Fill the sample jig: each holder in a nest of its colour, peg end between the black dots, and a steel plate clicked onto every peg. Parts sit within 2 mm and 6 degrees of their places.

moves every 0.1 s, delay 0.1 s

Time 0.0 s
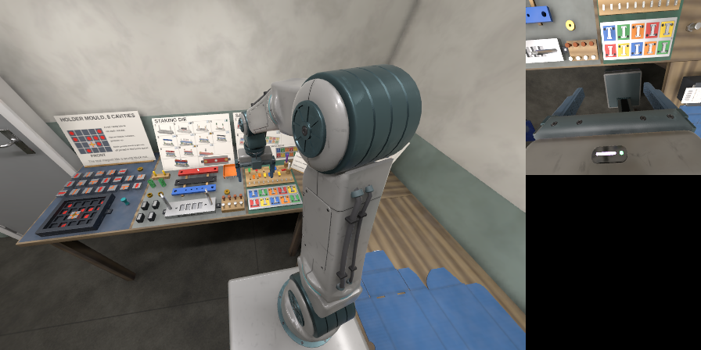C546 R490626363500600500598500518110e520527291

hold
R502504505
R504511513
R508522525500501500500
R512531536
R515537543
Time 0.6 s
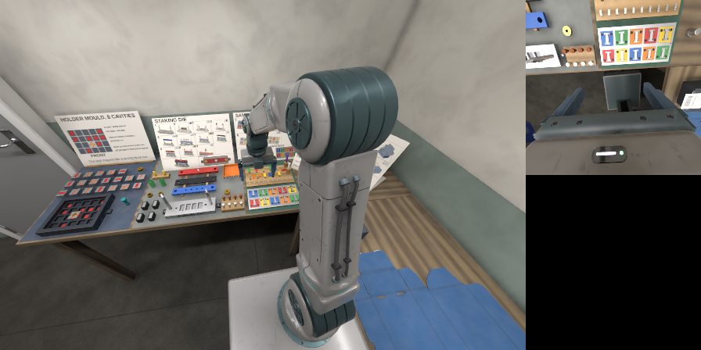C546 R492632370500600499598500518110e519528296

R515539545500501500500
R515539545
R515539545501501500500
R516539545501501500500
R515539545501501500500
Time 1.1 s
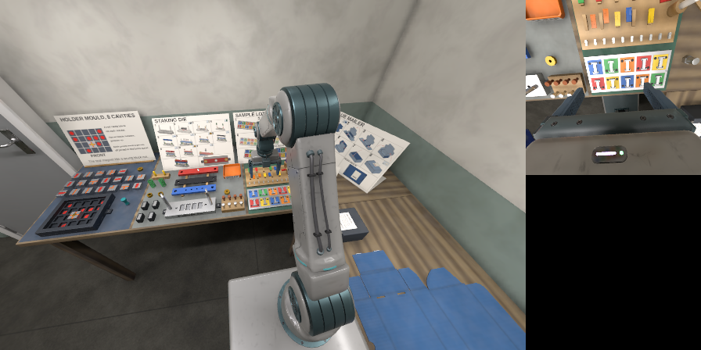C546 R499652392500600499599500516110e516540320

R513534539501501500500
R510526530
R506514518
R502506508
hold
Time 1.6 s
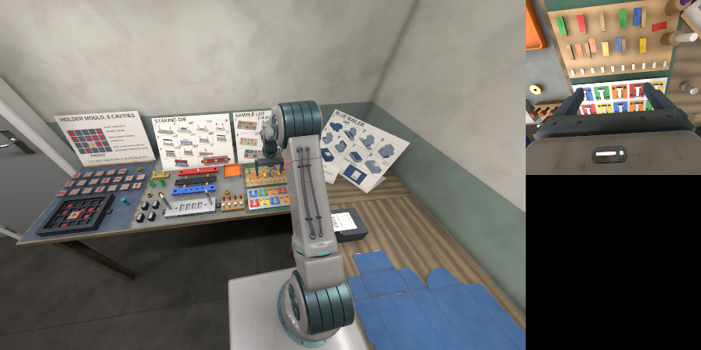C546 R504665407500600500599500515110e516554336

hold
hold
R500501501500500500460
R497507509500500500460
R493516519500500500460
R489527531500500500460
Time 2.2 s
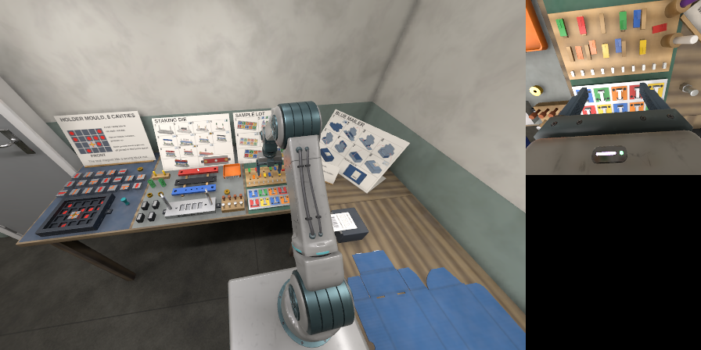C546 R503666409500600500599500515080e516555338

R487533537500500500460
R489530530500500500481
R493522518
R497510507
hold
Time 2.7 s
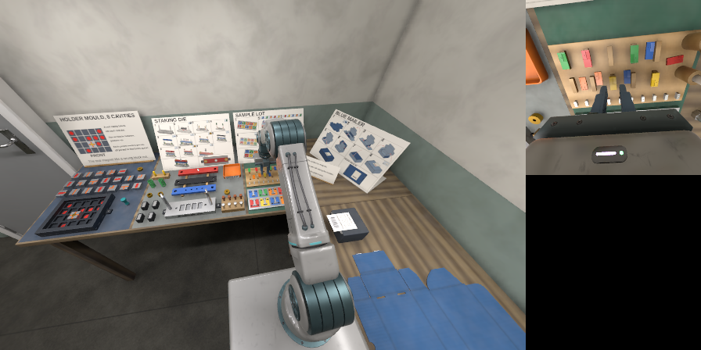C546 R498679422500600499599500515022e512572349

hold
hold
hold
R501504500
R501507500501499500500
R501508500
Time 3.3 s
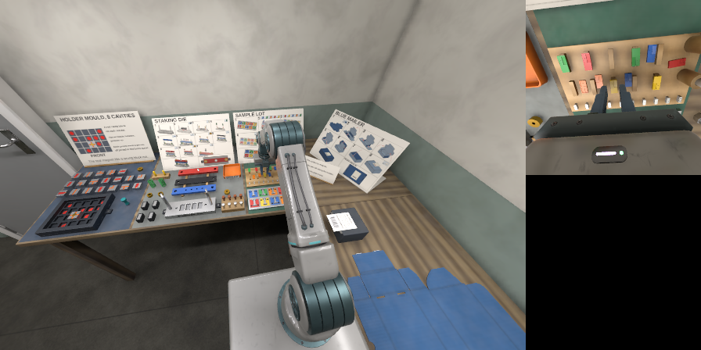C546 R498680423500600500599500515022e512573350

R500506500
hold
R500502500
R500501500
R500501500500500500478
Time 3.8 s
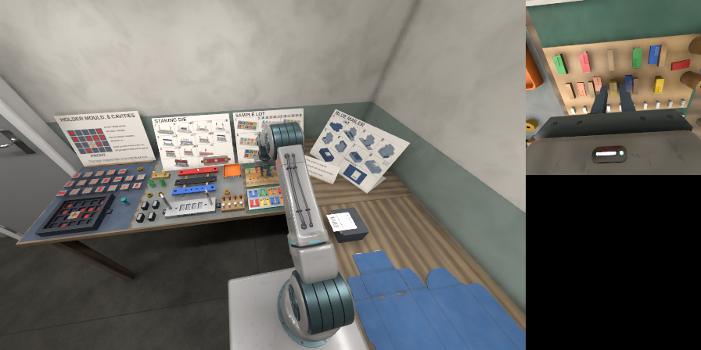C546 R498683422500600500599500516022e512574351

hold
hold
hold
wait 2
R500496499
R502493498
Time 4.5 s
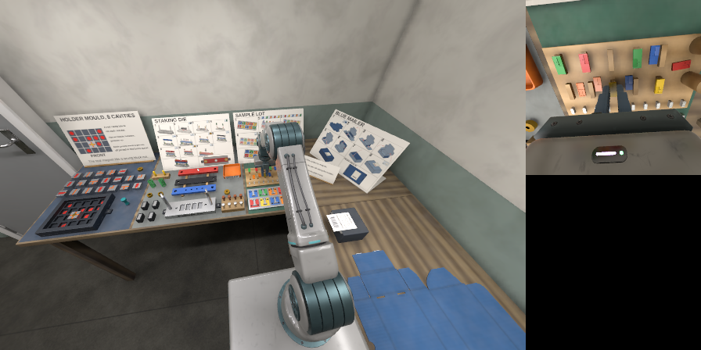C546 R498683423500600500599500516013e512575351

R511488492500500501500
R522487485500500502500
R536489476501500504500
R545495469502500505500
R551499466503500506500
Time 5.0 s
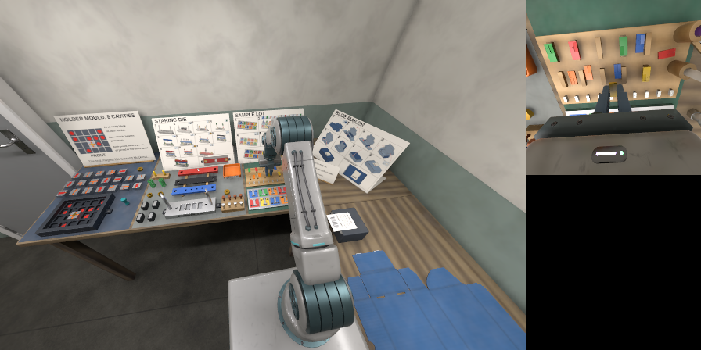C546 R506679417497600501599503516013e518566347

R550500465503499506500
R548501467502499505500
R543503470502499505500
R529506480
R516507489
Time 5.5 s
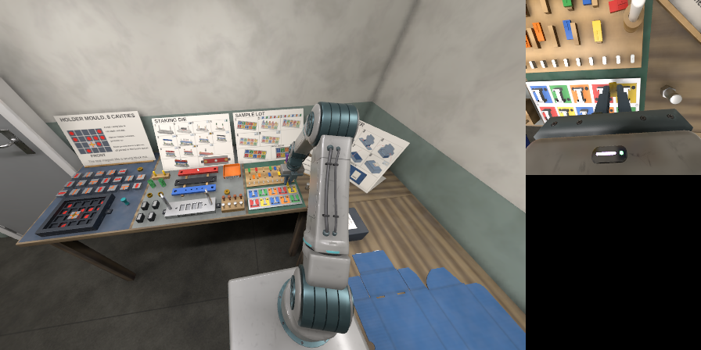C546 R530679401488599506598511517012e538555338

hold
R501502499500500500500
hold
hold
hold
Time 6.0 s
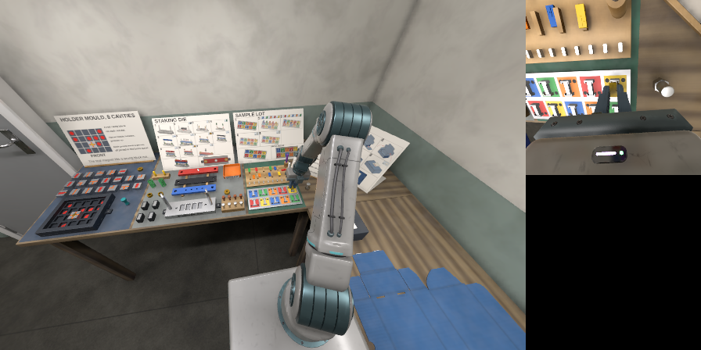C546 R534681398486599507598512517012e542555338

R500502500
R501504500
R501504500
R501503500
R502501498
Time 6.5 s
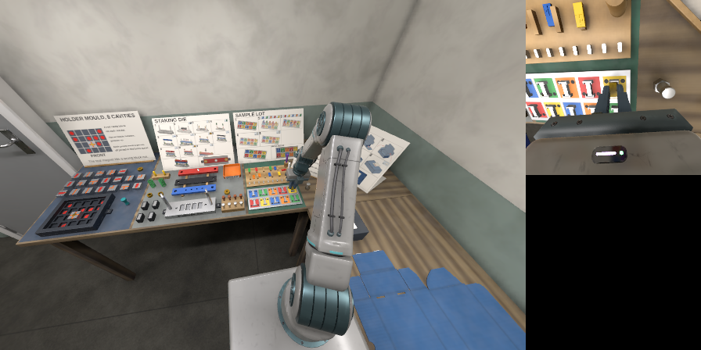C546 R534682398486599506598512517012e543556338

R503501497
R503501498498501496500
R502502499496501492500
R501503499495500490500
R500503500496499491500
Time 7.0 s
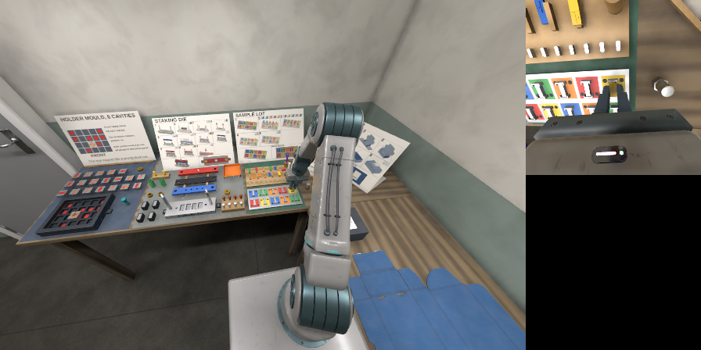C546 R535682398493600504598507516012e539556339

R500502500497500494500
hold
R500501500500500500500
hold
hold
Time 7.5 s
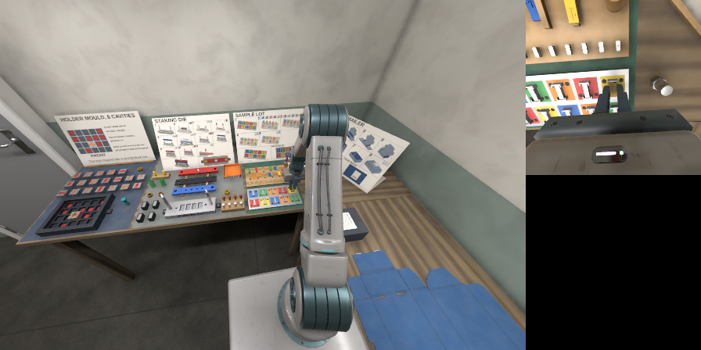C546 R535683398499600501599501517012e532557340

R501501499500500500510
R501501499500500500508
hold
hold
R499498501
R499494502
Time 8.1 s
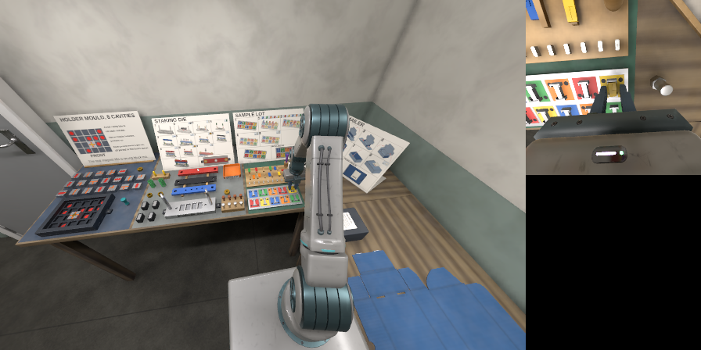C546 R535683398499600501599501517022e533557340

R495490509
R488488520
R481490534
R475494545
R473498549500501500500
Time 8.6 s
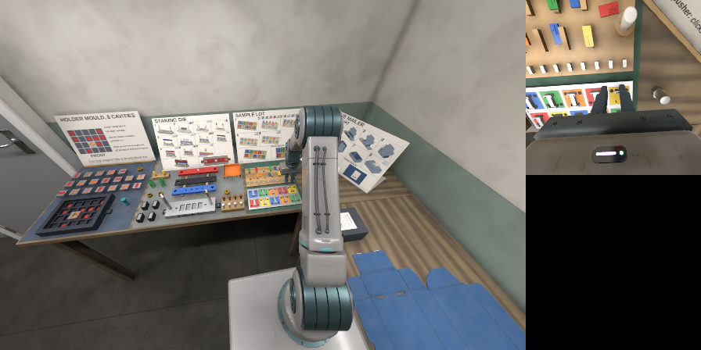C546 R530678407499600500599500517020e530558342

R473501548
R479503537500501500500
R487505523
R495505510
R499503503
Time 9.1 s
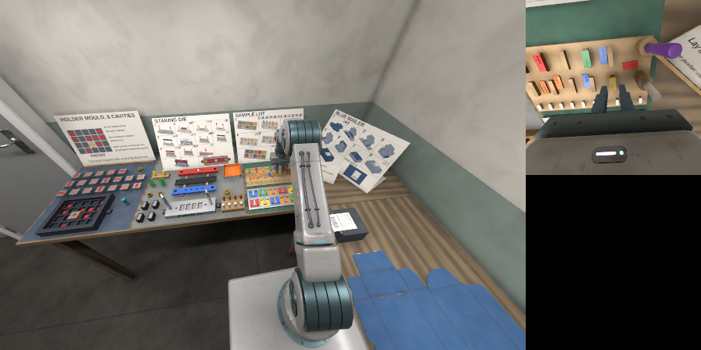C546 R519680425500600500599500515020e524572351

hold
R500500500
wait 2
R500503500
R500507500
R500508500
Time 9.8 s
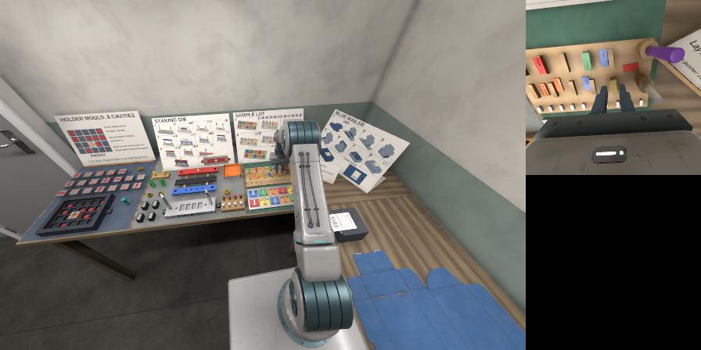C546 R519680426499600500599501515020e523573352

R500506500
R500504500
hold
hold
hold
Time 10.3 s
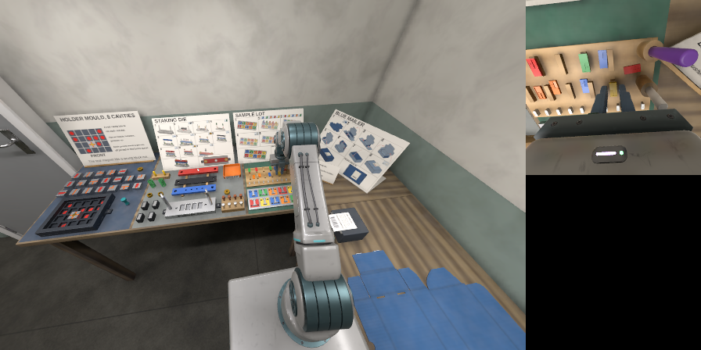C546 R519683426499600500599501515020e523575353

R500500500500500500480
hold
hold
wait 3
R500496499
R499492496500497500500
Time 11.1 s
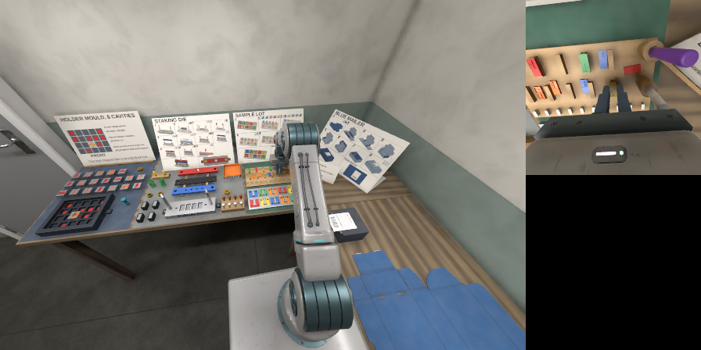C546 R519683426499600500599501515012e523575353

R495487488499486500500
R491487480499474501500
R489490475499462502500
R489496473499454502500
R489499473499449502500
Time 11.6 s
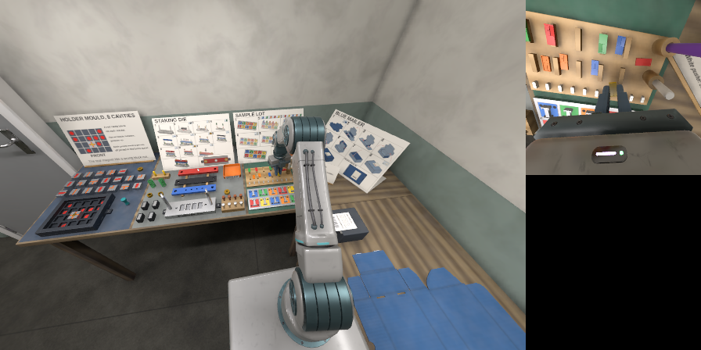C546 R516678419498600499589502546012e526568349

R488500473499448503500
R488499473500448503500
R489500473500449504500
R488500473501449504500
R489501473501449504500
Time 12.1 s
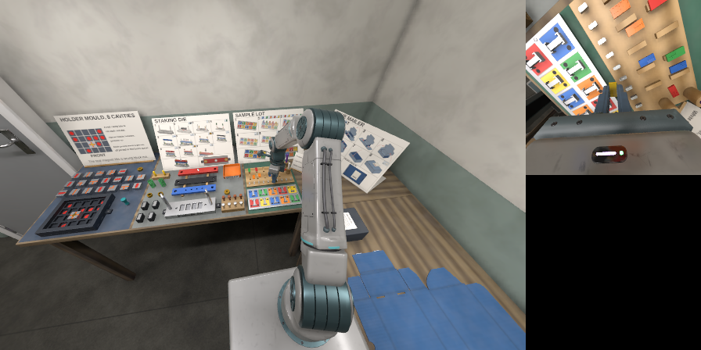C546 R510678405495600496520505598012e533561344

R488500473501448504500
R488500473501448504500
R488500473502449505500
R488500473502449506500
R488500473502449506500
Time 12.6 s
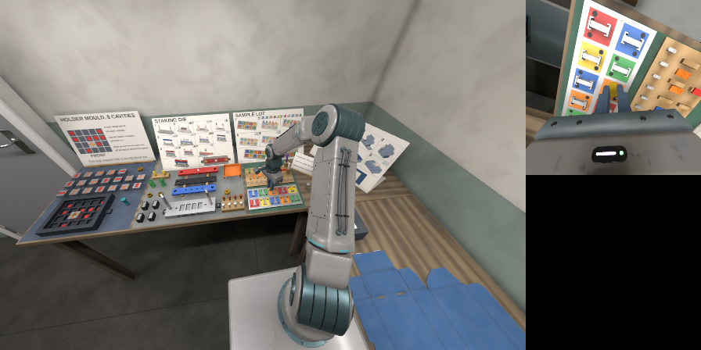C546 R505678392493600493436500577012e542558341

R488500473502449506500
R489501474503451506500
R490502476503455506500
R493505484502468504500
R496507491501482502500
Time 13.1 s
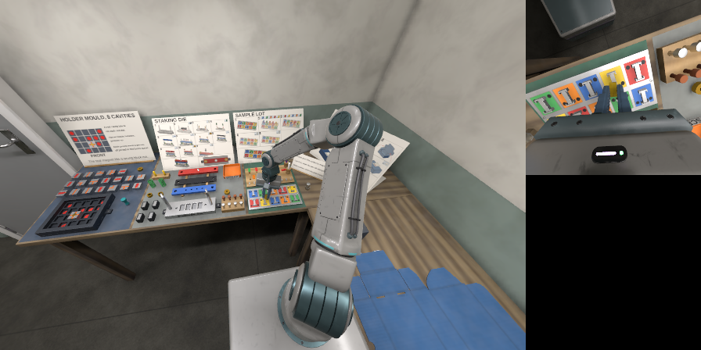C546 R499678379489599491401489502012e551559339

R498506496
hold
hold
hold
hold
R501502501
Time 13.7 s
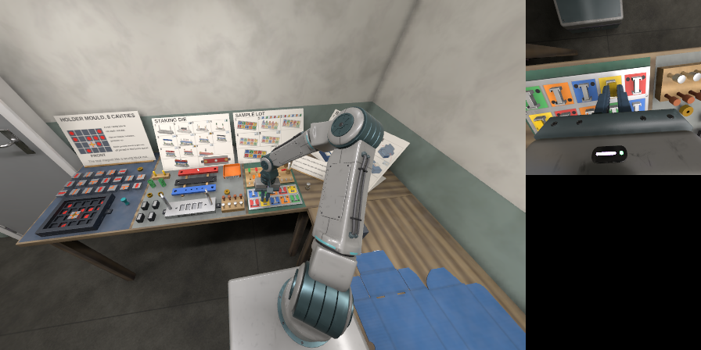C546 R498680376489599490402487486012e552561340

R501504501
R500504501
R500503500
R502502502
R503501504501500500500
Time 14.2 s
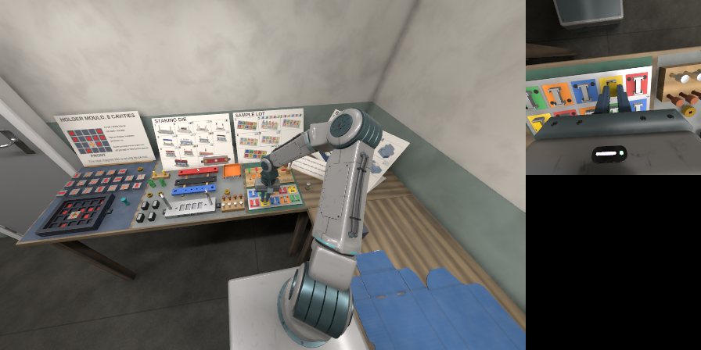C546 R498682377489599490402487486012e552562341

R503501504503500497500
R501502501506500494500
R501503500507500492500
R500502500506500492500
R500501499503500495500
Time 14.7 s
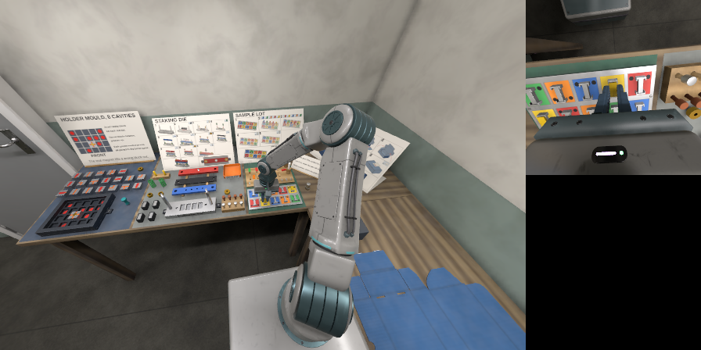C546 R499682377496600497401496485012e547559340

hold
hold
R500501500500500500510
R500501500500500500508
hold
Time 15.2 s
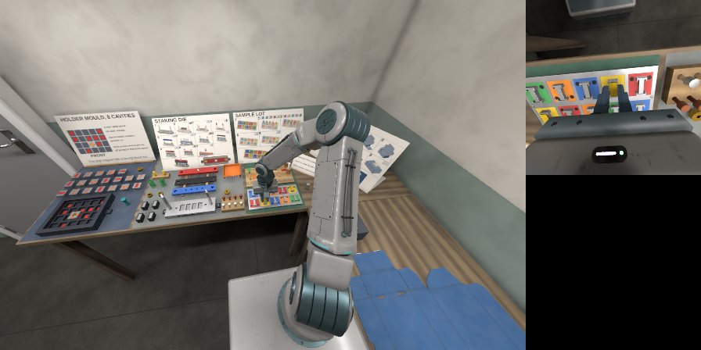C546 R499683377499600499401499485023e543557339

hold
R500499500
R500495501
R498491504
R493489517
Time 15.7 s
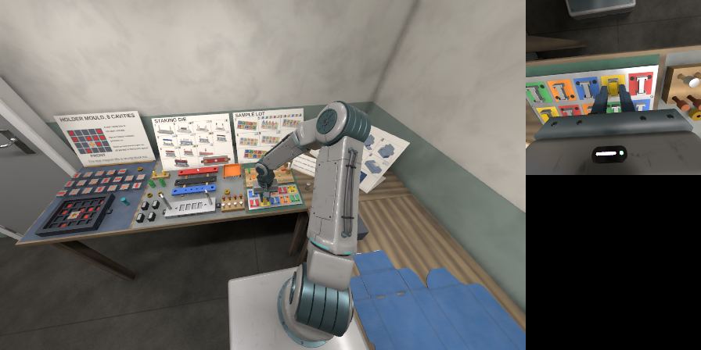C546 R499682377499600499401499485020e543557339

R487490532
R481494547
R477497554500499500500
R476499557
R477499557
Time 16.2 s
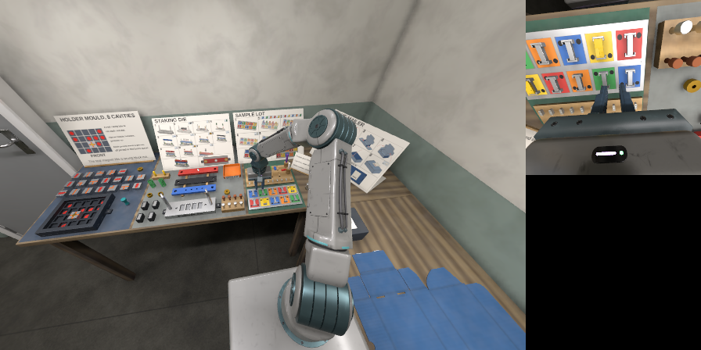C546 R490678397499600499401499485020e540564345

R477499557
R477500557
R477501556501499500500
R479502551
R486504535
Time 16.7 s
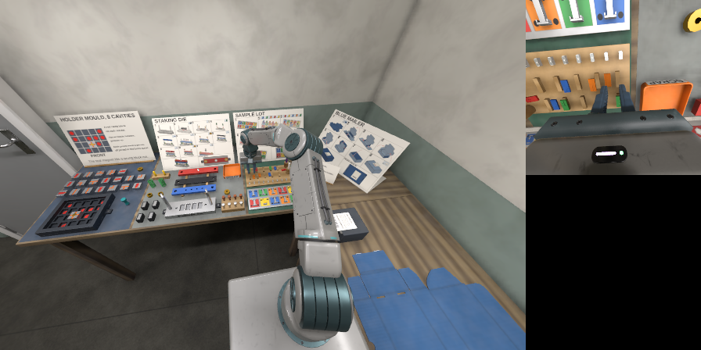C546 R479678425499600499401499484020e528585357

R493506519
R498505507
hold
hold
hold
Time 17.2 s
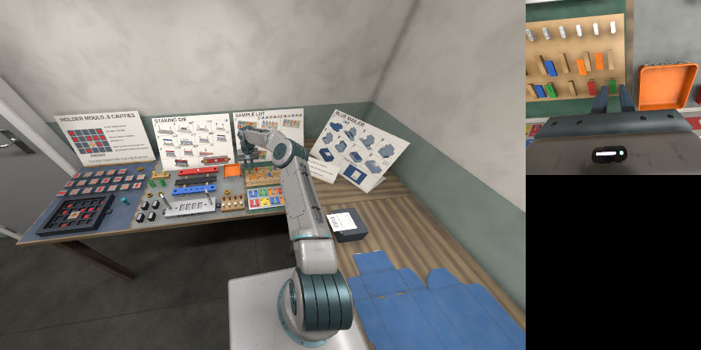C546 R476680432499600499401499484020e519596360

hold
hold
R501503500500503500500
R501506500500505500500
R501508500
R500506500
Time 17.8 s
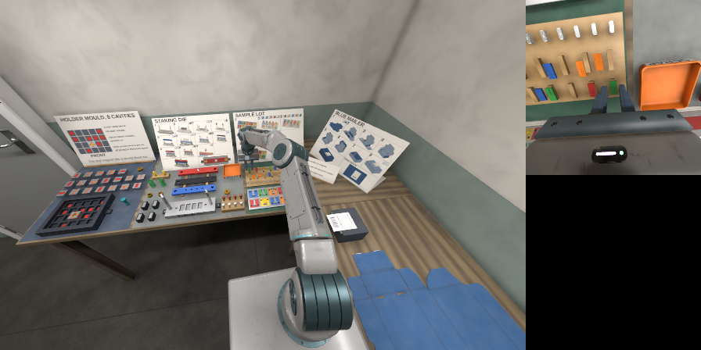C546 R476682432499600499401499488020e519596360

R500504500
hold
R500501500
R500501500500500500480
hold
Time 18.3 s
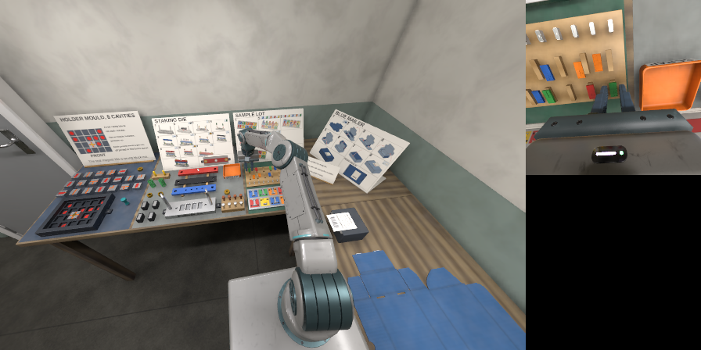C546 R476683432499600499401499488020e519597360

R500500500
hold
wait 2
R501496499500501500500
R502492497501504500500
R505487491501514499500
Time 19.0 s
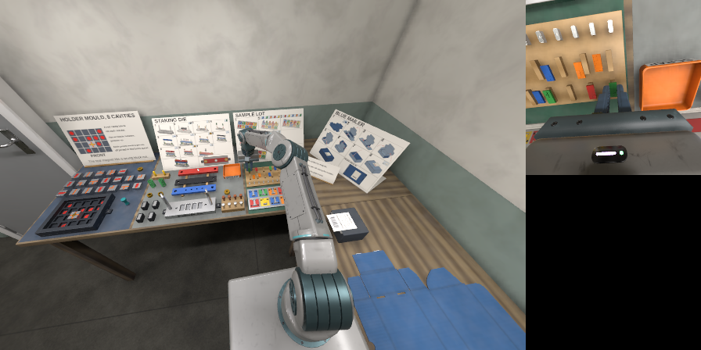C546 R476682432499600499401499489013e519597360

R509486484501527499500
R511490479501539499500
R511495477502546499500
R511499477502550499500
R511499478502551500500
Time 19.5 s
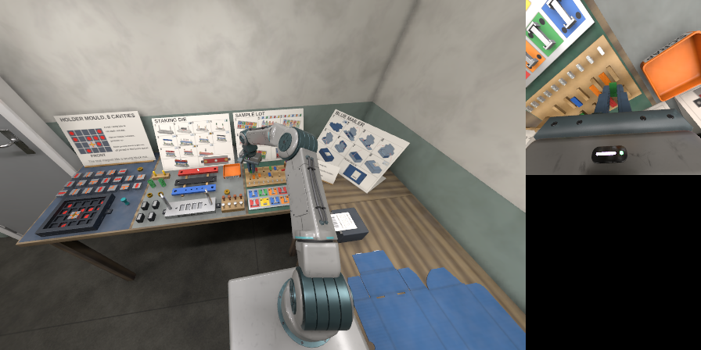C546 R480678423502600502411500545013e523583356

R511499478503551500500
R511500478503551500500
R511500478503551500500
R511500479504551501500
R511499479504551501500
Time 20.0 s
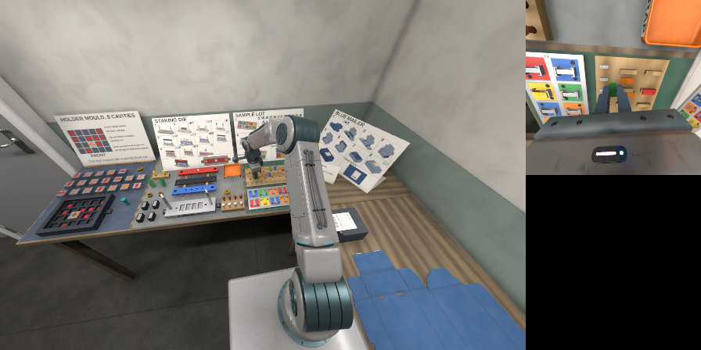C546 R486678412504600505478496598012e520569349

R511499478504551501500
R511499478504551501500
R511500478505551501500
R511500478505551502500
R511500478506550502500
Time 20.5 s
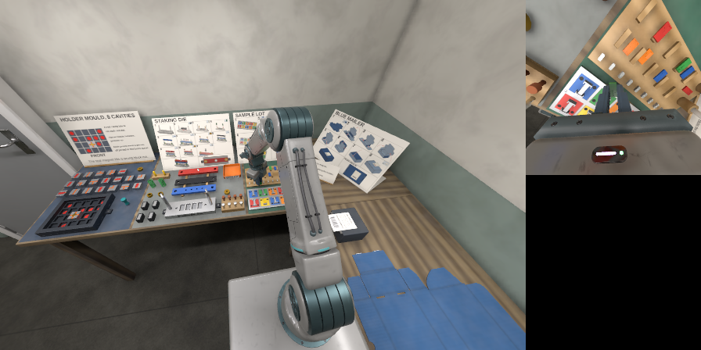C546 R492678402508599507562489578012e512558340

R511501479506549502500
R510502481506545502500
R507505486504532502500
R504506493502517501500
R502505497500507500500
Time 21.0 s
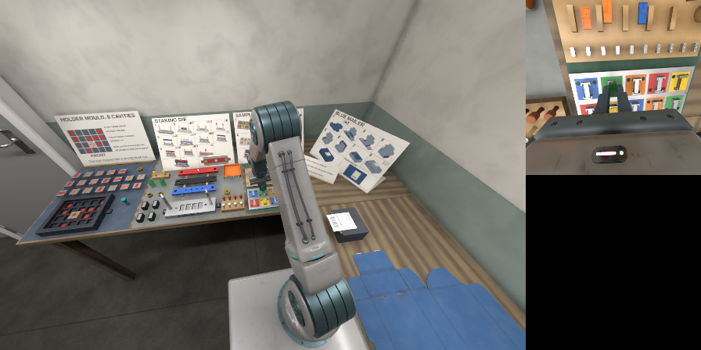C546 R496679393510599510598488517012e504553332

R500502499500502500500
hold
hold
hold
R500502500
R500504500
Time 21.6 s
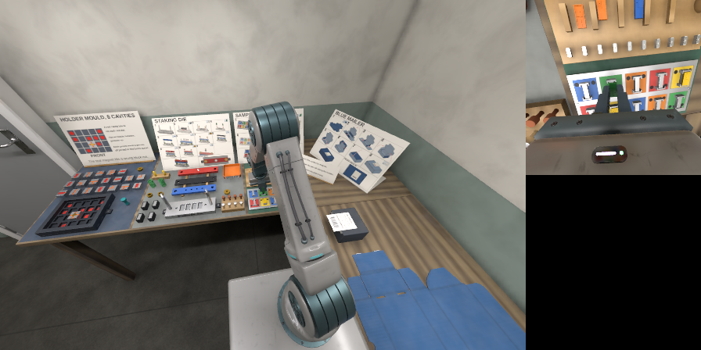C546 R497680392511599510598488514012e503553332

R500505500
R500504500
R499502498
R497501496500500501500
R497501497497500504500
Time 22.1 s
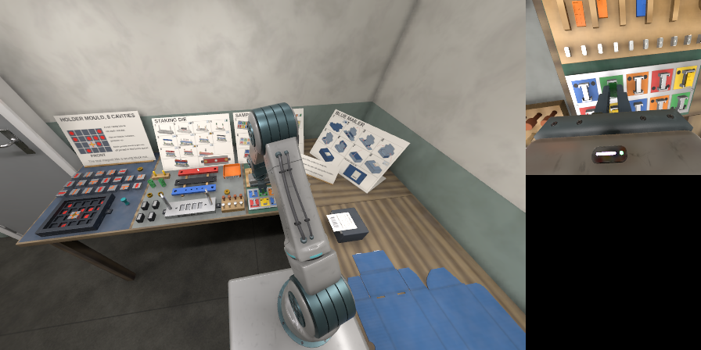C546 R496682392511599510598488514012e503554333

R499501498494500507500
R499502499492500508500
R500503499494500507500
R500502500496500504500
hold
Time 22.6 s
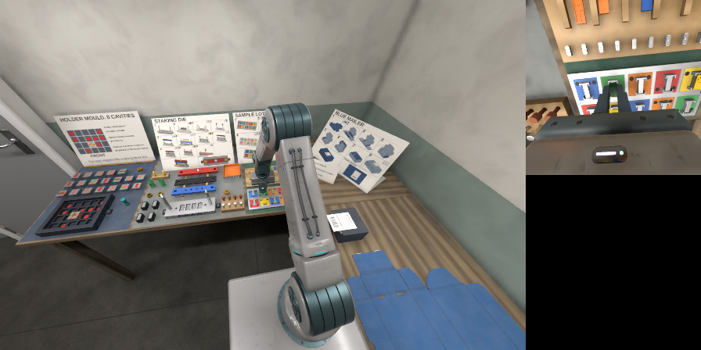C546 R496683392500600501599499515012e511555337

hold
R500500499500500500510
R500500499500500501508
R500500500
hold
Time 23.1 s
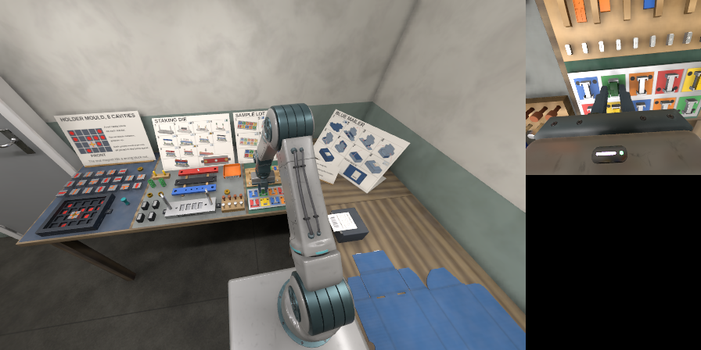C546 R496683392500600500599500515020e512556338

R500499501
R501495501500501500500
R502491504500505500500
R507489516500516500500
R511491530500529500517
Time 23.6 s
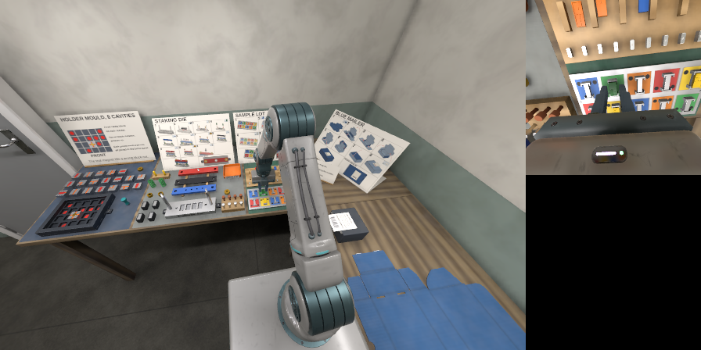C546 R497680393499600500599501510020e512555337

R515495542500540500500
R517498547500546500500e496525519
R518500549500549500500e497530522
R519500550500550500500
R519499550500550500500
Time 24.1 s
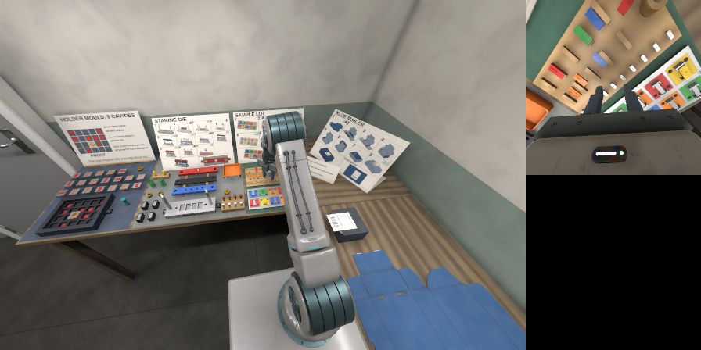C546 R504678415500600500581500441037e511564344

R518500549500549500500
R517502546501545500500
R514505540501539500500
R509508526501525500500
R504510512501512500500
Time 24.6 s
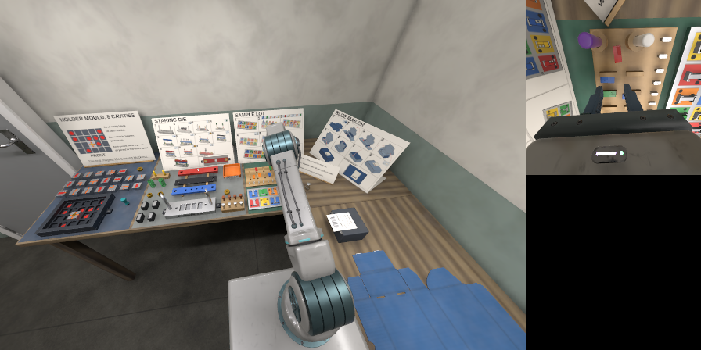C546 R512680437500600499517499401037e511585355

R501506503501504500500
R500502501
hold
hold
hold
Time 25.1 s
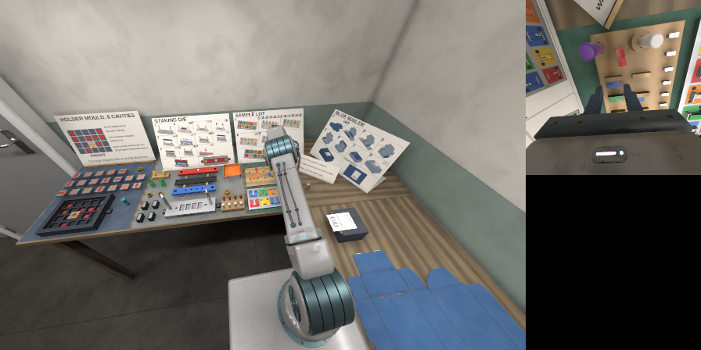C546 R513682439500600500511500401037e511590357

hold
R500500500500490500500
R500502499500483500500
R500504499500485500500
R500507500
R500507500
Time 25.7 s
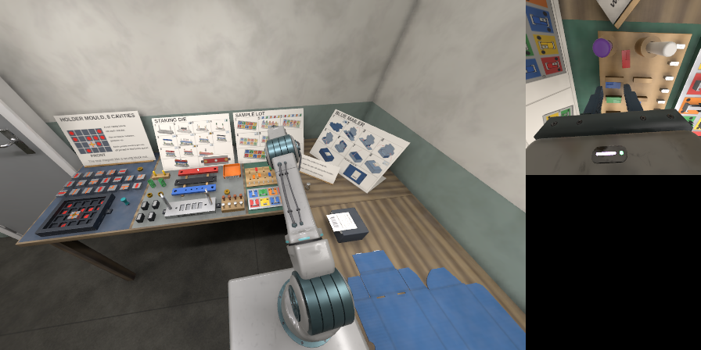C546 R513683438500600500528500404037e512590357

R500506500
R500504499
R500503500500500500463
R500501500
hold
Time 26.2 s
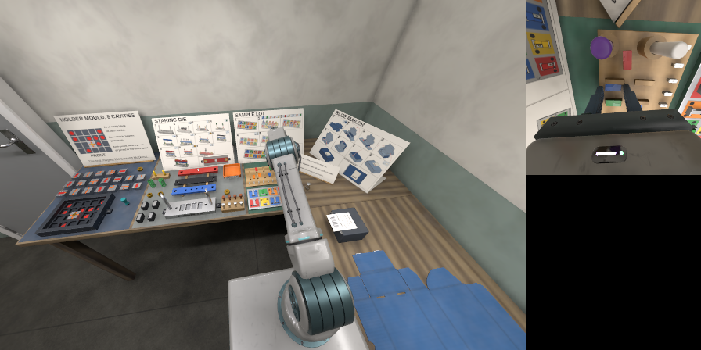C546 R513686438500600500528500404028e512591358

hold
hold
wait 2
R501496500
R501491500
R501483499500496499500
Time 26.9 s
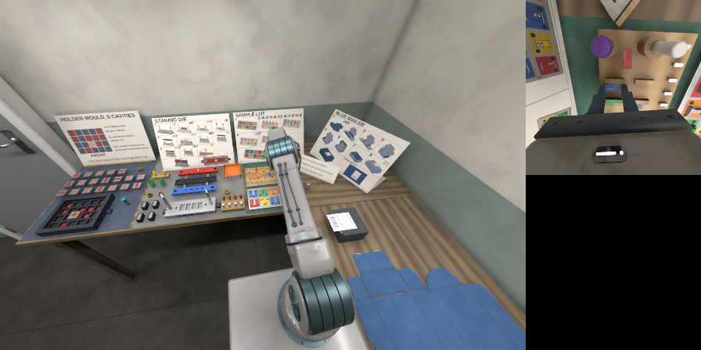C546 R513685438499600500528500404028e512591357

R502480496499489498500
R504484491499474497500
R506493486498460495500
R508498484496451494500
R508500483495448494500
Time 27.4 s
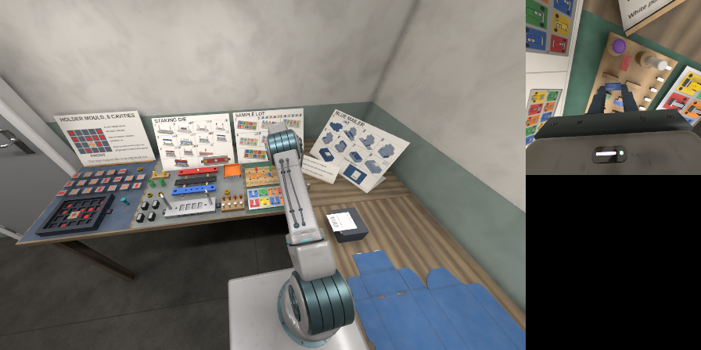C546 R515678435505600499564496423028e512584355

R509500482494447494500
R509500482493448495500
R507502484492453495500
R506505487492460496500
R504508492495474497500
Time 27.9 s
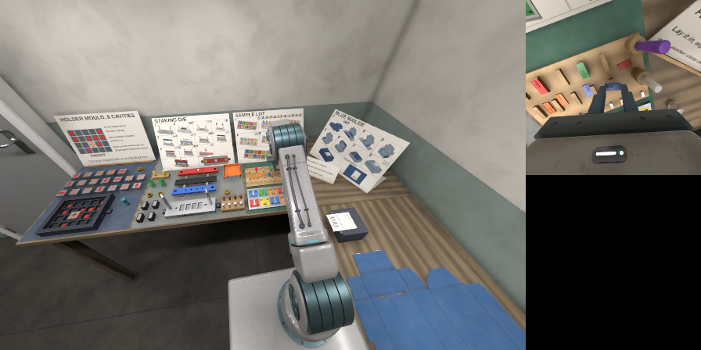C546 R518679426515599497599485500028e514576352

R502510496498488499500
R500511499
R500509500
R500506500
R500504500
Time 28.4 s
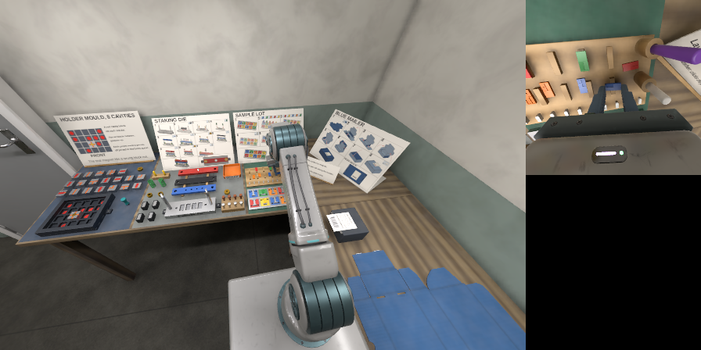C546 R519683425517598497597483517028e515577353

hold
hold
R500503499500500500510
R500503499500500500509
hold
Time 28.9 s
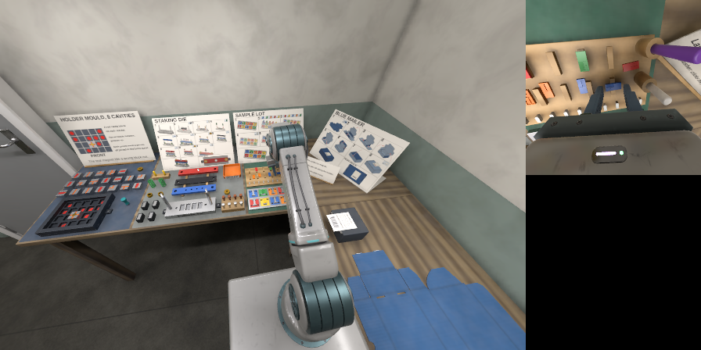C546 R519684425517598498597483517038e515577353

hold
R500497500
R500494501499499500500
R497490501498492501500
R494489500497480503500
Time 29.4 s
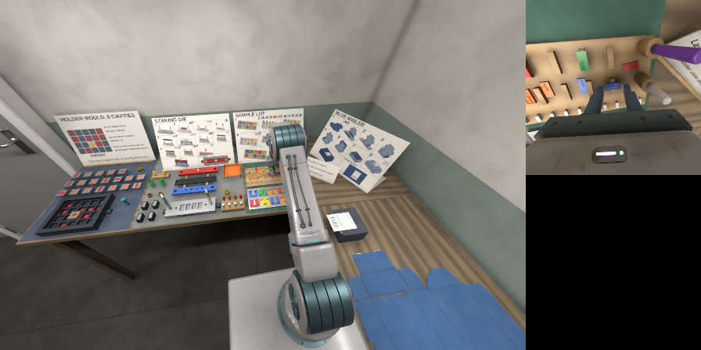C546 R519682425517598497597483518037e515577352

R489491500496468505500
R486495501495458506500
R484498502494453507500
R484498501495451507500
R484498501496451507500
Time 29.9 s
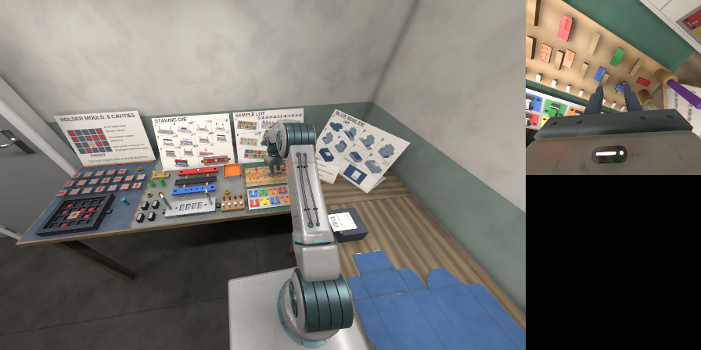C546 R513679425509600498568495573037e521575352

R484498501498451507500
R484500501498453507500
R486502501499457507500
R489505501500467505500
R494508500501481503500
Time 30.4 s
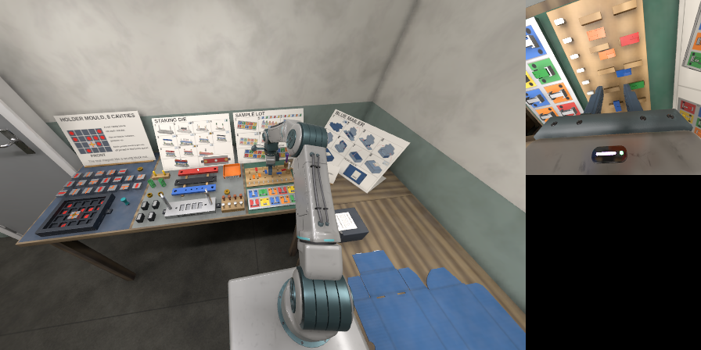C546 R505679426499600498495502600037e529577353

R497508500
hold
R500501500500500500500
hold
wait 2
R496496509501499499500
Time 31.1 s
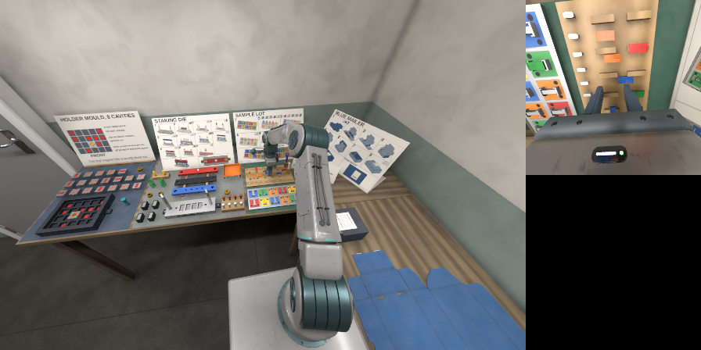C546 R504682425498600498484501599037e530578354

R492494516
R491499516501499499500
R495506510501499499500
hold
hold
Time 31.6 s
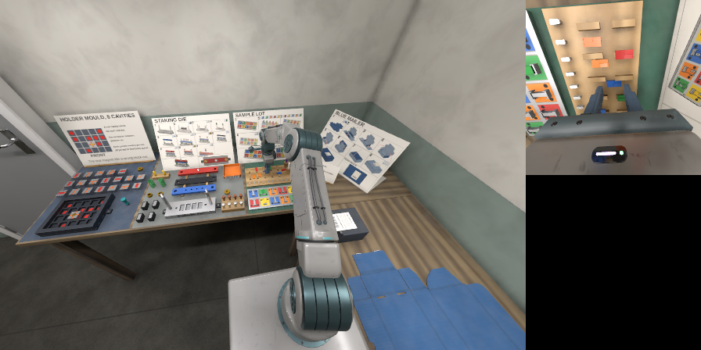C546 R502682431499600500482500598037e527583356

hold
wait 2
R500504500
R500507500
R500509500
R500506500
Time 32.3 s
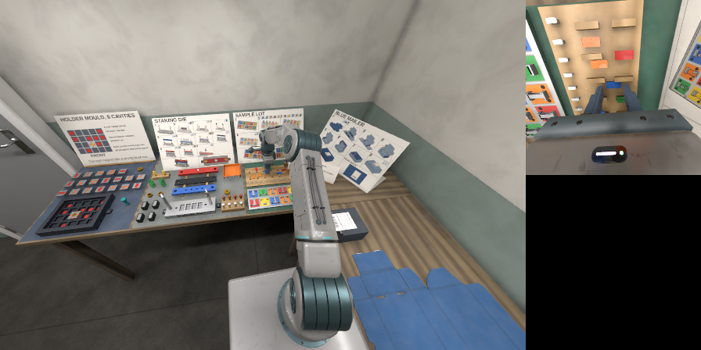C546 R502683431499600500482500598037e527584357

R500504500
hold
R500501500
R500500500500500500463
hold
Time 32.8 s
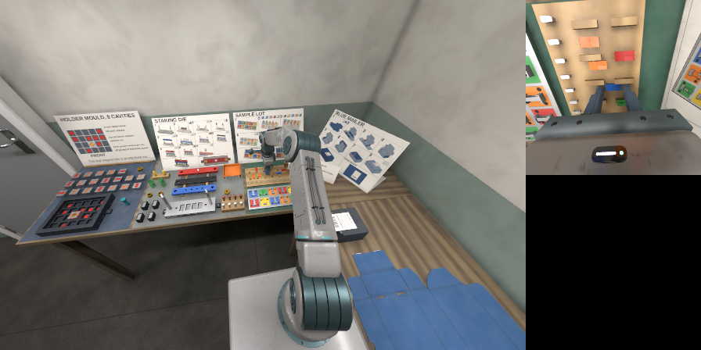C546 R501685431499600500482500598037e527585357

hold
hold
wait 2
R500496500
R500492499
R497485491
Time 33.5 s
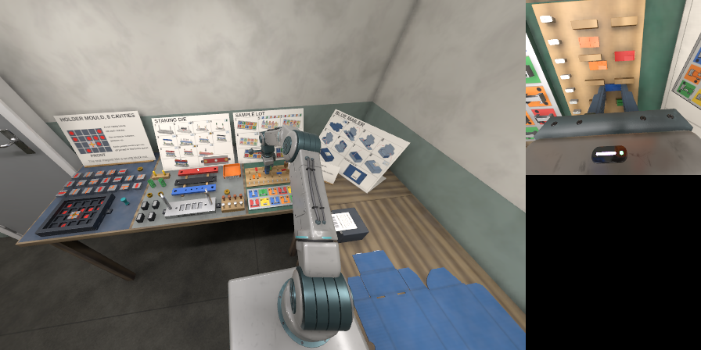C546 R501685431499600500482500598028e526585357

R492481480499500499500
R485484464498500497500
R480492451497500495500
R477498442497500494500
R476499441497501494500
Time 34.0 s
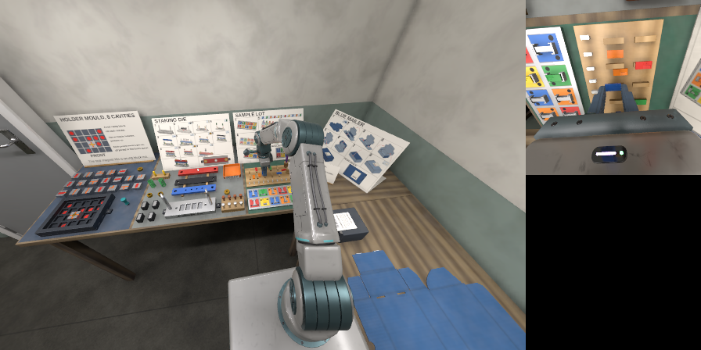C546 R497678418503600498482502598028e524572351

R476500442497501494500
R479502447497501495500
R485504462498500496500
R492505479
R497504493
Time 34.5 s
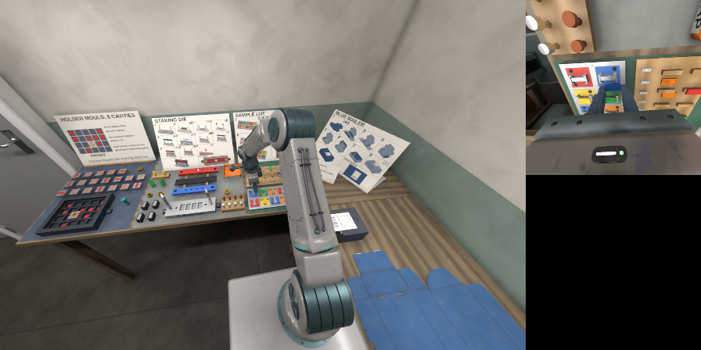C546 R486679392512599495483507598028e514559341

R499502498
hold
hold
R500500500
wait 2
R500502500
R500504500
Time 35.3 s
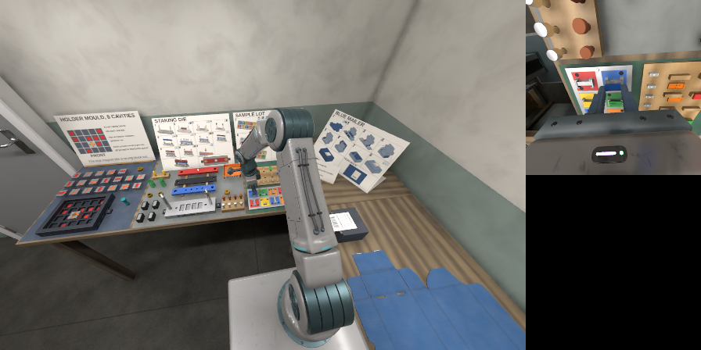C546 R485680390513599494483508598028e513559341

R500505500
R500504501
R498502502
R496501503
R497501502502500504500
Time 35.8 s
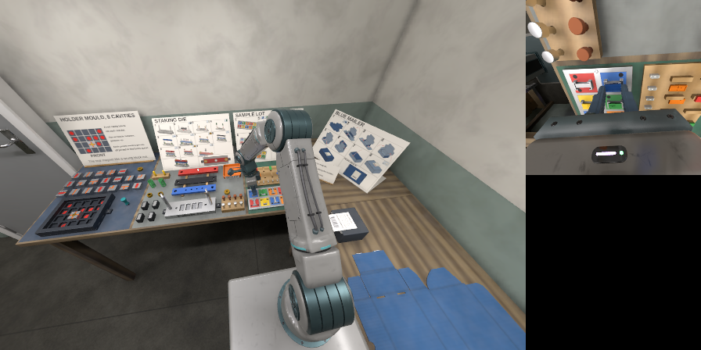C546 R485682390513599494483508598028e512561342

R499502501504500508500
R500502501505500510500
R500502501504500509500
hold
R500501500
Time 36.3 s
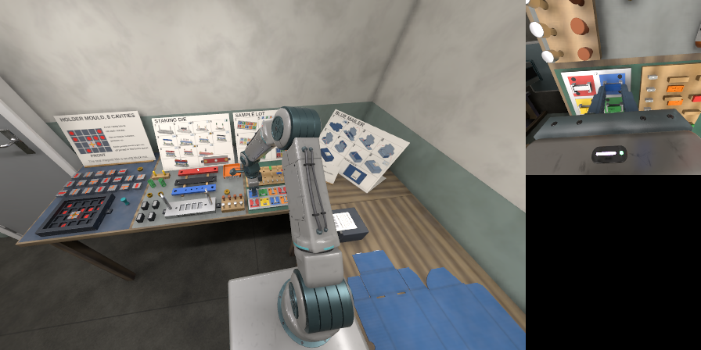C546 R485682390502600499483502599028e517559341

hold
hold
R500501501500500501510
R500501501500500501507
hold
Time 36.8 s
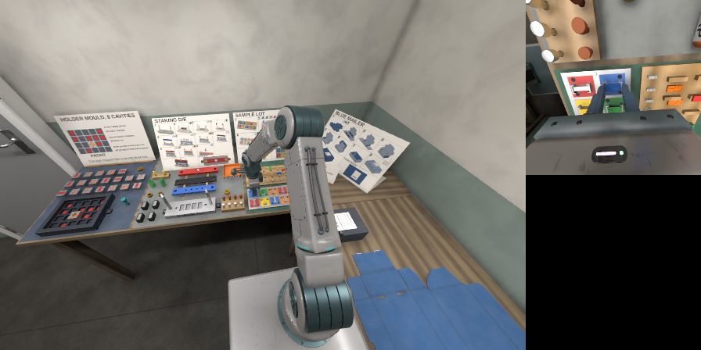C546 R485682390500600499483500599038e518559341

R500500501
R500498502
R500494502
R500490512
R499486527501501500500
R498491541500502500503
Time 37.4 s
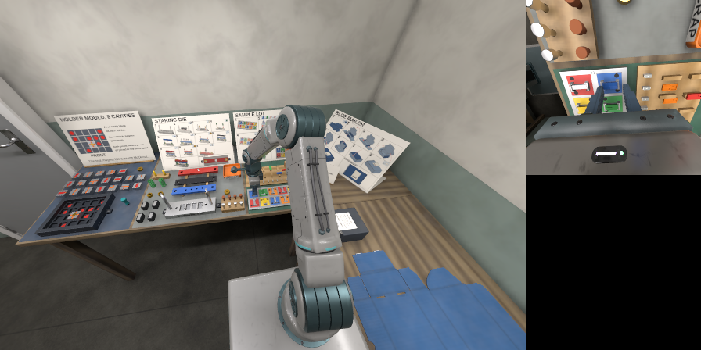C546 R485680393499600500483500599035e519558341

R497496552
R497501555500501500500
R498504550
R498507536501501499500
R499509520501501500500
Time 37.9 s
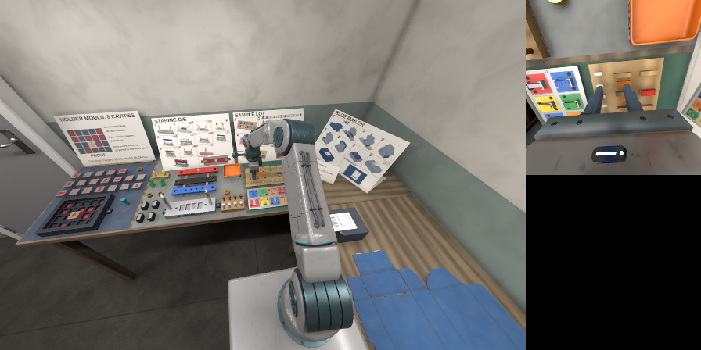C546 R483679417499600499485501599038e518572350

R499508507
R501504502
hold
hold
hold
hold
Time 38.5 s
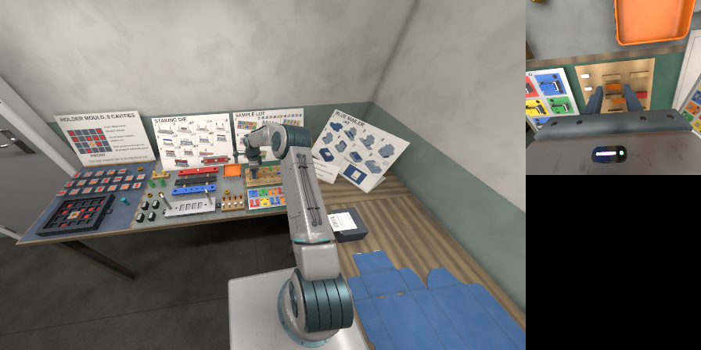C546 R483682421499600500486500599038e517577353

R505496502
R511494504
R521494508
R526498509
R521503507
R510506503
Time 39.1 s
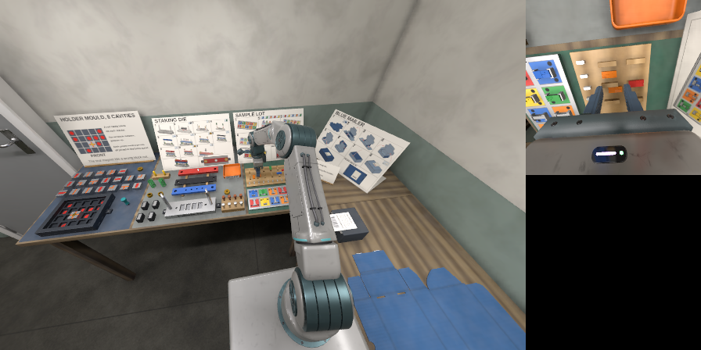C546 R490680423499600500486500599038e521577353

R502505501
R500502500500501499500
hold
hold
hold
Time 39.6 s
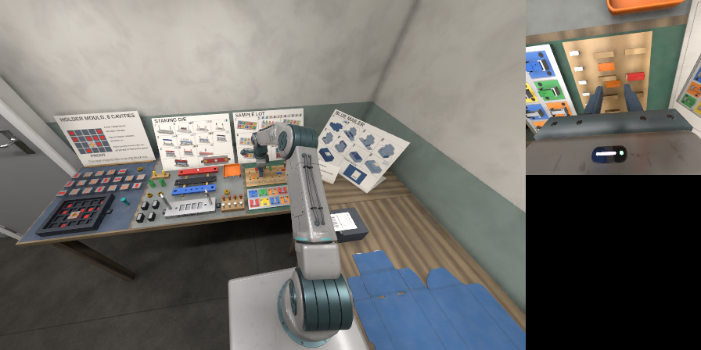C546 R492682424500600500487500599038e522578354

hold
R500504500
R500507500
R500509500
R500506500
R500504500
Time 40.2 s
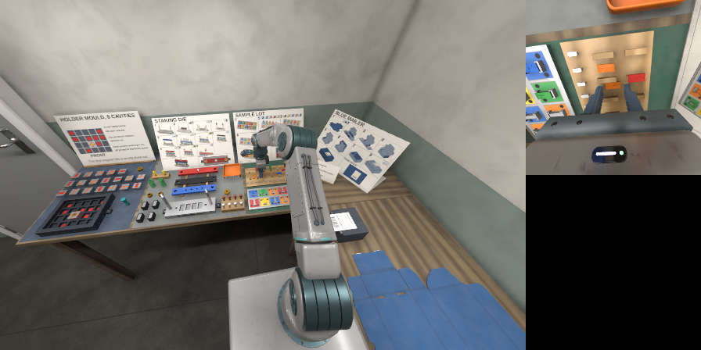C546 R492684424500600500487500599038e522579354

R500502500
hold
R500500500500500500462
hold
hold
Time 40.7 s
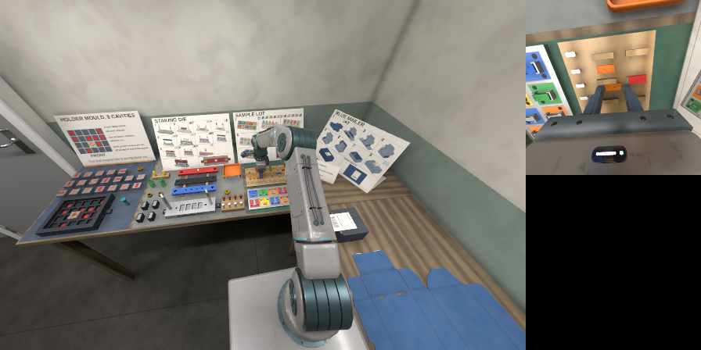C546 R492685424500600500487500599032e522580355

hold
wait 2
R500496500
R501490498
R507484489500499499500
R514481477499499498500
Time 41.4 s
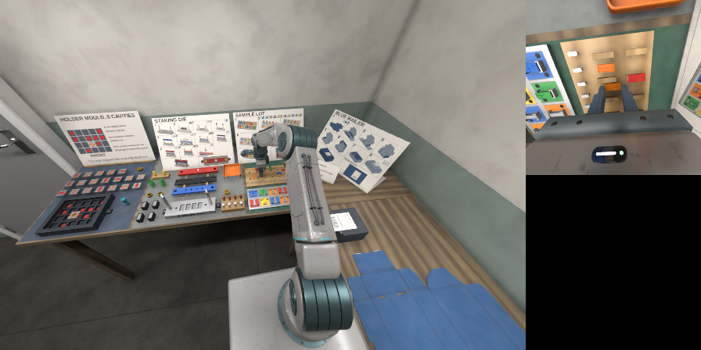C546 R493683424500600500487500599028e522579354

R524485462498499496500
R531493450496499494500
R533499444496498492500
R532501447496498492500
R524504461
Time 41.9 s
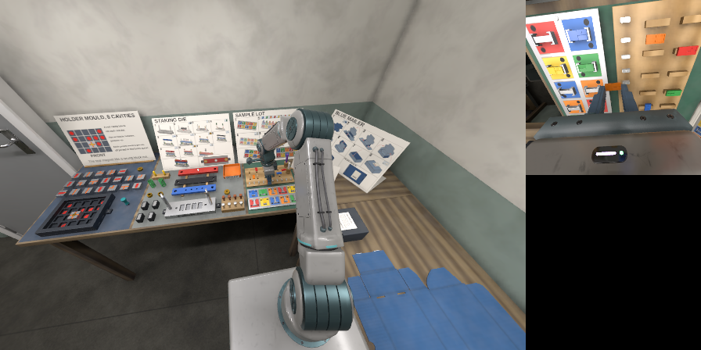C546 R506678402509600496484505599028e526562345

R515506477498499497500
R506505491
R501502497499500499500
hold
hold
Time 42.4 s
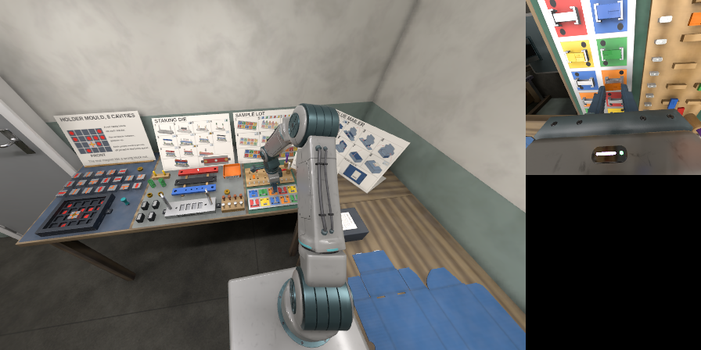C546 R511680394513599494484508598028e527557341

hold
R499502500
R499505500
R500505500
R500503500
R498501502
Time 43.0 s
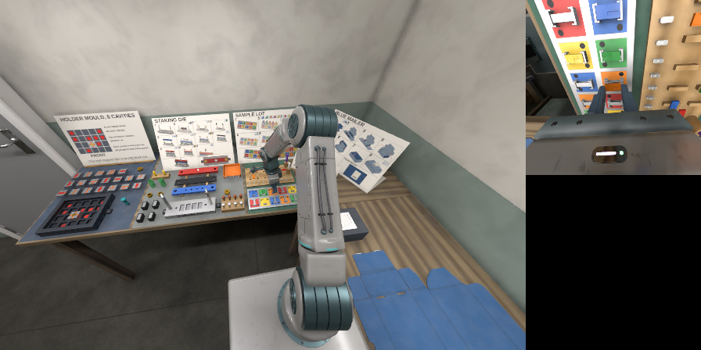C546 R511681394513599494484508598028e526558342

R496501503500500501500
R497502503502500504500
R499502501504500508500
R499503501505500510500
R500503500504500509500
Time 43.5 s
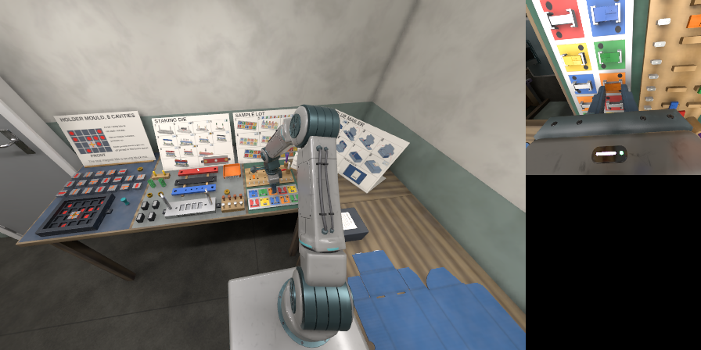C546 R510682395508600496484506599028e529558342

hold
R500501500501500502500
hold
hold
R500501500500499500510
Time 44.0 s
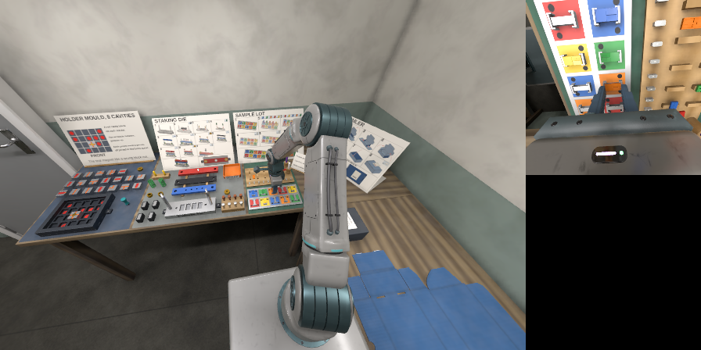C546 R511682394500600500484500599028e534557341

R500501500500500500507
R500501500500500500500
hold
R500499501
R500496502
R501491505
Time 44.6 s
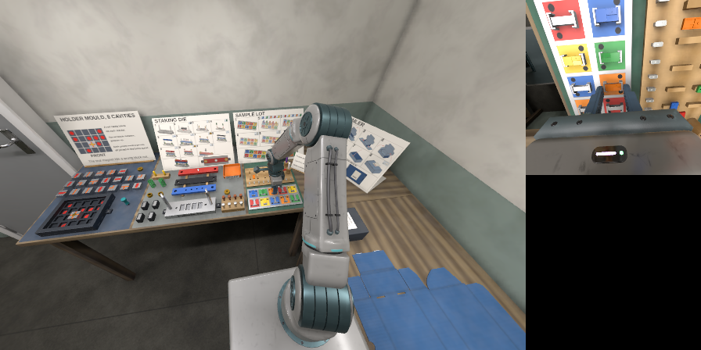C546 R511683394500600499484501599036e534557341

R506488518500498500500
R511487533500497500490
R517495545500496500487
R519498553500496500500
R520499556500496500500
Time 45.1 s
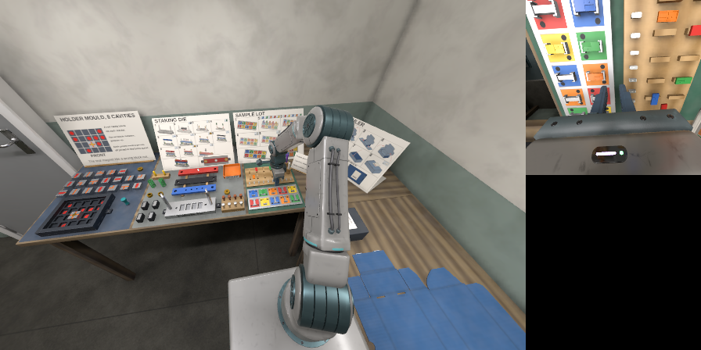C546 R514679406500600499480501598022e537561344

R520500556500496500500
R518503551501496500500
R515506543501496500500
R509508527
R504509512
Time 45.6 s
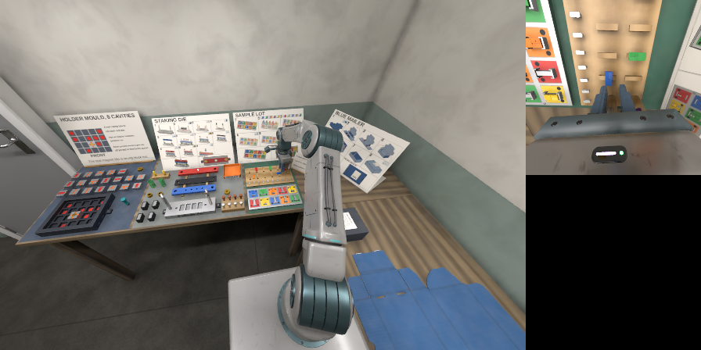C546 R523679431500600499473501596022e540581355

R500506503
hold
hold
hold
hold
R500503500
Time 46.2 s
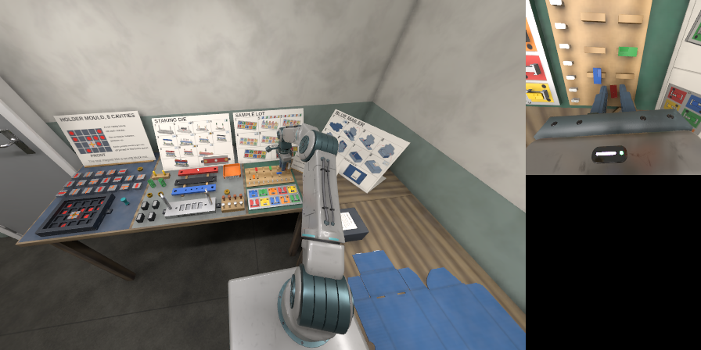C546 R524682435500600500473500596022e539585357

R500507500
R500508500
R500506500
R500504500
hold
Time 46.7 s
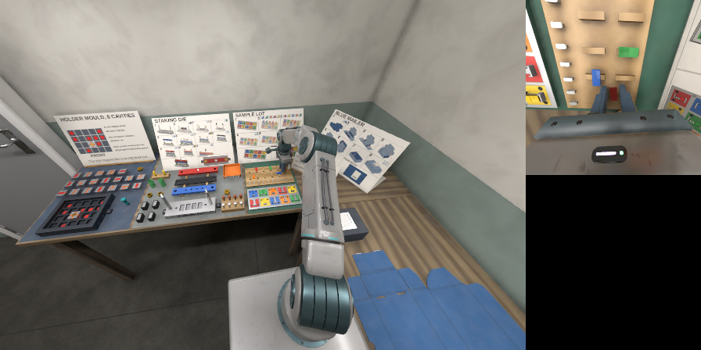C546 R524685435500600500473500596022e539587357

hold
R500500500500500500478
hold
hold
hold
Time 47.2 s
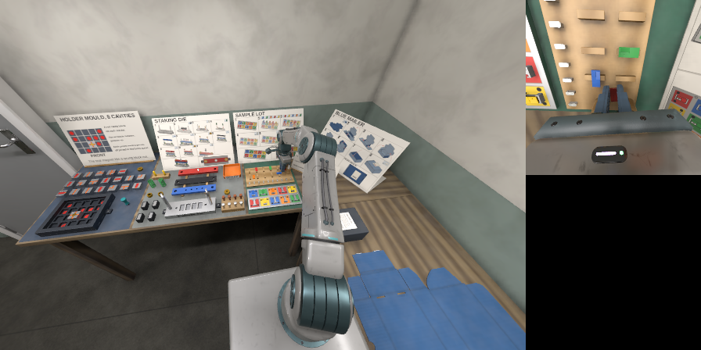C546 R524685435500600500473500596012e539587357

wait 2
R500496500
R499491498500501500500
R495483491500503500500
R489479483500507500500
R480483475501512500500
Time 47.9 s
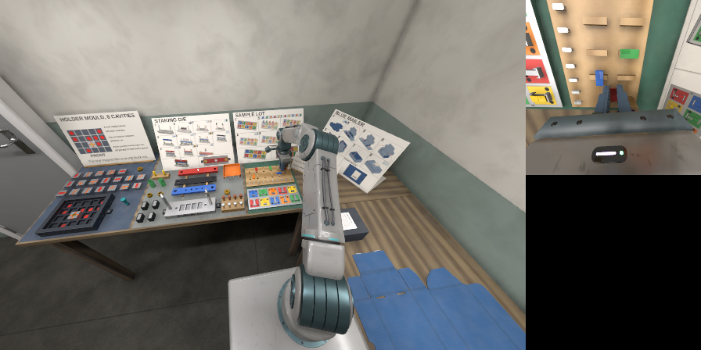C546 R523681433500600500475500597012e539584356

R474490471501519499500
R478496473502531498500
R488498476503542498500
R497500479504549499500
R499499479504551499500
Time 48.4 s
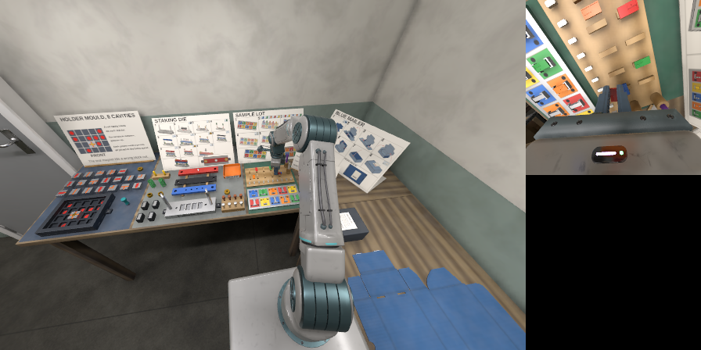C546 R514677420503600503525496597012e531568349

R498499479505551499500
R497499479505550499500
R499500479506550500500
R502500478506548501500
R512502474505536500500
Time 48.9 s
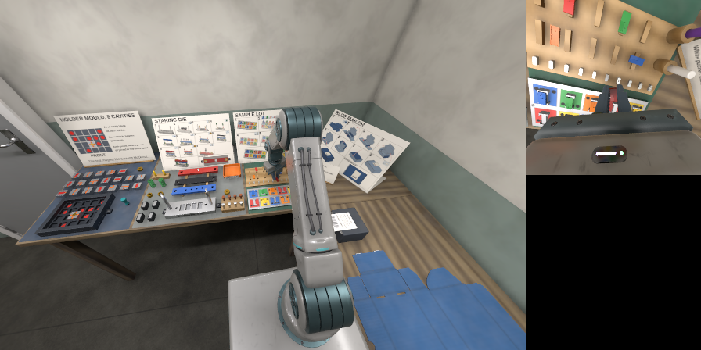C546 R514677409508599507590489542012e519559342

R522504472503523500500
R523507478501511500500
R516508487
R507506495500500500500
hold
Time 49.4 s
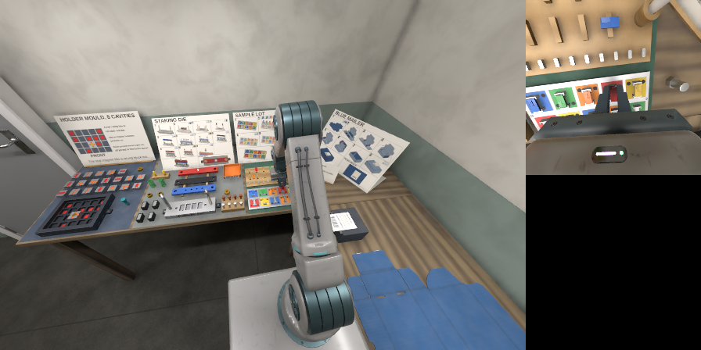C546 R522680399511599508598488514012e516554337

hold
hold
hold
R500502500
R500505500
R500505500
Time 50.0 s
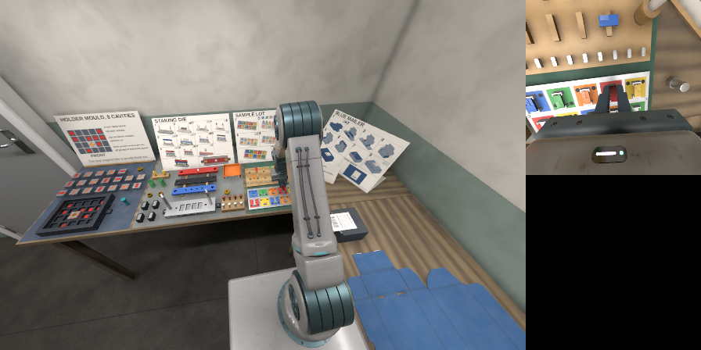C546 R522680399511599509598488514012e517554337

R499503500
R498501497
R497501496
R498501497497500503500
R499502498494500507500
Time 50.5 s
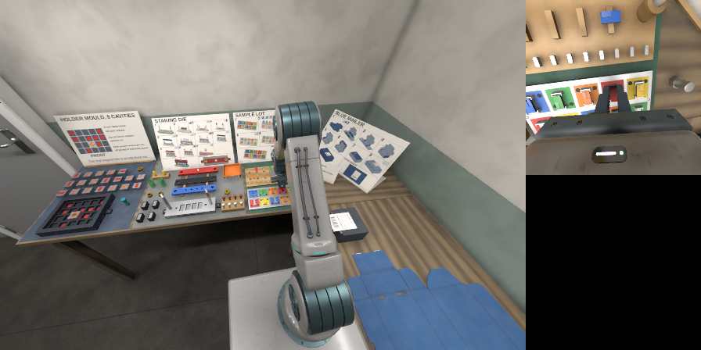C546 R522682399511599509598488514012e516555338

R500503499493500509500
R500503500494500508500
hold
R500501500498500502500
hold
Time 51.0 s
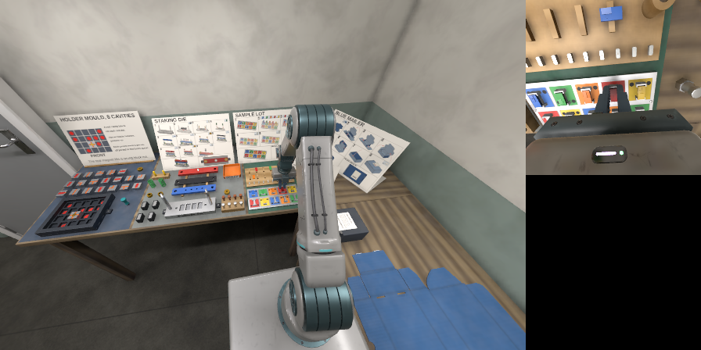C546 R521683399500600500599500515012e525557341

hold
R500501499500500500510
R500501499500500500508
hold
hold
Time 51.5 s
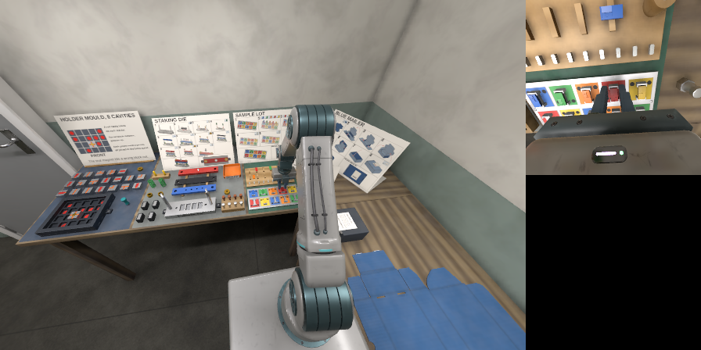C546 R522683398500600499599500515020e525557341

R500499501
R499495502
R498490507
R492488523
R485490541500500500503
R479495555
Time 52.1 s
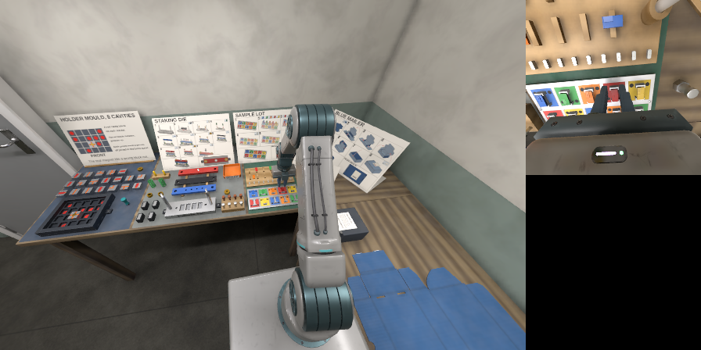C546 R520680402500600500599501515020e525558341

R477498561500499500500
R477499562
R478501558
R485504542
R491507524
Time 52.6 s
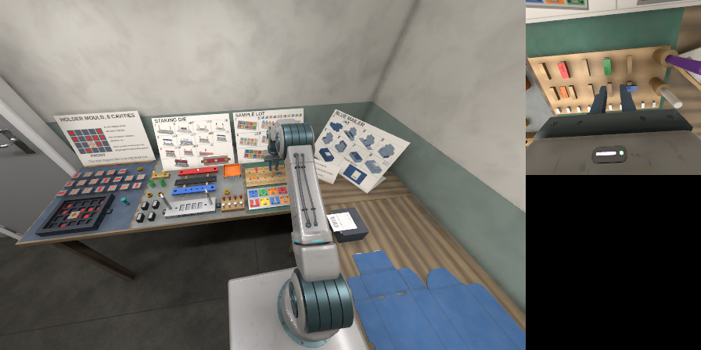C546 R509678431500600499599501516023e519578354

R497505509
hold
hold
hold
hold
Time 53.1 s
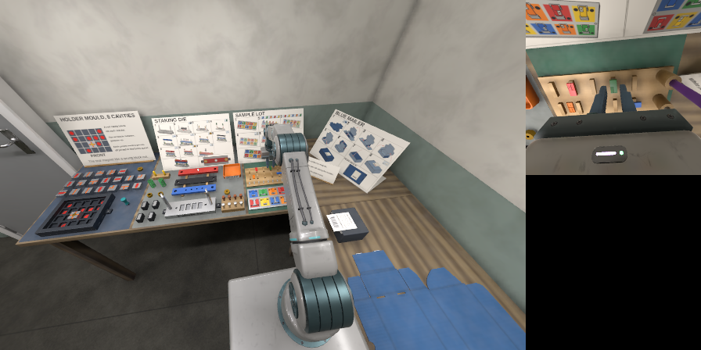C546 R507680437499600499599501516023e518586357

R500503501
R500506501
R500508500
R500506500
R500504499
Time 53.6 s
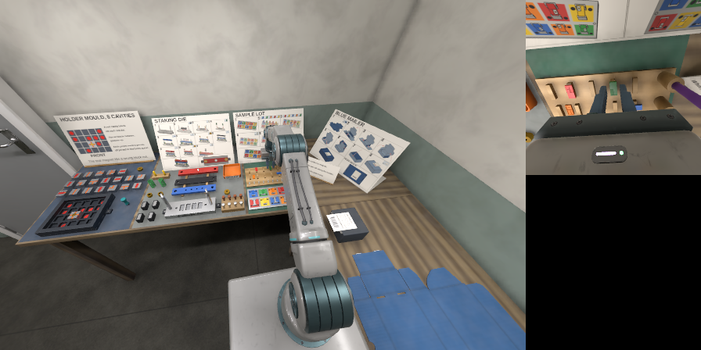C546 R507682437499600499599501516023e518588357

R500503500
hold
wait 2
R500500500500500500477
hold
hold
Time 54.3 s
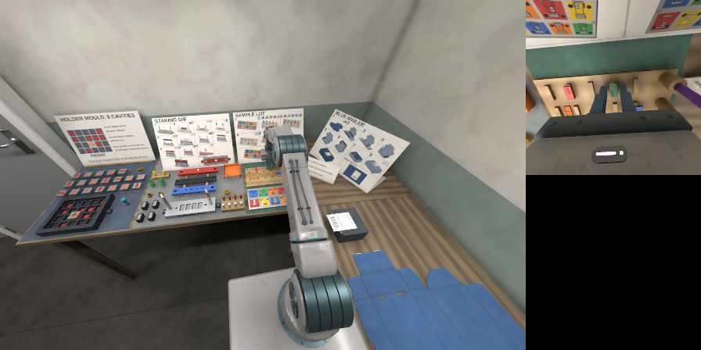C546 R507683437499600499599501516023e518588358

hold
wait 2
R501496499
R502492496
R508487486501500499500
R515486473
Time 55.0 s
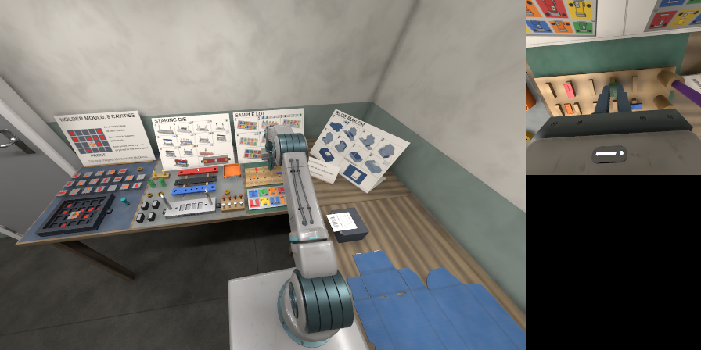C546 R507682436499600499599501516012e518587357

R524489458502500498500
R530495448502500497500
R532498443502500496500
R533499442502500496500
R533500442502501496500
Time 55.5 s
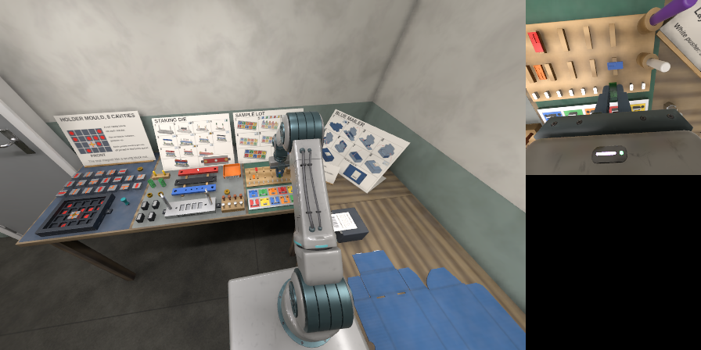C546 R520678414504600504599495516012e522564346

R533501442502501496500
R530501444502501497500
R528502449502500497500
R520505464
R511507481501500498500
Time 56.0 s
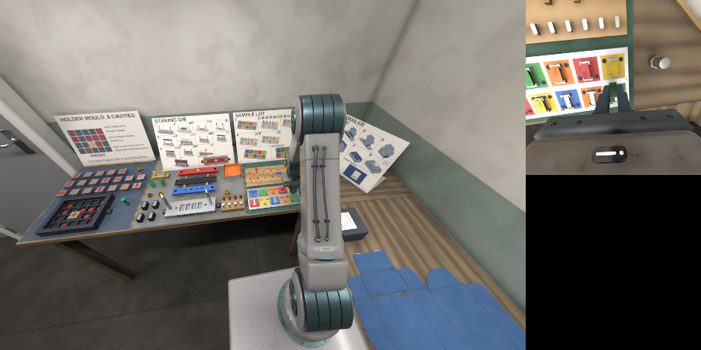C546 R536678387510599509598489515012e525548332

R504506494
hold
hold
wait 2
R499502500
R500504500
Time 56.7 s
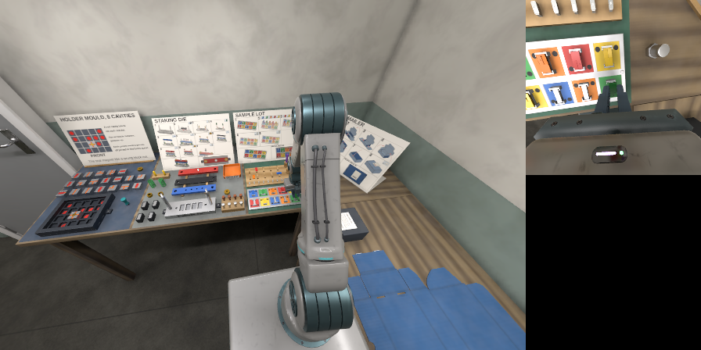C546 R538680384511599509598488514012e525548331

R500505500
R500504500
R498502497
R497501496499500501500
R497501496497500504500
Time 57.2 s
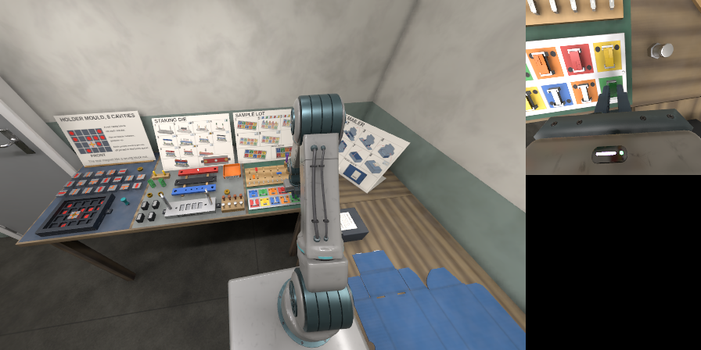C546 R537682384511599509598488514012e525548332

R499502499494500507500
R499502499493500508500
R500503500493500507500
R500502500496500505500
hold
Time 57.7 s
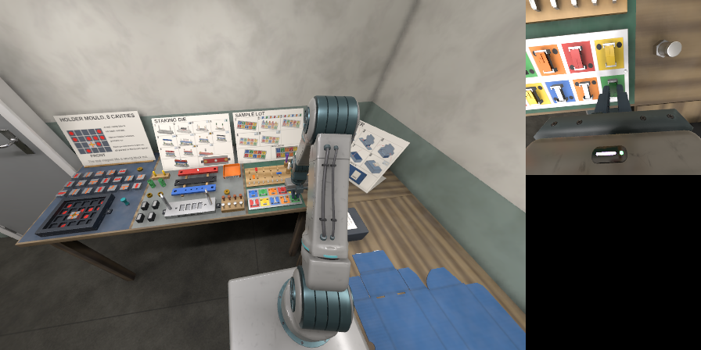C546 R537683383501600501599498515012e533550334

hold
R500501500500500500510
R500501500500500500508
hold
hold
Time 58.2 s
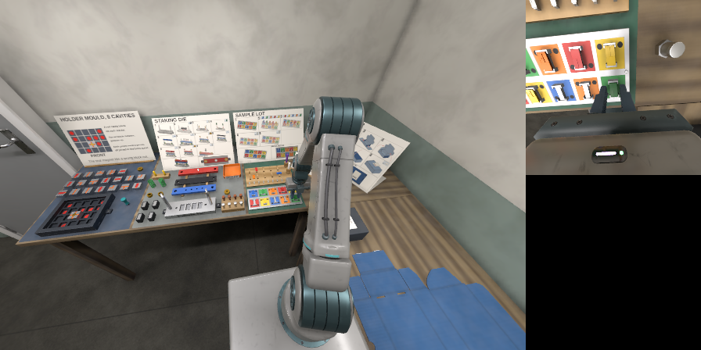C546 R537683383499600499599501515021e535551334

R500499500
R500495501
R499491503500497500500
R495489513500486500500
R490490525500474500500
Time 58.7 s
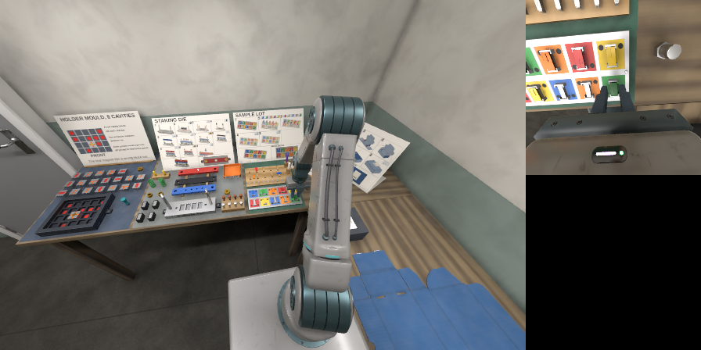C546 R537681384499600499598501518020e535550334

R485493537500463500500
R483497542500456500500
R483499545500453500500
R482499546500453500500
R482499546501453500500
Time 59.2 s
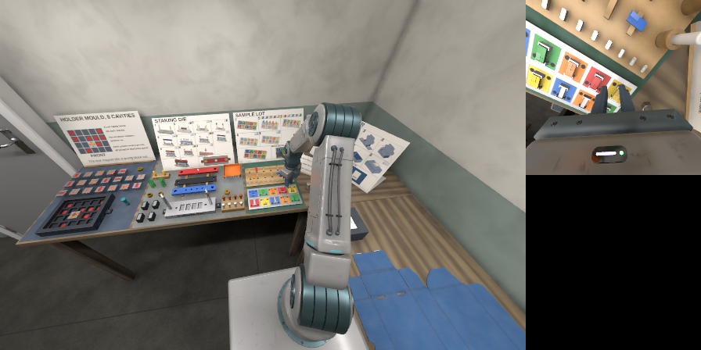C546 R529678403499600499564501577020e538557340

R482499546501453500500
R482501544501455500500
R484502539500459500500
R489505527500471500500
R494506515501484500500
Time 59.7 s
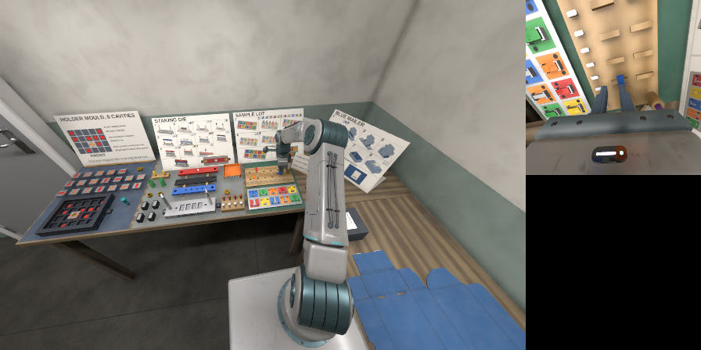C546 R520678424500600499494501600020e540573351

hold
R499502501
hold
hold
hold
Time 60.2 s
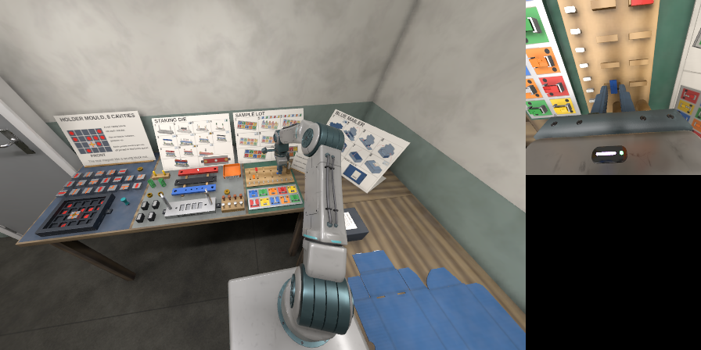C546 R519680426500600500485500599020e540577353

hold
R500503500
R500506500
R500508500
R500506500
R500504500
R500502500
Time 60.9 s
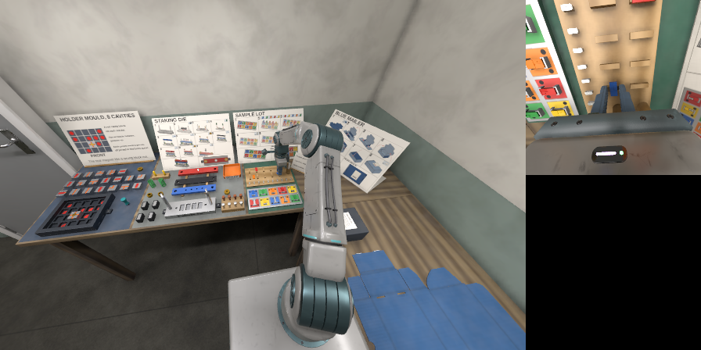C546 R519683426500600500486500599020e539578354

hold
R500500500500500500480
hold
hold
hold
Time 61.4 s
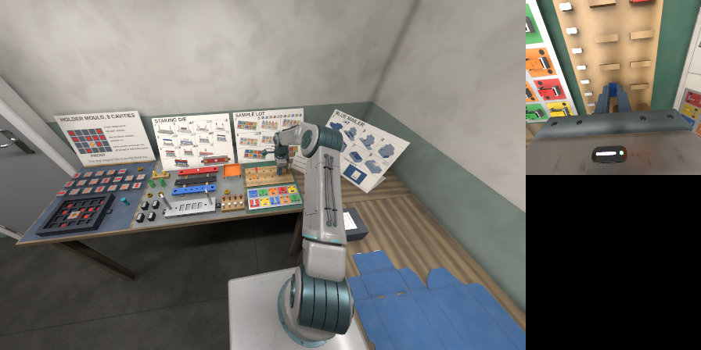C546 R519683427500600500486500599013e539579354

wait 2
R500496499500499500500
R500492497500497500500
R498487486499490500500
R496486473499480499500
R493490461498467498500
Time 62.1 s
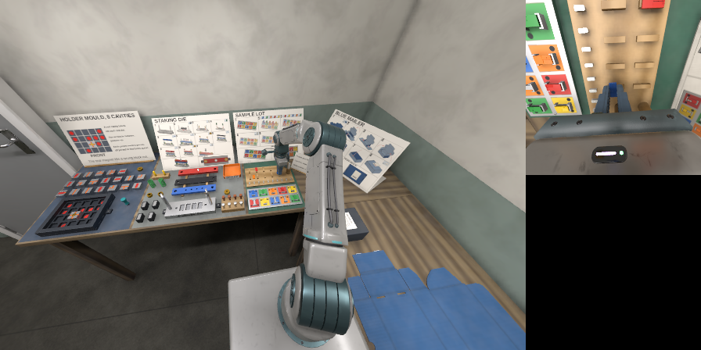C546 R518680423500600499477501597012e540576352

R493495454497457497500
R492500451496451497500
R492500450495450497500
R492500449495450497500
R492500450494451497500
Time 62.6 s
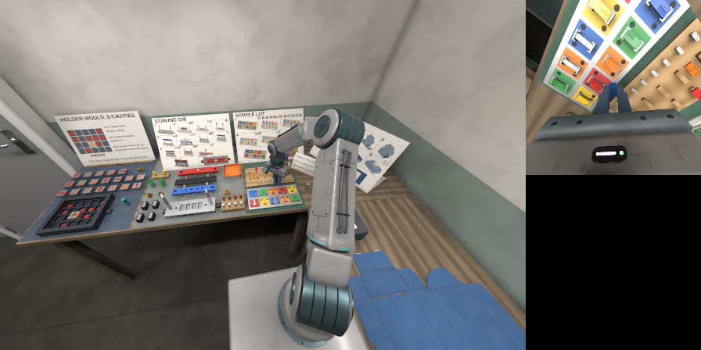C546 R515678400506600497415507553012e544563344

R492501452493452498500
R493502456493457499500
R495505469495470499500
R497506483497484500500
R499505494498494500500e504504503
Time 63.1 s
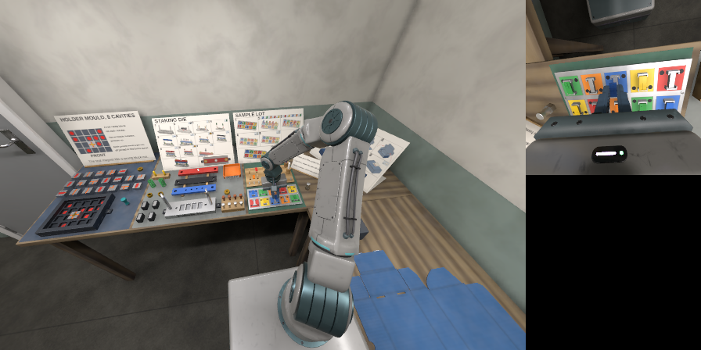C546 R512679380512599495402512486012e545556338

hold
hold
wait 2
R500500500
hold
hold
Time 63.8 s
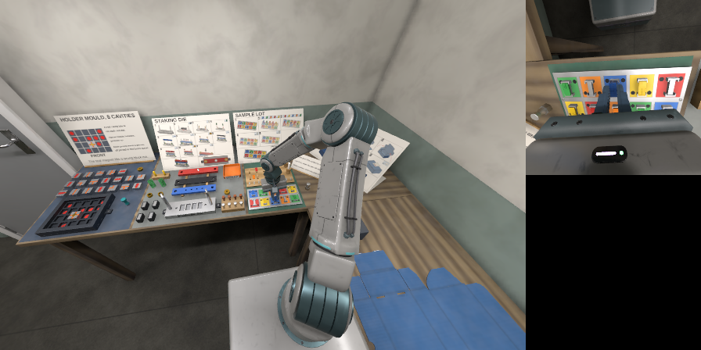C546 R512680379512599494402511483012e547557339

R500503500
R500505500
R500505500
R500503501
R498501502
R496501503501500501500
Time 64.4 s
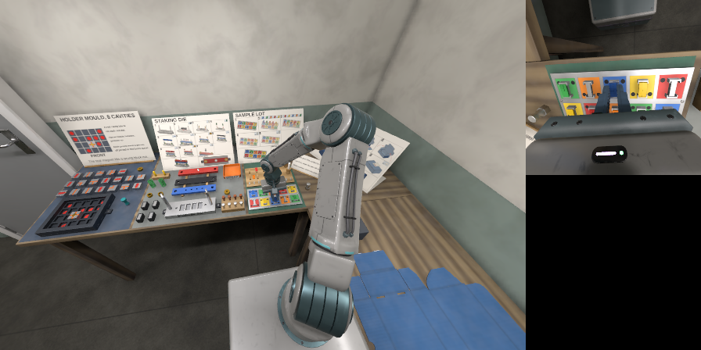C546 R512682379512599494402511483012e546558340

R496501502502500504500
R498501501504499508500
R499502501504499510500
R500502500504500509500
R500502500503500506500
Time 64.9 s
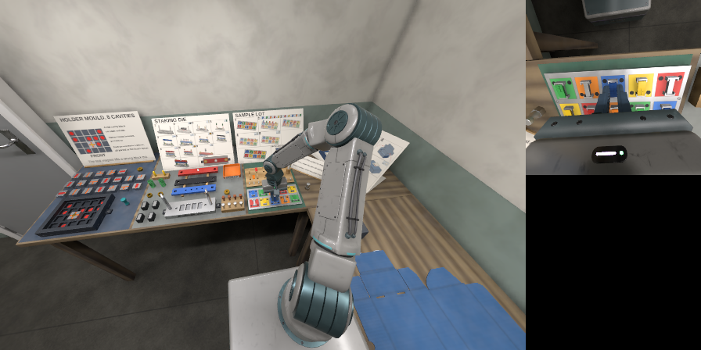C546 R511682379504600497402504483012e550558339

hold
hold
R499500500500500500510
R499500500500500500508
hold
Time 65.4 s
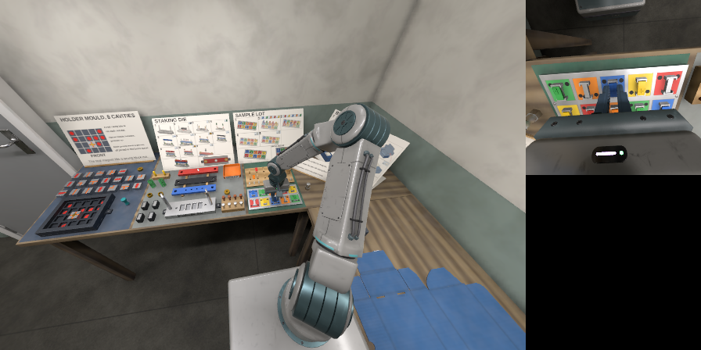C546 R511683379499600500401499483021e552557337

hold
hold
R500496501
R499491504
R493489518
R486490532
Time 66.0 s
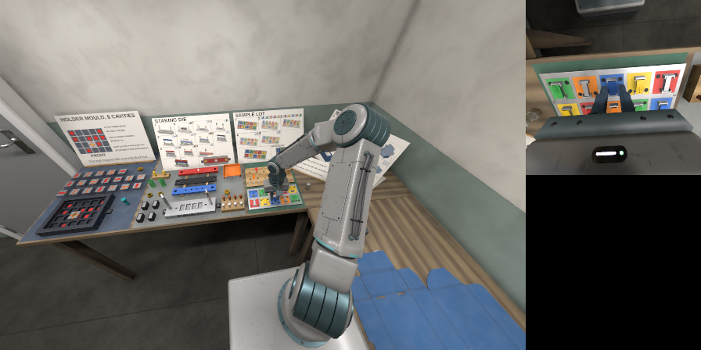C546 R511681380499600500401499483020e553557337

R478494546
R476497553
R475499557
R475499558
R474499557
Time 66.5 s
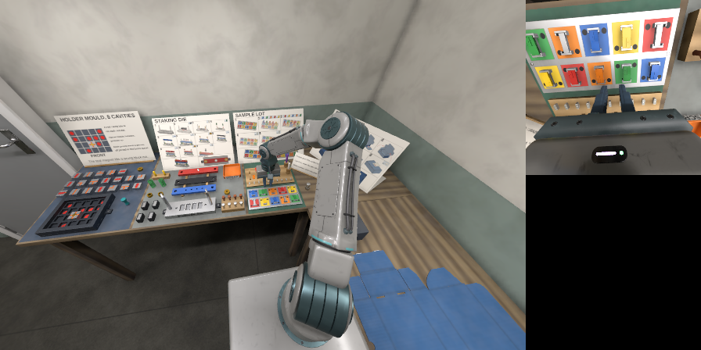C546 R501678402499600499401499483020e547568347

R474499556500501500500
R475501555
R478502550
R484505535
R492506519
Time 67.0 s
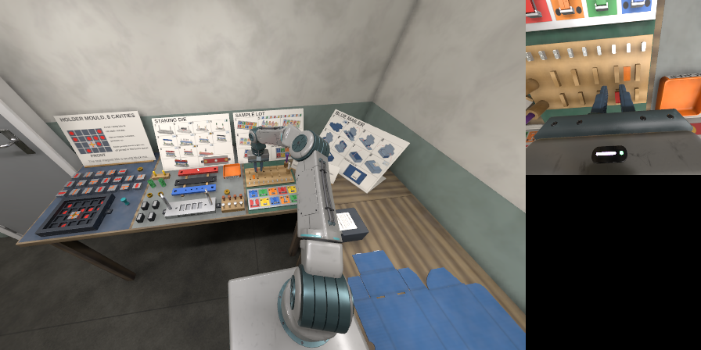C546 R488678429499600498401499484020e531589358

R498505507
hold
hold
hold
hold
R500503500
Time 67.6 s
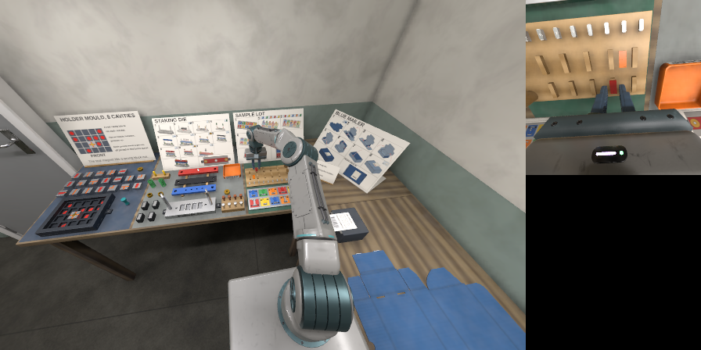C546 R486680434499600499401499484020e527595360

R499507500
R499508500
R500506500
R500503500
R500502500
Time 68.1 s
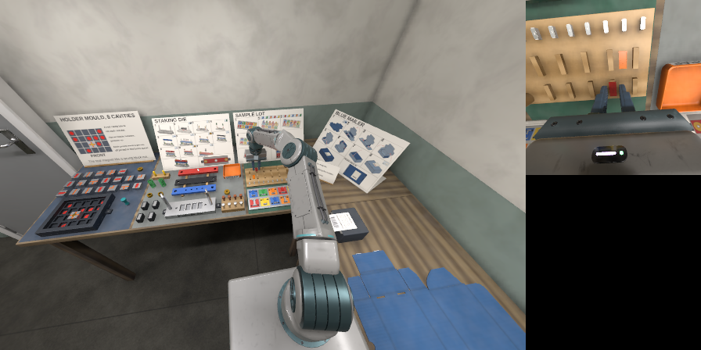C546 R486683434499600499401499484020e527596361

hold
hold
R500500500500500500480
hold
hold
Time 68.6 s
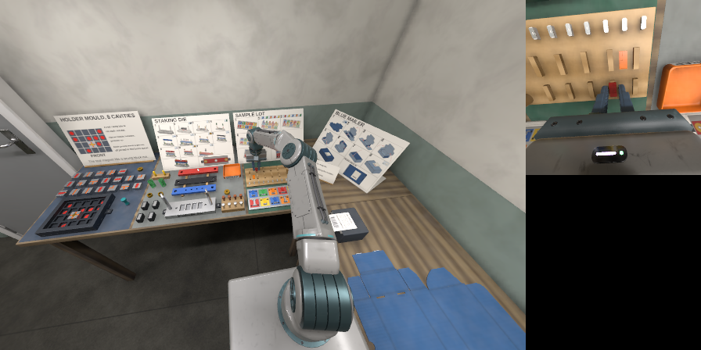C546 R486683434499600499401499484012e527597361

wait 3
R500496499500501500500
R500492496500503500500
R501487487500513499500
R501486477500525499500
R500490470500538498500
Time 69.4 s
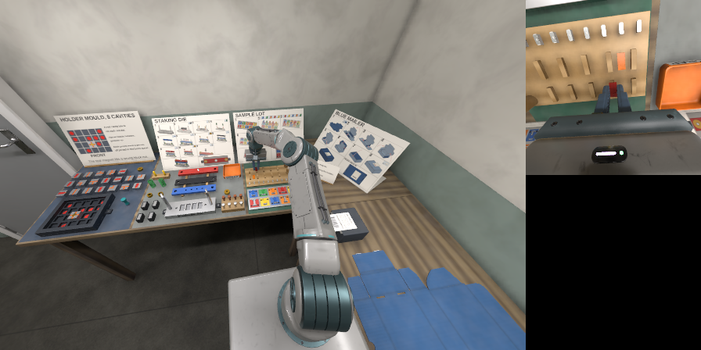C546 R486681432499600499400499491012e528593360

R500495468500546498500
R500499467499550497500e497471488
R500499467500551497500
R500500467500552497500
R499500468501552497500
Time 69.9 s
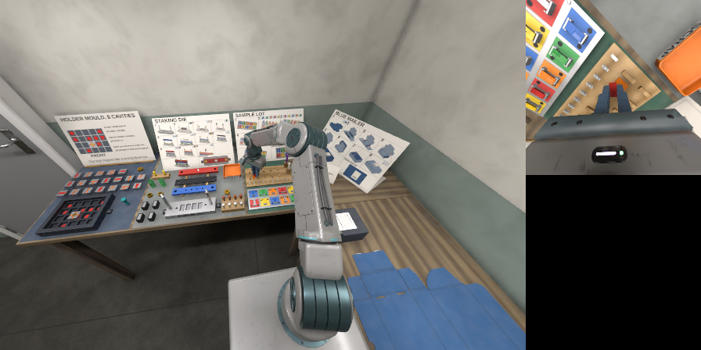C546 R486678416503600498422503563013e528576353

R500500468501552497500
R500499468502552496500
R500499467502552496500
R499499467502552496500
R500499468503552496500
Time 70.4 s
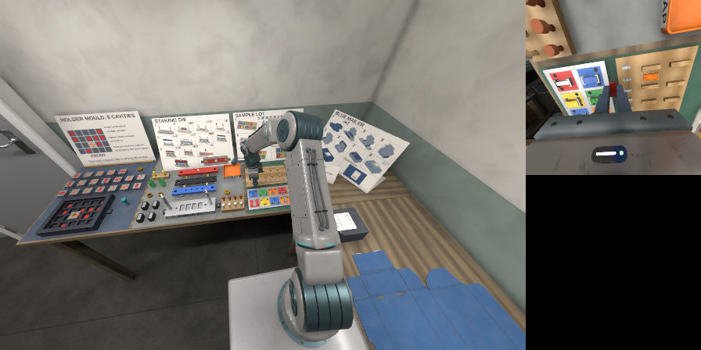C546 R486678400507600497501503600012e519563345

R500500468504552496500
R500500468504551496500
R500500468504551496500
R500500469504550495500
R499502471504546495500
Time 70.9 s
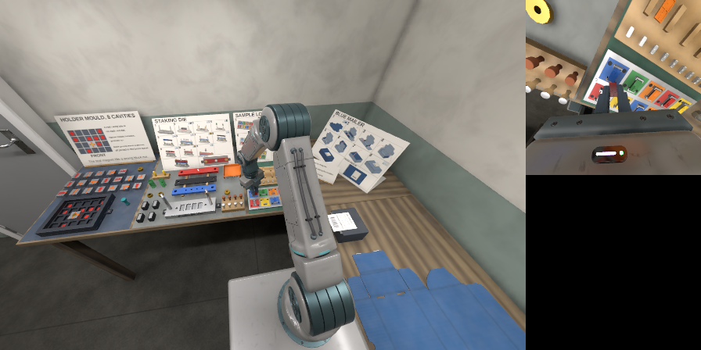C546 R486678384510599495578495562012e508554335

R499505479503532497500
R500506489502518498500
R501505496
R500502499500502500500
hold
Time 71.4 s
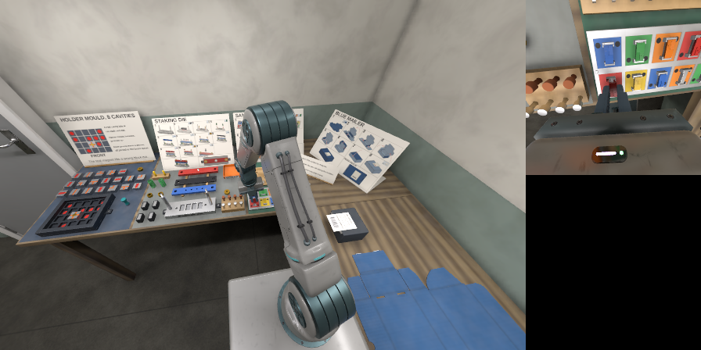C546 R486680375513599494598488517012e501552329

hold
hold
R500502500
R500504500
R500505500
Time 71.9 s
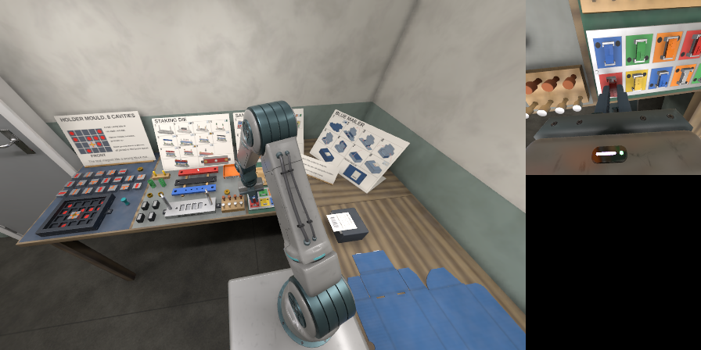C546 R486681375513599494598488517012e501552330

R500504500
R498502502
R496501503
R497501502502500504500
R498501502504500508500
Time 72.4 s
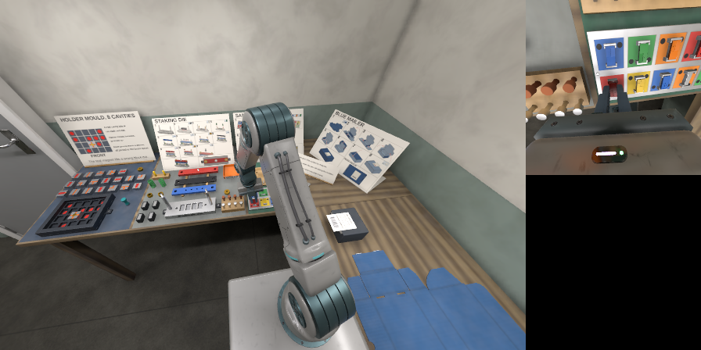C546 R486682375513599494598488517012e500553331

R499502501505500511500
R500502501504500509500
R500502501503500506500
hold
hold
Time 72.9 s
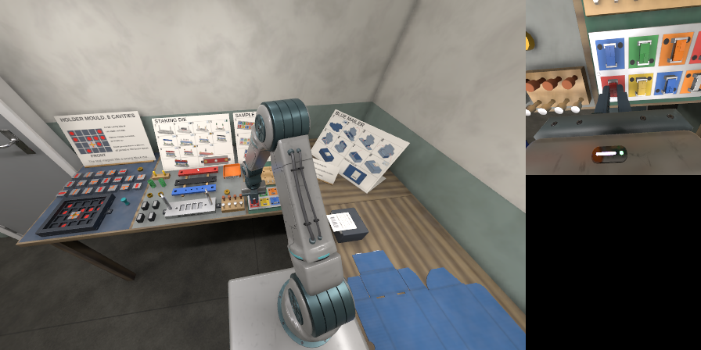C546 R486683375500600500599500517012e507551331

hold
R499500501500500500510
R499500501500500500508
R500500500
hold
R500497500
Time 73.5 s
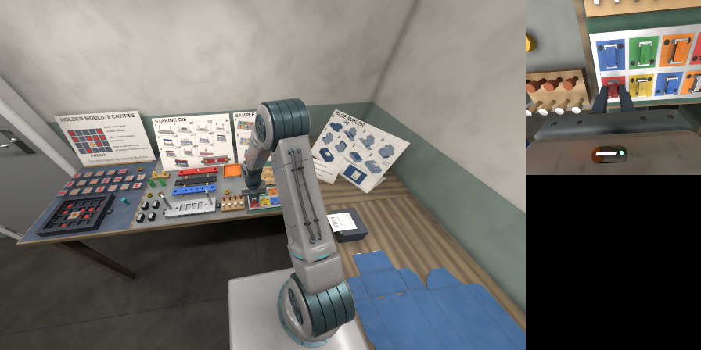C546 R486683375500600500599500516021e507551331

R500493501500498501500
R500490509500491504500
R501490521500479509500
R501493535501468515516
R502497544503459520500
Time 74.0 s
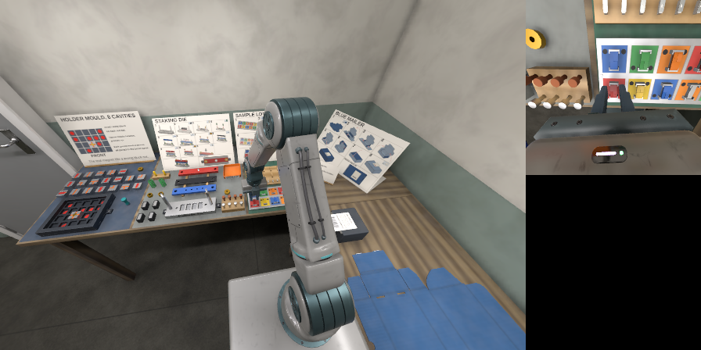C546 R486680379494600499595506529020e514550333

R501499548507455522500
R501500549511454523500
R500500549514454524500
R500500550517456525500
R500501548520460524500
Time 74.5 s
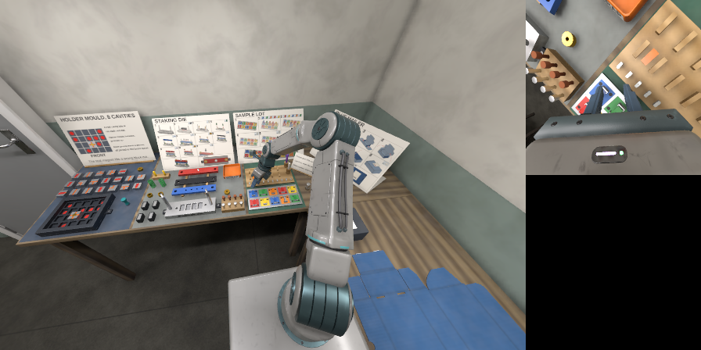C546 R485678402461592494543524587036e547569348

R499503543521465522500
R498506532517474517500
R496509518510485510500
R496507507505494504500
R496503501
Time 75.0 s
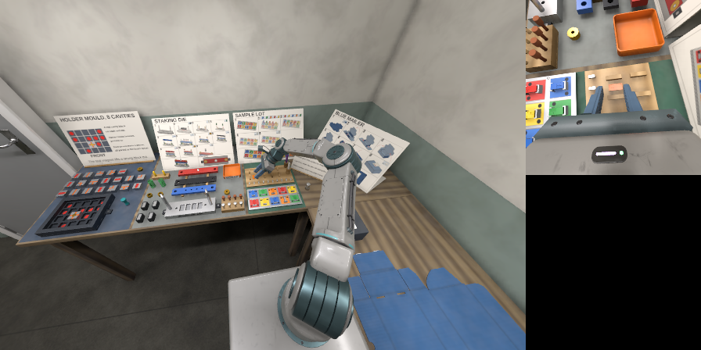C546 R485680420437577491488502599036e561598355

hold
hold
hold
hold
R498503500
R496505499
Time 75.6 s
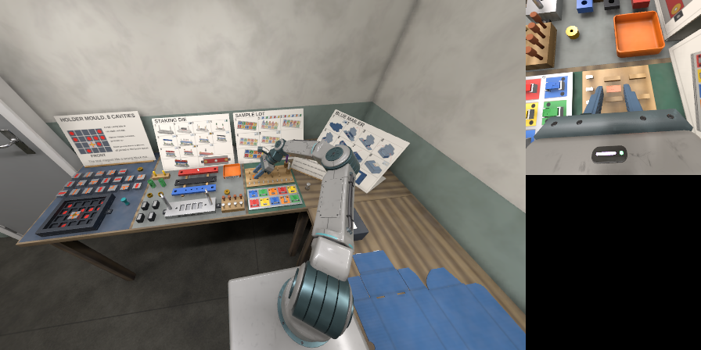C546 R484681421436576491486500599036e561599356

R495506499
R496504499
R497503500
R498502500
hold
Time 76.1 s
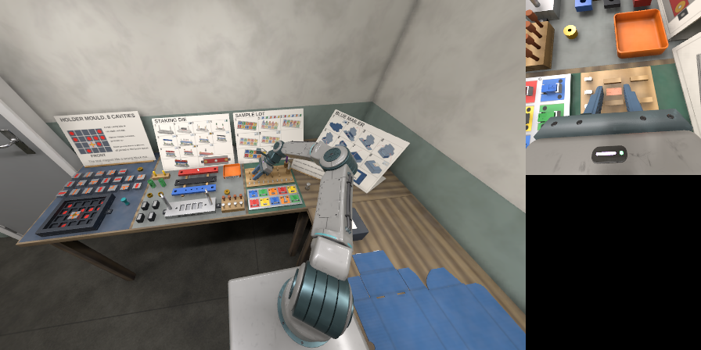C546 R482684420436576491486500599036e560601356

hold
R500500500500500500463
hold
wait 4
R500496500
R501492500
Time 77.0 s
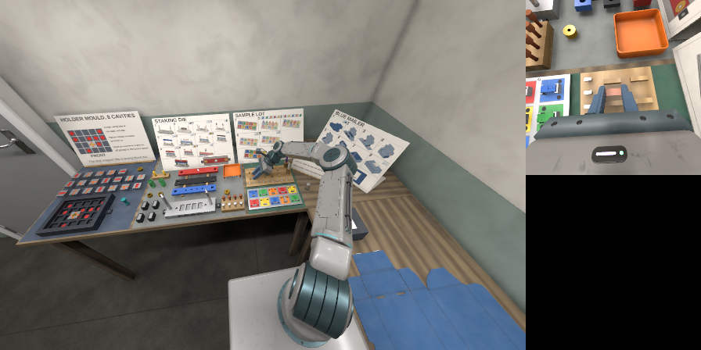C546 R482684420436576491486500599028e559601357

R502487500504499499500
R503485500509496496500
R506488500518491491500
R509494500526487487500
R511498500530484484500
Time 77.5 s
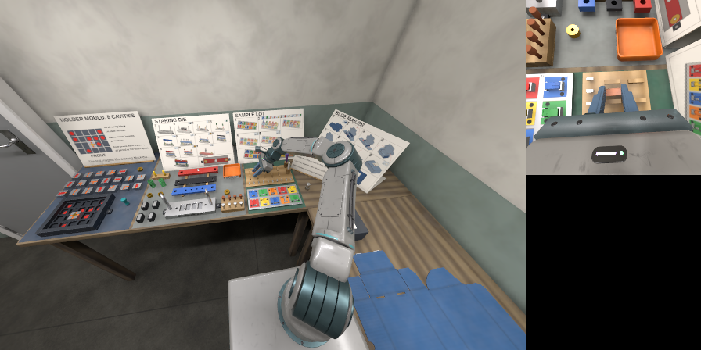C546 R483678421441580498481489597028e560593354

R512499500531483482500
R511500501530482479500
R511500500529483478500
R510500500526484478500
R510500500523485478500
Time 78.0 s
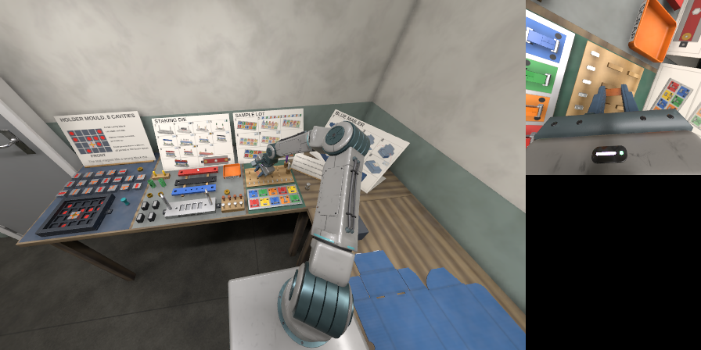C546 R488678421464589529445455571028e552572348

R508500501519487480500
R506499500515489482500
R506499500512491484500
R506499501511492485500
R507499502513492483500e417508479
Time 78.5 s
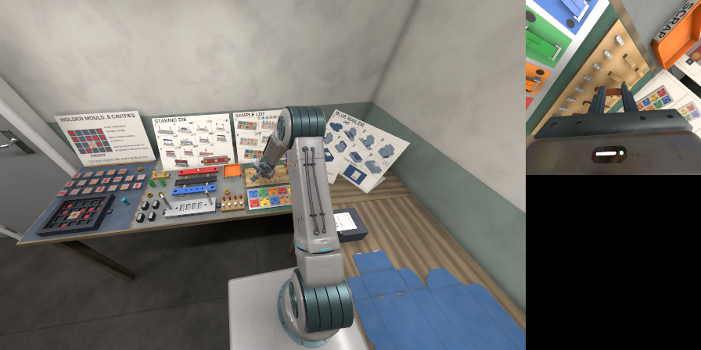C546 R493679420483585550418459541028e516558340

R508499502515491480500e417518477
R509499502516490477500e419527476
R509502501516490474500e418540474
R509503501515491473500e421551473
R506505501511493480500e441547479
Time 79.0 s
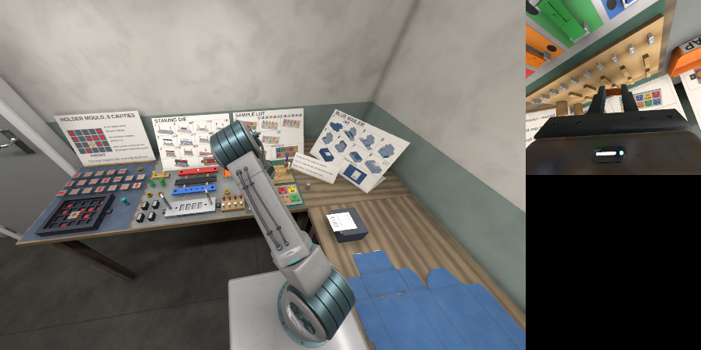C546 R497678421499573568403483518028e478566329

R503507501506497489500e465534488
R503510501e484521497
R501510501501500498500e493513501
R500507500e497507501
R500504500500500500500
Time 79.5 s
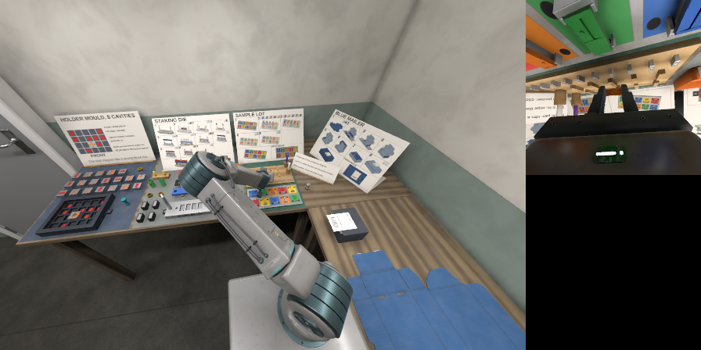C546 R499682421508565576401500510028e461582324

hold
hold
hold
R500501500500500500510
R500501500500500500509
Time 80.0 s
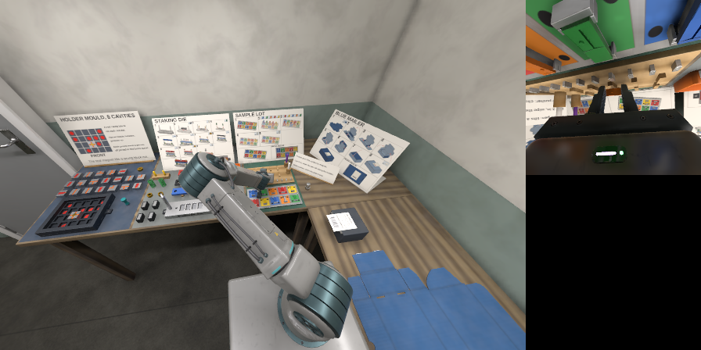C546 R499683421508565576401500510028e461582324

hold
hold
R500498498499500500500
R500496496498500500500
R500496496492500501500
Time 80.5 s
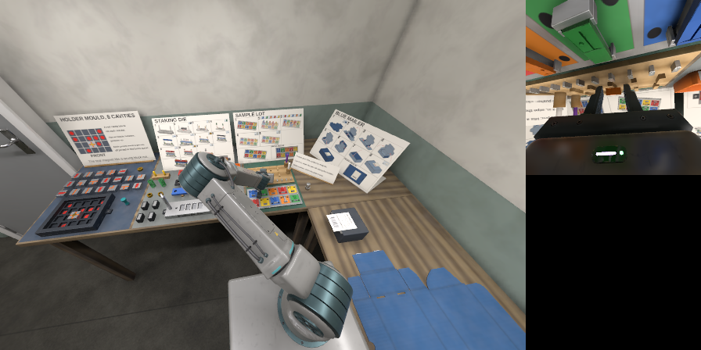C546 R498682421508565575401500510037e461582324

R500498498484500502500
R501498501480500503500
R502498502481500503500
R501498501484500502500
R500497502485500502500
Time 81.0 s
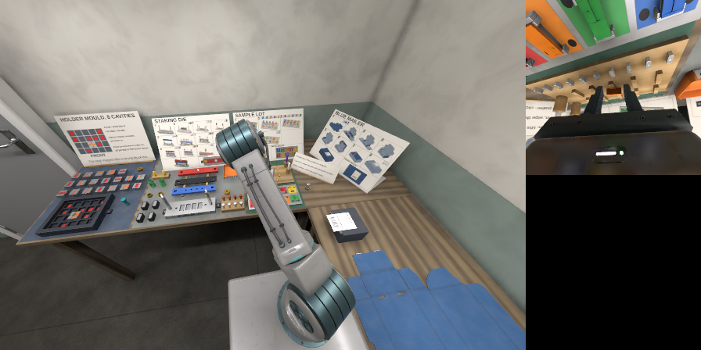C546 R498682420506583556401500510037e484565333

R500497503484500502500e587492526
R501496504483500502500
R502496504481500503500
R499498502478500504500
R500499503475500504500
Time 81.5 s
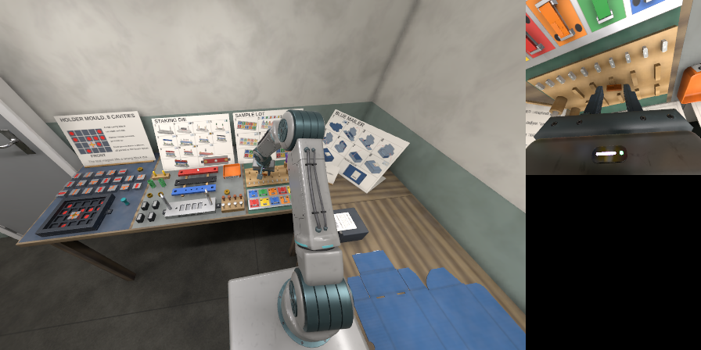C546 R498680422504595530401500511037e521563345

R500499503473500504500
R499499502473500504500
R499499502474500504500
R500499502475500503500
R500500502477500502500
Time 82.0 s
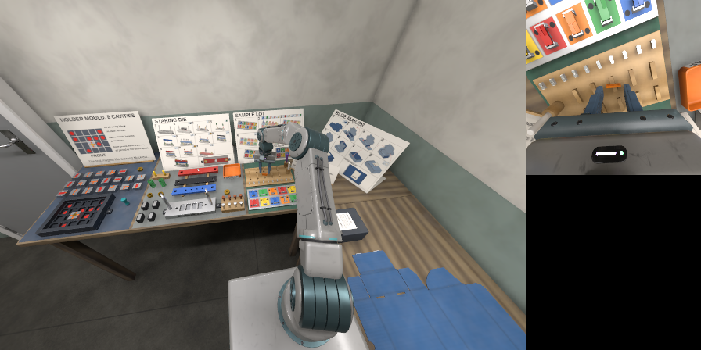C546 R498679424497599486401499511037e531582356

R499501501480500502500
R499504499485500501500
R500507497490500501500
R500507496495499500500
R500504498
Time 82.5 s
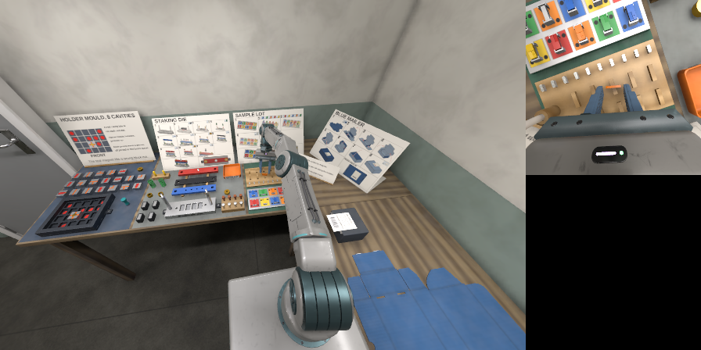C546 R499680424494591460401499511037e522609363

hold
hold
R500500500
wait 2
R500503498
R500507497
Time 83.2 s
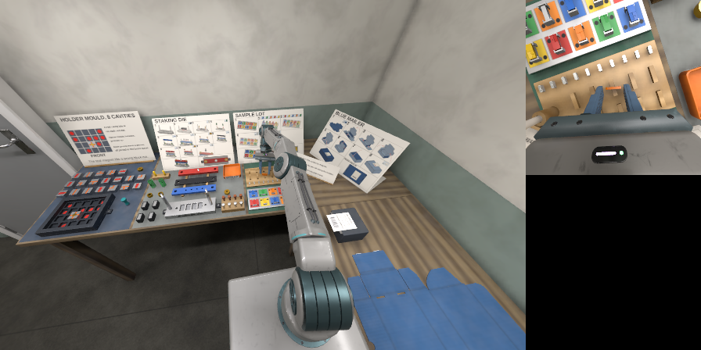C546 R498681423495591459401499510037e521612363

R500507496
R500506497
R500503498
R500502499
R499501500
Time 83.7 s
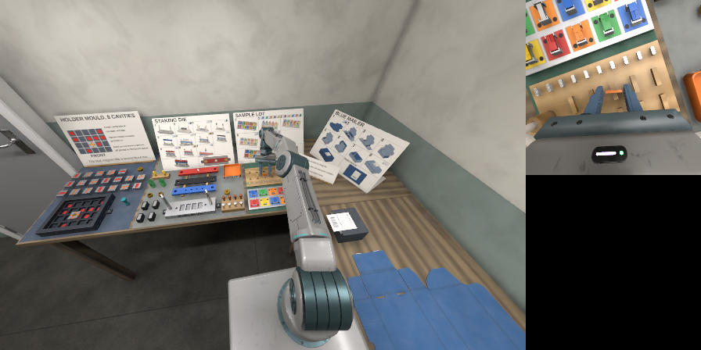C546 R498684422495591459401499510037e523610363

R500500500500501500463
R500500500
hold
hold
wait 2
R500497500
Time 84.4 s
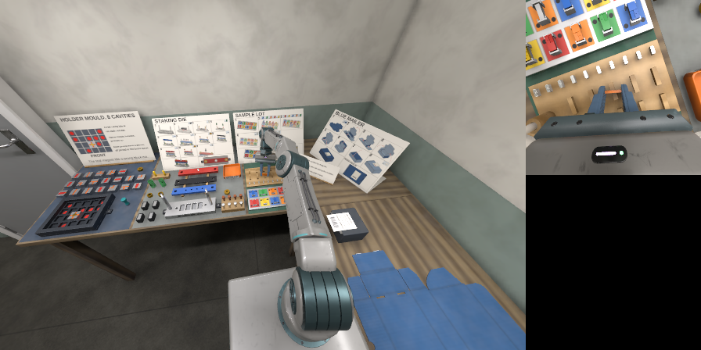C546 R498684422495591459401499511028e523610363

R500493500
R500487500503499500500
R500484501507498501500
R501487501514497502500
R501494502520496502500
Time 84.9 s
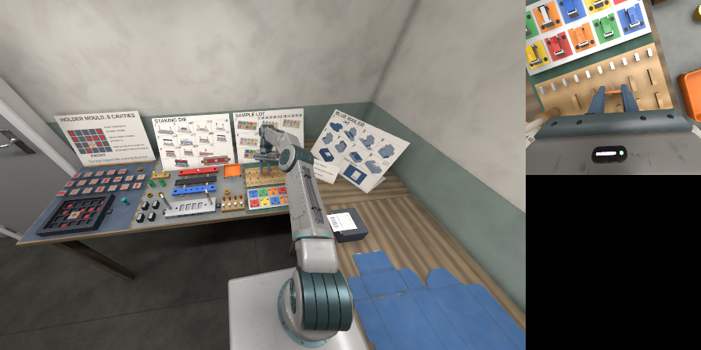C546 R498679422495594465400498509028e525603362

R501498501524495502500
R500499501525495502500
R500499501526495502500
R500499502526494501500
R500499501526494500500
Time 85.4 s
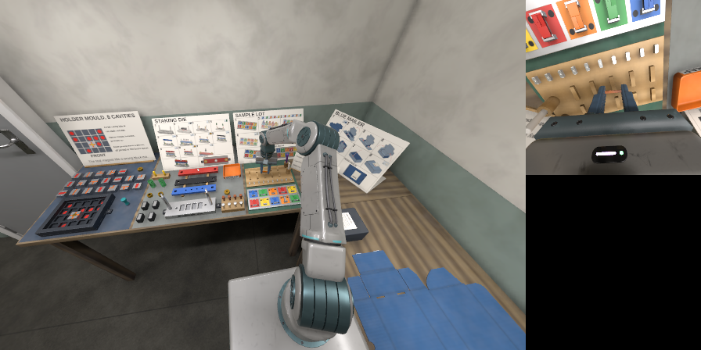C546 R498678423493600505400493499028e536576353

R499500501525495500500
R499501502525495500500
R499501502525495499500
R499503501522496499500
R498504500518497499500
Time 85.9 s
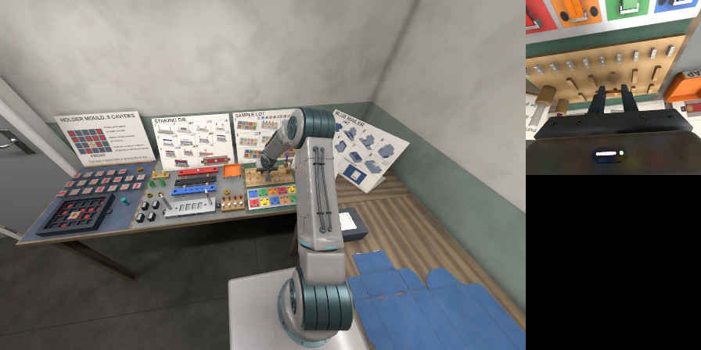C546 R498679423491588546401496487028e526561343

R499505501512498499500
R500505502507499499500
R501507502
R500510501
R499509500
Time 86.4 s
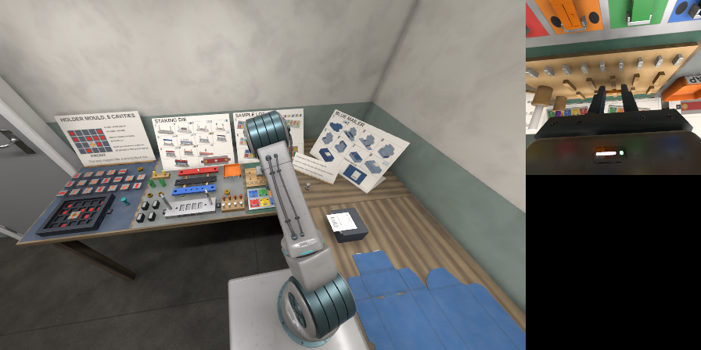C546 R498682424490581558401499484028e499562339

R500505500
hold
hold
R500500500500500500510
R500500500500500500509
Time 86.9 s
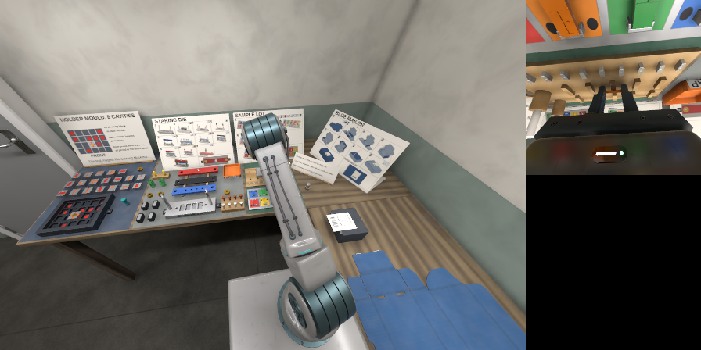C546 R498684424490581558401499484028e498564339

hold
hold
hold
R500498500
R500494499
R500491499496507504500
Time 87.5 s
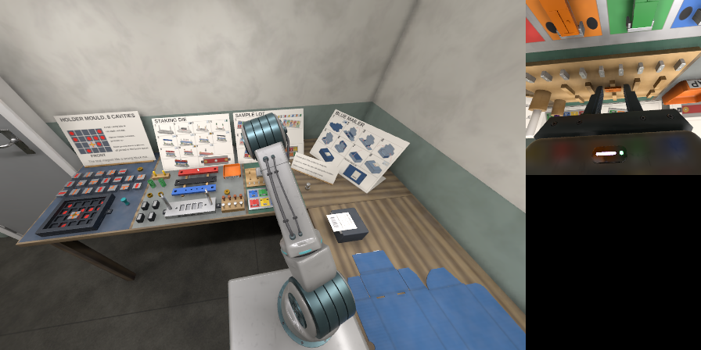C546 R498684424490581558401499484037e498564339

R501490499490516509485
R502491501485527515500
R502493501481536518500e564500512
R500495500479542518500e544509512
R498497498478544516500
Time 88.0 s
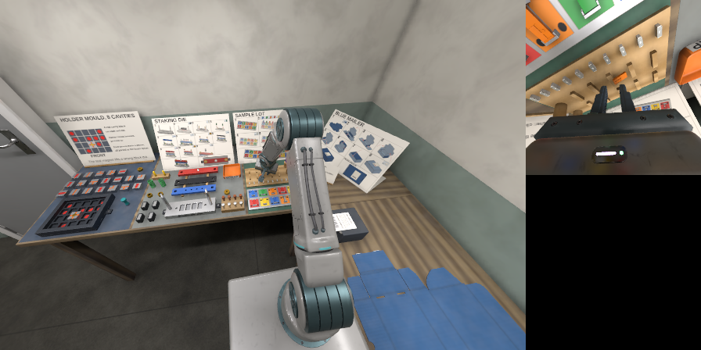C546 R498679424493590542406480527022e519560342

R499498498478546513500
R499498498479547510500
R499499499480546506500
R500500499481544503500
R500503499486533501500
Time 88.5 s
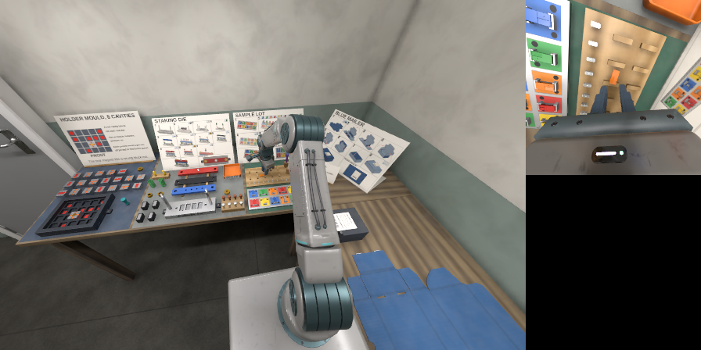C546 R498678423498599510460490591022e523567348

R501506499492520500500
R500505499496508499500
hold
R500500500500500500500
hold
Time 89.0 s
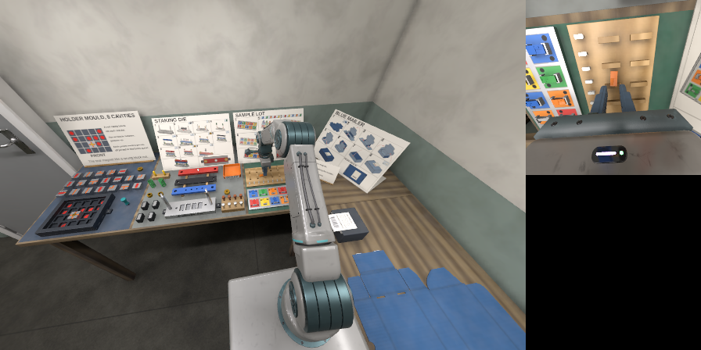C546 R498680423500600499484501599022e519574351

hold
R500500501
hold
hold
hold
R493498500501505495500
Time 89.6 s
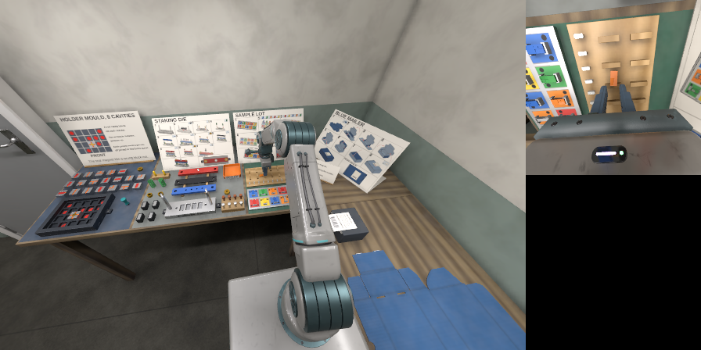C546 R498680423499600499484500599022e520574351

R486498500501509491500
R483501500501509490500
R490506500501506493500
R497505500
R499502500501501499500
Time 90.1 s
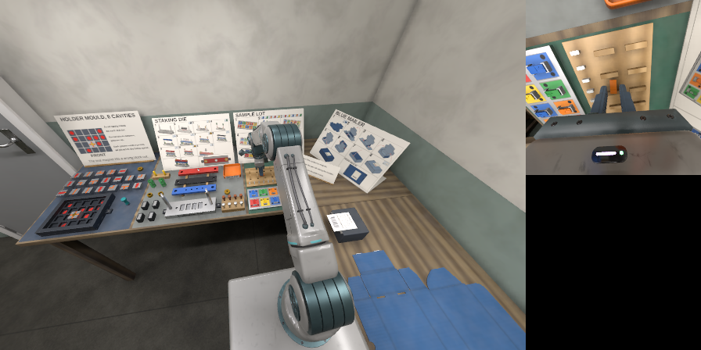C546 R494681423510599500495500600022e510576351

hold
hold
hold
R501503500499501500500
R501507500
R501508500
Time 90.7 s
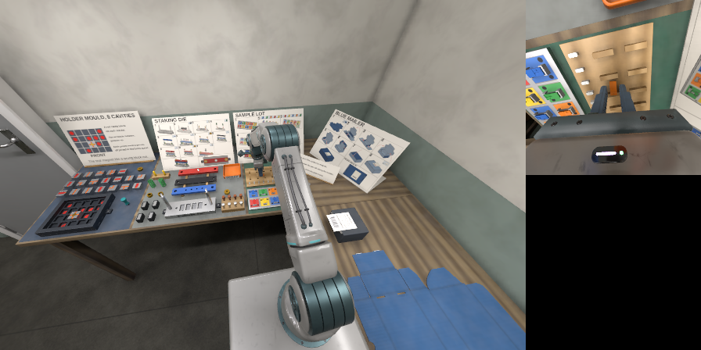C546 R493681423511599501496500600022e509576351

R501506500
R501503499
R501503500
R500501500
R500500500500500500478
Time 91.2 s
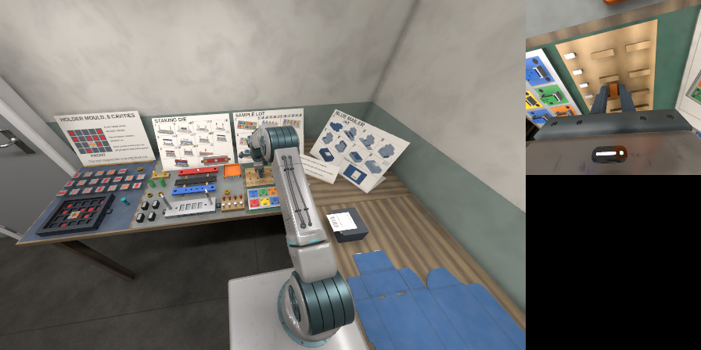C546 R494684423511599500497500600022e509578352

hold
hold
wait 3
R500497500
R501493499500499500500
R505487492498494501500
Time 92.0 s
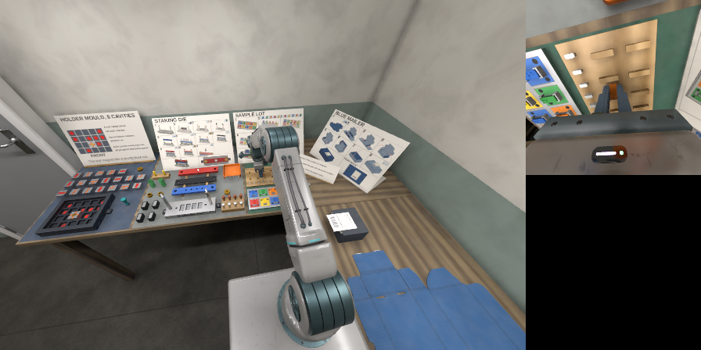C546 R494684423511599500497500600013e509578352

R511484484496488502500
R518486474493476504500
R523493466491465506500
R527498462490457508500
R528499461490455509500
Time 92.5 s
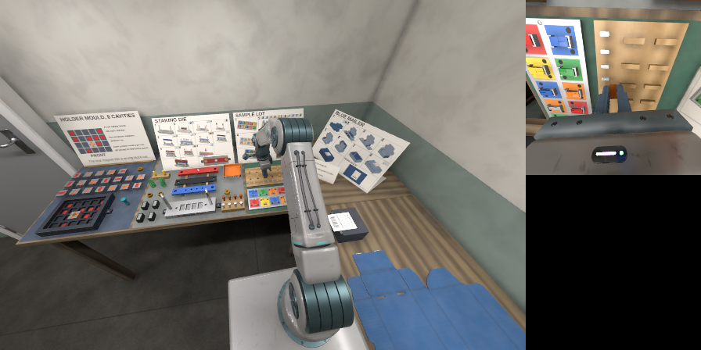C546 R500678413507600495466507594012e518568348

R528499461490454510500
R527500460491454512500
R528501460492455513500
R528500461493455514500
R526501463493457515500
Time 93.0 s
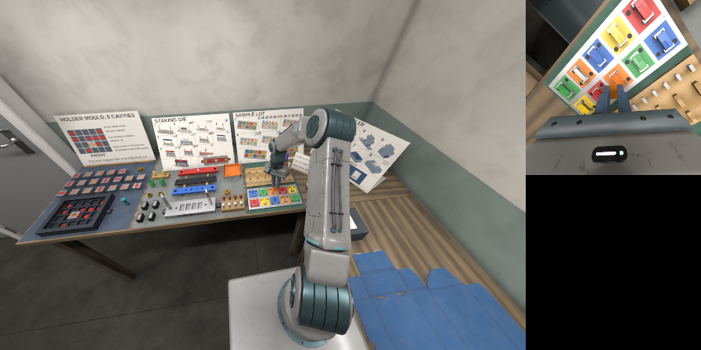C546 R514678394498598482409506541012e541561343

R523503467494462514500e547506490
R516506477497474510500e538510494
R508506488499486506500e525509497
R502504496e511506500
hold
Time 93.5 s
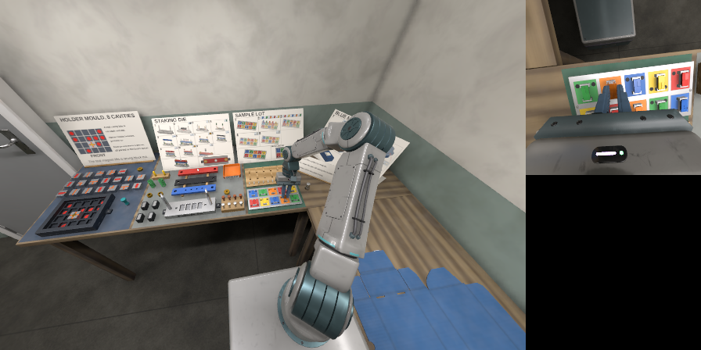C546 R524679380491596472402487487012e560564340

R500500500500500500500
hold
hold
R500502500
R500504499e505506502
R500505500e508508502
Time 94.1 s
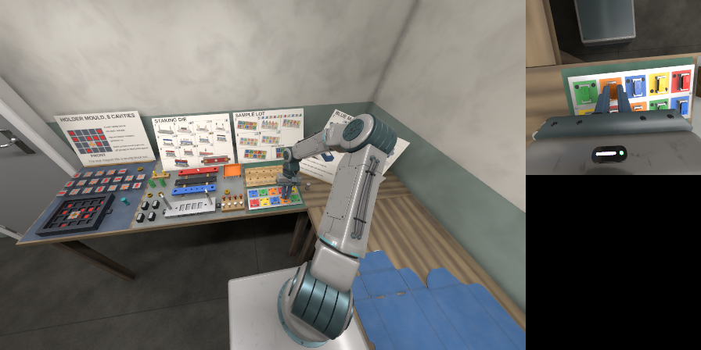C546 R524680380491596472402487486012e561564340

R501504500e508508502
R502502502
R503501504500500499500
R503501503503500497500
R501502502506500494500
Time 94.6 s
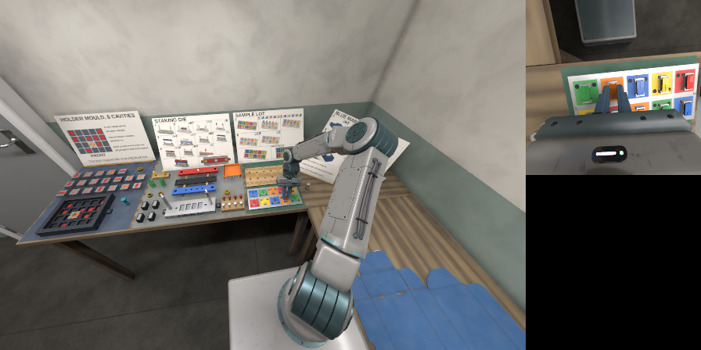C546 R524682381492595471402487486013e564567341

R501502501507500492500
R500502501506500492500
R500501501504500495500
hold
hold
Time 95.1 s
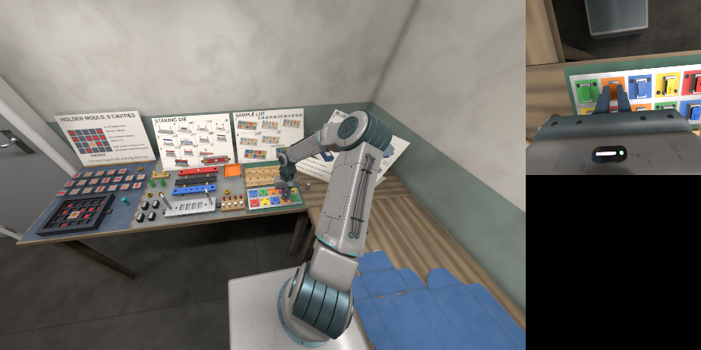C546 R525682381502598480401499485012e557562340

R500500501501500500510
R500500501501500500508
hold
hold
R500499499500501500500
R500495500500502499500
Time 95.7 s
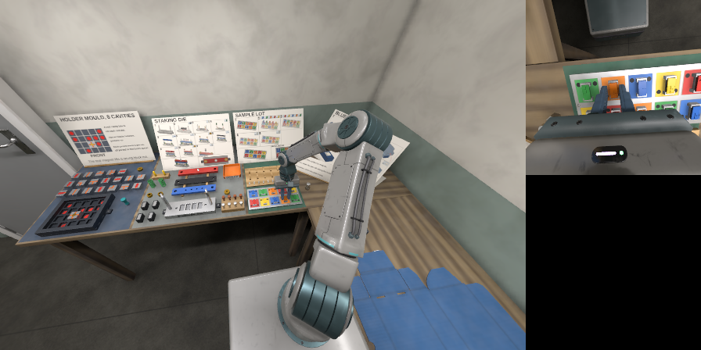C546 R524682381502598481401499485020e557562340

R500489503500505499500
R500485512501518497500
R500484521503533494509
R499486528504544493500
R498488531504549492500
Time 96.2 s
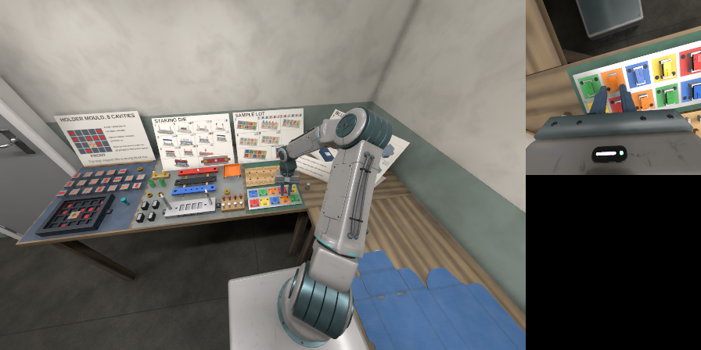C546 R524677385502598482400503509030e554560338

R500488532504551493500
R499488532504552493500
R499488532504552493500
R499489532504552494500
R499489532504552495500
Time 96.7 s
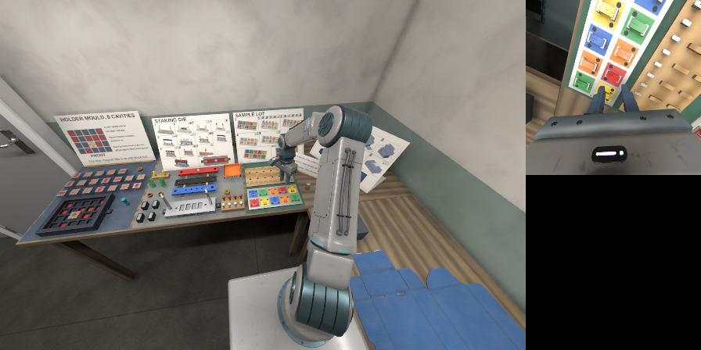C546 R524671401501599487445511583029e544559341

R500489532504553495500
R499489532503553496500
R499489532503552496500
R499489532504552497500
R499488533504552497500
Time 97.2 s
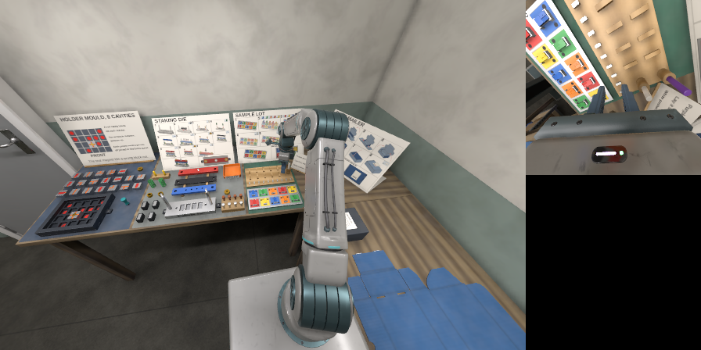C546 R523666417500600492532507594029e535563345

R499489532503553498500
R501489533503552499500
R506491534503546499500
R513494535503537499500
R519499531502522500500
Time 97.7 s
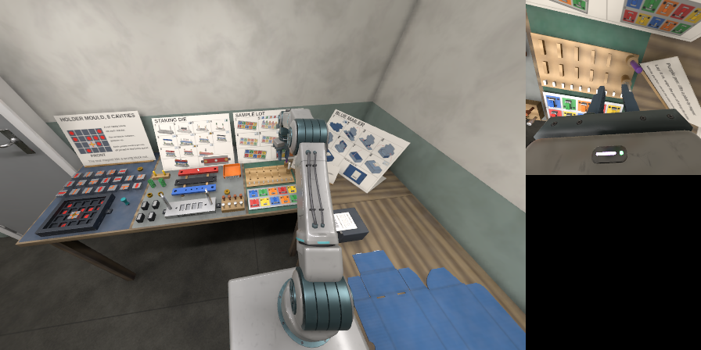C546 R524660433499600498594501535029e527572351

R521502525501509500500
R515501514
R506501505500500500500
hold
R500500500
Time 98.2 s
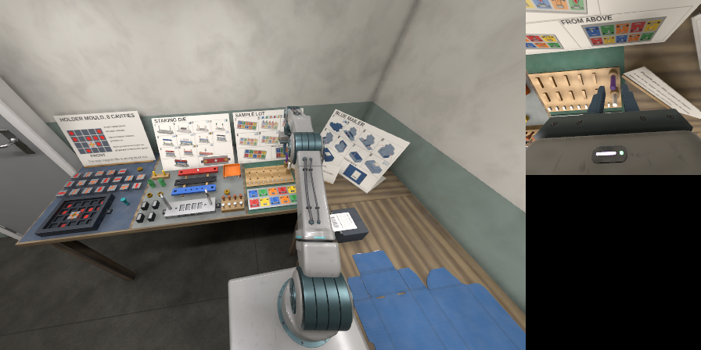C546 R531660444499600499599501516029e530586357

hold
hold
hold
R500508500
R500517500
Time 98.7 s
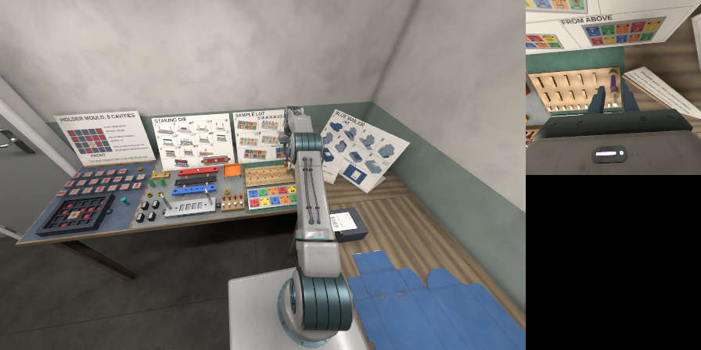C546 R531660444499600499599501516029e530586357

R500530500
R500535500
R500531499
R500520500
R500509500
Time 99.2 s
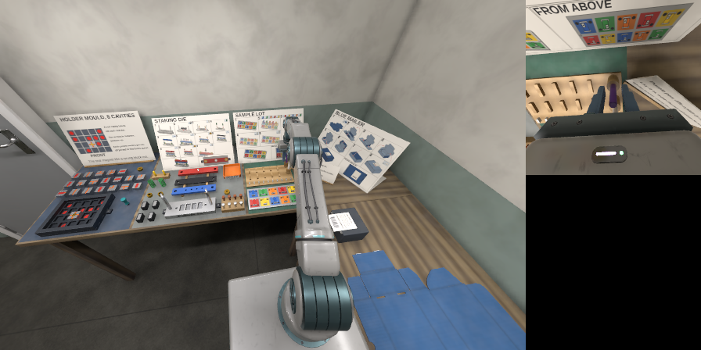C546 R531674444499600499599501516029e530591359

hold
hold
R500499500500500500470
hold
hold
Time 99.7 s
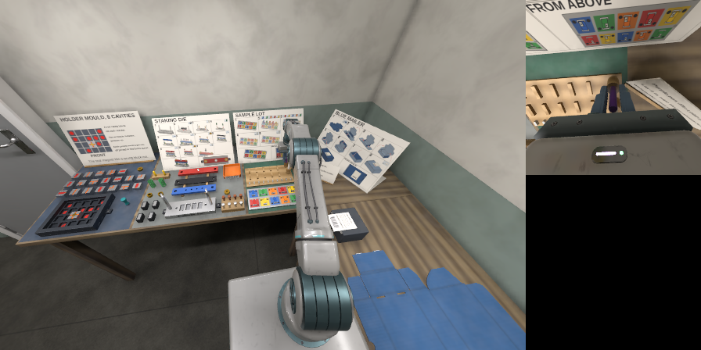C546 R531676444499600499599501516011e530592360

hold
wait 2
R500491500
R500481500
R500471500
R500470499
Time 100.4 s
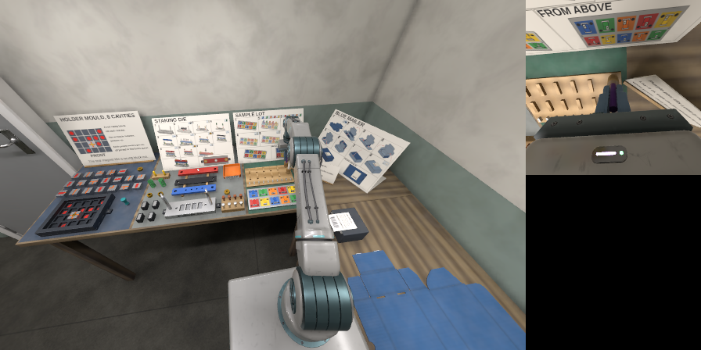C546 R531671444499600499599501516011e530591359

R498476499
R493487495
R480496487
R467499478
R457502471
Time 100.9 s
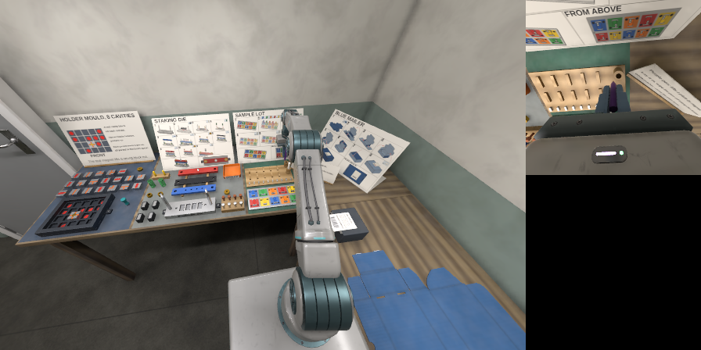C546 R526663440499600499599501516011e528583356

R452505468
R450507467
R450507467
R451507467
R451507467
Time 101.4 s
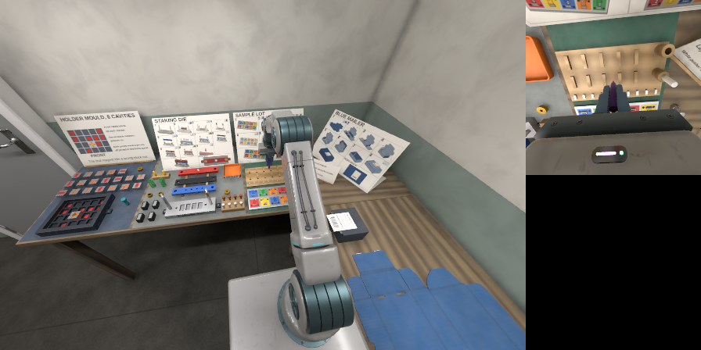C546 R502666424500600499599500516011e516568348

R450507467
R452507469
R461506474
R473504482
R487502491
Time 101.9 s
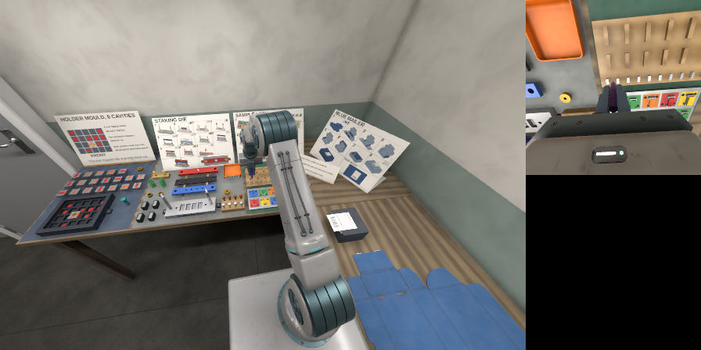C546 R480669409500600499599500516011e504562340

R495500497
hold
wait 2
R501505500
R501509500
R500510500
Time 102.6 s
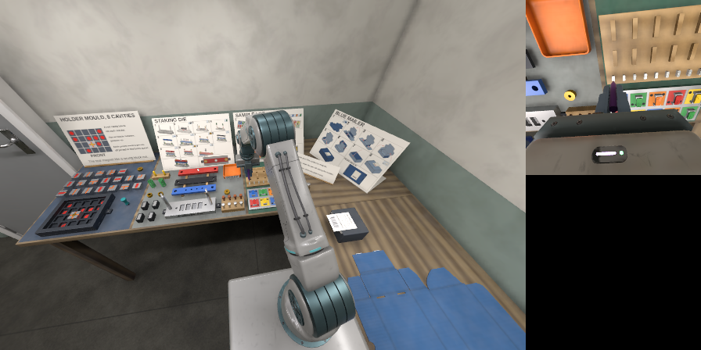C546 R478670408500600499599501516011e502561339

R500507500
R500504500
R500502500
hold
R500499499
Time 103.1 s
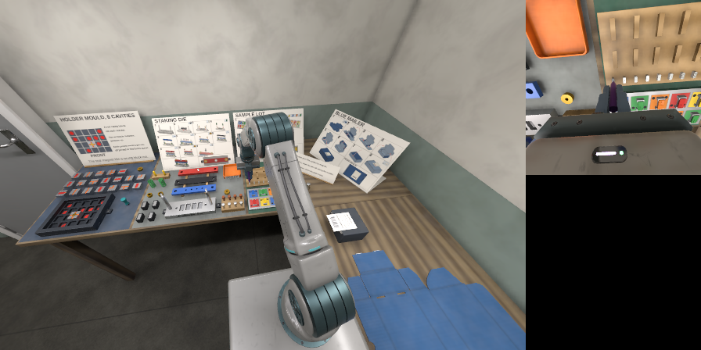C546 R478673408500600499599501516011e502563340

R501496496
R503492491
R507490473
R512492455
R515495440
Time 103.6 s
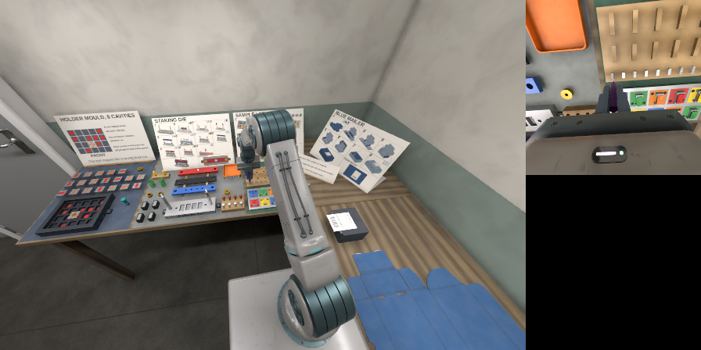C546 R479671403500600499599501516011e503559337

R517498436
R514499444
R511499458
R506500478
R503501492
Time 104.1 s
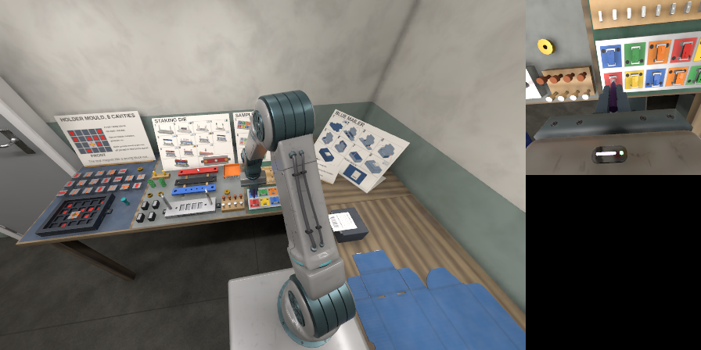C546 R486669376500600500599500516011e507544323

hold
hold
hold
R500502500500501500500
R500504500
R500505500
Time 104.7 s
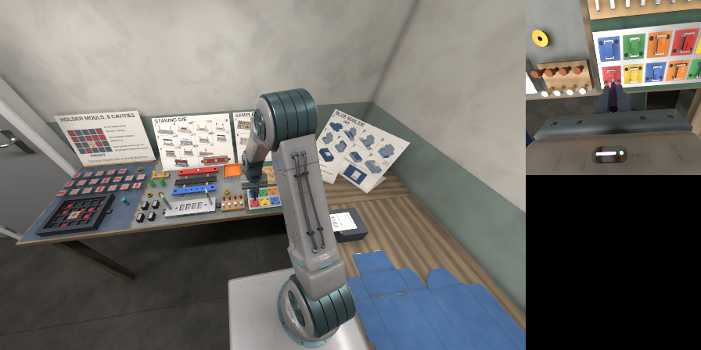C546 R487670374500600499599500515011e507543322

R500504500
R500502501
R500501502
R500500504
R499500506
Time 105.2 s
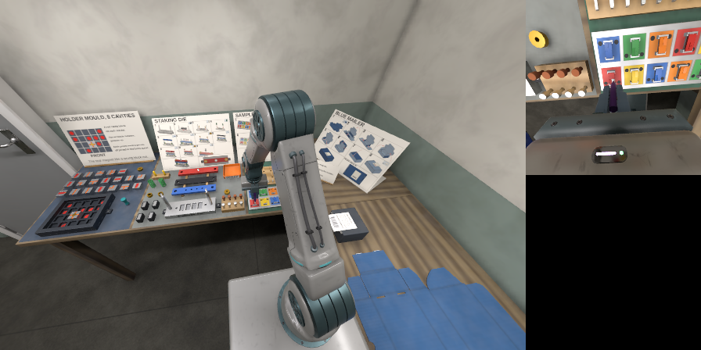C546 R487672374500600499599500515011e507544323

R499499508
R499498508
R499497509
R499496513
R498496527
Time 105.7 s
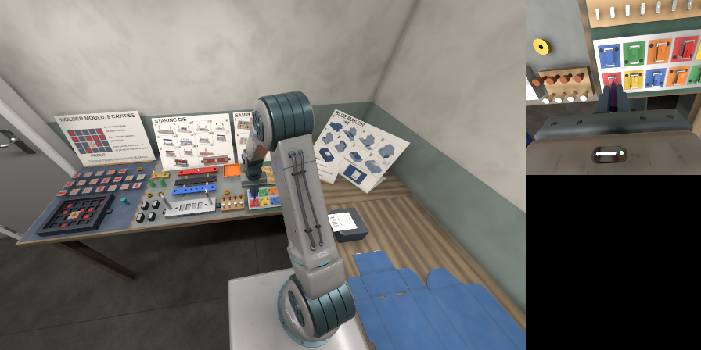C546 R486671378500600499599500515011e507545324

R498496542
R497498555
R496499558501500500500
R497500550
R498500536501499500500
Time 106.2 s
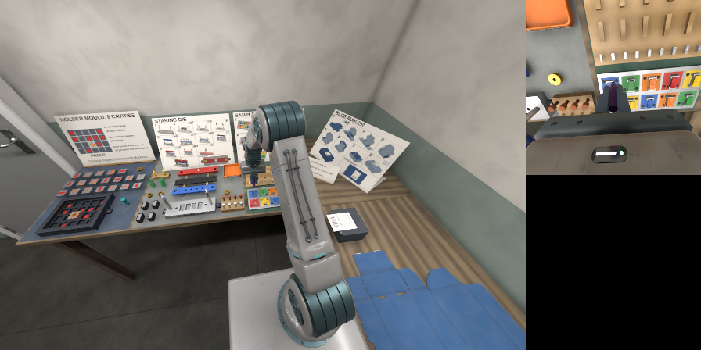C546 R485670399500600499599500515011e506554335

R499499519
R500499507
hold
hold
hold
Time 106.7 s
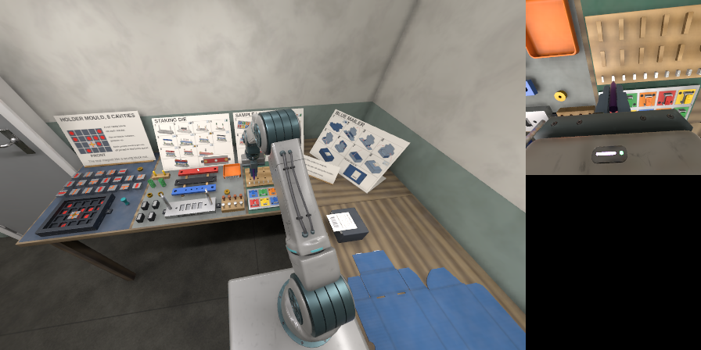C546 R484670408500600500599500516011e506560340

R500504500
R500508500
R500510500
R500507500
R500505500
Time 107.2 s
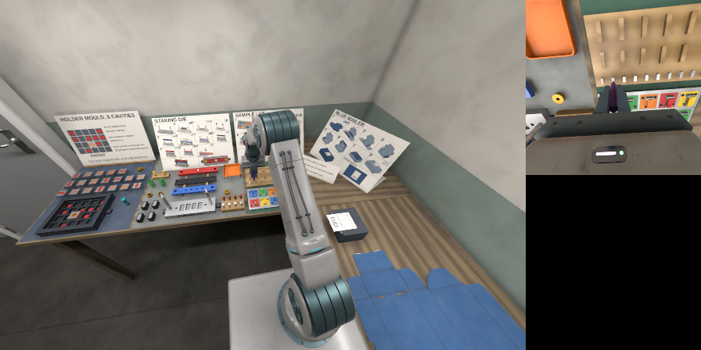C546 R484672408500600500599500516011e506561340

hold
hold
hold
R500496498
R499492493
R498490477
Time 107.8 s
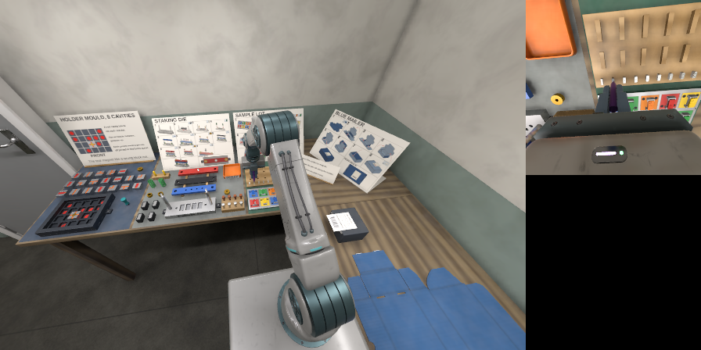C546 R484673408500600500599500516011e505562341

R496492462
R496495459
R496498466
R499500481
R500500492
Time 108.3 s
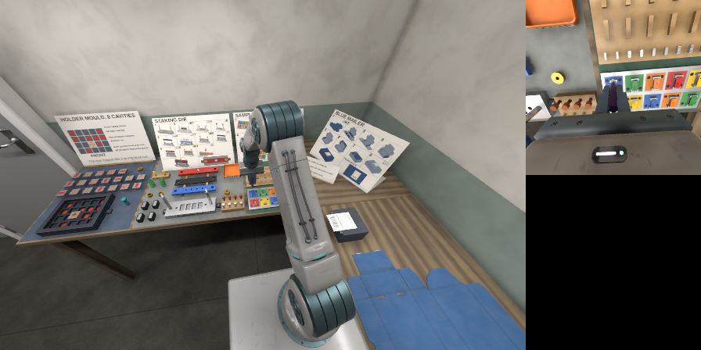C546 R483670394500600500599500516011e505552332

hold
R500500500
hold
hold
R500502500500501500500
R500505500
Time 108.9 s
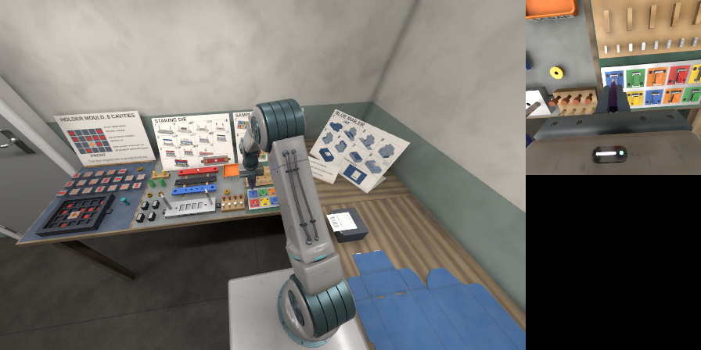C546 R483670391500600500599500516011e505551331

R500505500500501500500
R500504500
R500502501
R500501502
R500500504
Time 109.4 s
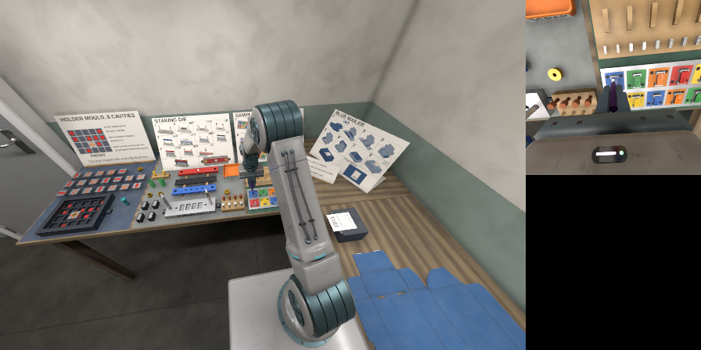C546 R483672392500600500599500514011e505552332

R500499506
R499499508
R499498509
R499497508
R502496511
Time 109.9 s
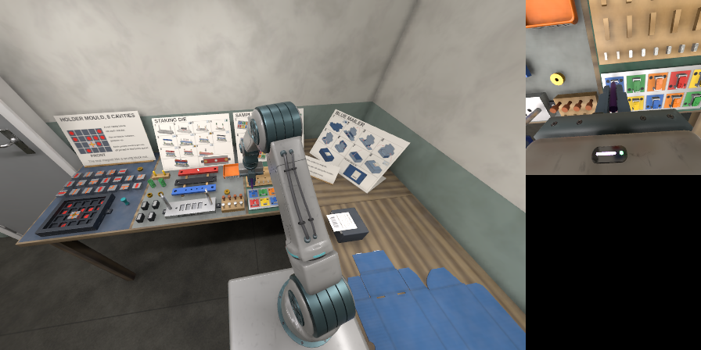C546 R482671395500600499599500514011e504553333

R510496521
R519496531
R522498533
R518499526500499500500
R510500514
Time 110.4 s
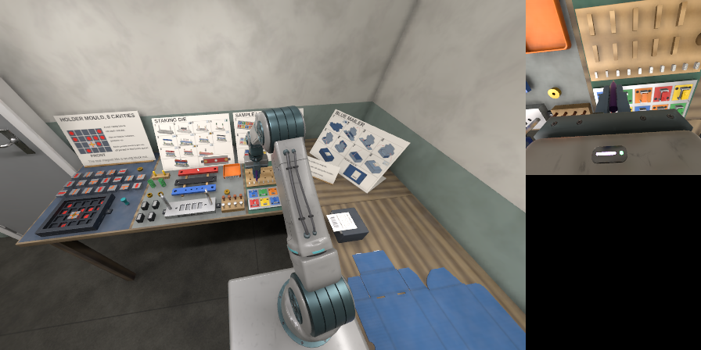C546 R489670407500600499599500515011e507558338

hold
hold
R500500500
hold
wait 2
R500504500
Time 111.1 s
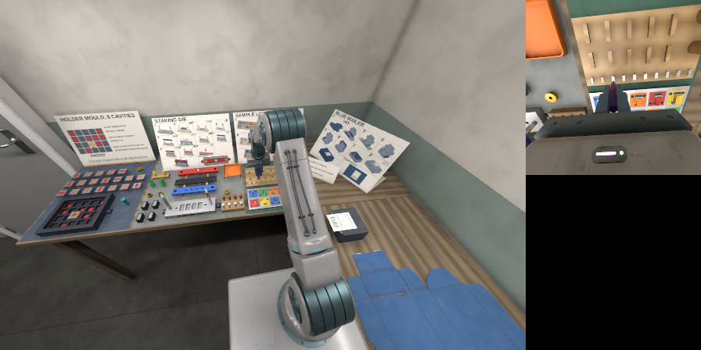C546 R490670410500600499599500515011e509560340

R500508500
R500509500
R500506500
R500504499
R500503499
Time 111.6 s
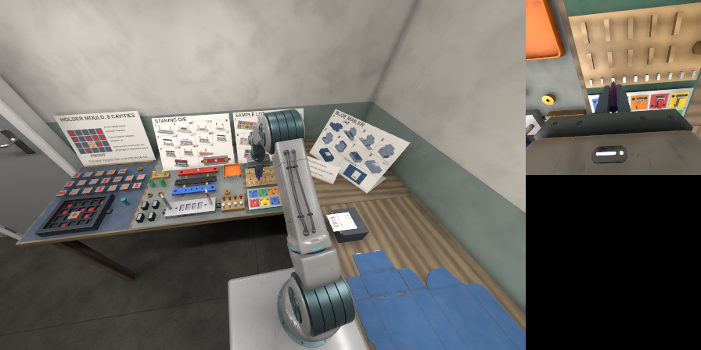C546 R490673410500600499599500515011e509561341

hold
hold
R501496498
R502492492
R505490476
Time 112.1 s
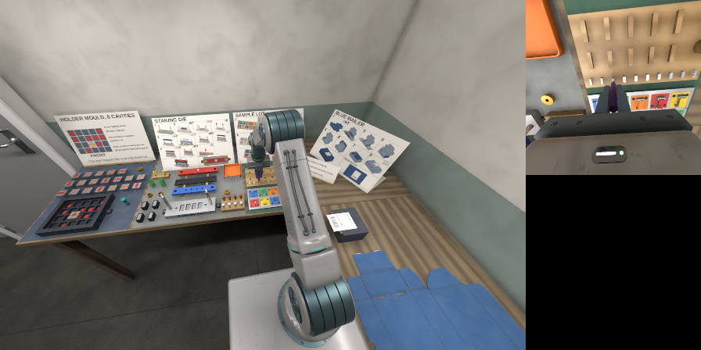C546 R491673409500600499599500515011e509561341

R509491459
R513495445
R514497440
R512500448
R508500461
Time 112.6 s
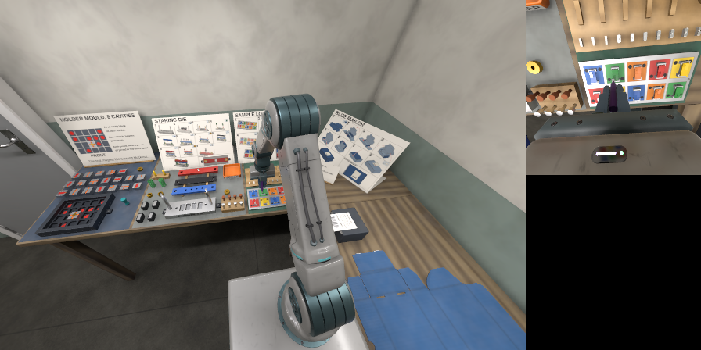C546 R496670386500600500599500515011e511548329

R505500480
R502500493
hold
R500500500
hold
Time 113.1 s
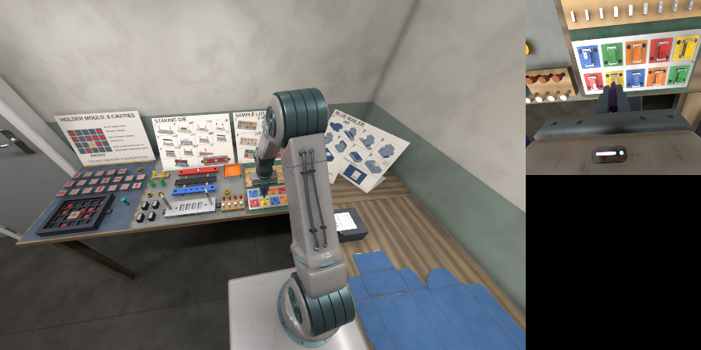C546 R498670379500600499599500515011e513543324

hold
R500503500
R500505500500501500500
R501505500
R501503500
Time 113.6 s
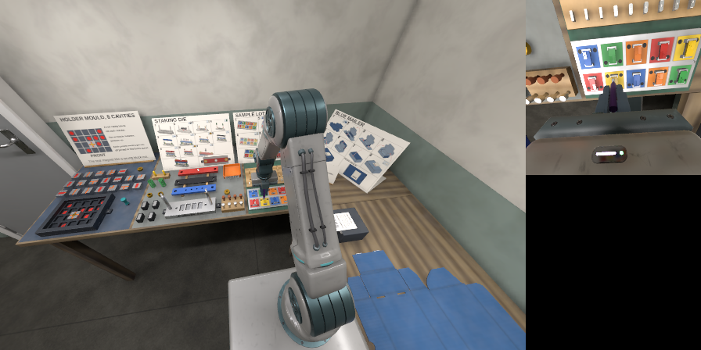C546 R498671379500600499599500515011e513544325

R500502501
hold
R499500504
R500500506
R499499508
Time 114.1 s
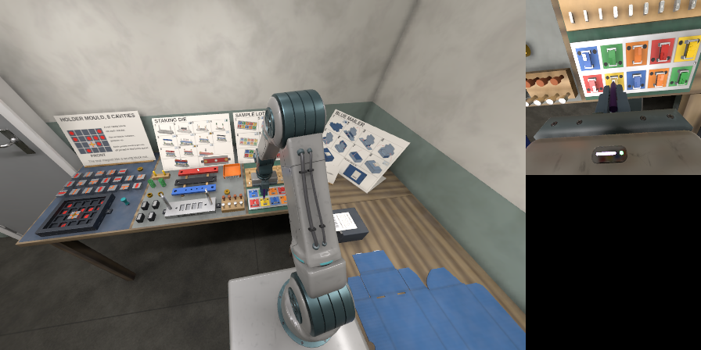C546 R498672380500600499599500515011e512544325

R499499508
R499497509
R499496511
R499495524
R499496537
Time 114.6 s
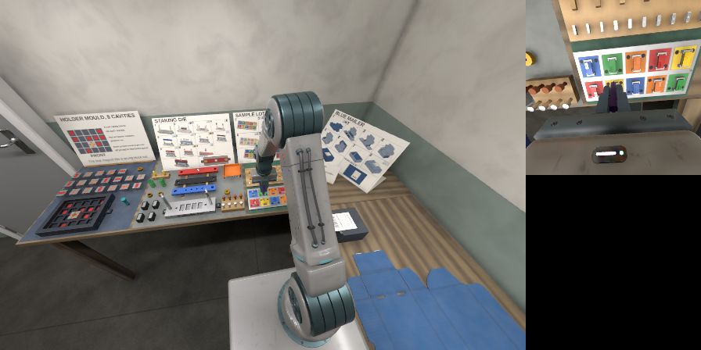C546 R497670384500600499599500515011e512546327

R500498551
R500499555
R501500547
R501500533
R500500517
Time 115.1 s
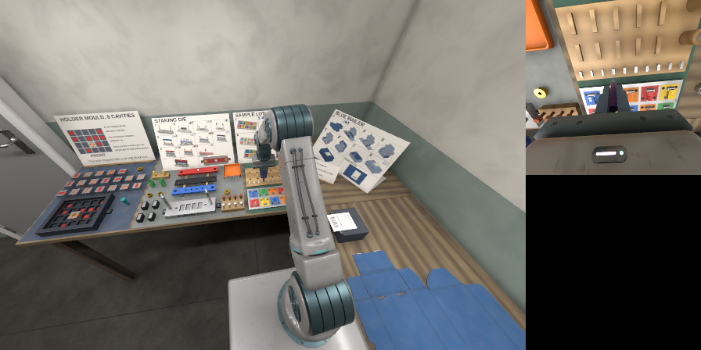C546 R497670407500600499599500514011e512557338

hold
hold
hold
hold
R500504500
R500508500500499500500
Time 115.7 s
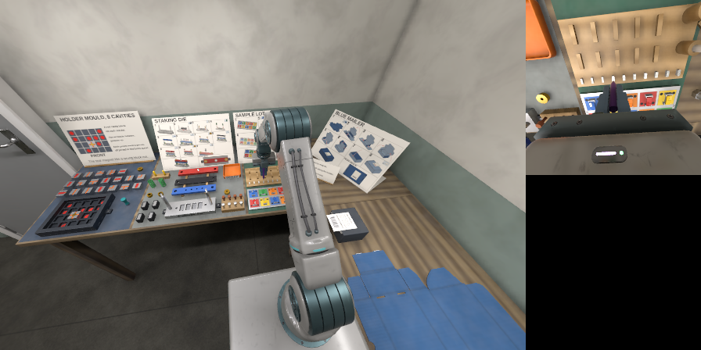C546 R497670410500600499599500515011e512559341

R500509500
R500507500
R500504500
hold
R500501500
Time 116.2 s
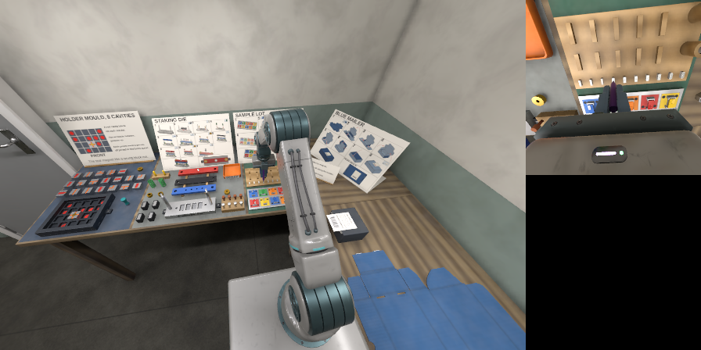C546 R497673410500600499599500515011e512561342

R500500499
R500496497
R501491491
R501490473
R501492456
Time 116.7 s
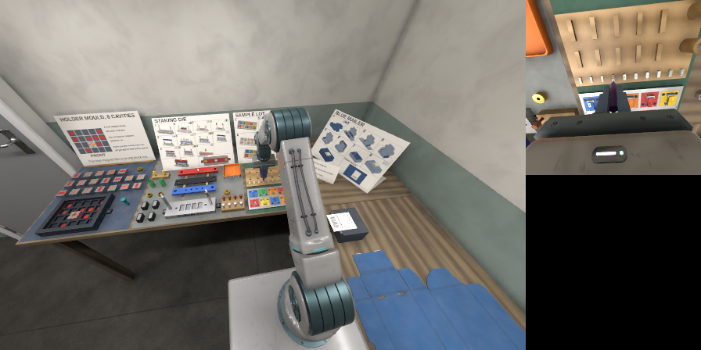C546 R497671408500600500599500515011e512559341

R500495453
R500498461
R501500478
hold
R500500499
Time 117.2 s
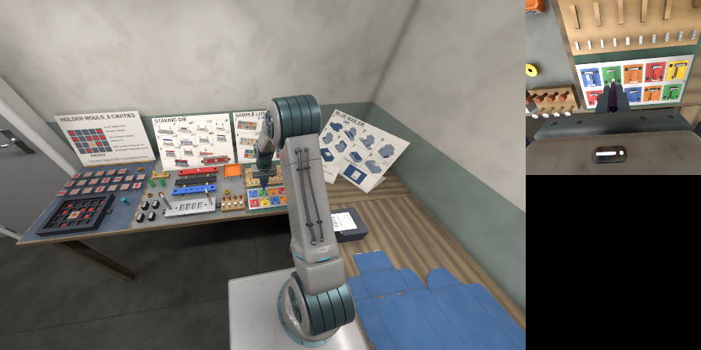C546 R497670391500600500599500515011e513548330

hold
hold
hold
R500502500
R501505500
R501505500500501500500
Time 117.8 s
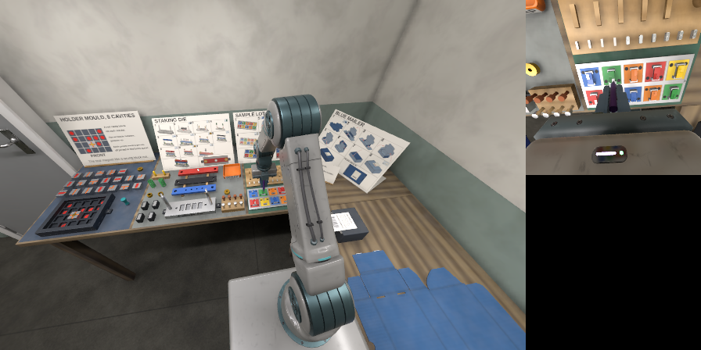C546 R497670390500600499599500515011e512548330

R500504501
hold
R500501502
R500500504
R499499506
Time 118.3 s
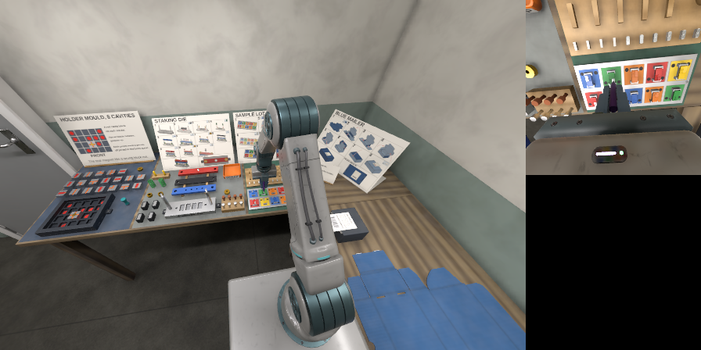C546 R497672391500600499599500515011e512549331

R499499507
R499498508
R500497509
R501496513
R508496525
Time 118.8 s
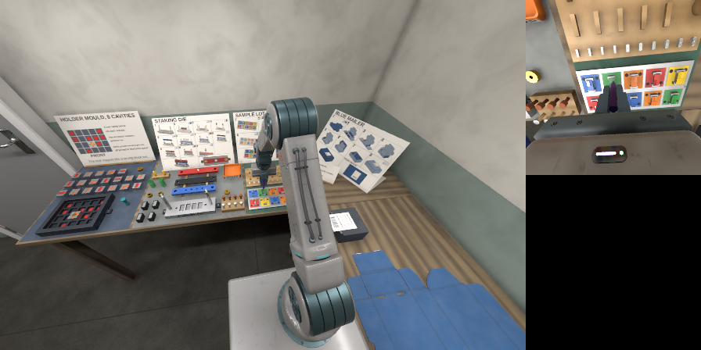C546 R497671394500600499599500515011e512551333

R514496538500499501500
R517498540
R514499532
R508499517
hold
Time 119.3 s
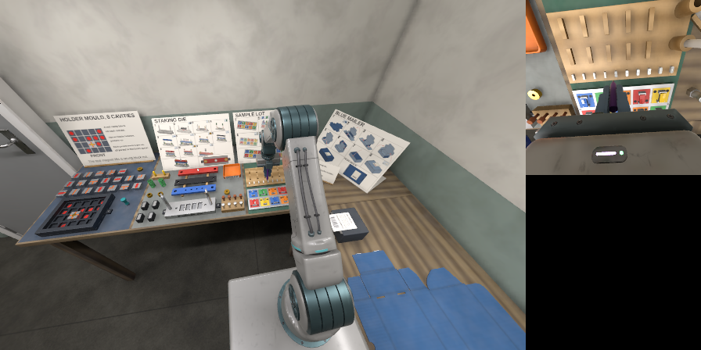C546 R502670410499600499599501515011e516558340

hold
R500500500
hold
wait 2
R500504500
R500508500
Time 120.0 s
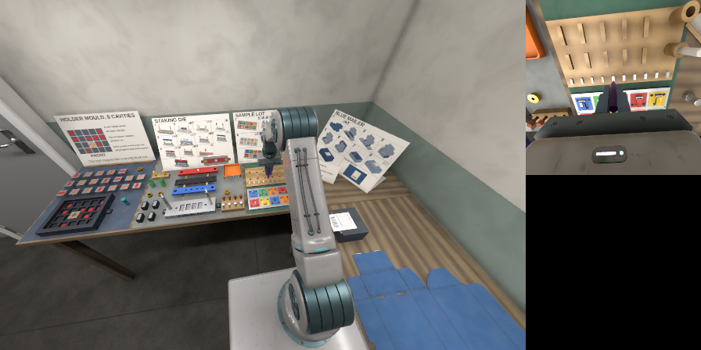C546 R503670412499600499599501515011e516559341

R500510500
R500507500
R500504500
R500502500
hold
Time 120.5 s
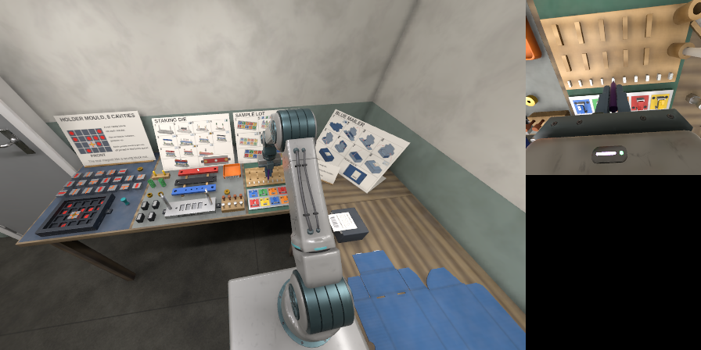C546 R503673412499600499599501515011e516561343

R500500499
R501496496
R502492490
R507490473
R512492455
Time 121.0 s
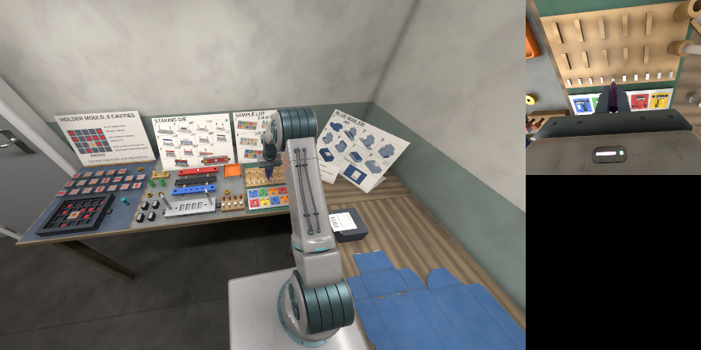C546 R504672410499600499599501515011e516559341

R516495441
R517498436
R514499444
R511499458
R506500478
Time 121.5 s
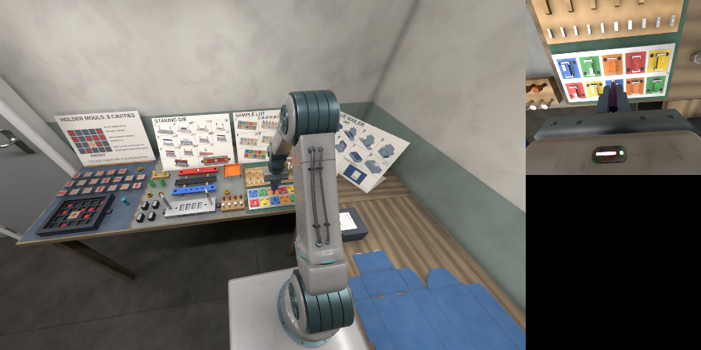C546 R511670384499600500599501515011e520544327

R503501492
hold
hold
hold
R500502500
R500505500
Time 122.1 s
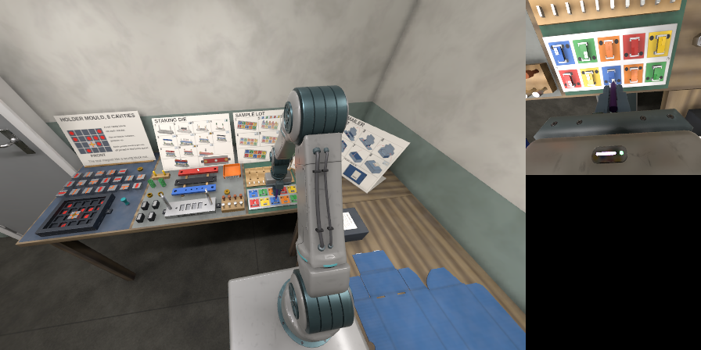C546 R513670378499600499599501515011e521542324

R500505500
R500504500
R500502501
hold
R499500504
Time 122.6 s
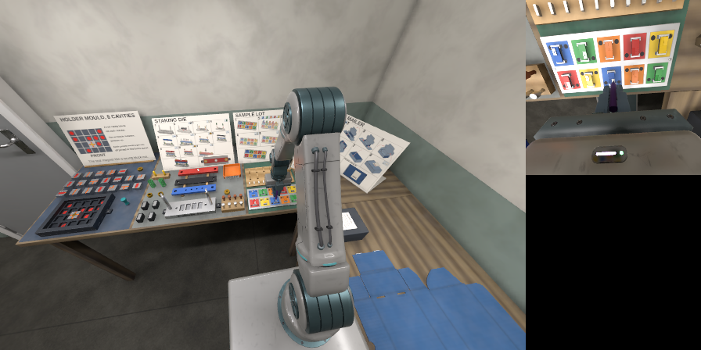C546 R513672378499600499599501515011e521543325

R499500506
R499499508
R499498509
R499497509
R499496513
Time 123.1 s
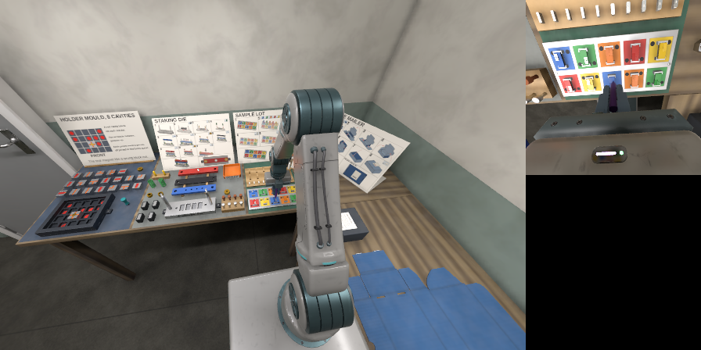C546 R512671381499600499599501515011e520544326

R498496526
R497496542
R497498555
R497499559
R497499550501500499500
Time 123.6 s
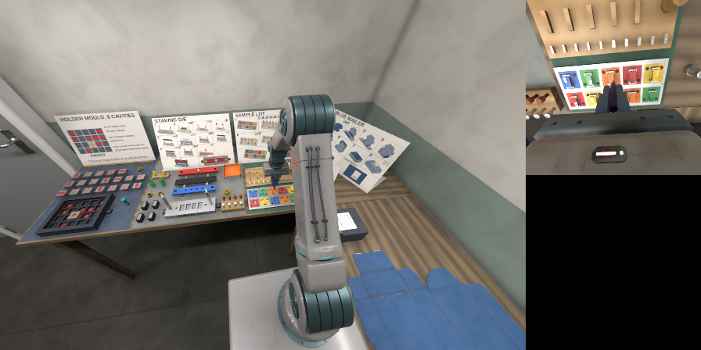C546 R511670397499600499599501515011e520550334

R498500536
R499500519
R500500507
hold
hold
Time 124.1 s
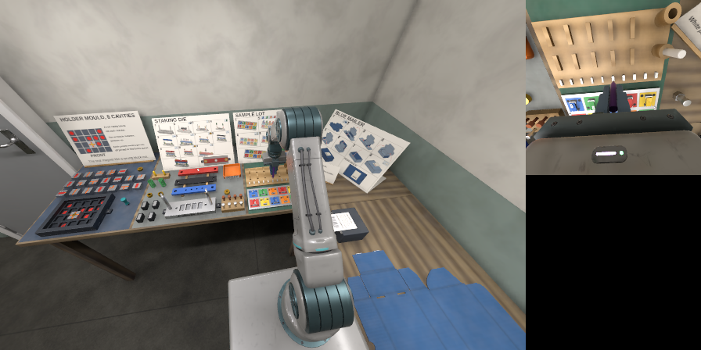C546 R510670412500600500599500515011e519559342

hold
hold
R500504500
R500508500
R500509500
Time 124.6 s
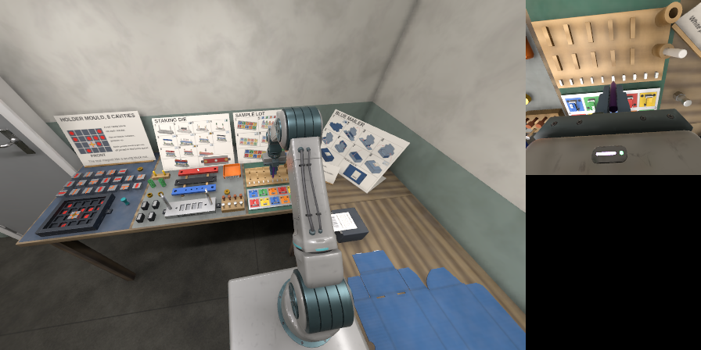C546 R510671412500600500599500515011e519559342

R500507500
R500504500
R500503500
hold
R500499500
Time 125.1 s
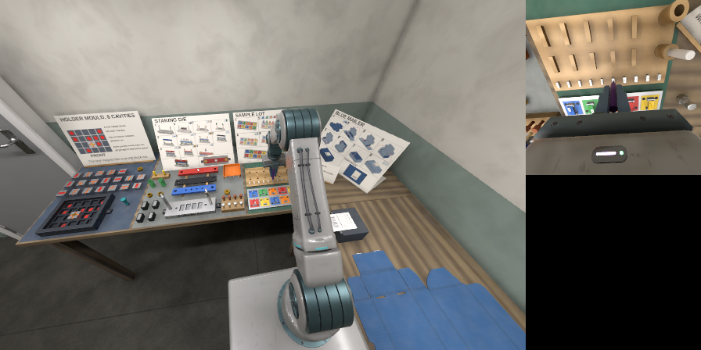C546 R510674412500600500599500515011e519561343

R500496498
R499492493
R498491477
R496492463
R496495459
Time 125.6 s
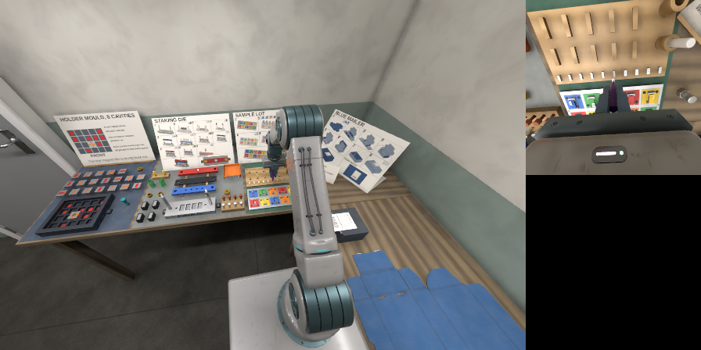C546 R509671407500600500599500515011e519557340

R497497466
R499500481
R500500493
hold
hold
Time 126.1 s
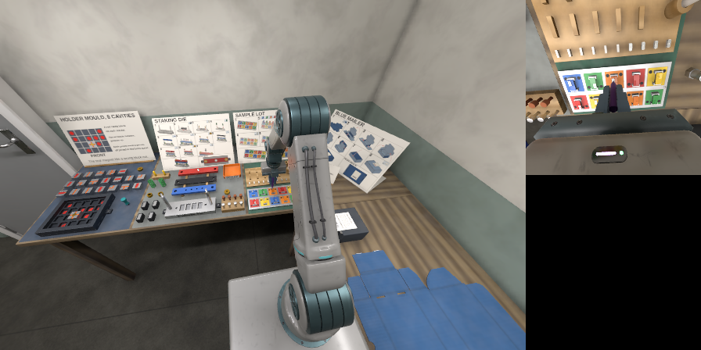C546 R508670395500600500599500515011e518550333

hold
R500502500
R500505500
R500505500500501500500
R500504500
hold
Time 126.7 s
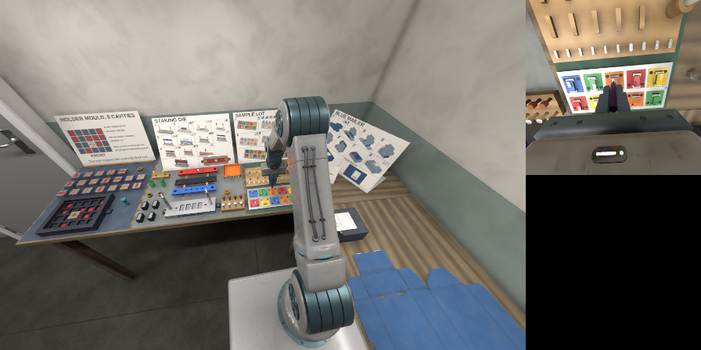C546 R508671395500600500599500515011e518550333

R500501501
R499500504
R499500506
R499499507
R499498508
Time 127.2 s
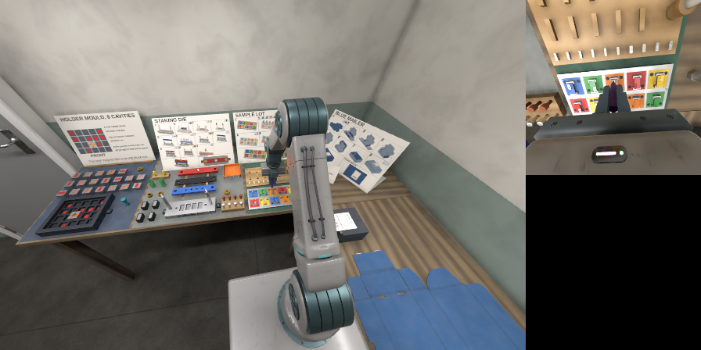C546 R508672397500600500599500515011e518551334

R500497509
R502496512
R510496521
R518496531500499501500
R522498533
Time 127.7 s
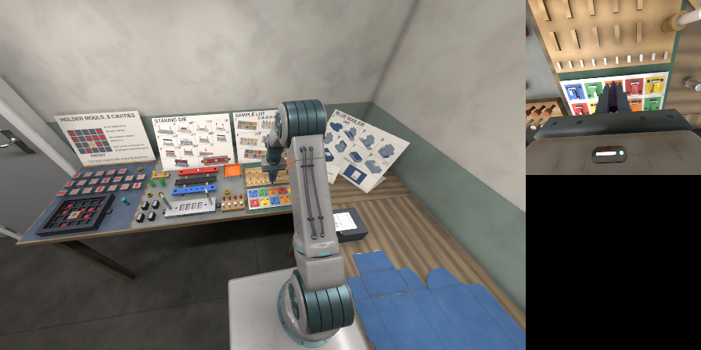C546 R509670403500600500599500515011e518554337

R519499526
R511499515
hold
hold
hold
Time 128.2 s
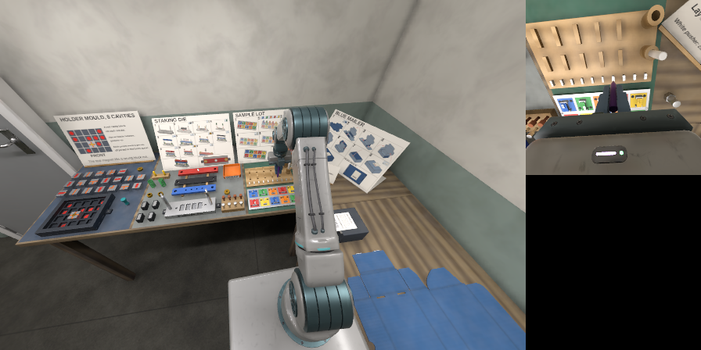C546 R516670414499600500599501515011e523559342

hold
hold
R500504500
R500508500
R500510500
R500507500
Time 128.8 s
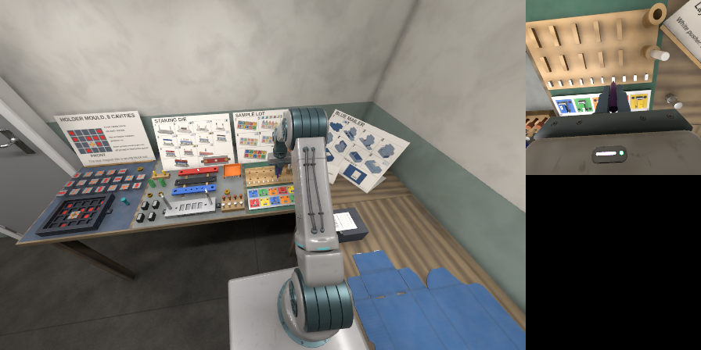C546 R516672414499600500599501515011e523560343

R499504500
R500502500
R500501500
R500500499
R500496497
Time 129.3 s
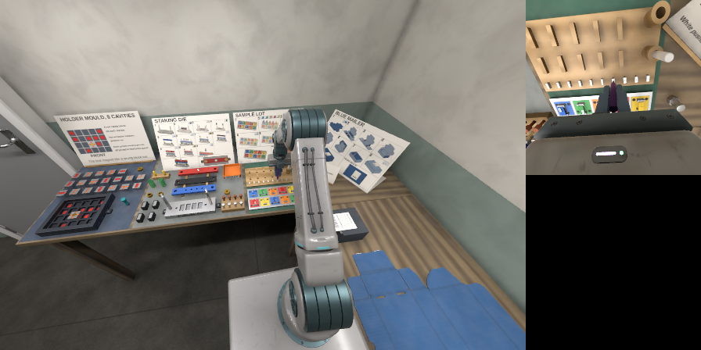C546 R516673414499600500599501515011e522561344

R502492492
R506490476
R510492459
R513495445
R514498440
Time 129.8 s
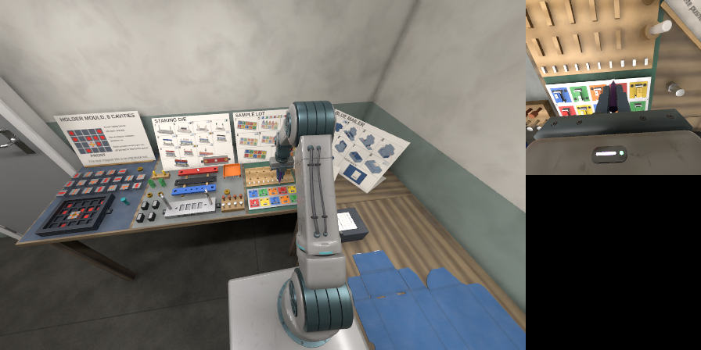C546 R519670402499600500599501516011e524554338

R512500447
R508500461
R504500480
R502500493
hold
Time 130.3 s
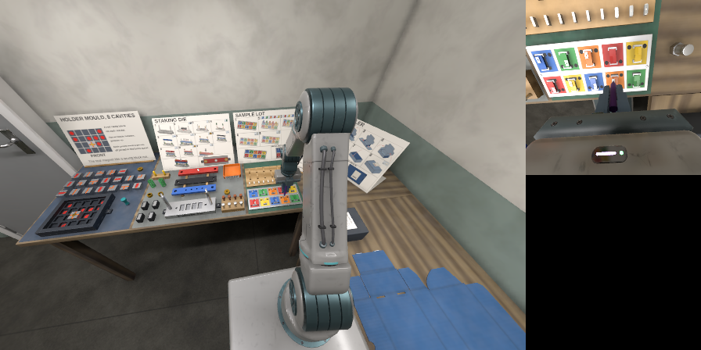C546 R523670383499600500599501516011e526543326

hold
hold
R500502500
R500505500
R500505500
R500504500
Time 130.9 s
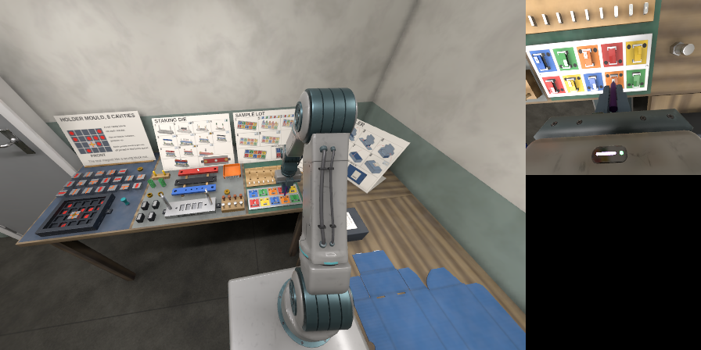C546 R524671383499600500599501515011e526544327

hold
R500501501
R499500504
R499500507
R499499508
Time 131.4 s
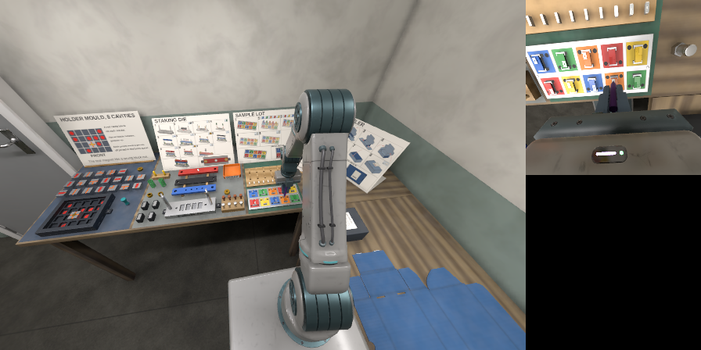C546 R523672383499600500599501515011e526544328

R499498508
R499497508
R499496511
R499496524
R499496538
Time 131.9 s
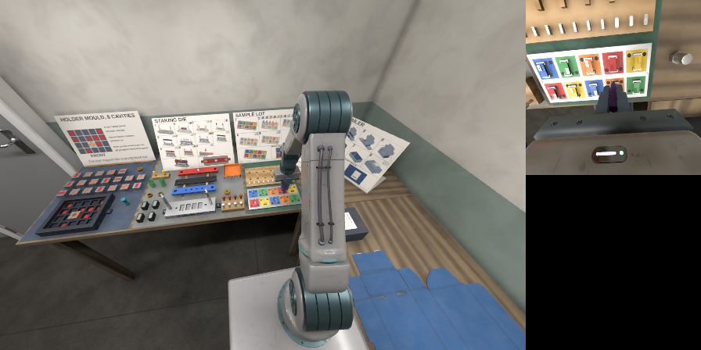C546 R523671388499600500599501515011e526546329

R500498551
R501499555
R501500546
R500500533
R500499517
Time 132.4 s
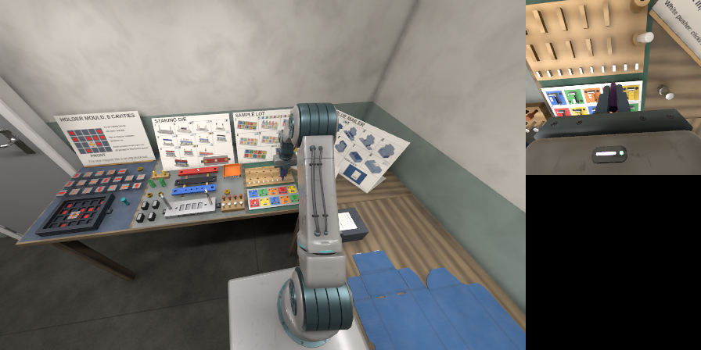C546 R522670410499600499599501515011e526557340

hold
hold
hold
R500500500
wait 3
R500505500500500499500
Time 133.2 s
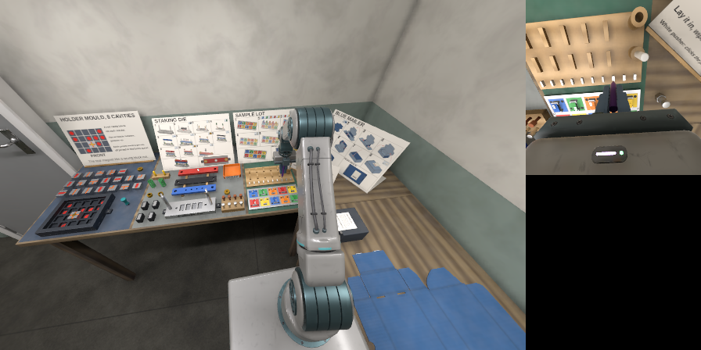C546 R522670415499600500599501515011e526560343

R500509500
R500509500
R500506500
R500504500
hold
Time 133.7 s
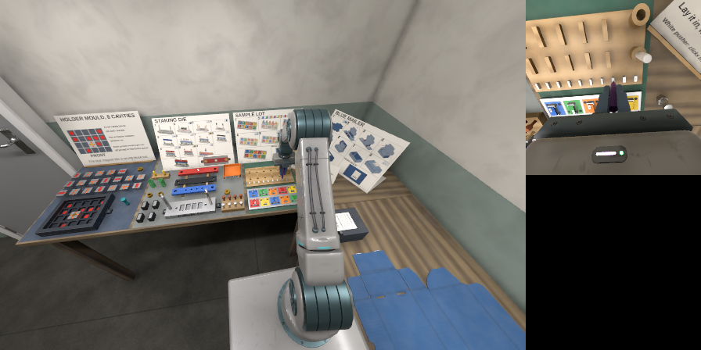C546 R522673415500600500599500515011e525561344

hold
hold
R500496497
R500492491
R500490473
R500492456
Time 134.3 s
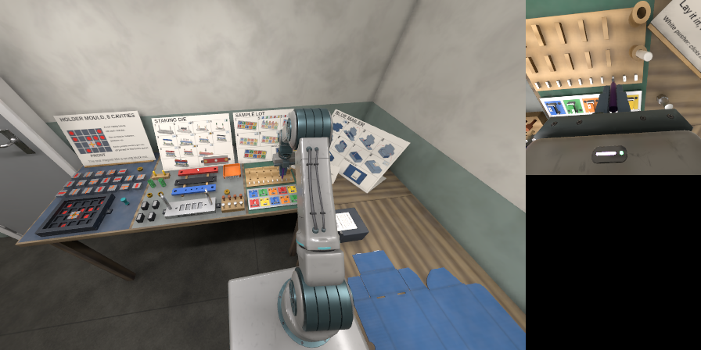C546 R522672413500600500599500515011e525560343

R501495452
R501498461
R501500478
hold
hold
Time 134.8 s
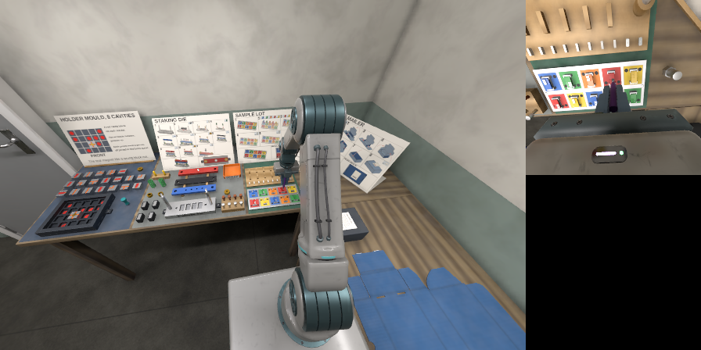C546 R523670395500600500599500515011e526548332

R500500500
hold
hold
hold
R500503500
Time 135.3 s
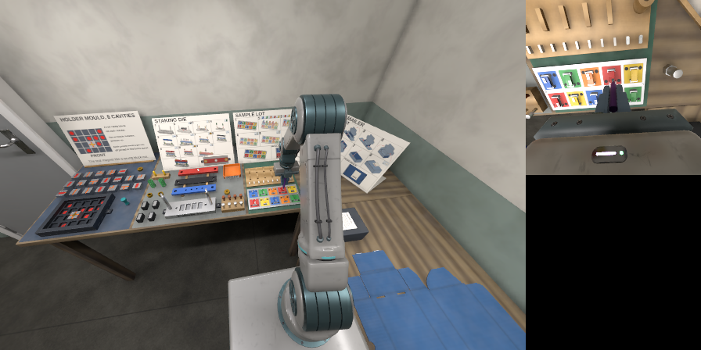C546 R523670394500600500599500515011e526548332

R500505500500501500500
R501505500
R501503501
R500502501
hold
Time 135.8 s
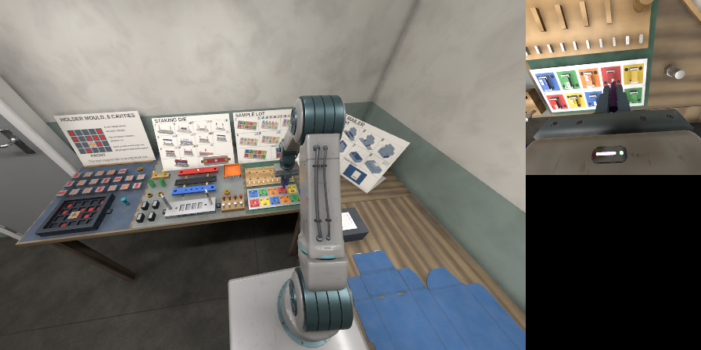C546 R523672395500600500599500515011e526549333

R499500503
R499499506
R499499508
R499499509
R500497509
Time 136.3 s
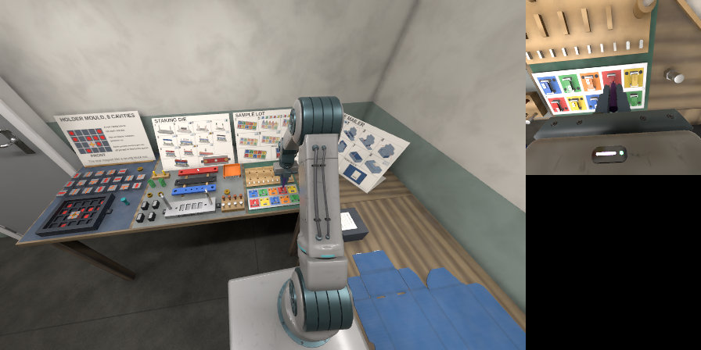C546 R523672397500600500599500515011e525550334

R501496512
R508496525
R514496538500499500500
R517498540
R514499532
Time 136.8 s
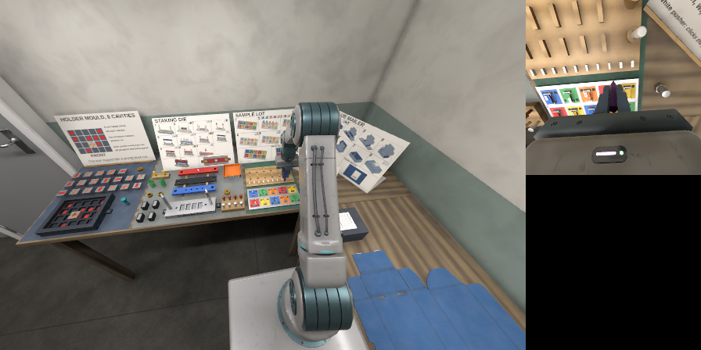C546 R526670409500600499599500515011e527555339

R508499517
hold
hold
R500500500
hold
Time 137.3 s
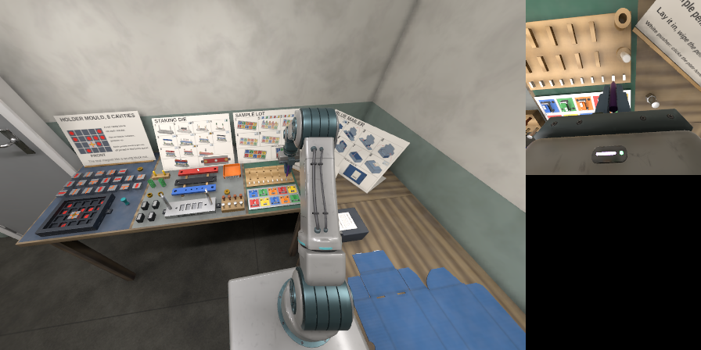C546 R529670415500600500599500516011e529560343

hold
hold
R500504500
R500508500
R500509500
R500507500
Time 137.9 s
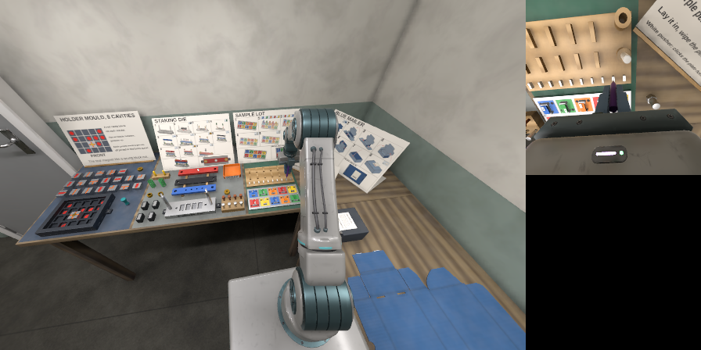C546 R529671416500600500599500515011e529561344

R500504500
R500503500
hold
R500500499
R501495497
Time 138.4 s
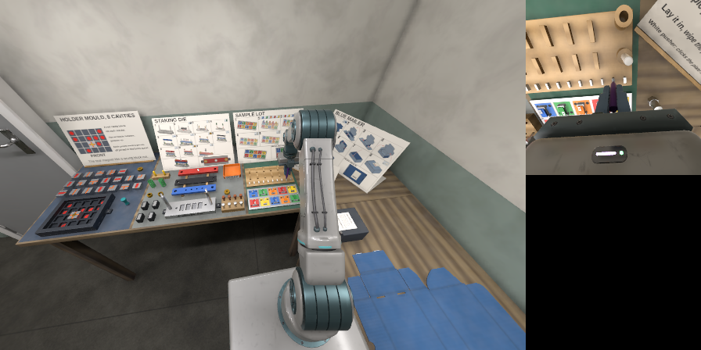C546 R529674416500600500599500515011e529562345

R503492490
R508490473
R512492454
R516495440
R516498436
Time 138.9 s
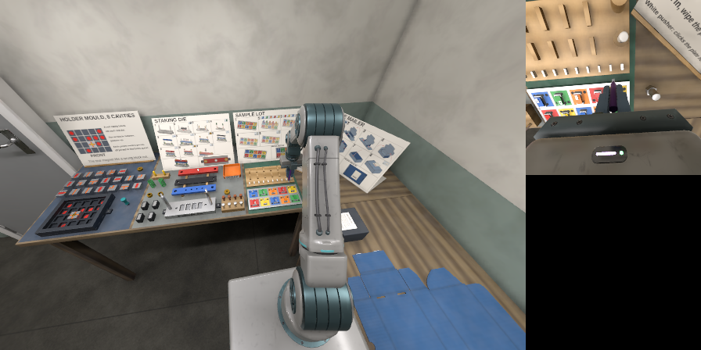C546 R532670406500600500599500515011e530554338

R514500444
R511500458
R506500477
hold
hold
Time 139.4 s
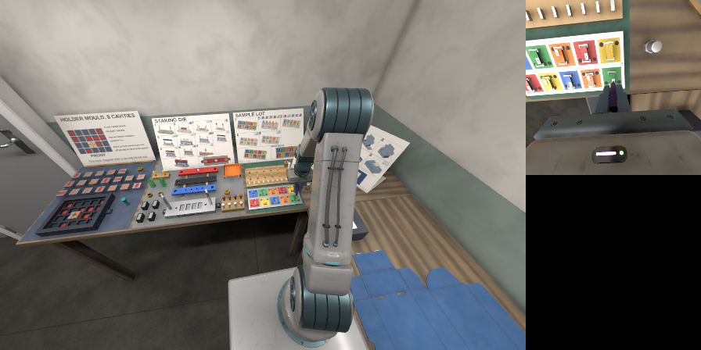C546 R538670382500600500599500515011e533543326

hold
hold
R500502500
R500504500
R500505500
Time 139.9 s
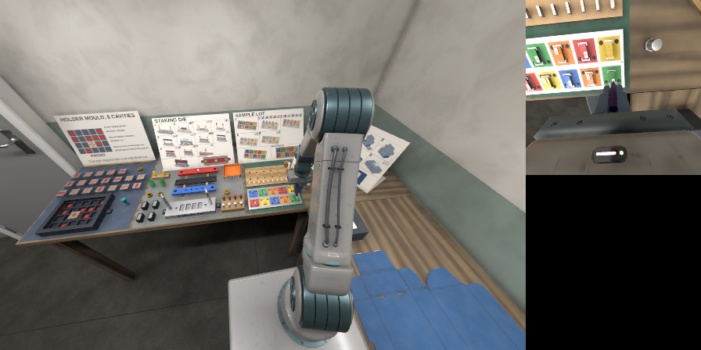C546 R538670382500600500599500515011e533543326

R500504500
R500502501
hold
R500500504
R499500506
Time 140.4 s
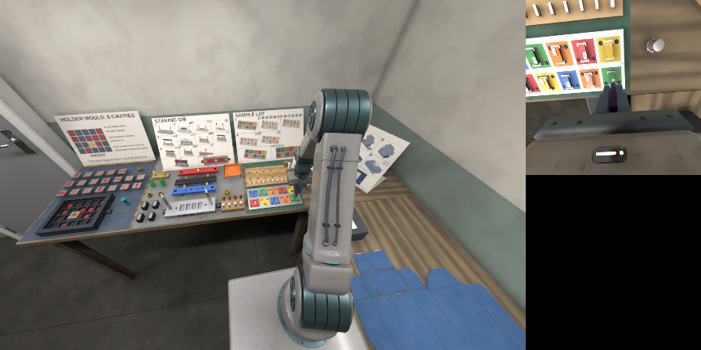C546 R538672382500600500599500515011e533544327

R499499508
R499499508
R499497509
R499496513
R498495527
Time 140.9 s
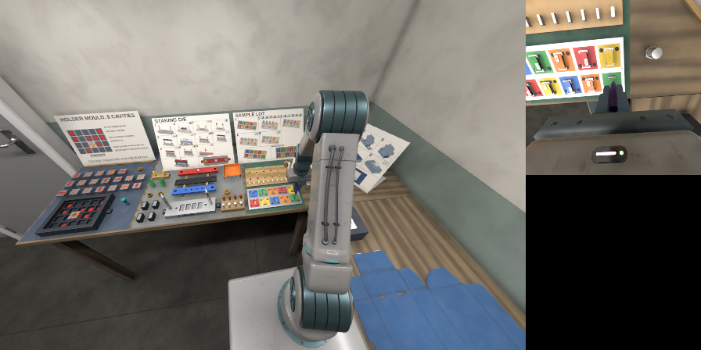C546 R538671386500600500599500516011e533545329

R497496542
R496498555
R497499559500499500500
R497500550
R498500537
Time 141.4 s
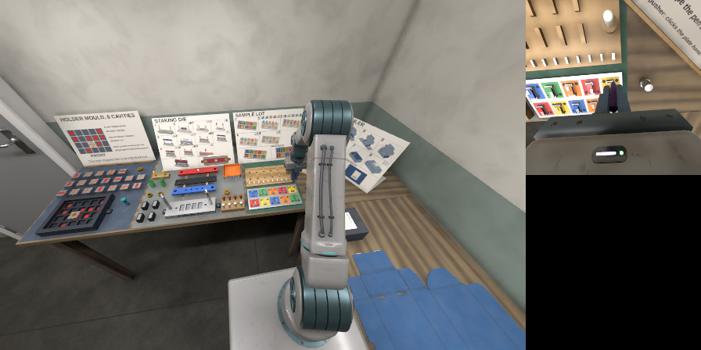C546 R536670407500600499599500516011e532555339

R499500519
R500500507
R500500500
hold
hold
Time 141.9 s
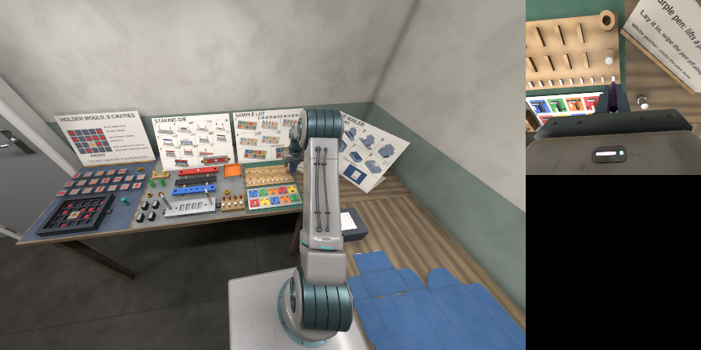C546 R535670417500600500599500516011e532561344

hold
R500504500
R500508500
R500509500
R500507500
R500504500
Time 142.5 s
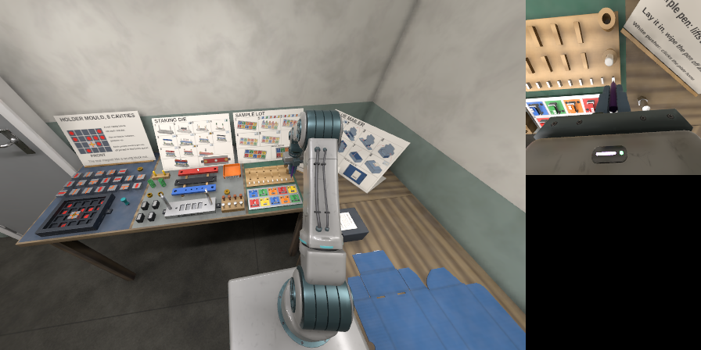C546 R535673416500600499599500516011e532562345

R500503500
hold
hold
R500496498
R500492493
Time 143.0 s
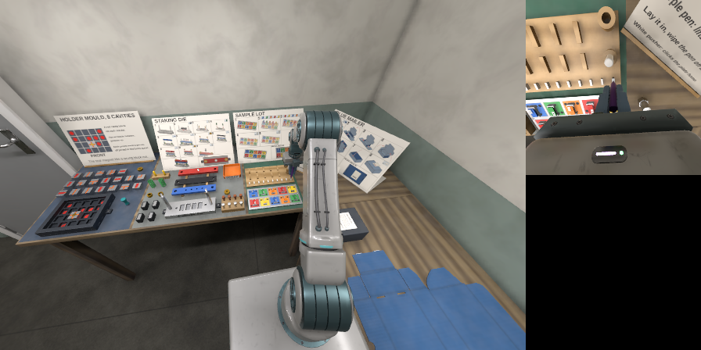C546 R535674417500600499599500516011e532563345

R498490477
R497492462
R496495459
R497497466500501501500
R498500481
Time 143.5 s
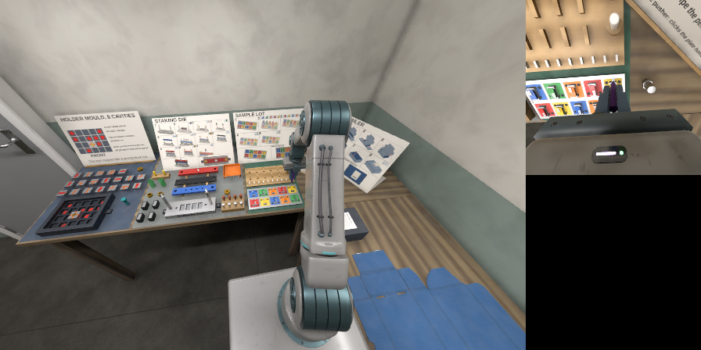C546 R534670403500600500599500516011e532553338

R500500492
R500500499
hold
hold
hold
R500503500
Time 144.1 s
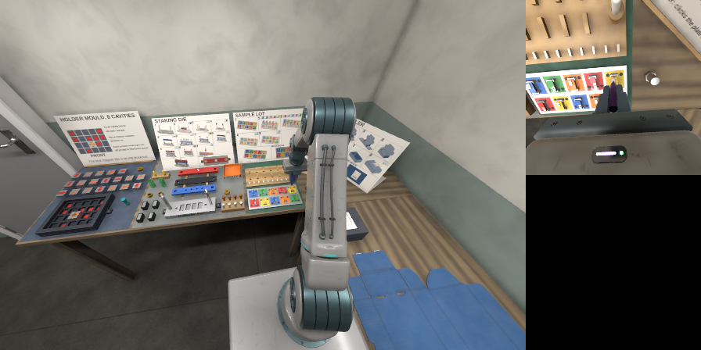C546 R534670399499600500599501516011e532551335

R500505500
R500505500
R500503500
R500501501
R500501502
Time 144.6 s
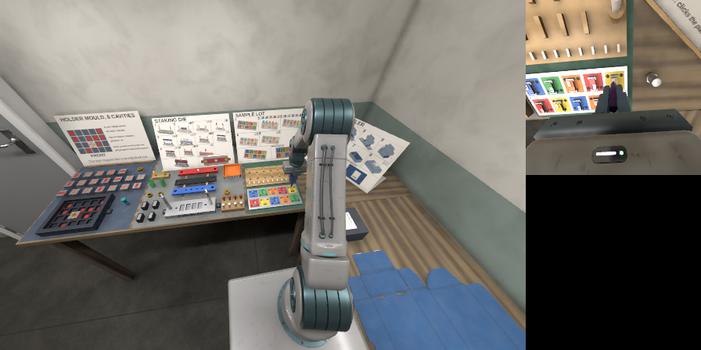C546 R534672399499600500599501516011e532552336

R500500504
R499500505
R499499507
R499499509
R499496511
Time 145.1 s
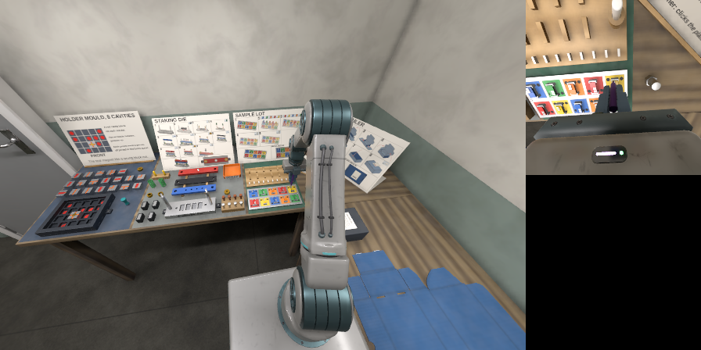C546 R534672402499600500599501516011e532553337

R497494514
R491489529
R485486544
R483485556
R485486560
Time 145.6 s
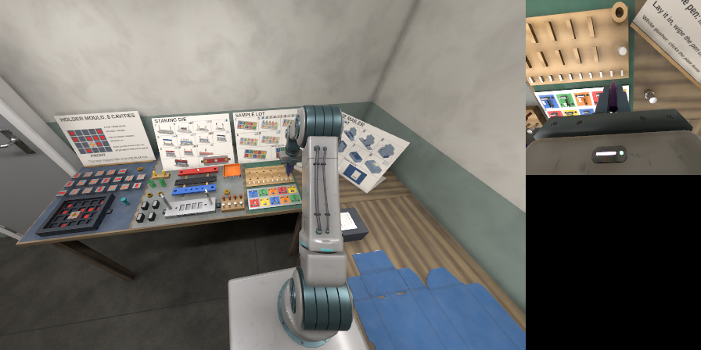C546 R529667416499600499599501515011e530558341

R497490560
R508495556
R514500542
R511503528
R506508513
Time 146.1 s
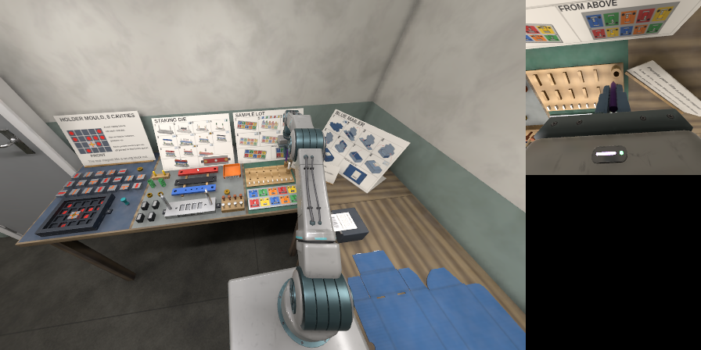C546 R530664441499600499599501515011e529581355

R502515505
R500522500
R500526500
R500523500
R500514500
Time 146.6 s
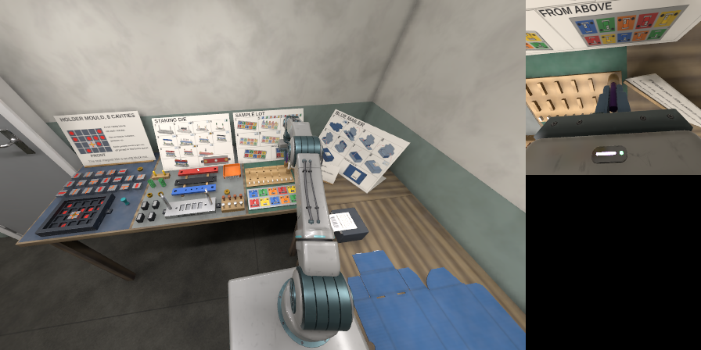C546 R531673444499600499599501515011e530590359

R500506500
hold
hold
hold
R500500500500500499519
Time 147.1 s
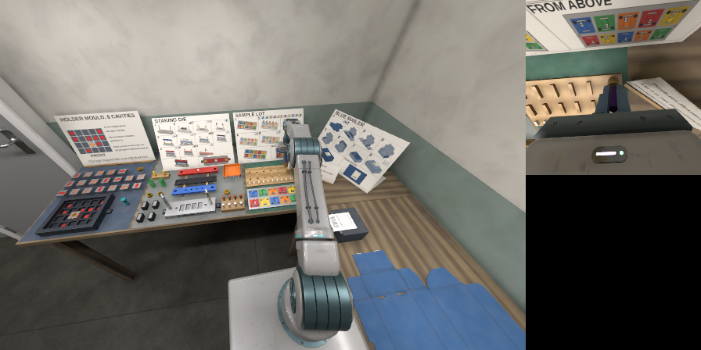C546 R531676444499600500599501515011e530592359

hold
hold
hold
R501499496
R501499489
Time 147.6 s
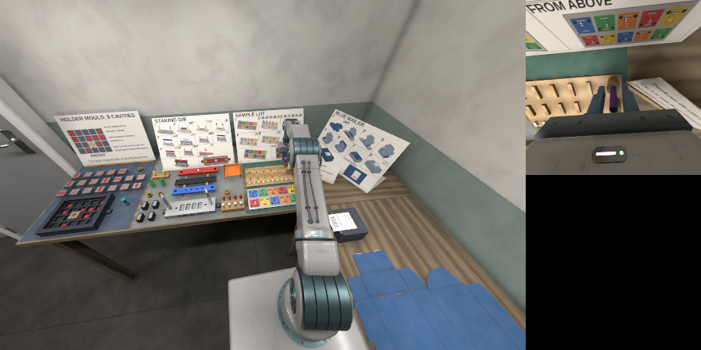C546 R531676444500600500599500515030e530592359

R503499479
R504500470
R505500469
R503499477
R502499488
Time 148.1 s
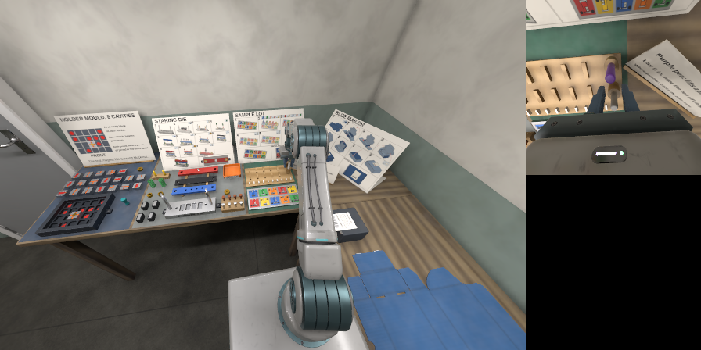C546 R532676432500600500599500515030e531578354

R501500495
hold
hold
R500500500500500500470
hold
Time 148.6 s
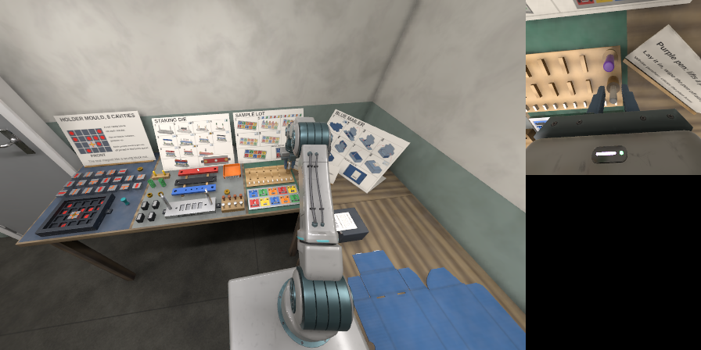C546 R533676430500600500599500515030e531575352

hold
hold
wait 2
R500491500
R500481500
R500471500
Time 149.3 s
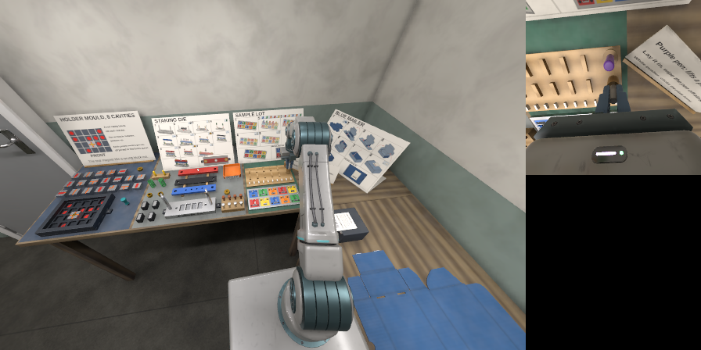C546 R533674430500600500599500516011e531574352

R500469500
R500476497
R500487491
R501498476
R501503461
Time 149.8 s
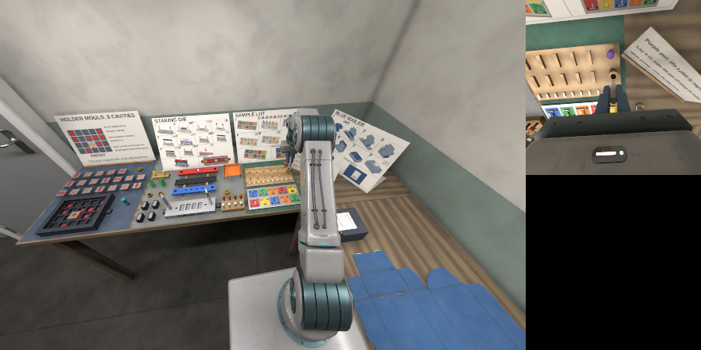C546 R533663428500600500599500516011e531567348

R502509448
R501514445
R501514454
R501510467
R501505483
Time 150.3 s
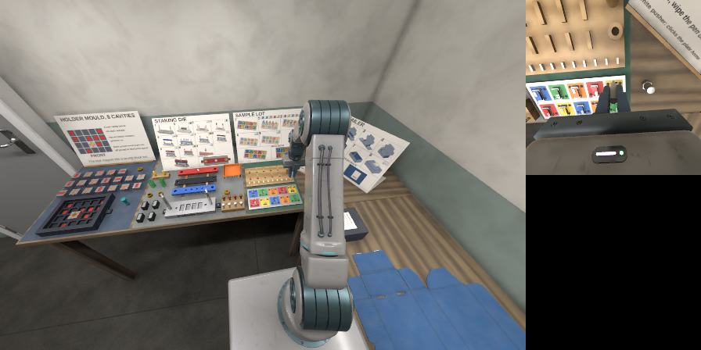C546 R533668405500600500599500516011e531553337

hold
hold
R500500500
hold
hold
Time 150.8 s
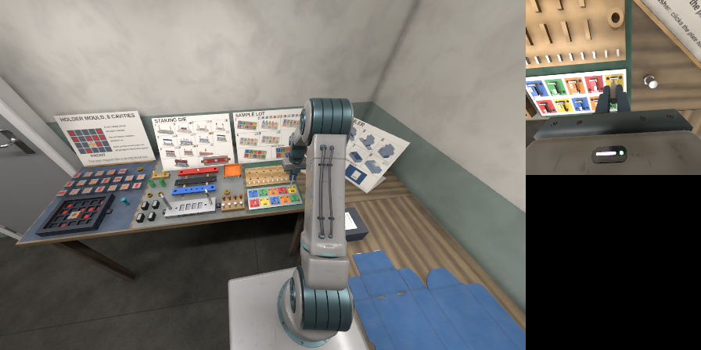C546 R534669402500600500599500516011e531552336

hold
R500502496
R501505492
R501506493
R501506497
R500505500
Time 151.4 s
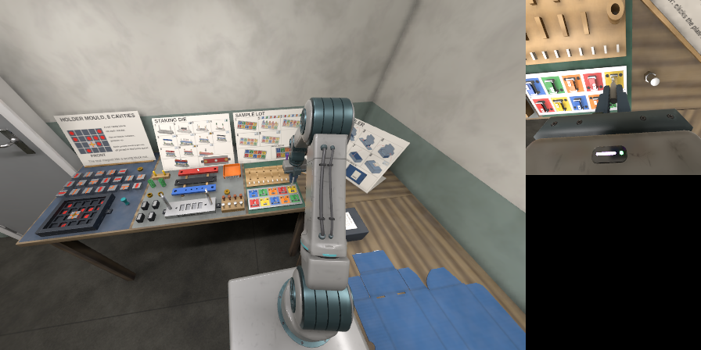C546 R534671399500600500599500516011e531551335

R500504501
R500502500
R500503500
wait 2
R500499500
R498497499
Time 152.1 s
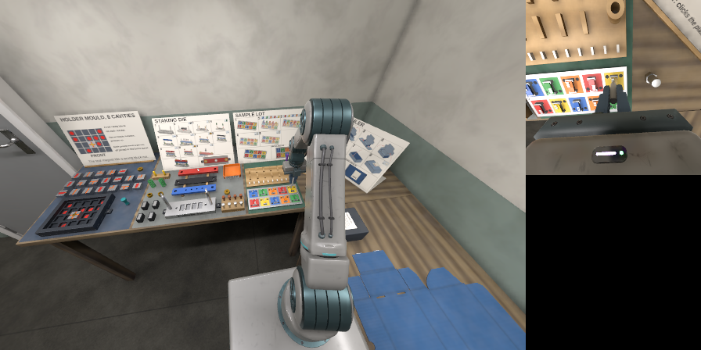C546 R534672400500600500599500516011e531552336

R488495495
R477494490
R472497489
R474500489
R484503493
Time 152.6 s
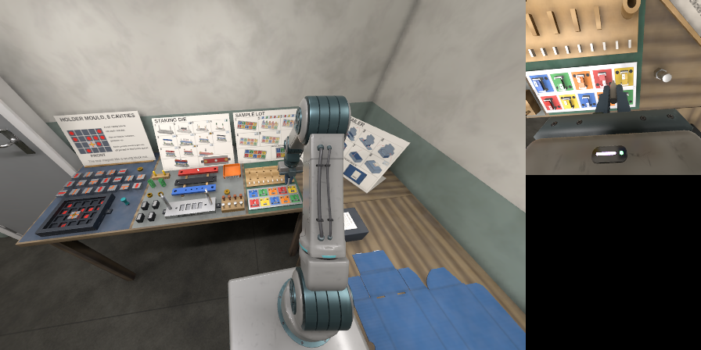C546 R527670396500600500599500515011e528549334

R494503497
R500504500499500501500
R500504501
R500503500
R500502500
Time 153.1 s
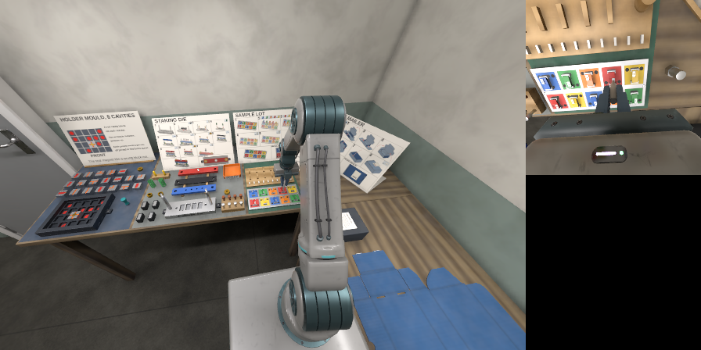C546 R523672395499600499599501515011e526550334

R500499500
R498496500
R485494501
R470494502
R463498502
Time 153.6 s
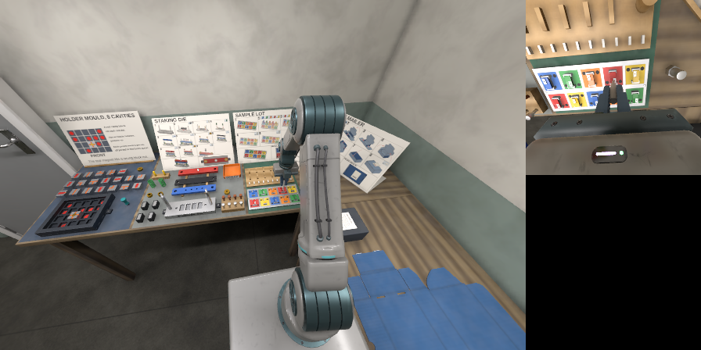C546 R521671395499600499599501515011e525549333

R467501502
R480503501
R492503501
R500504500
R501504500
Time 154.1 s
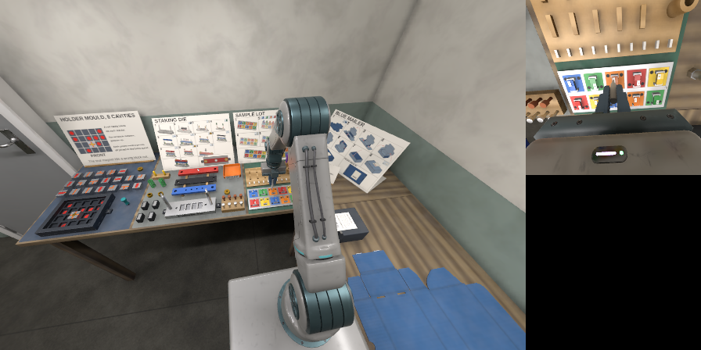C546 R508671395500600499599501516011e518550334

R500503500
R500502500
R500499500
R498496499
R488494495
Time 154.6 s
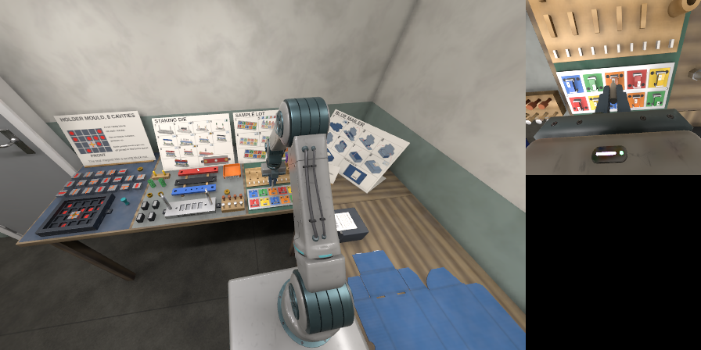C546 R508672395499600499599501516011e518551334

R478494490
R472498488
R475501490
R485503494
R494503498
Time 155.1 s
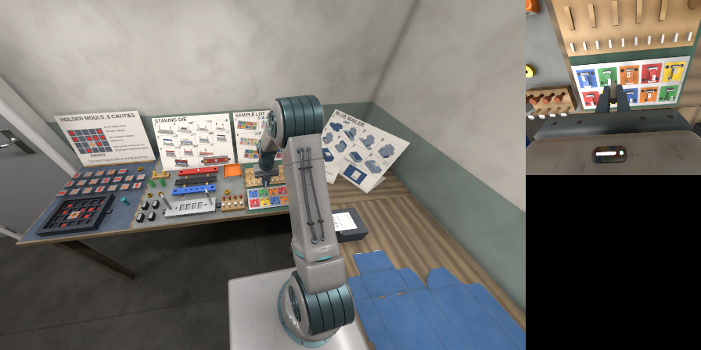C546 R499670391500600499599501515011e514549331

R500504500
R500503500
R500503500
hold
R500499500
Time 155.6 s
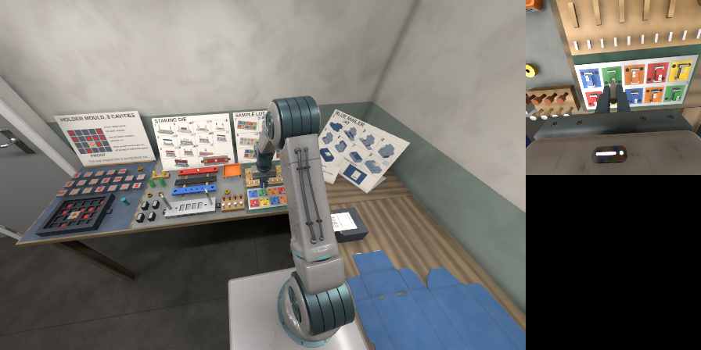C546 R497672391499600499599501515011e513550332

R498496500
R485494501
R470494502
R463498502
R467501502
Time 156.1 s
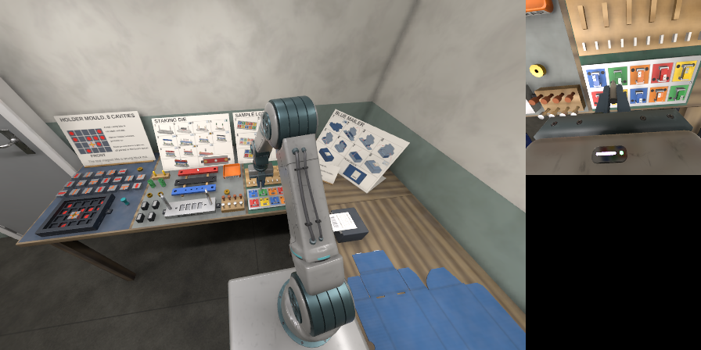C546 R491670391499600499599501515011e510550331

R480503501
R492504501
R499504500
R501503500
R500503499
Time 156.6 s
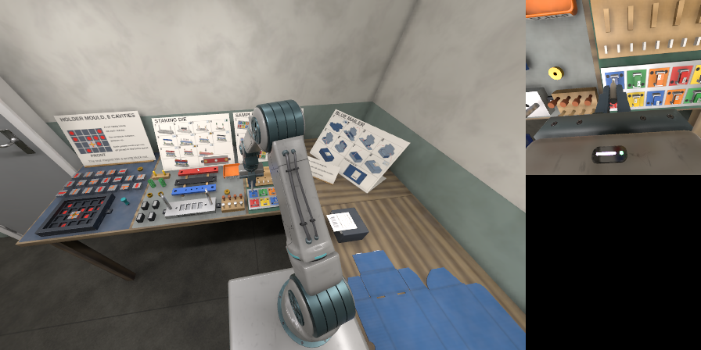C546 R483672391500600499599501515011e505552332

hold
R500499500
R501496497
R505494482
R508494464
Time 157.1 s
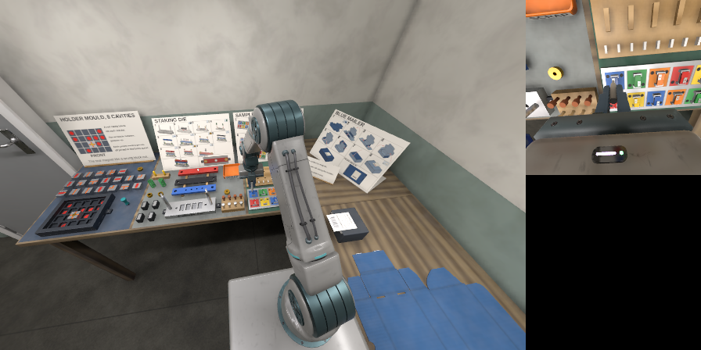C546 R483672391500600499599501516011e505552331

R509497456
R509500460
R506503476
R503504490500500500500
R500504499
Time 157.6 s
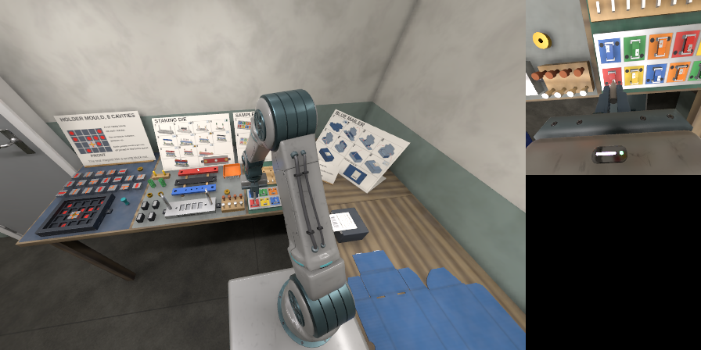C546 R487671374499600499599501516011e507543322

R500504501
hold
R500502500
hold
hold
R500499500
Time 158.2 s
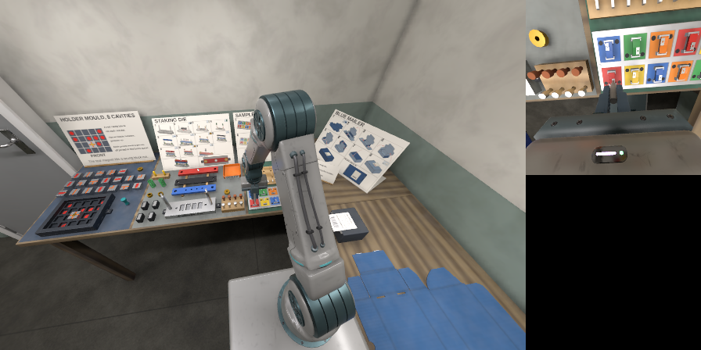C546 R487672374500600500599501516011e507544323

R502496501
R512494505
R523494509
R528497511
R526501511
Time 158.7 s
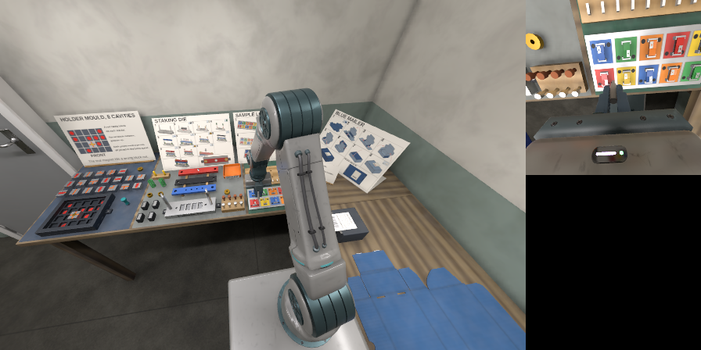C546 R493670376499600499599501516011e510543323

R516503507
R506504503
R500504500
R500504499
R500503499
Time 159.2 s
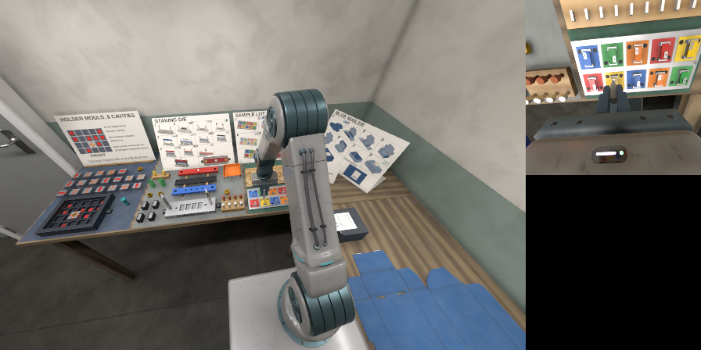C546 R498672379499600499599501516011e513544325

hold
R500499500
R503496500
R516494499
R529494498
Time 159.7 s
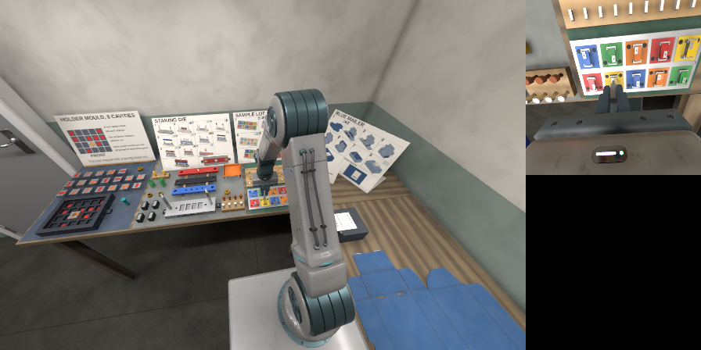C546 R499671378499600499599501516011e513544325

R536497498
R533501498
R520504499
R508504500
R501504500
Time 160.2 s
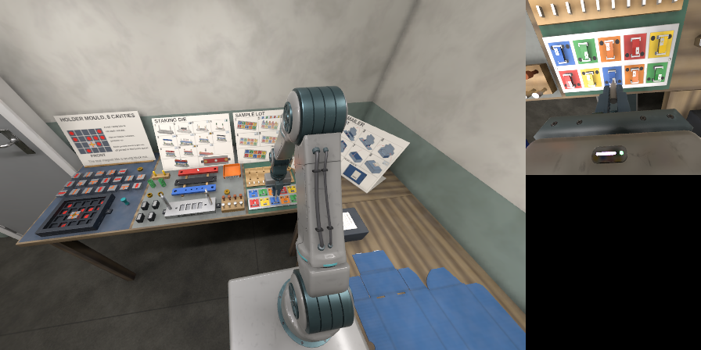C546 R512671378499600500599501515011e521542324

R500503500
R500503499
hold
R500499500
R502496501
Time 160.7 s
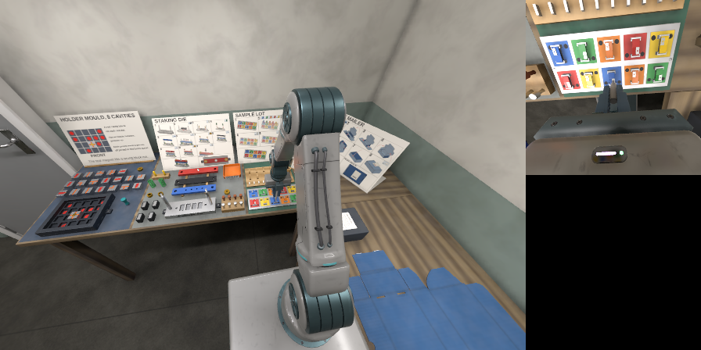C546 R512672378499600500599501516011e521543325

R512494505
R523495509
R528498512
R525501511
R515503506
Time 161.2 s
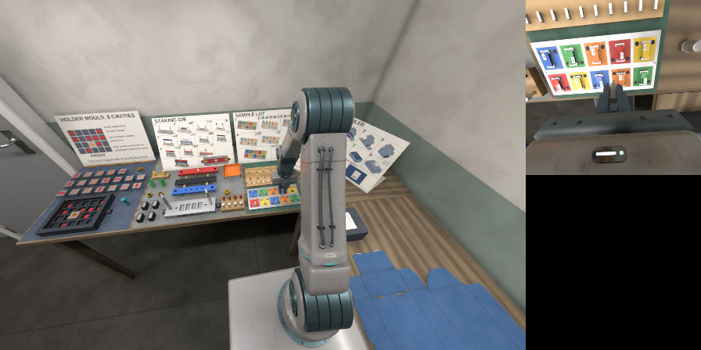C546 R521670381499600499599501516011e524543326

R507503502
R501503500
R500503500
R500503500
R500502500
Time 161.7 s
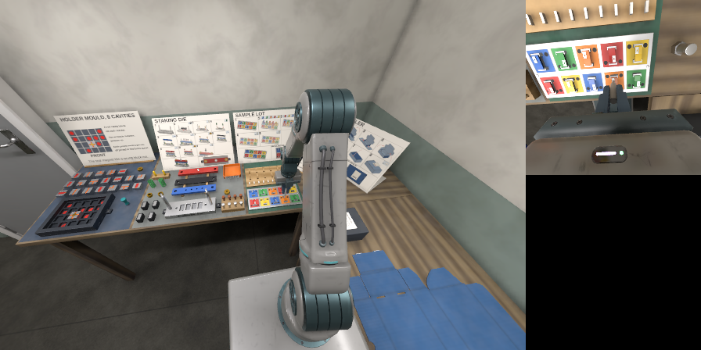C546 R524672383499600499599501516011e526544327

R500499500
R502496500
R515494499
R530495498
R537498498
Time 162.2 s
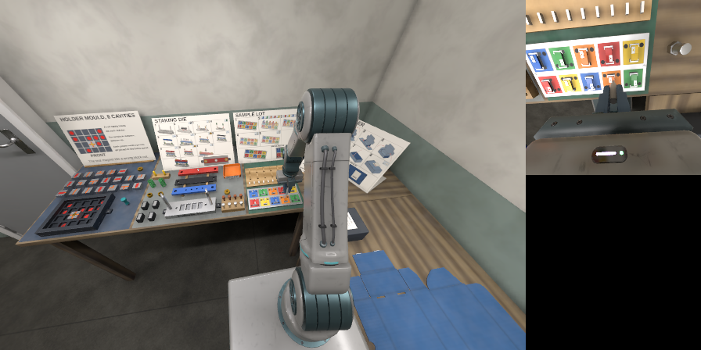C546 R527670382499600500599501516011e528544327

R533501498
R520503499
R508504499
R501503500
R499503500
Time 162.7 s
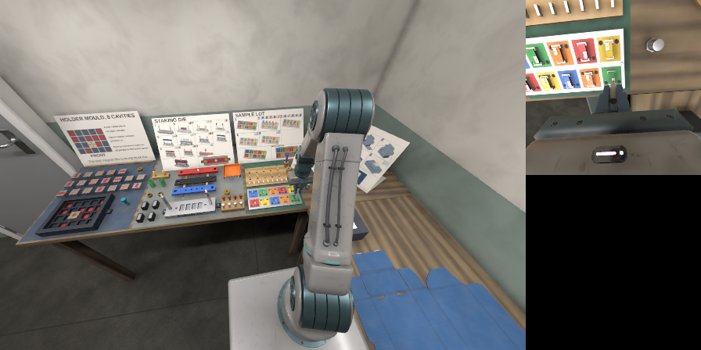C546 R538671382499600499599501516011e534544327

R500503500
R500503500
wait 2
R500498501
R499495505
R498490520
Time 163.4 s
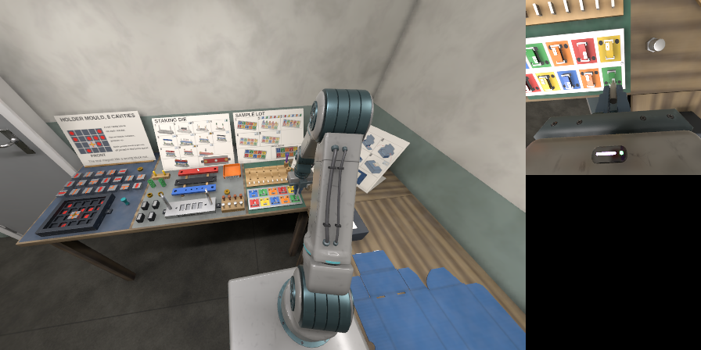C546 R538672382499600500599501516011e534544327

R496487536
R495487551
R494488558
R494489560
R494490560
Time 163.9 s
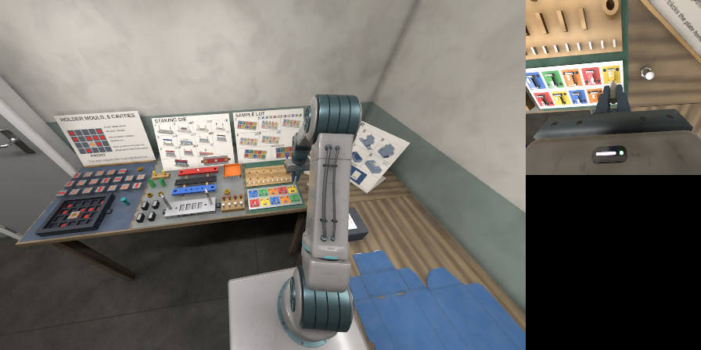C546 R536666400499600499599501516011e533550334

R494493558
R495496554
R496500540
R498503525
R499509511
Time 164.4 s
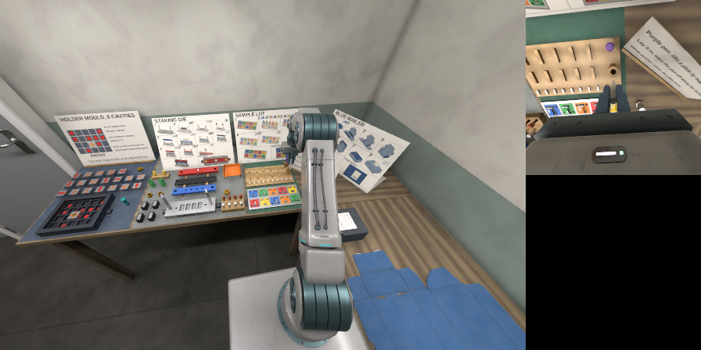C546 R533663427499600499599501516011e531567348

R500514504
R500523500
R500526500
R500523499
R500514500
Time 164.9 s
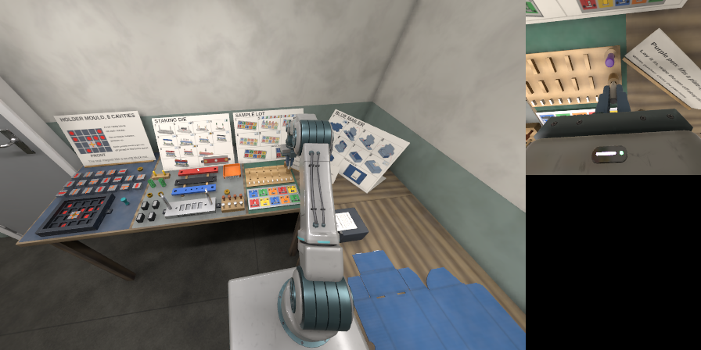C546 R533672430499600499599501515011e531573352

R500505500
R500502500
hold
hold
hold
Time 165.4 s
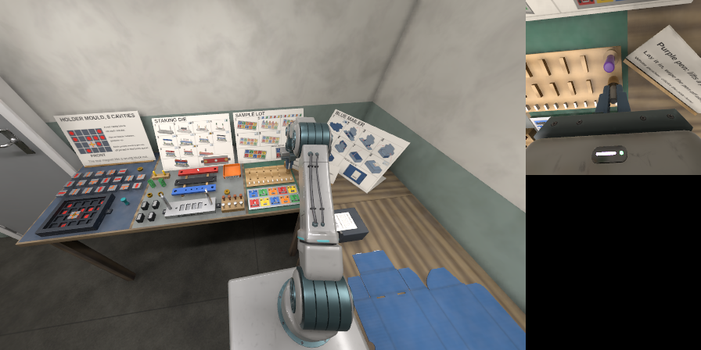C546 R532676430499600500599501515011e531575353

R501500500500500500519
hold
hold
hold
R500497496
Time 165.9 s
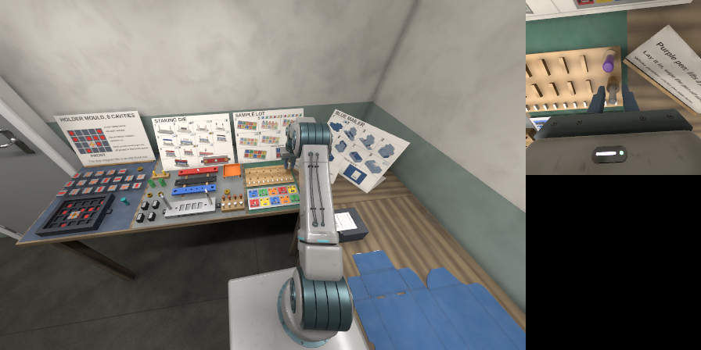C546 R533676430499600500599501515030e531575353

R501493490
R499485482
R494478473
R483471465500500500510
R471467460
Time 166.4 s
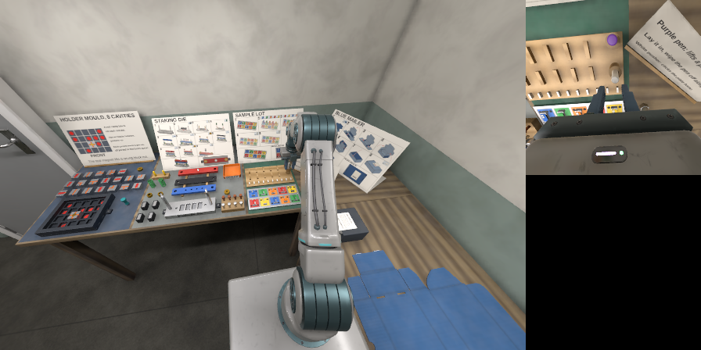C546 R531669422499600500599501515030e531567348

R466468463
R470475470
R481484481
R491493491
hold
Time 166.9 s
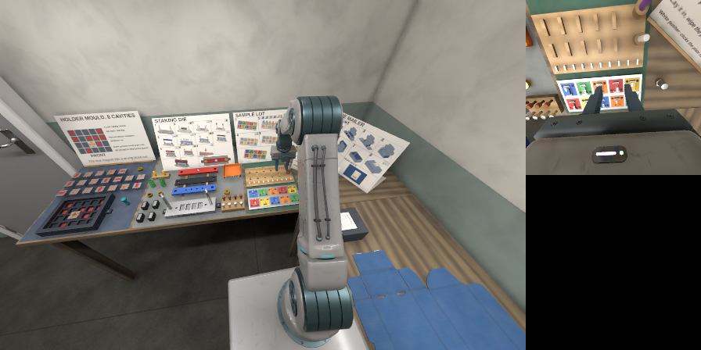C546 R519657407499600500599501516040e525550334

hold
hold
hold
hold
hold
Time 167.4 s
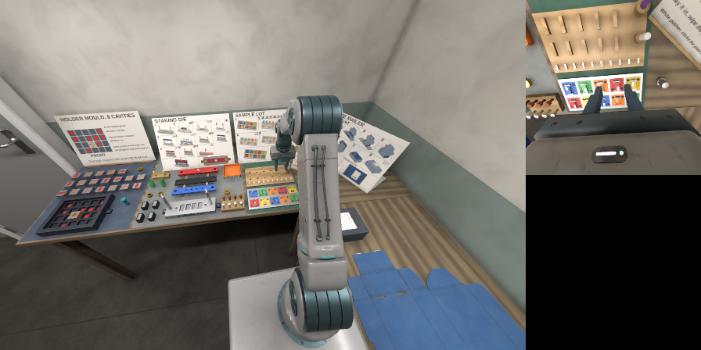C546 R519657407499600500599501516040e524549333

hold
hold
hold
hold
hold
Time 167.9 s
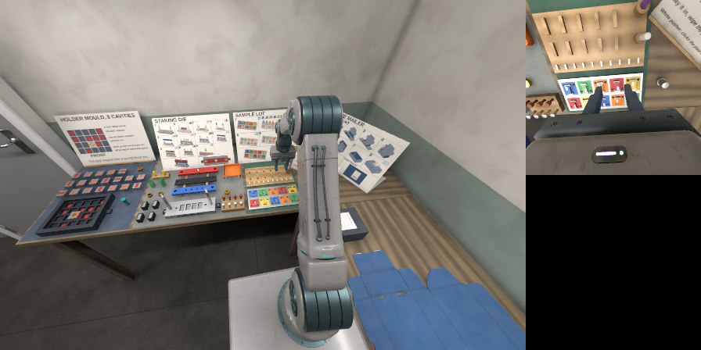C546 R519657407499600499599501516040e524550333

done
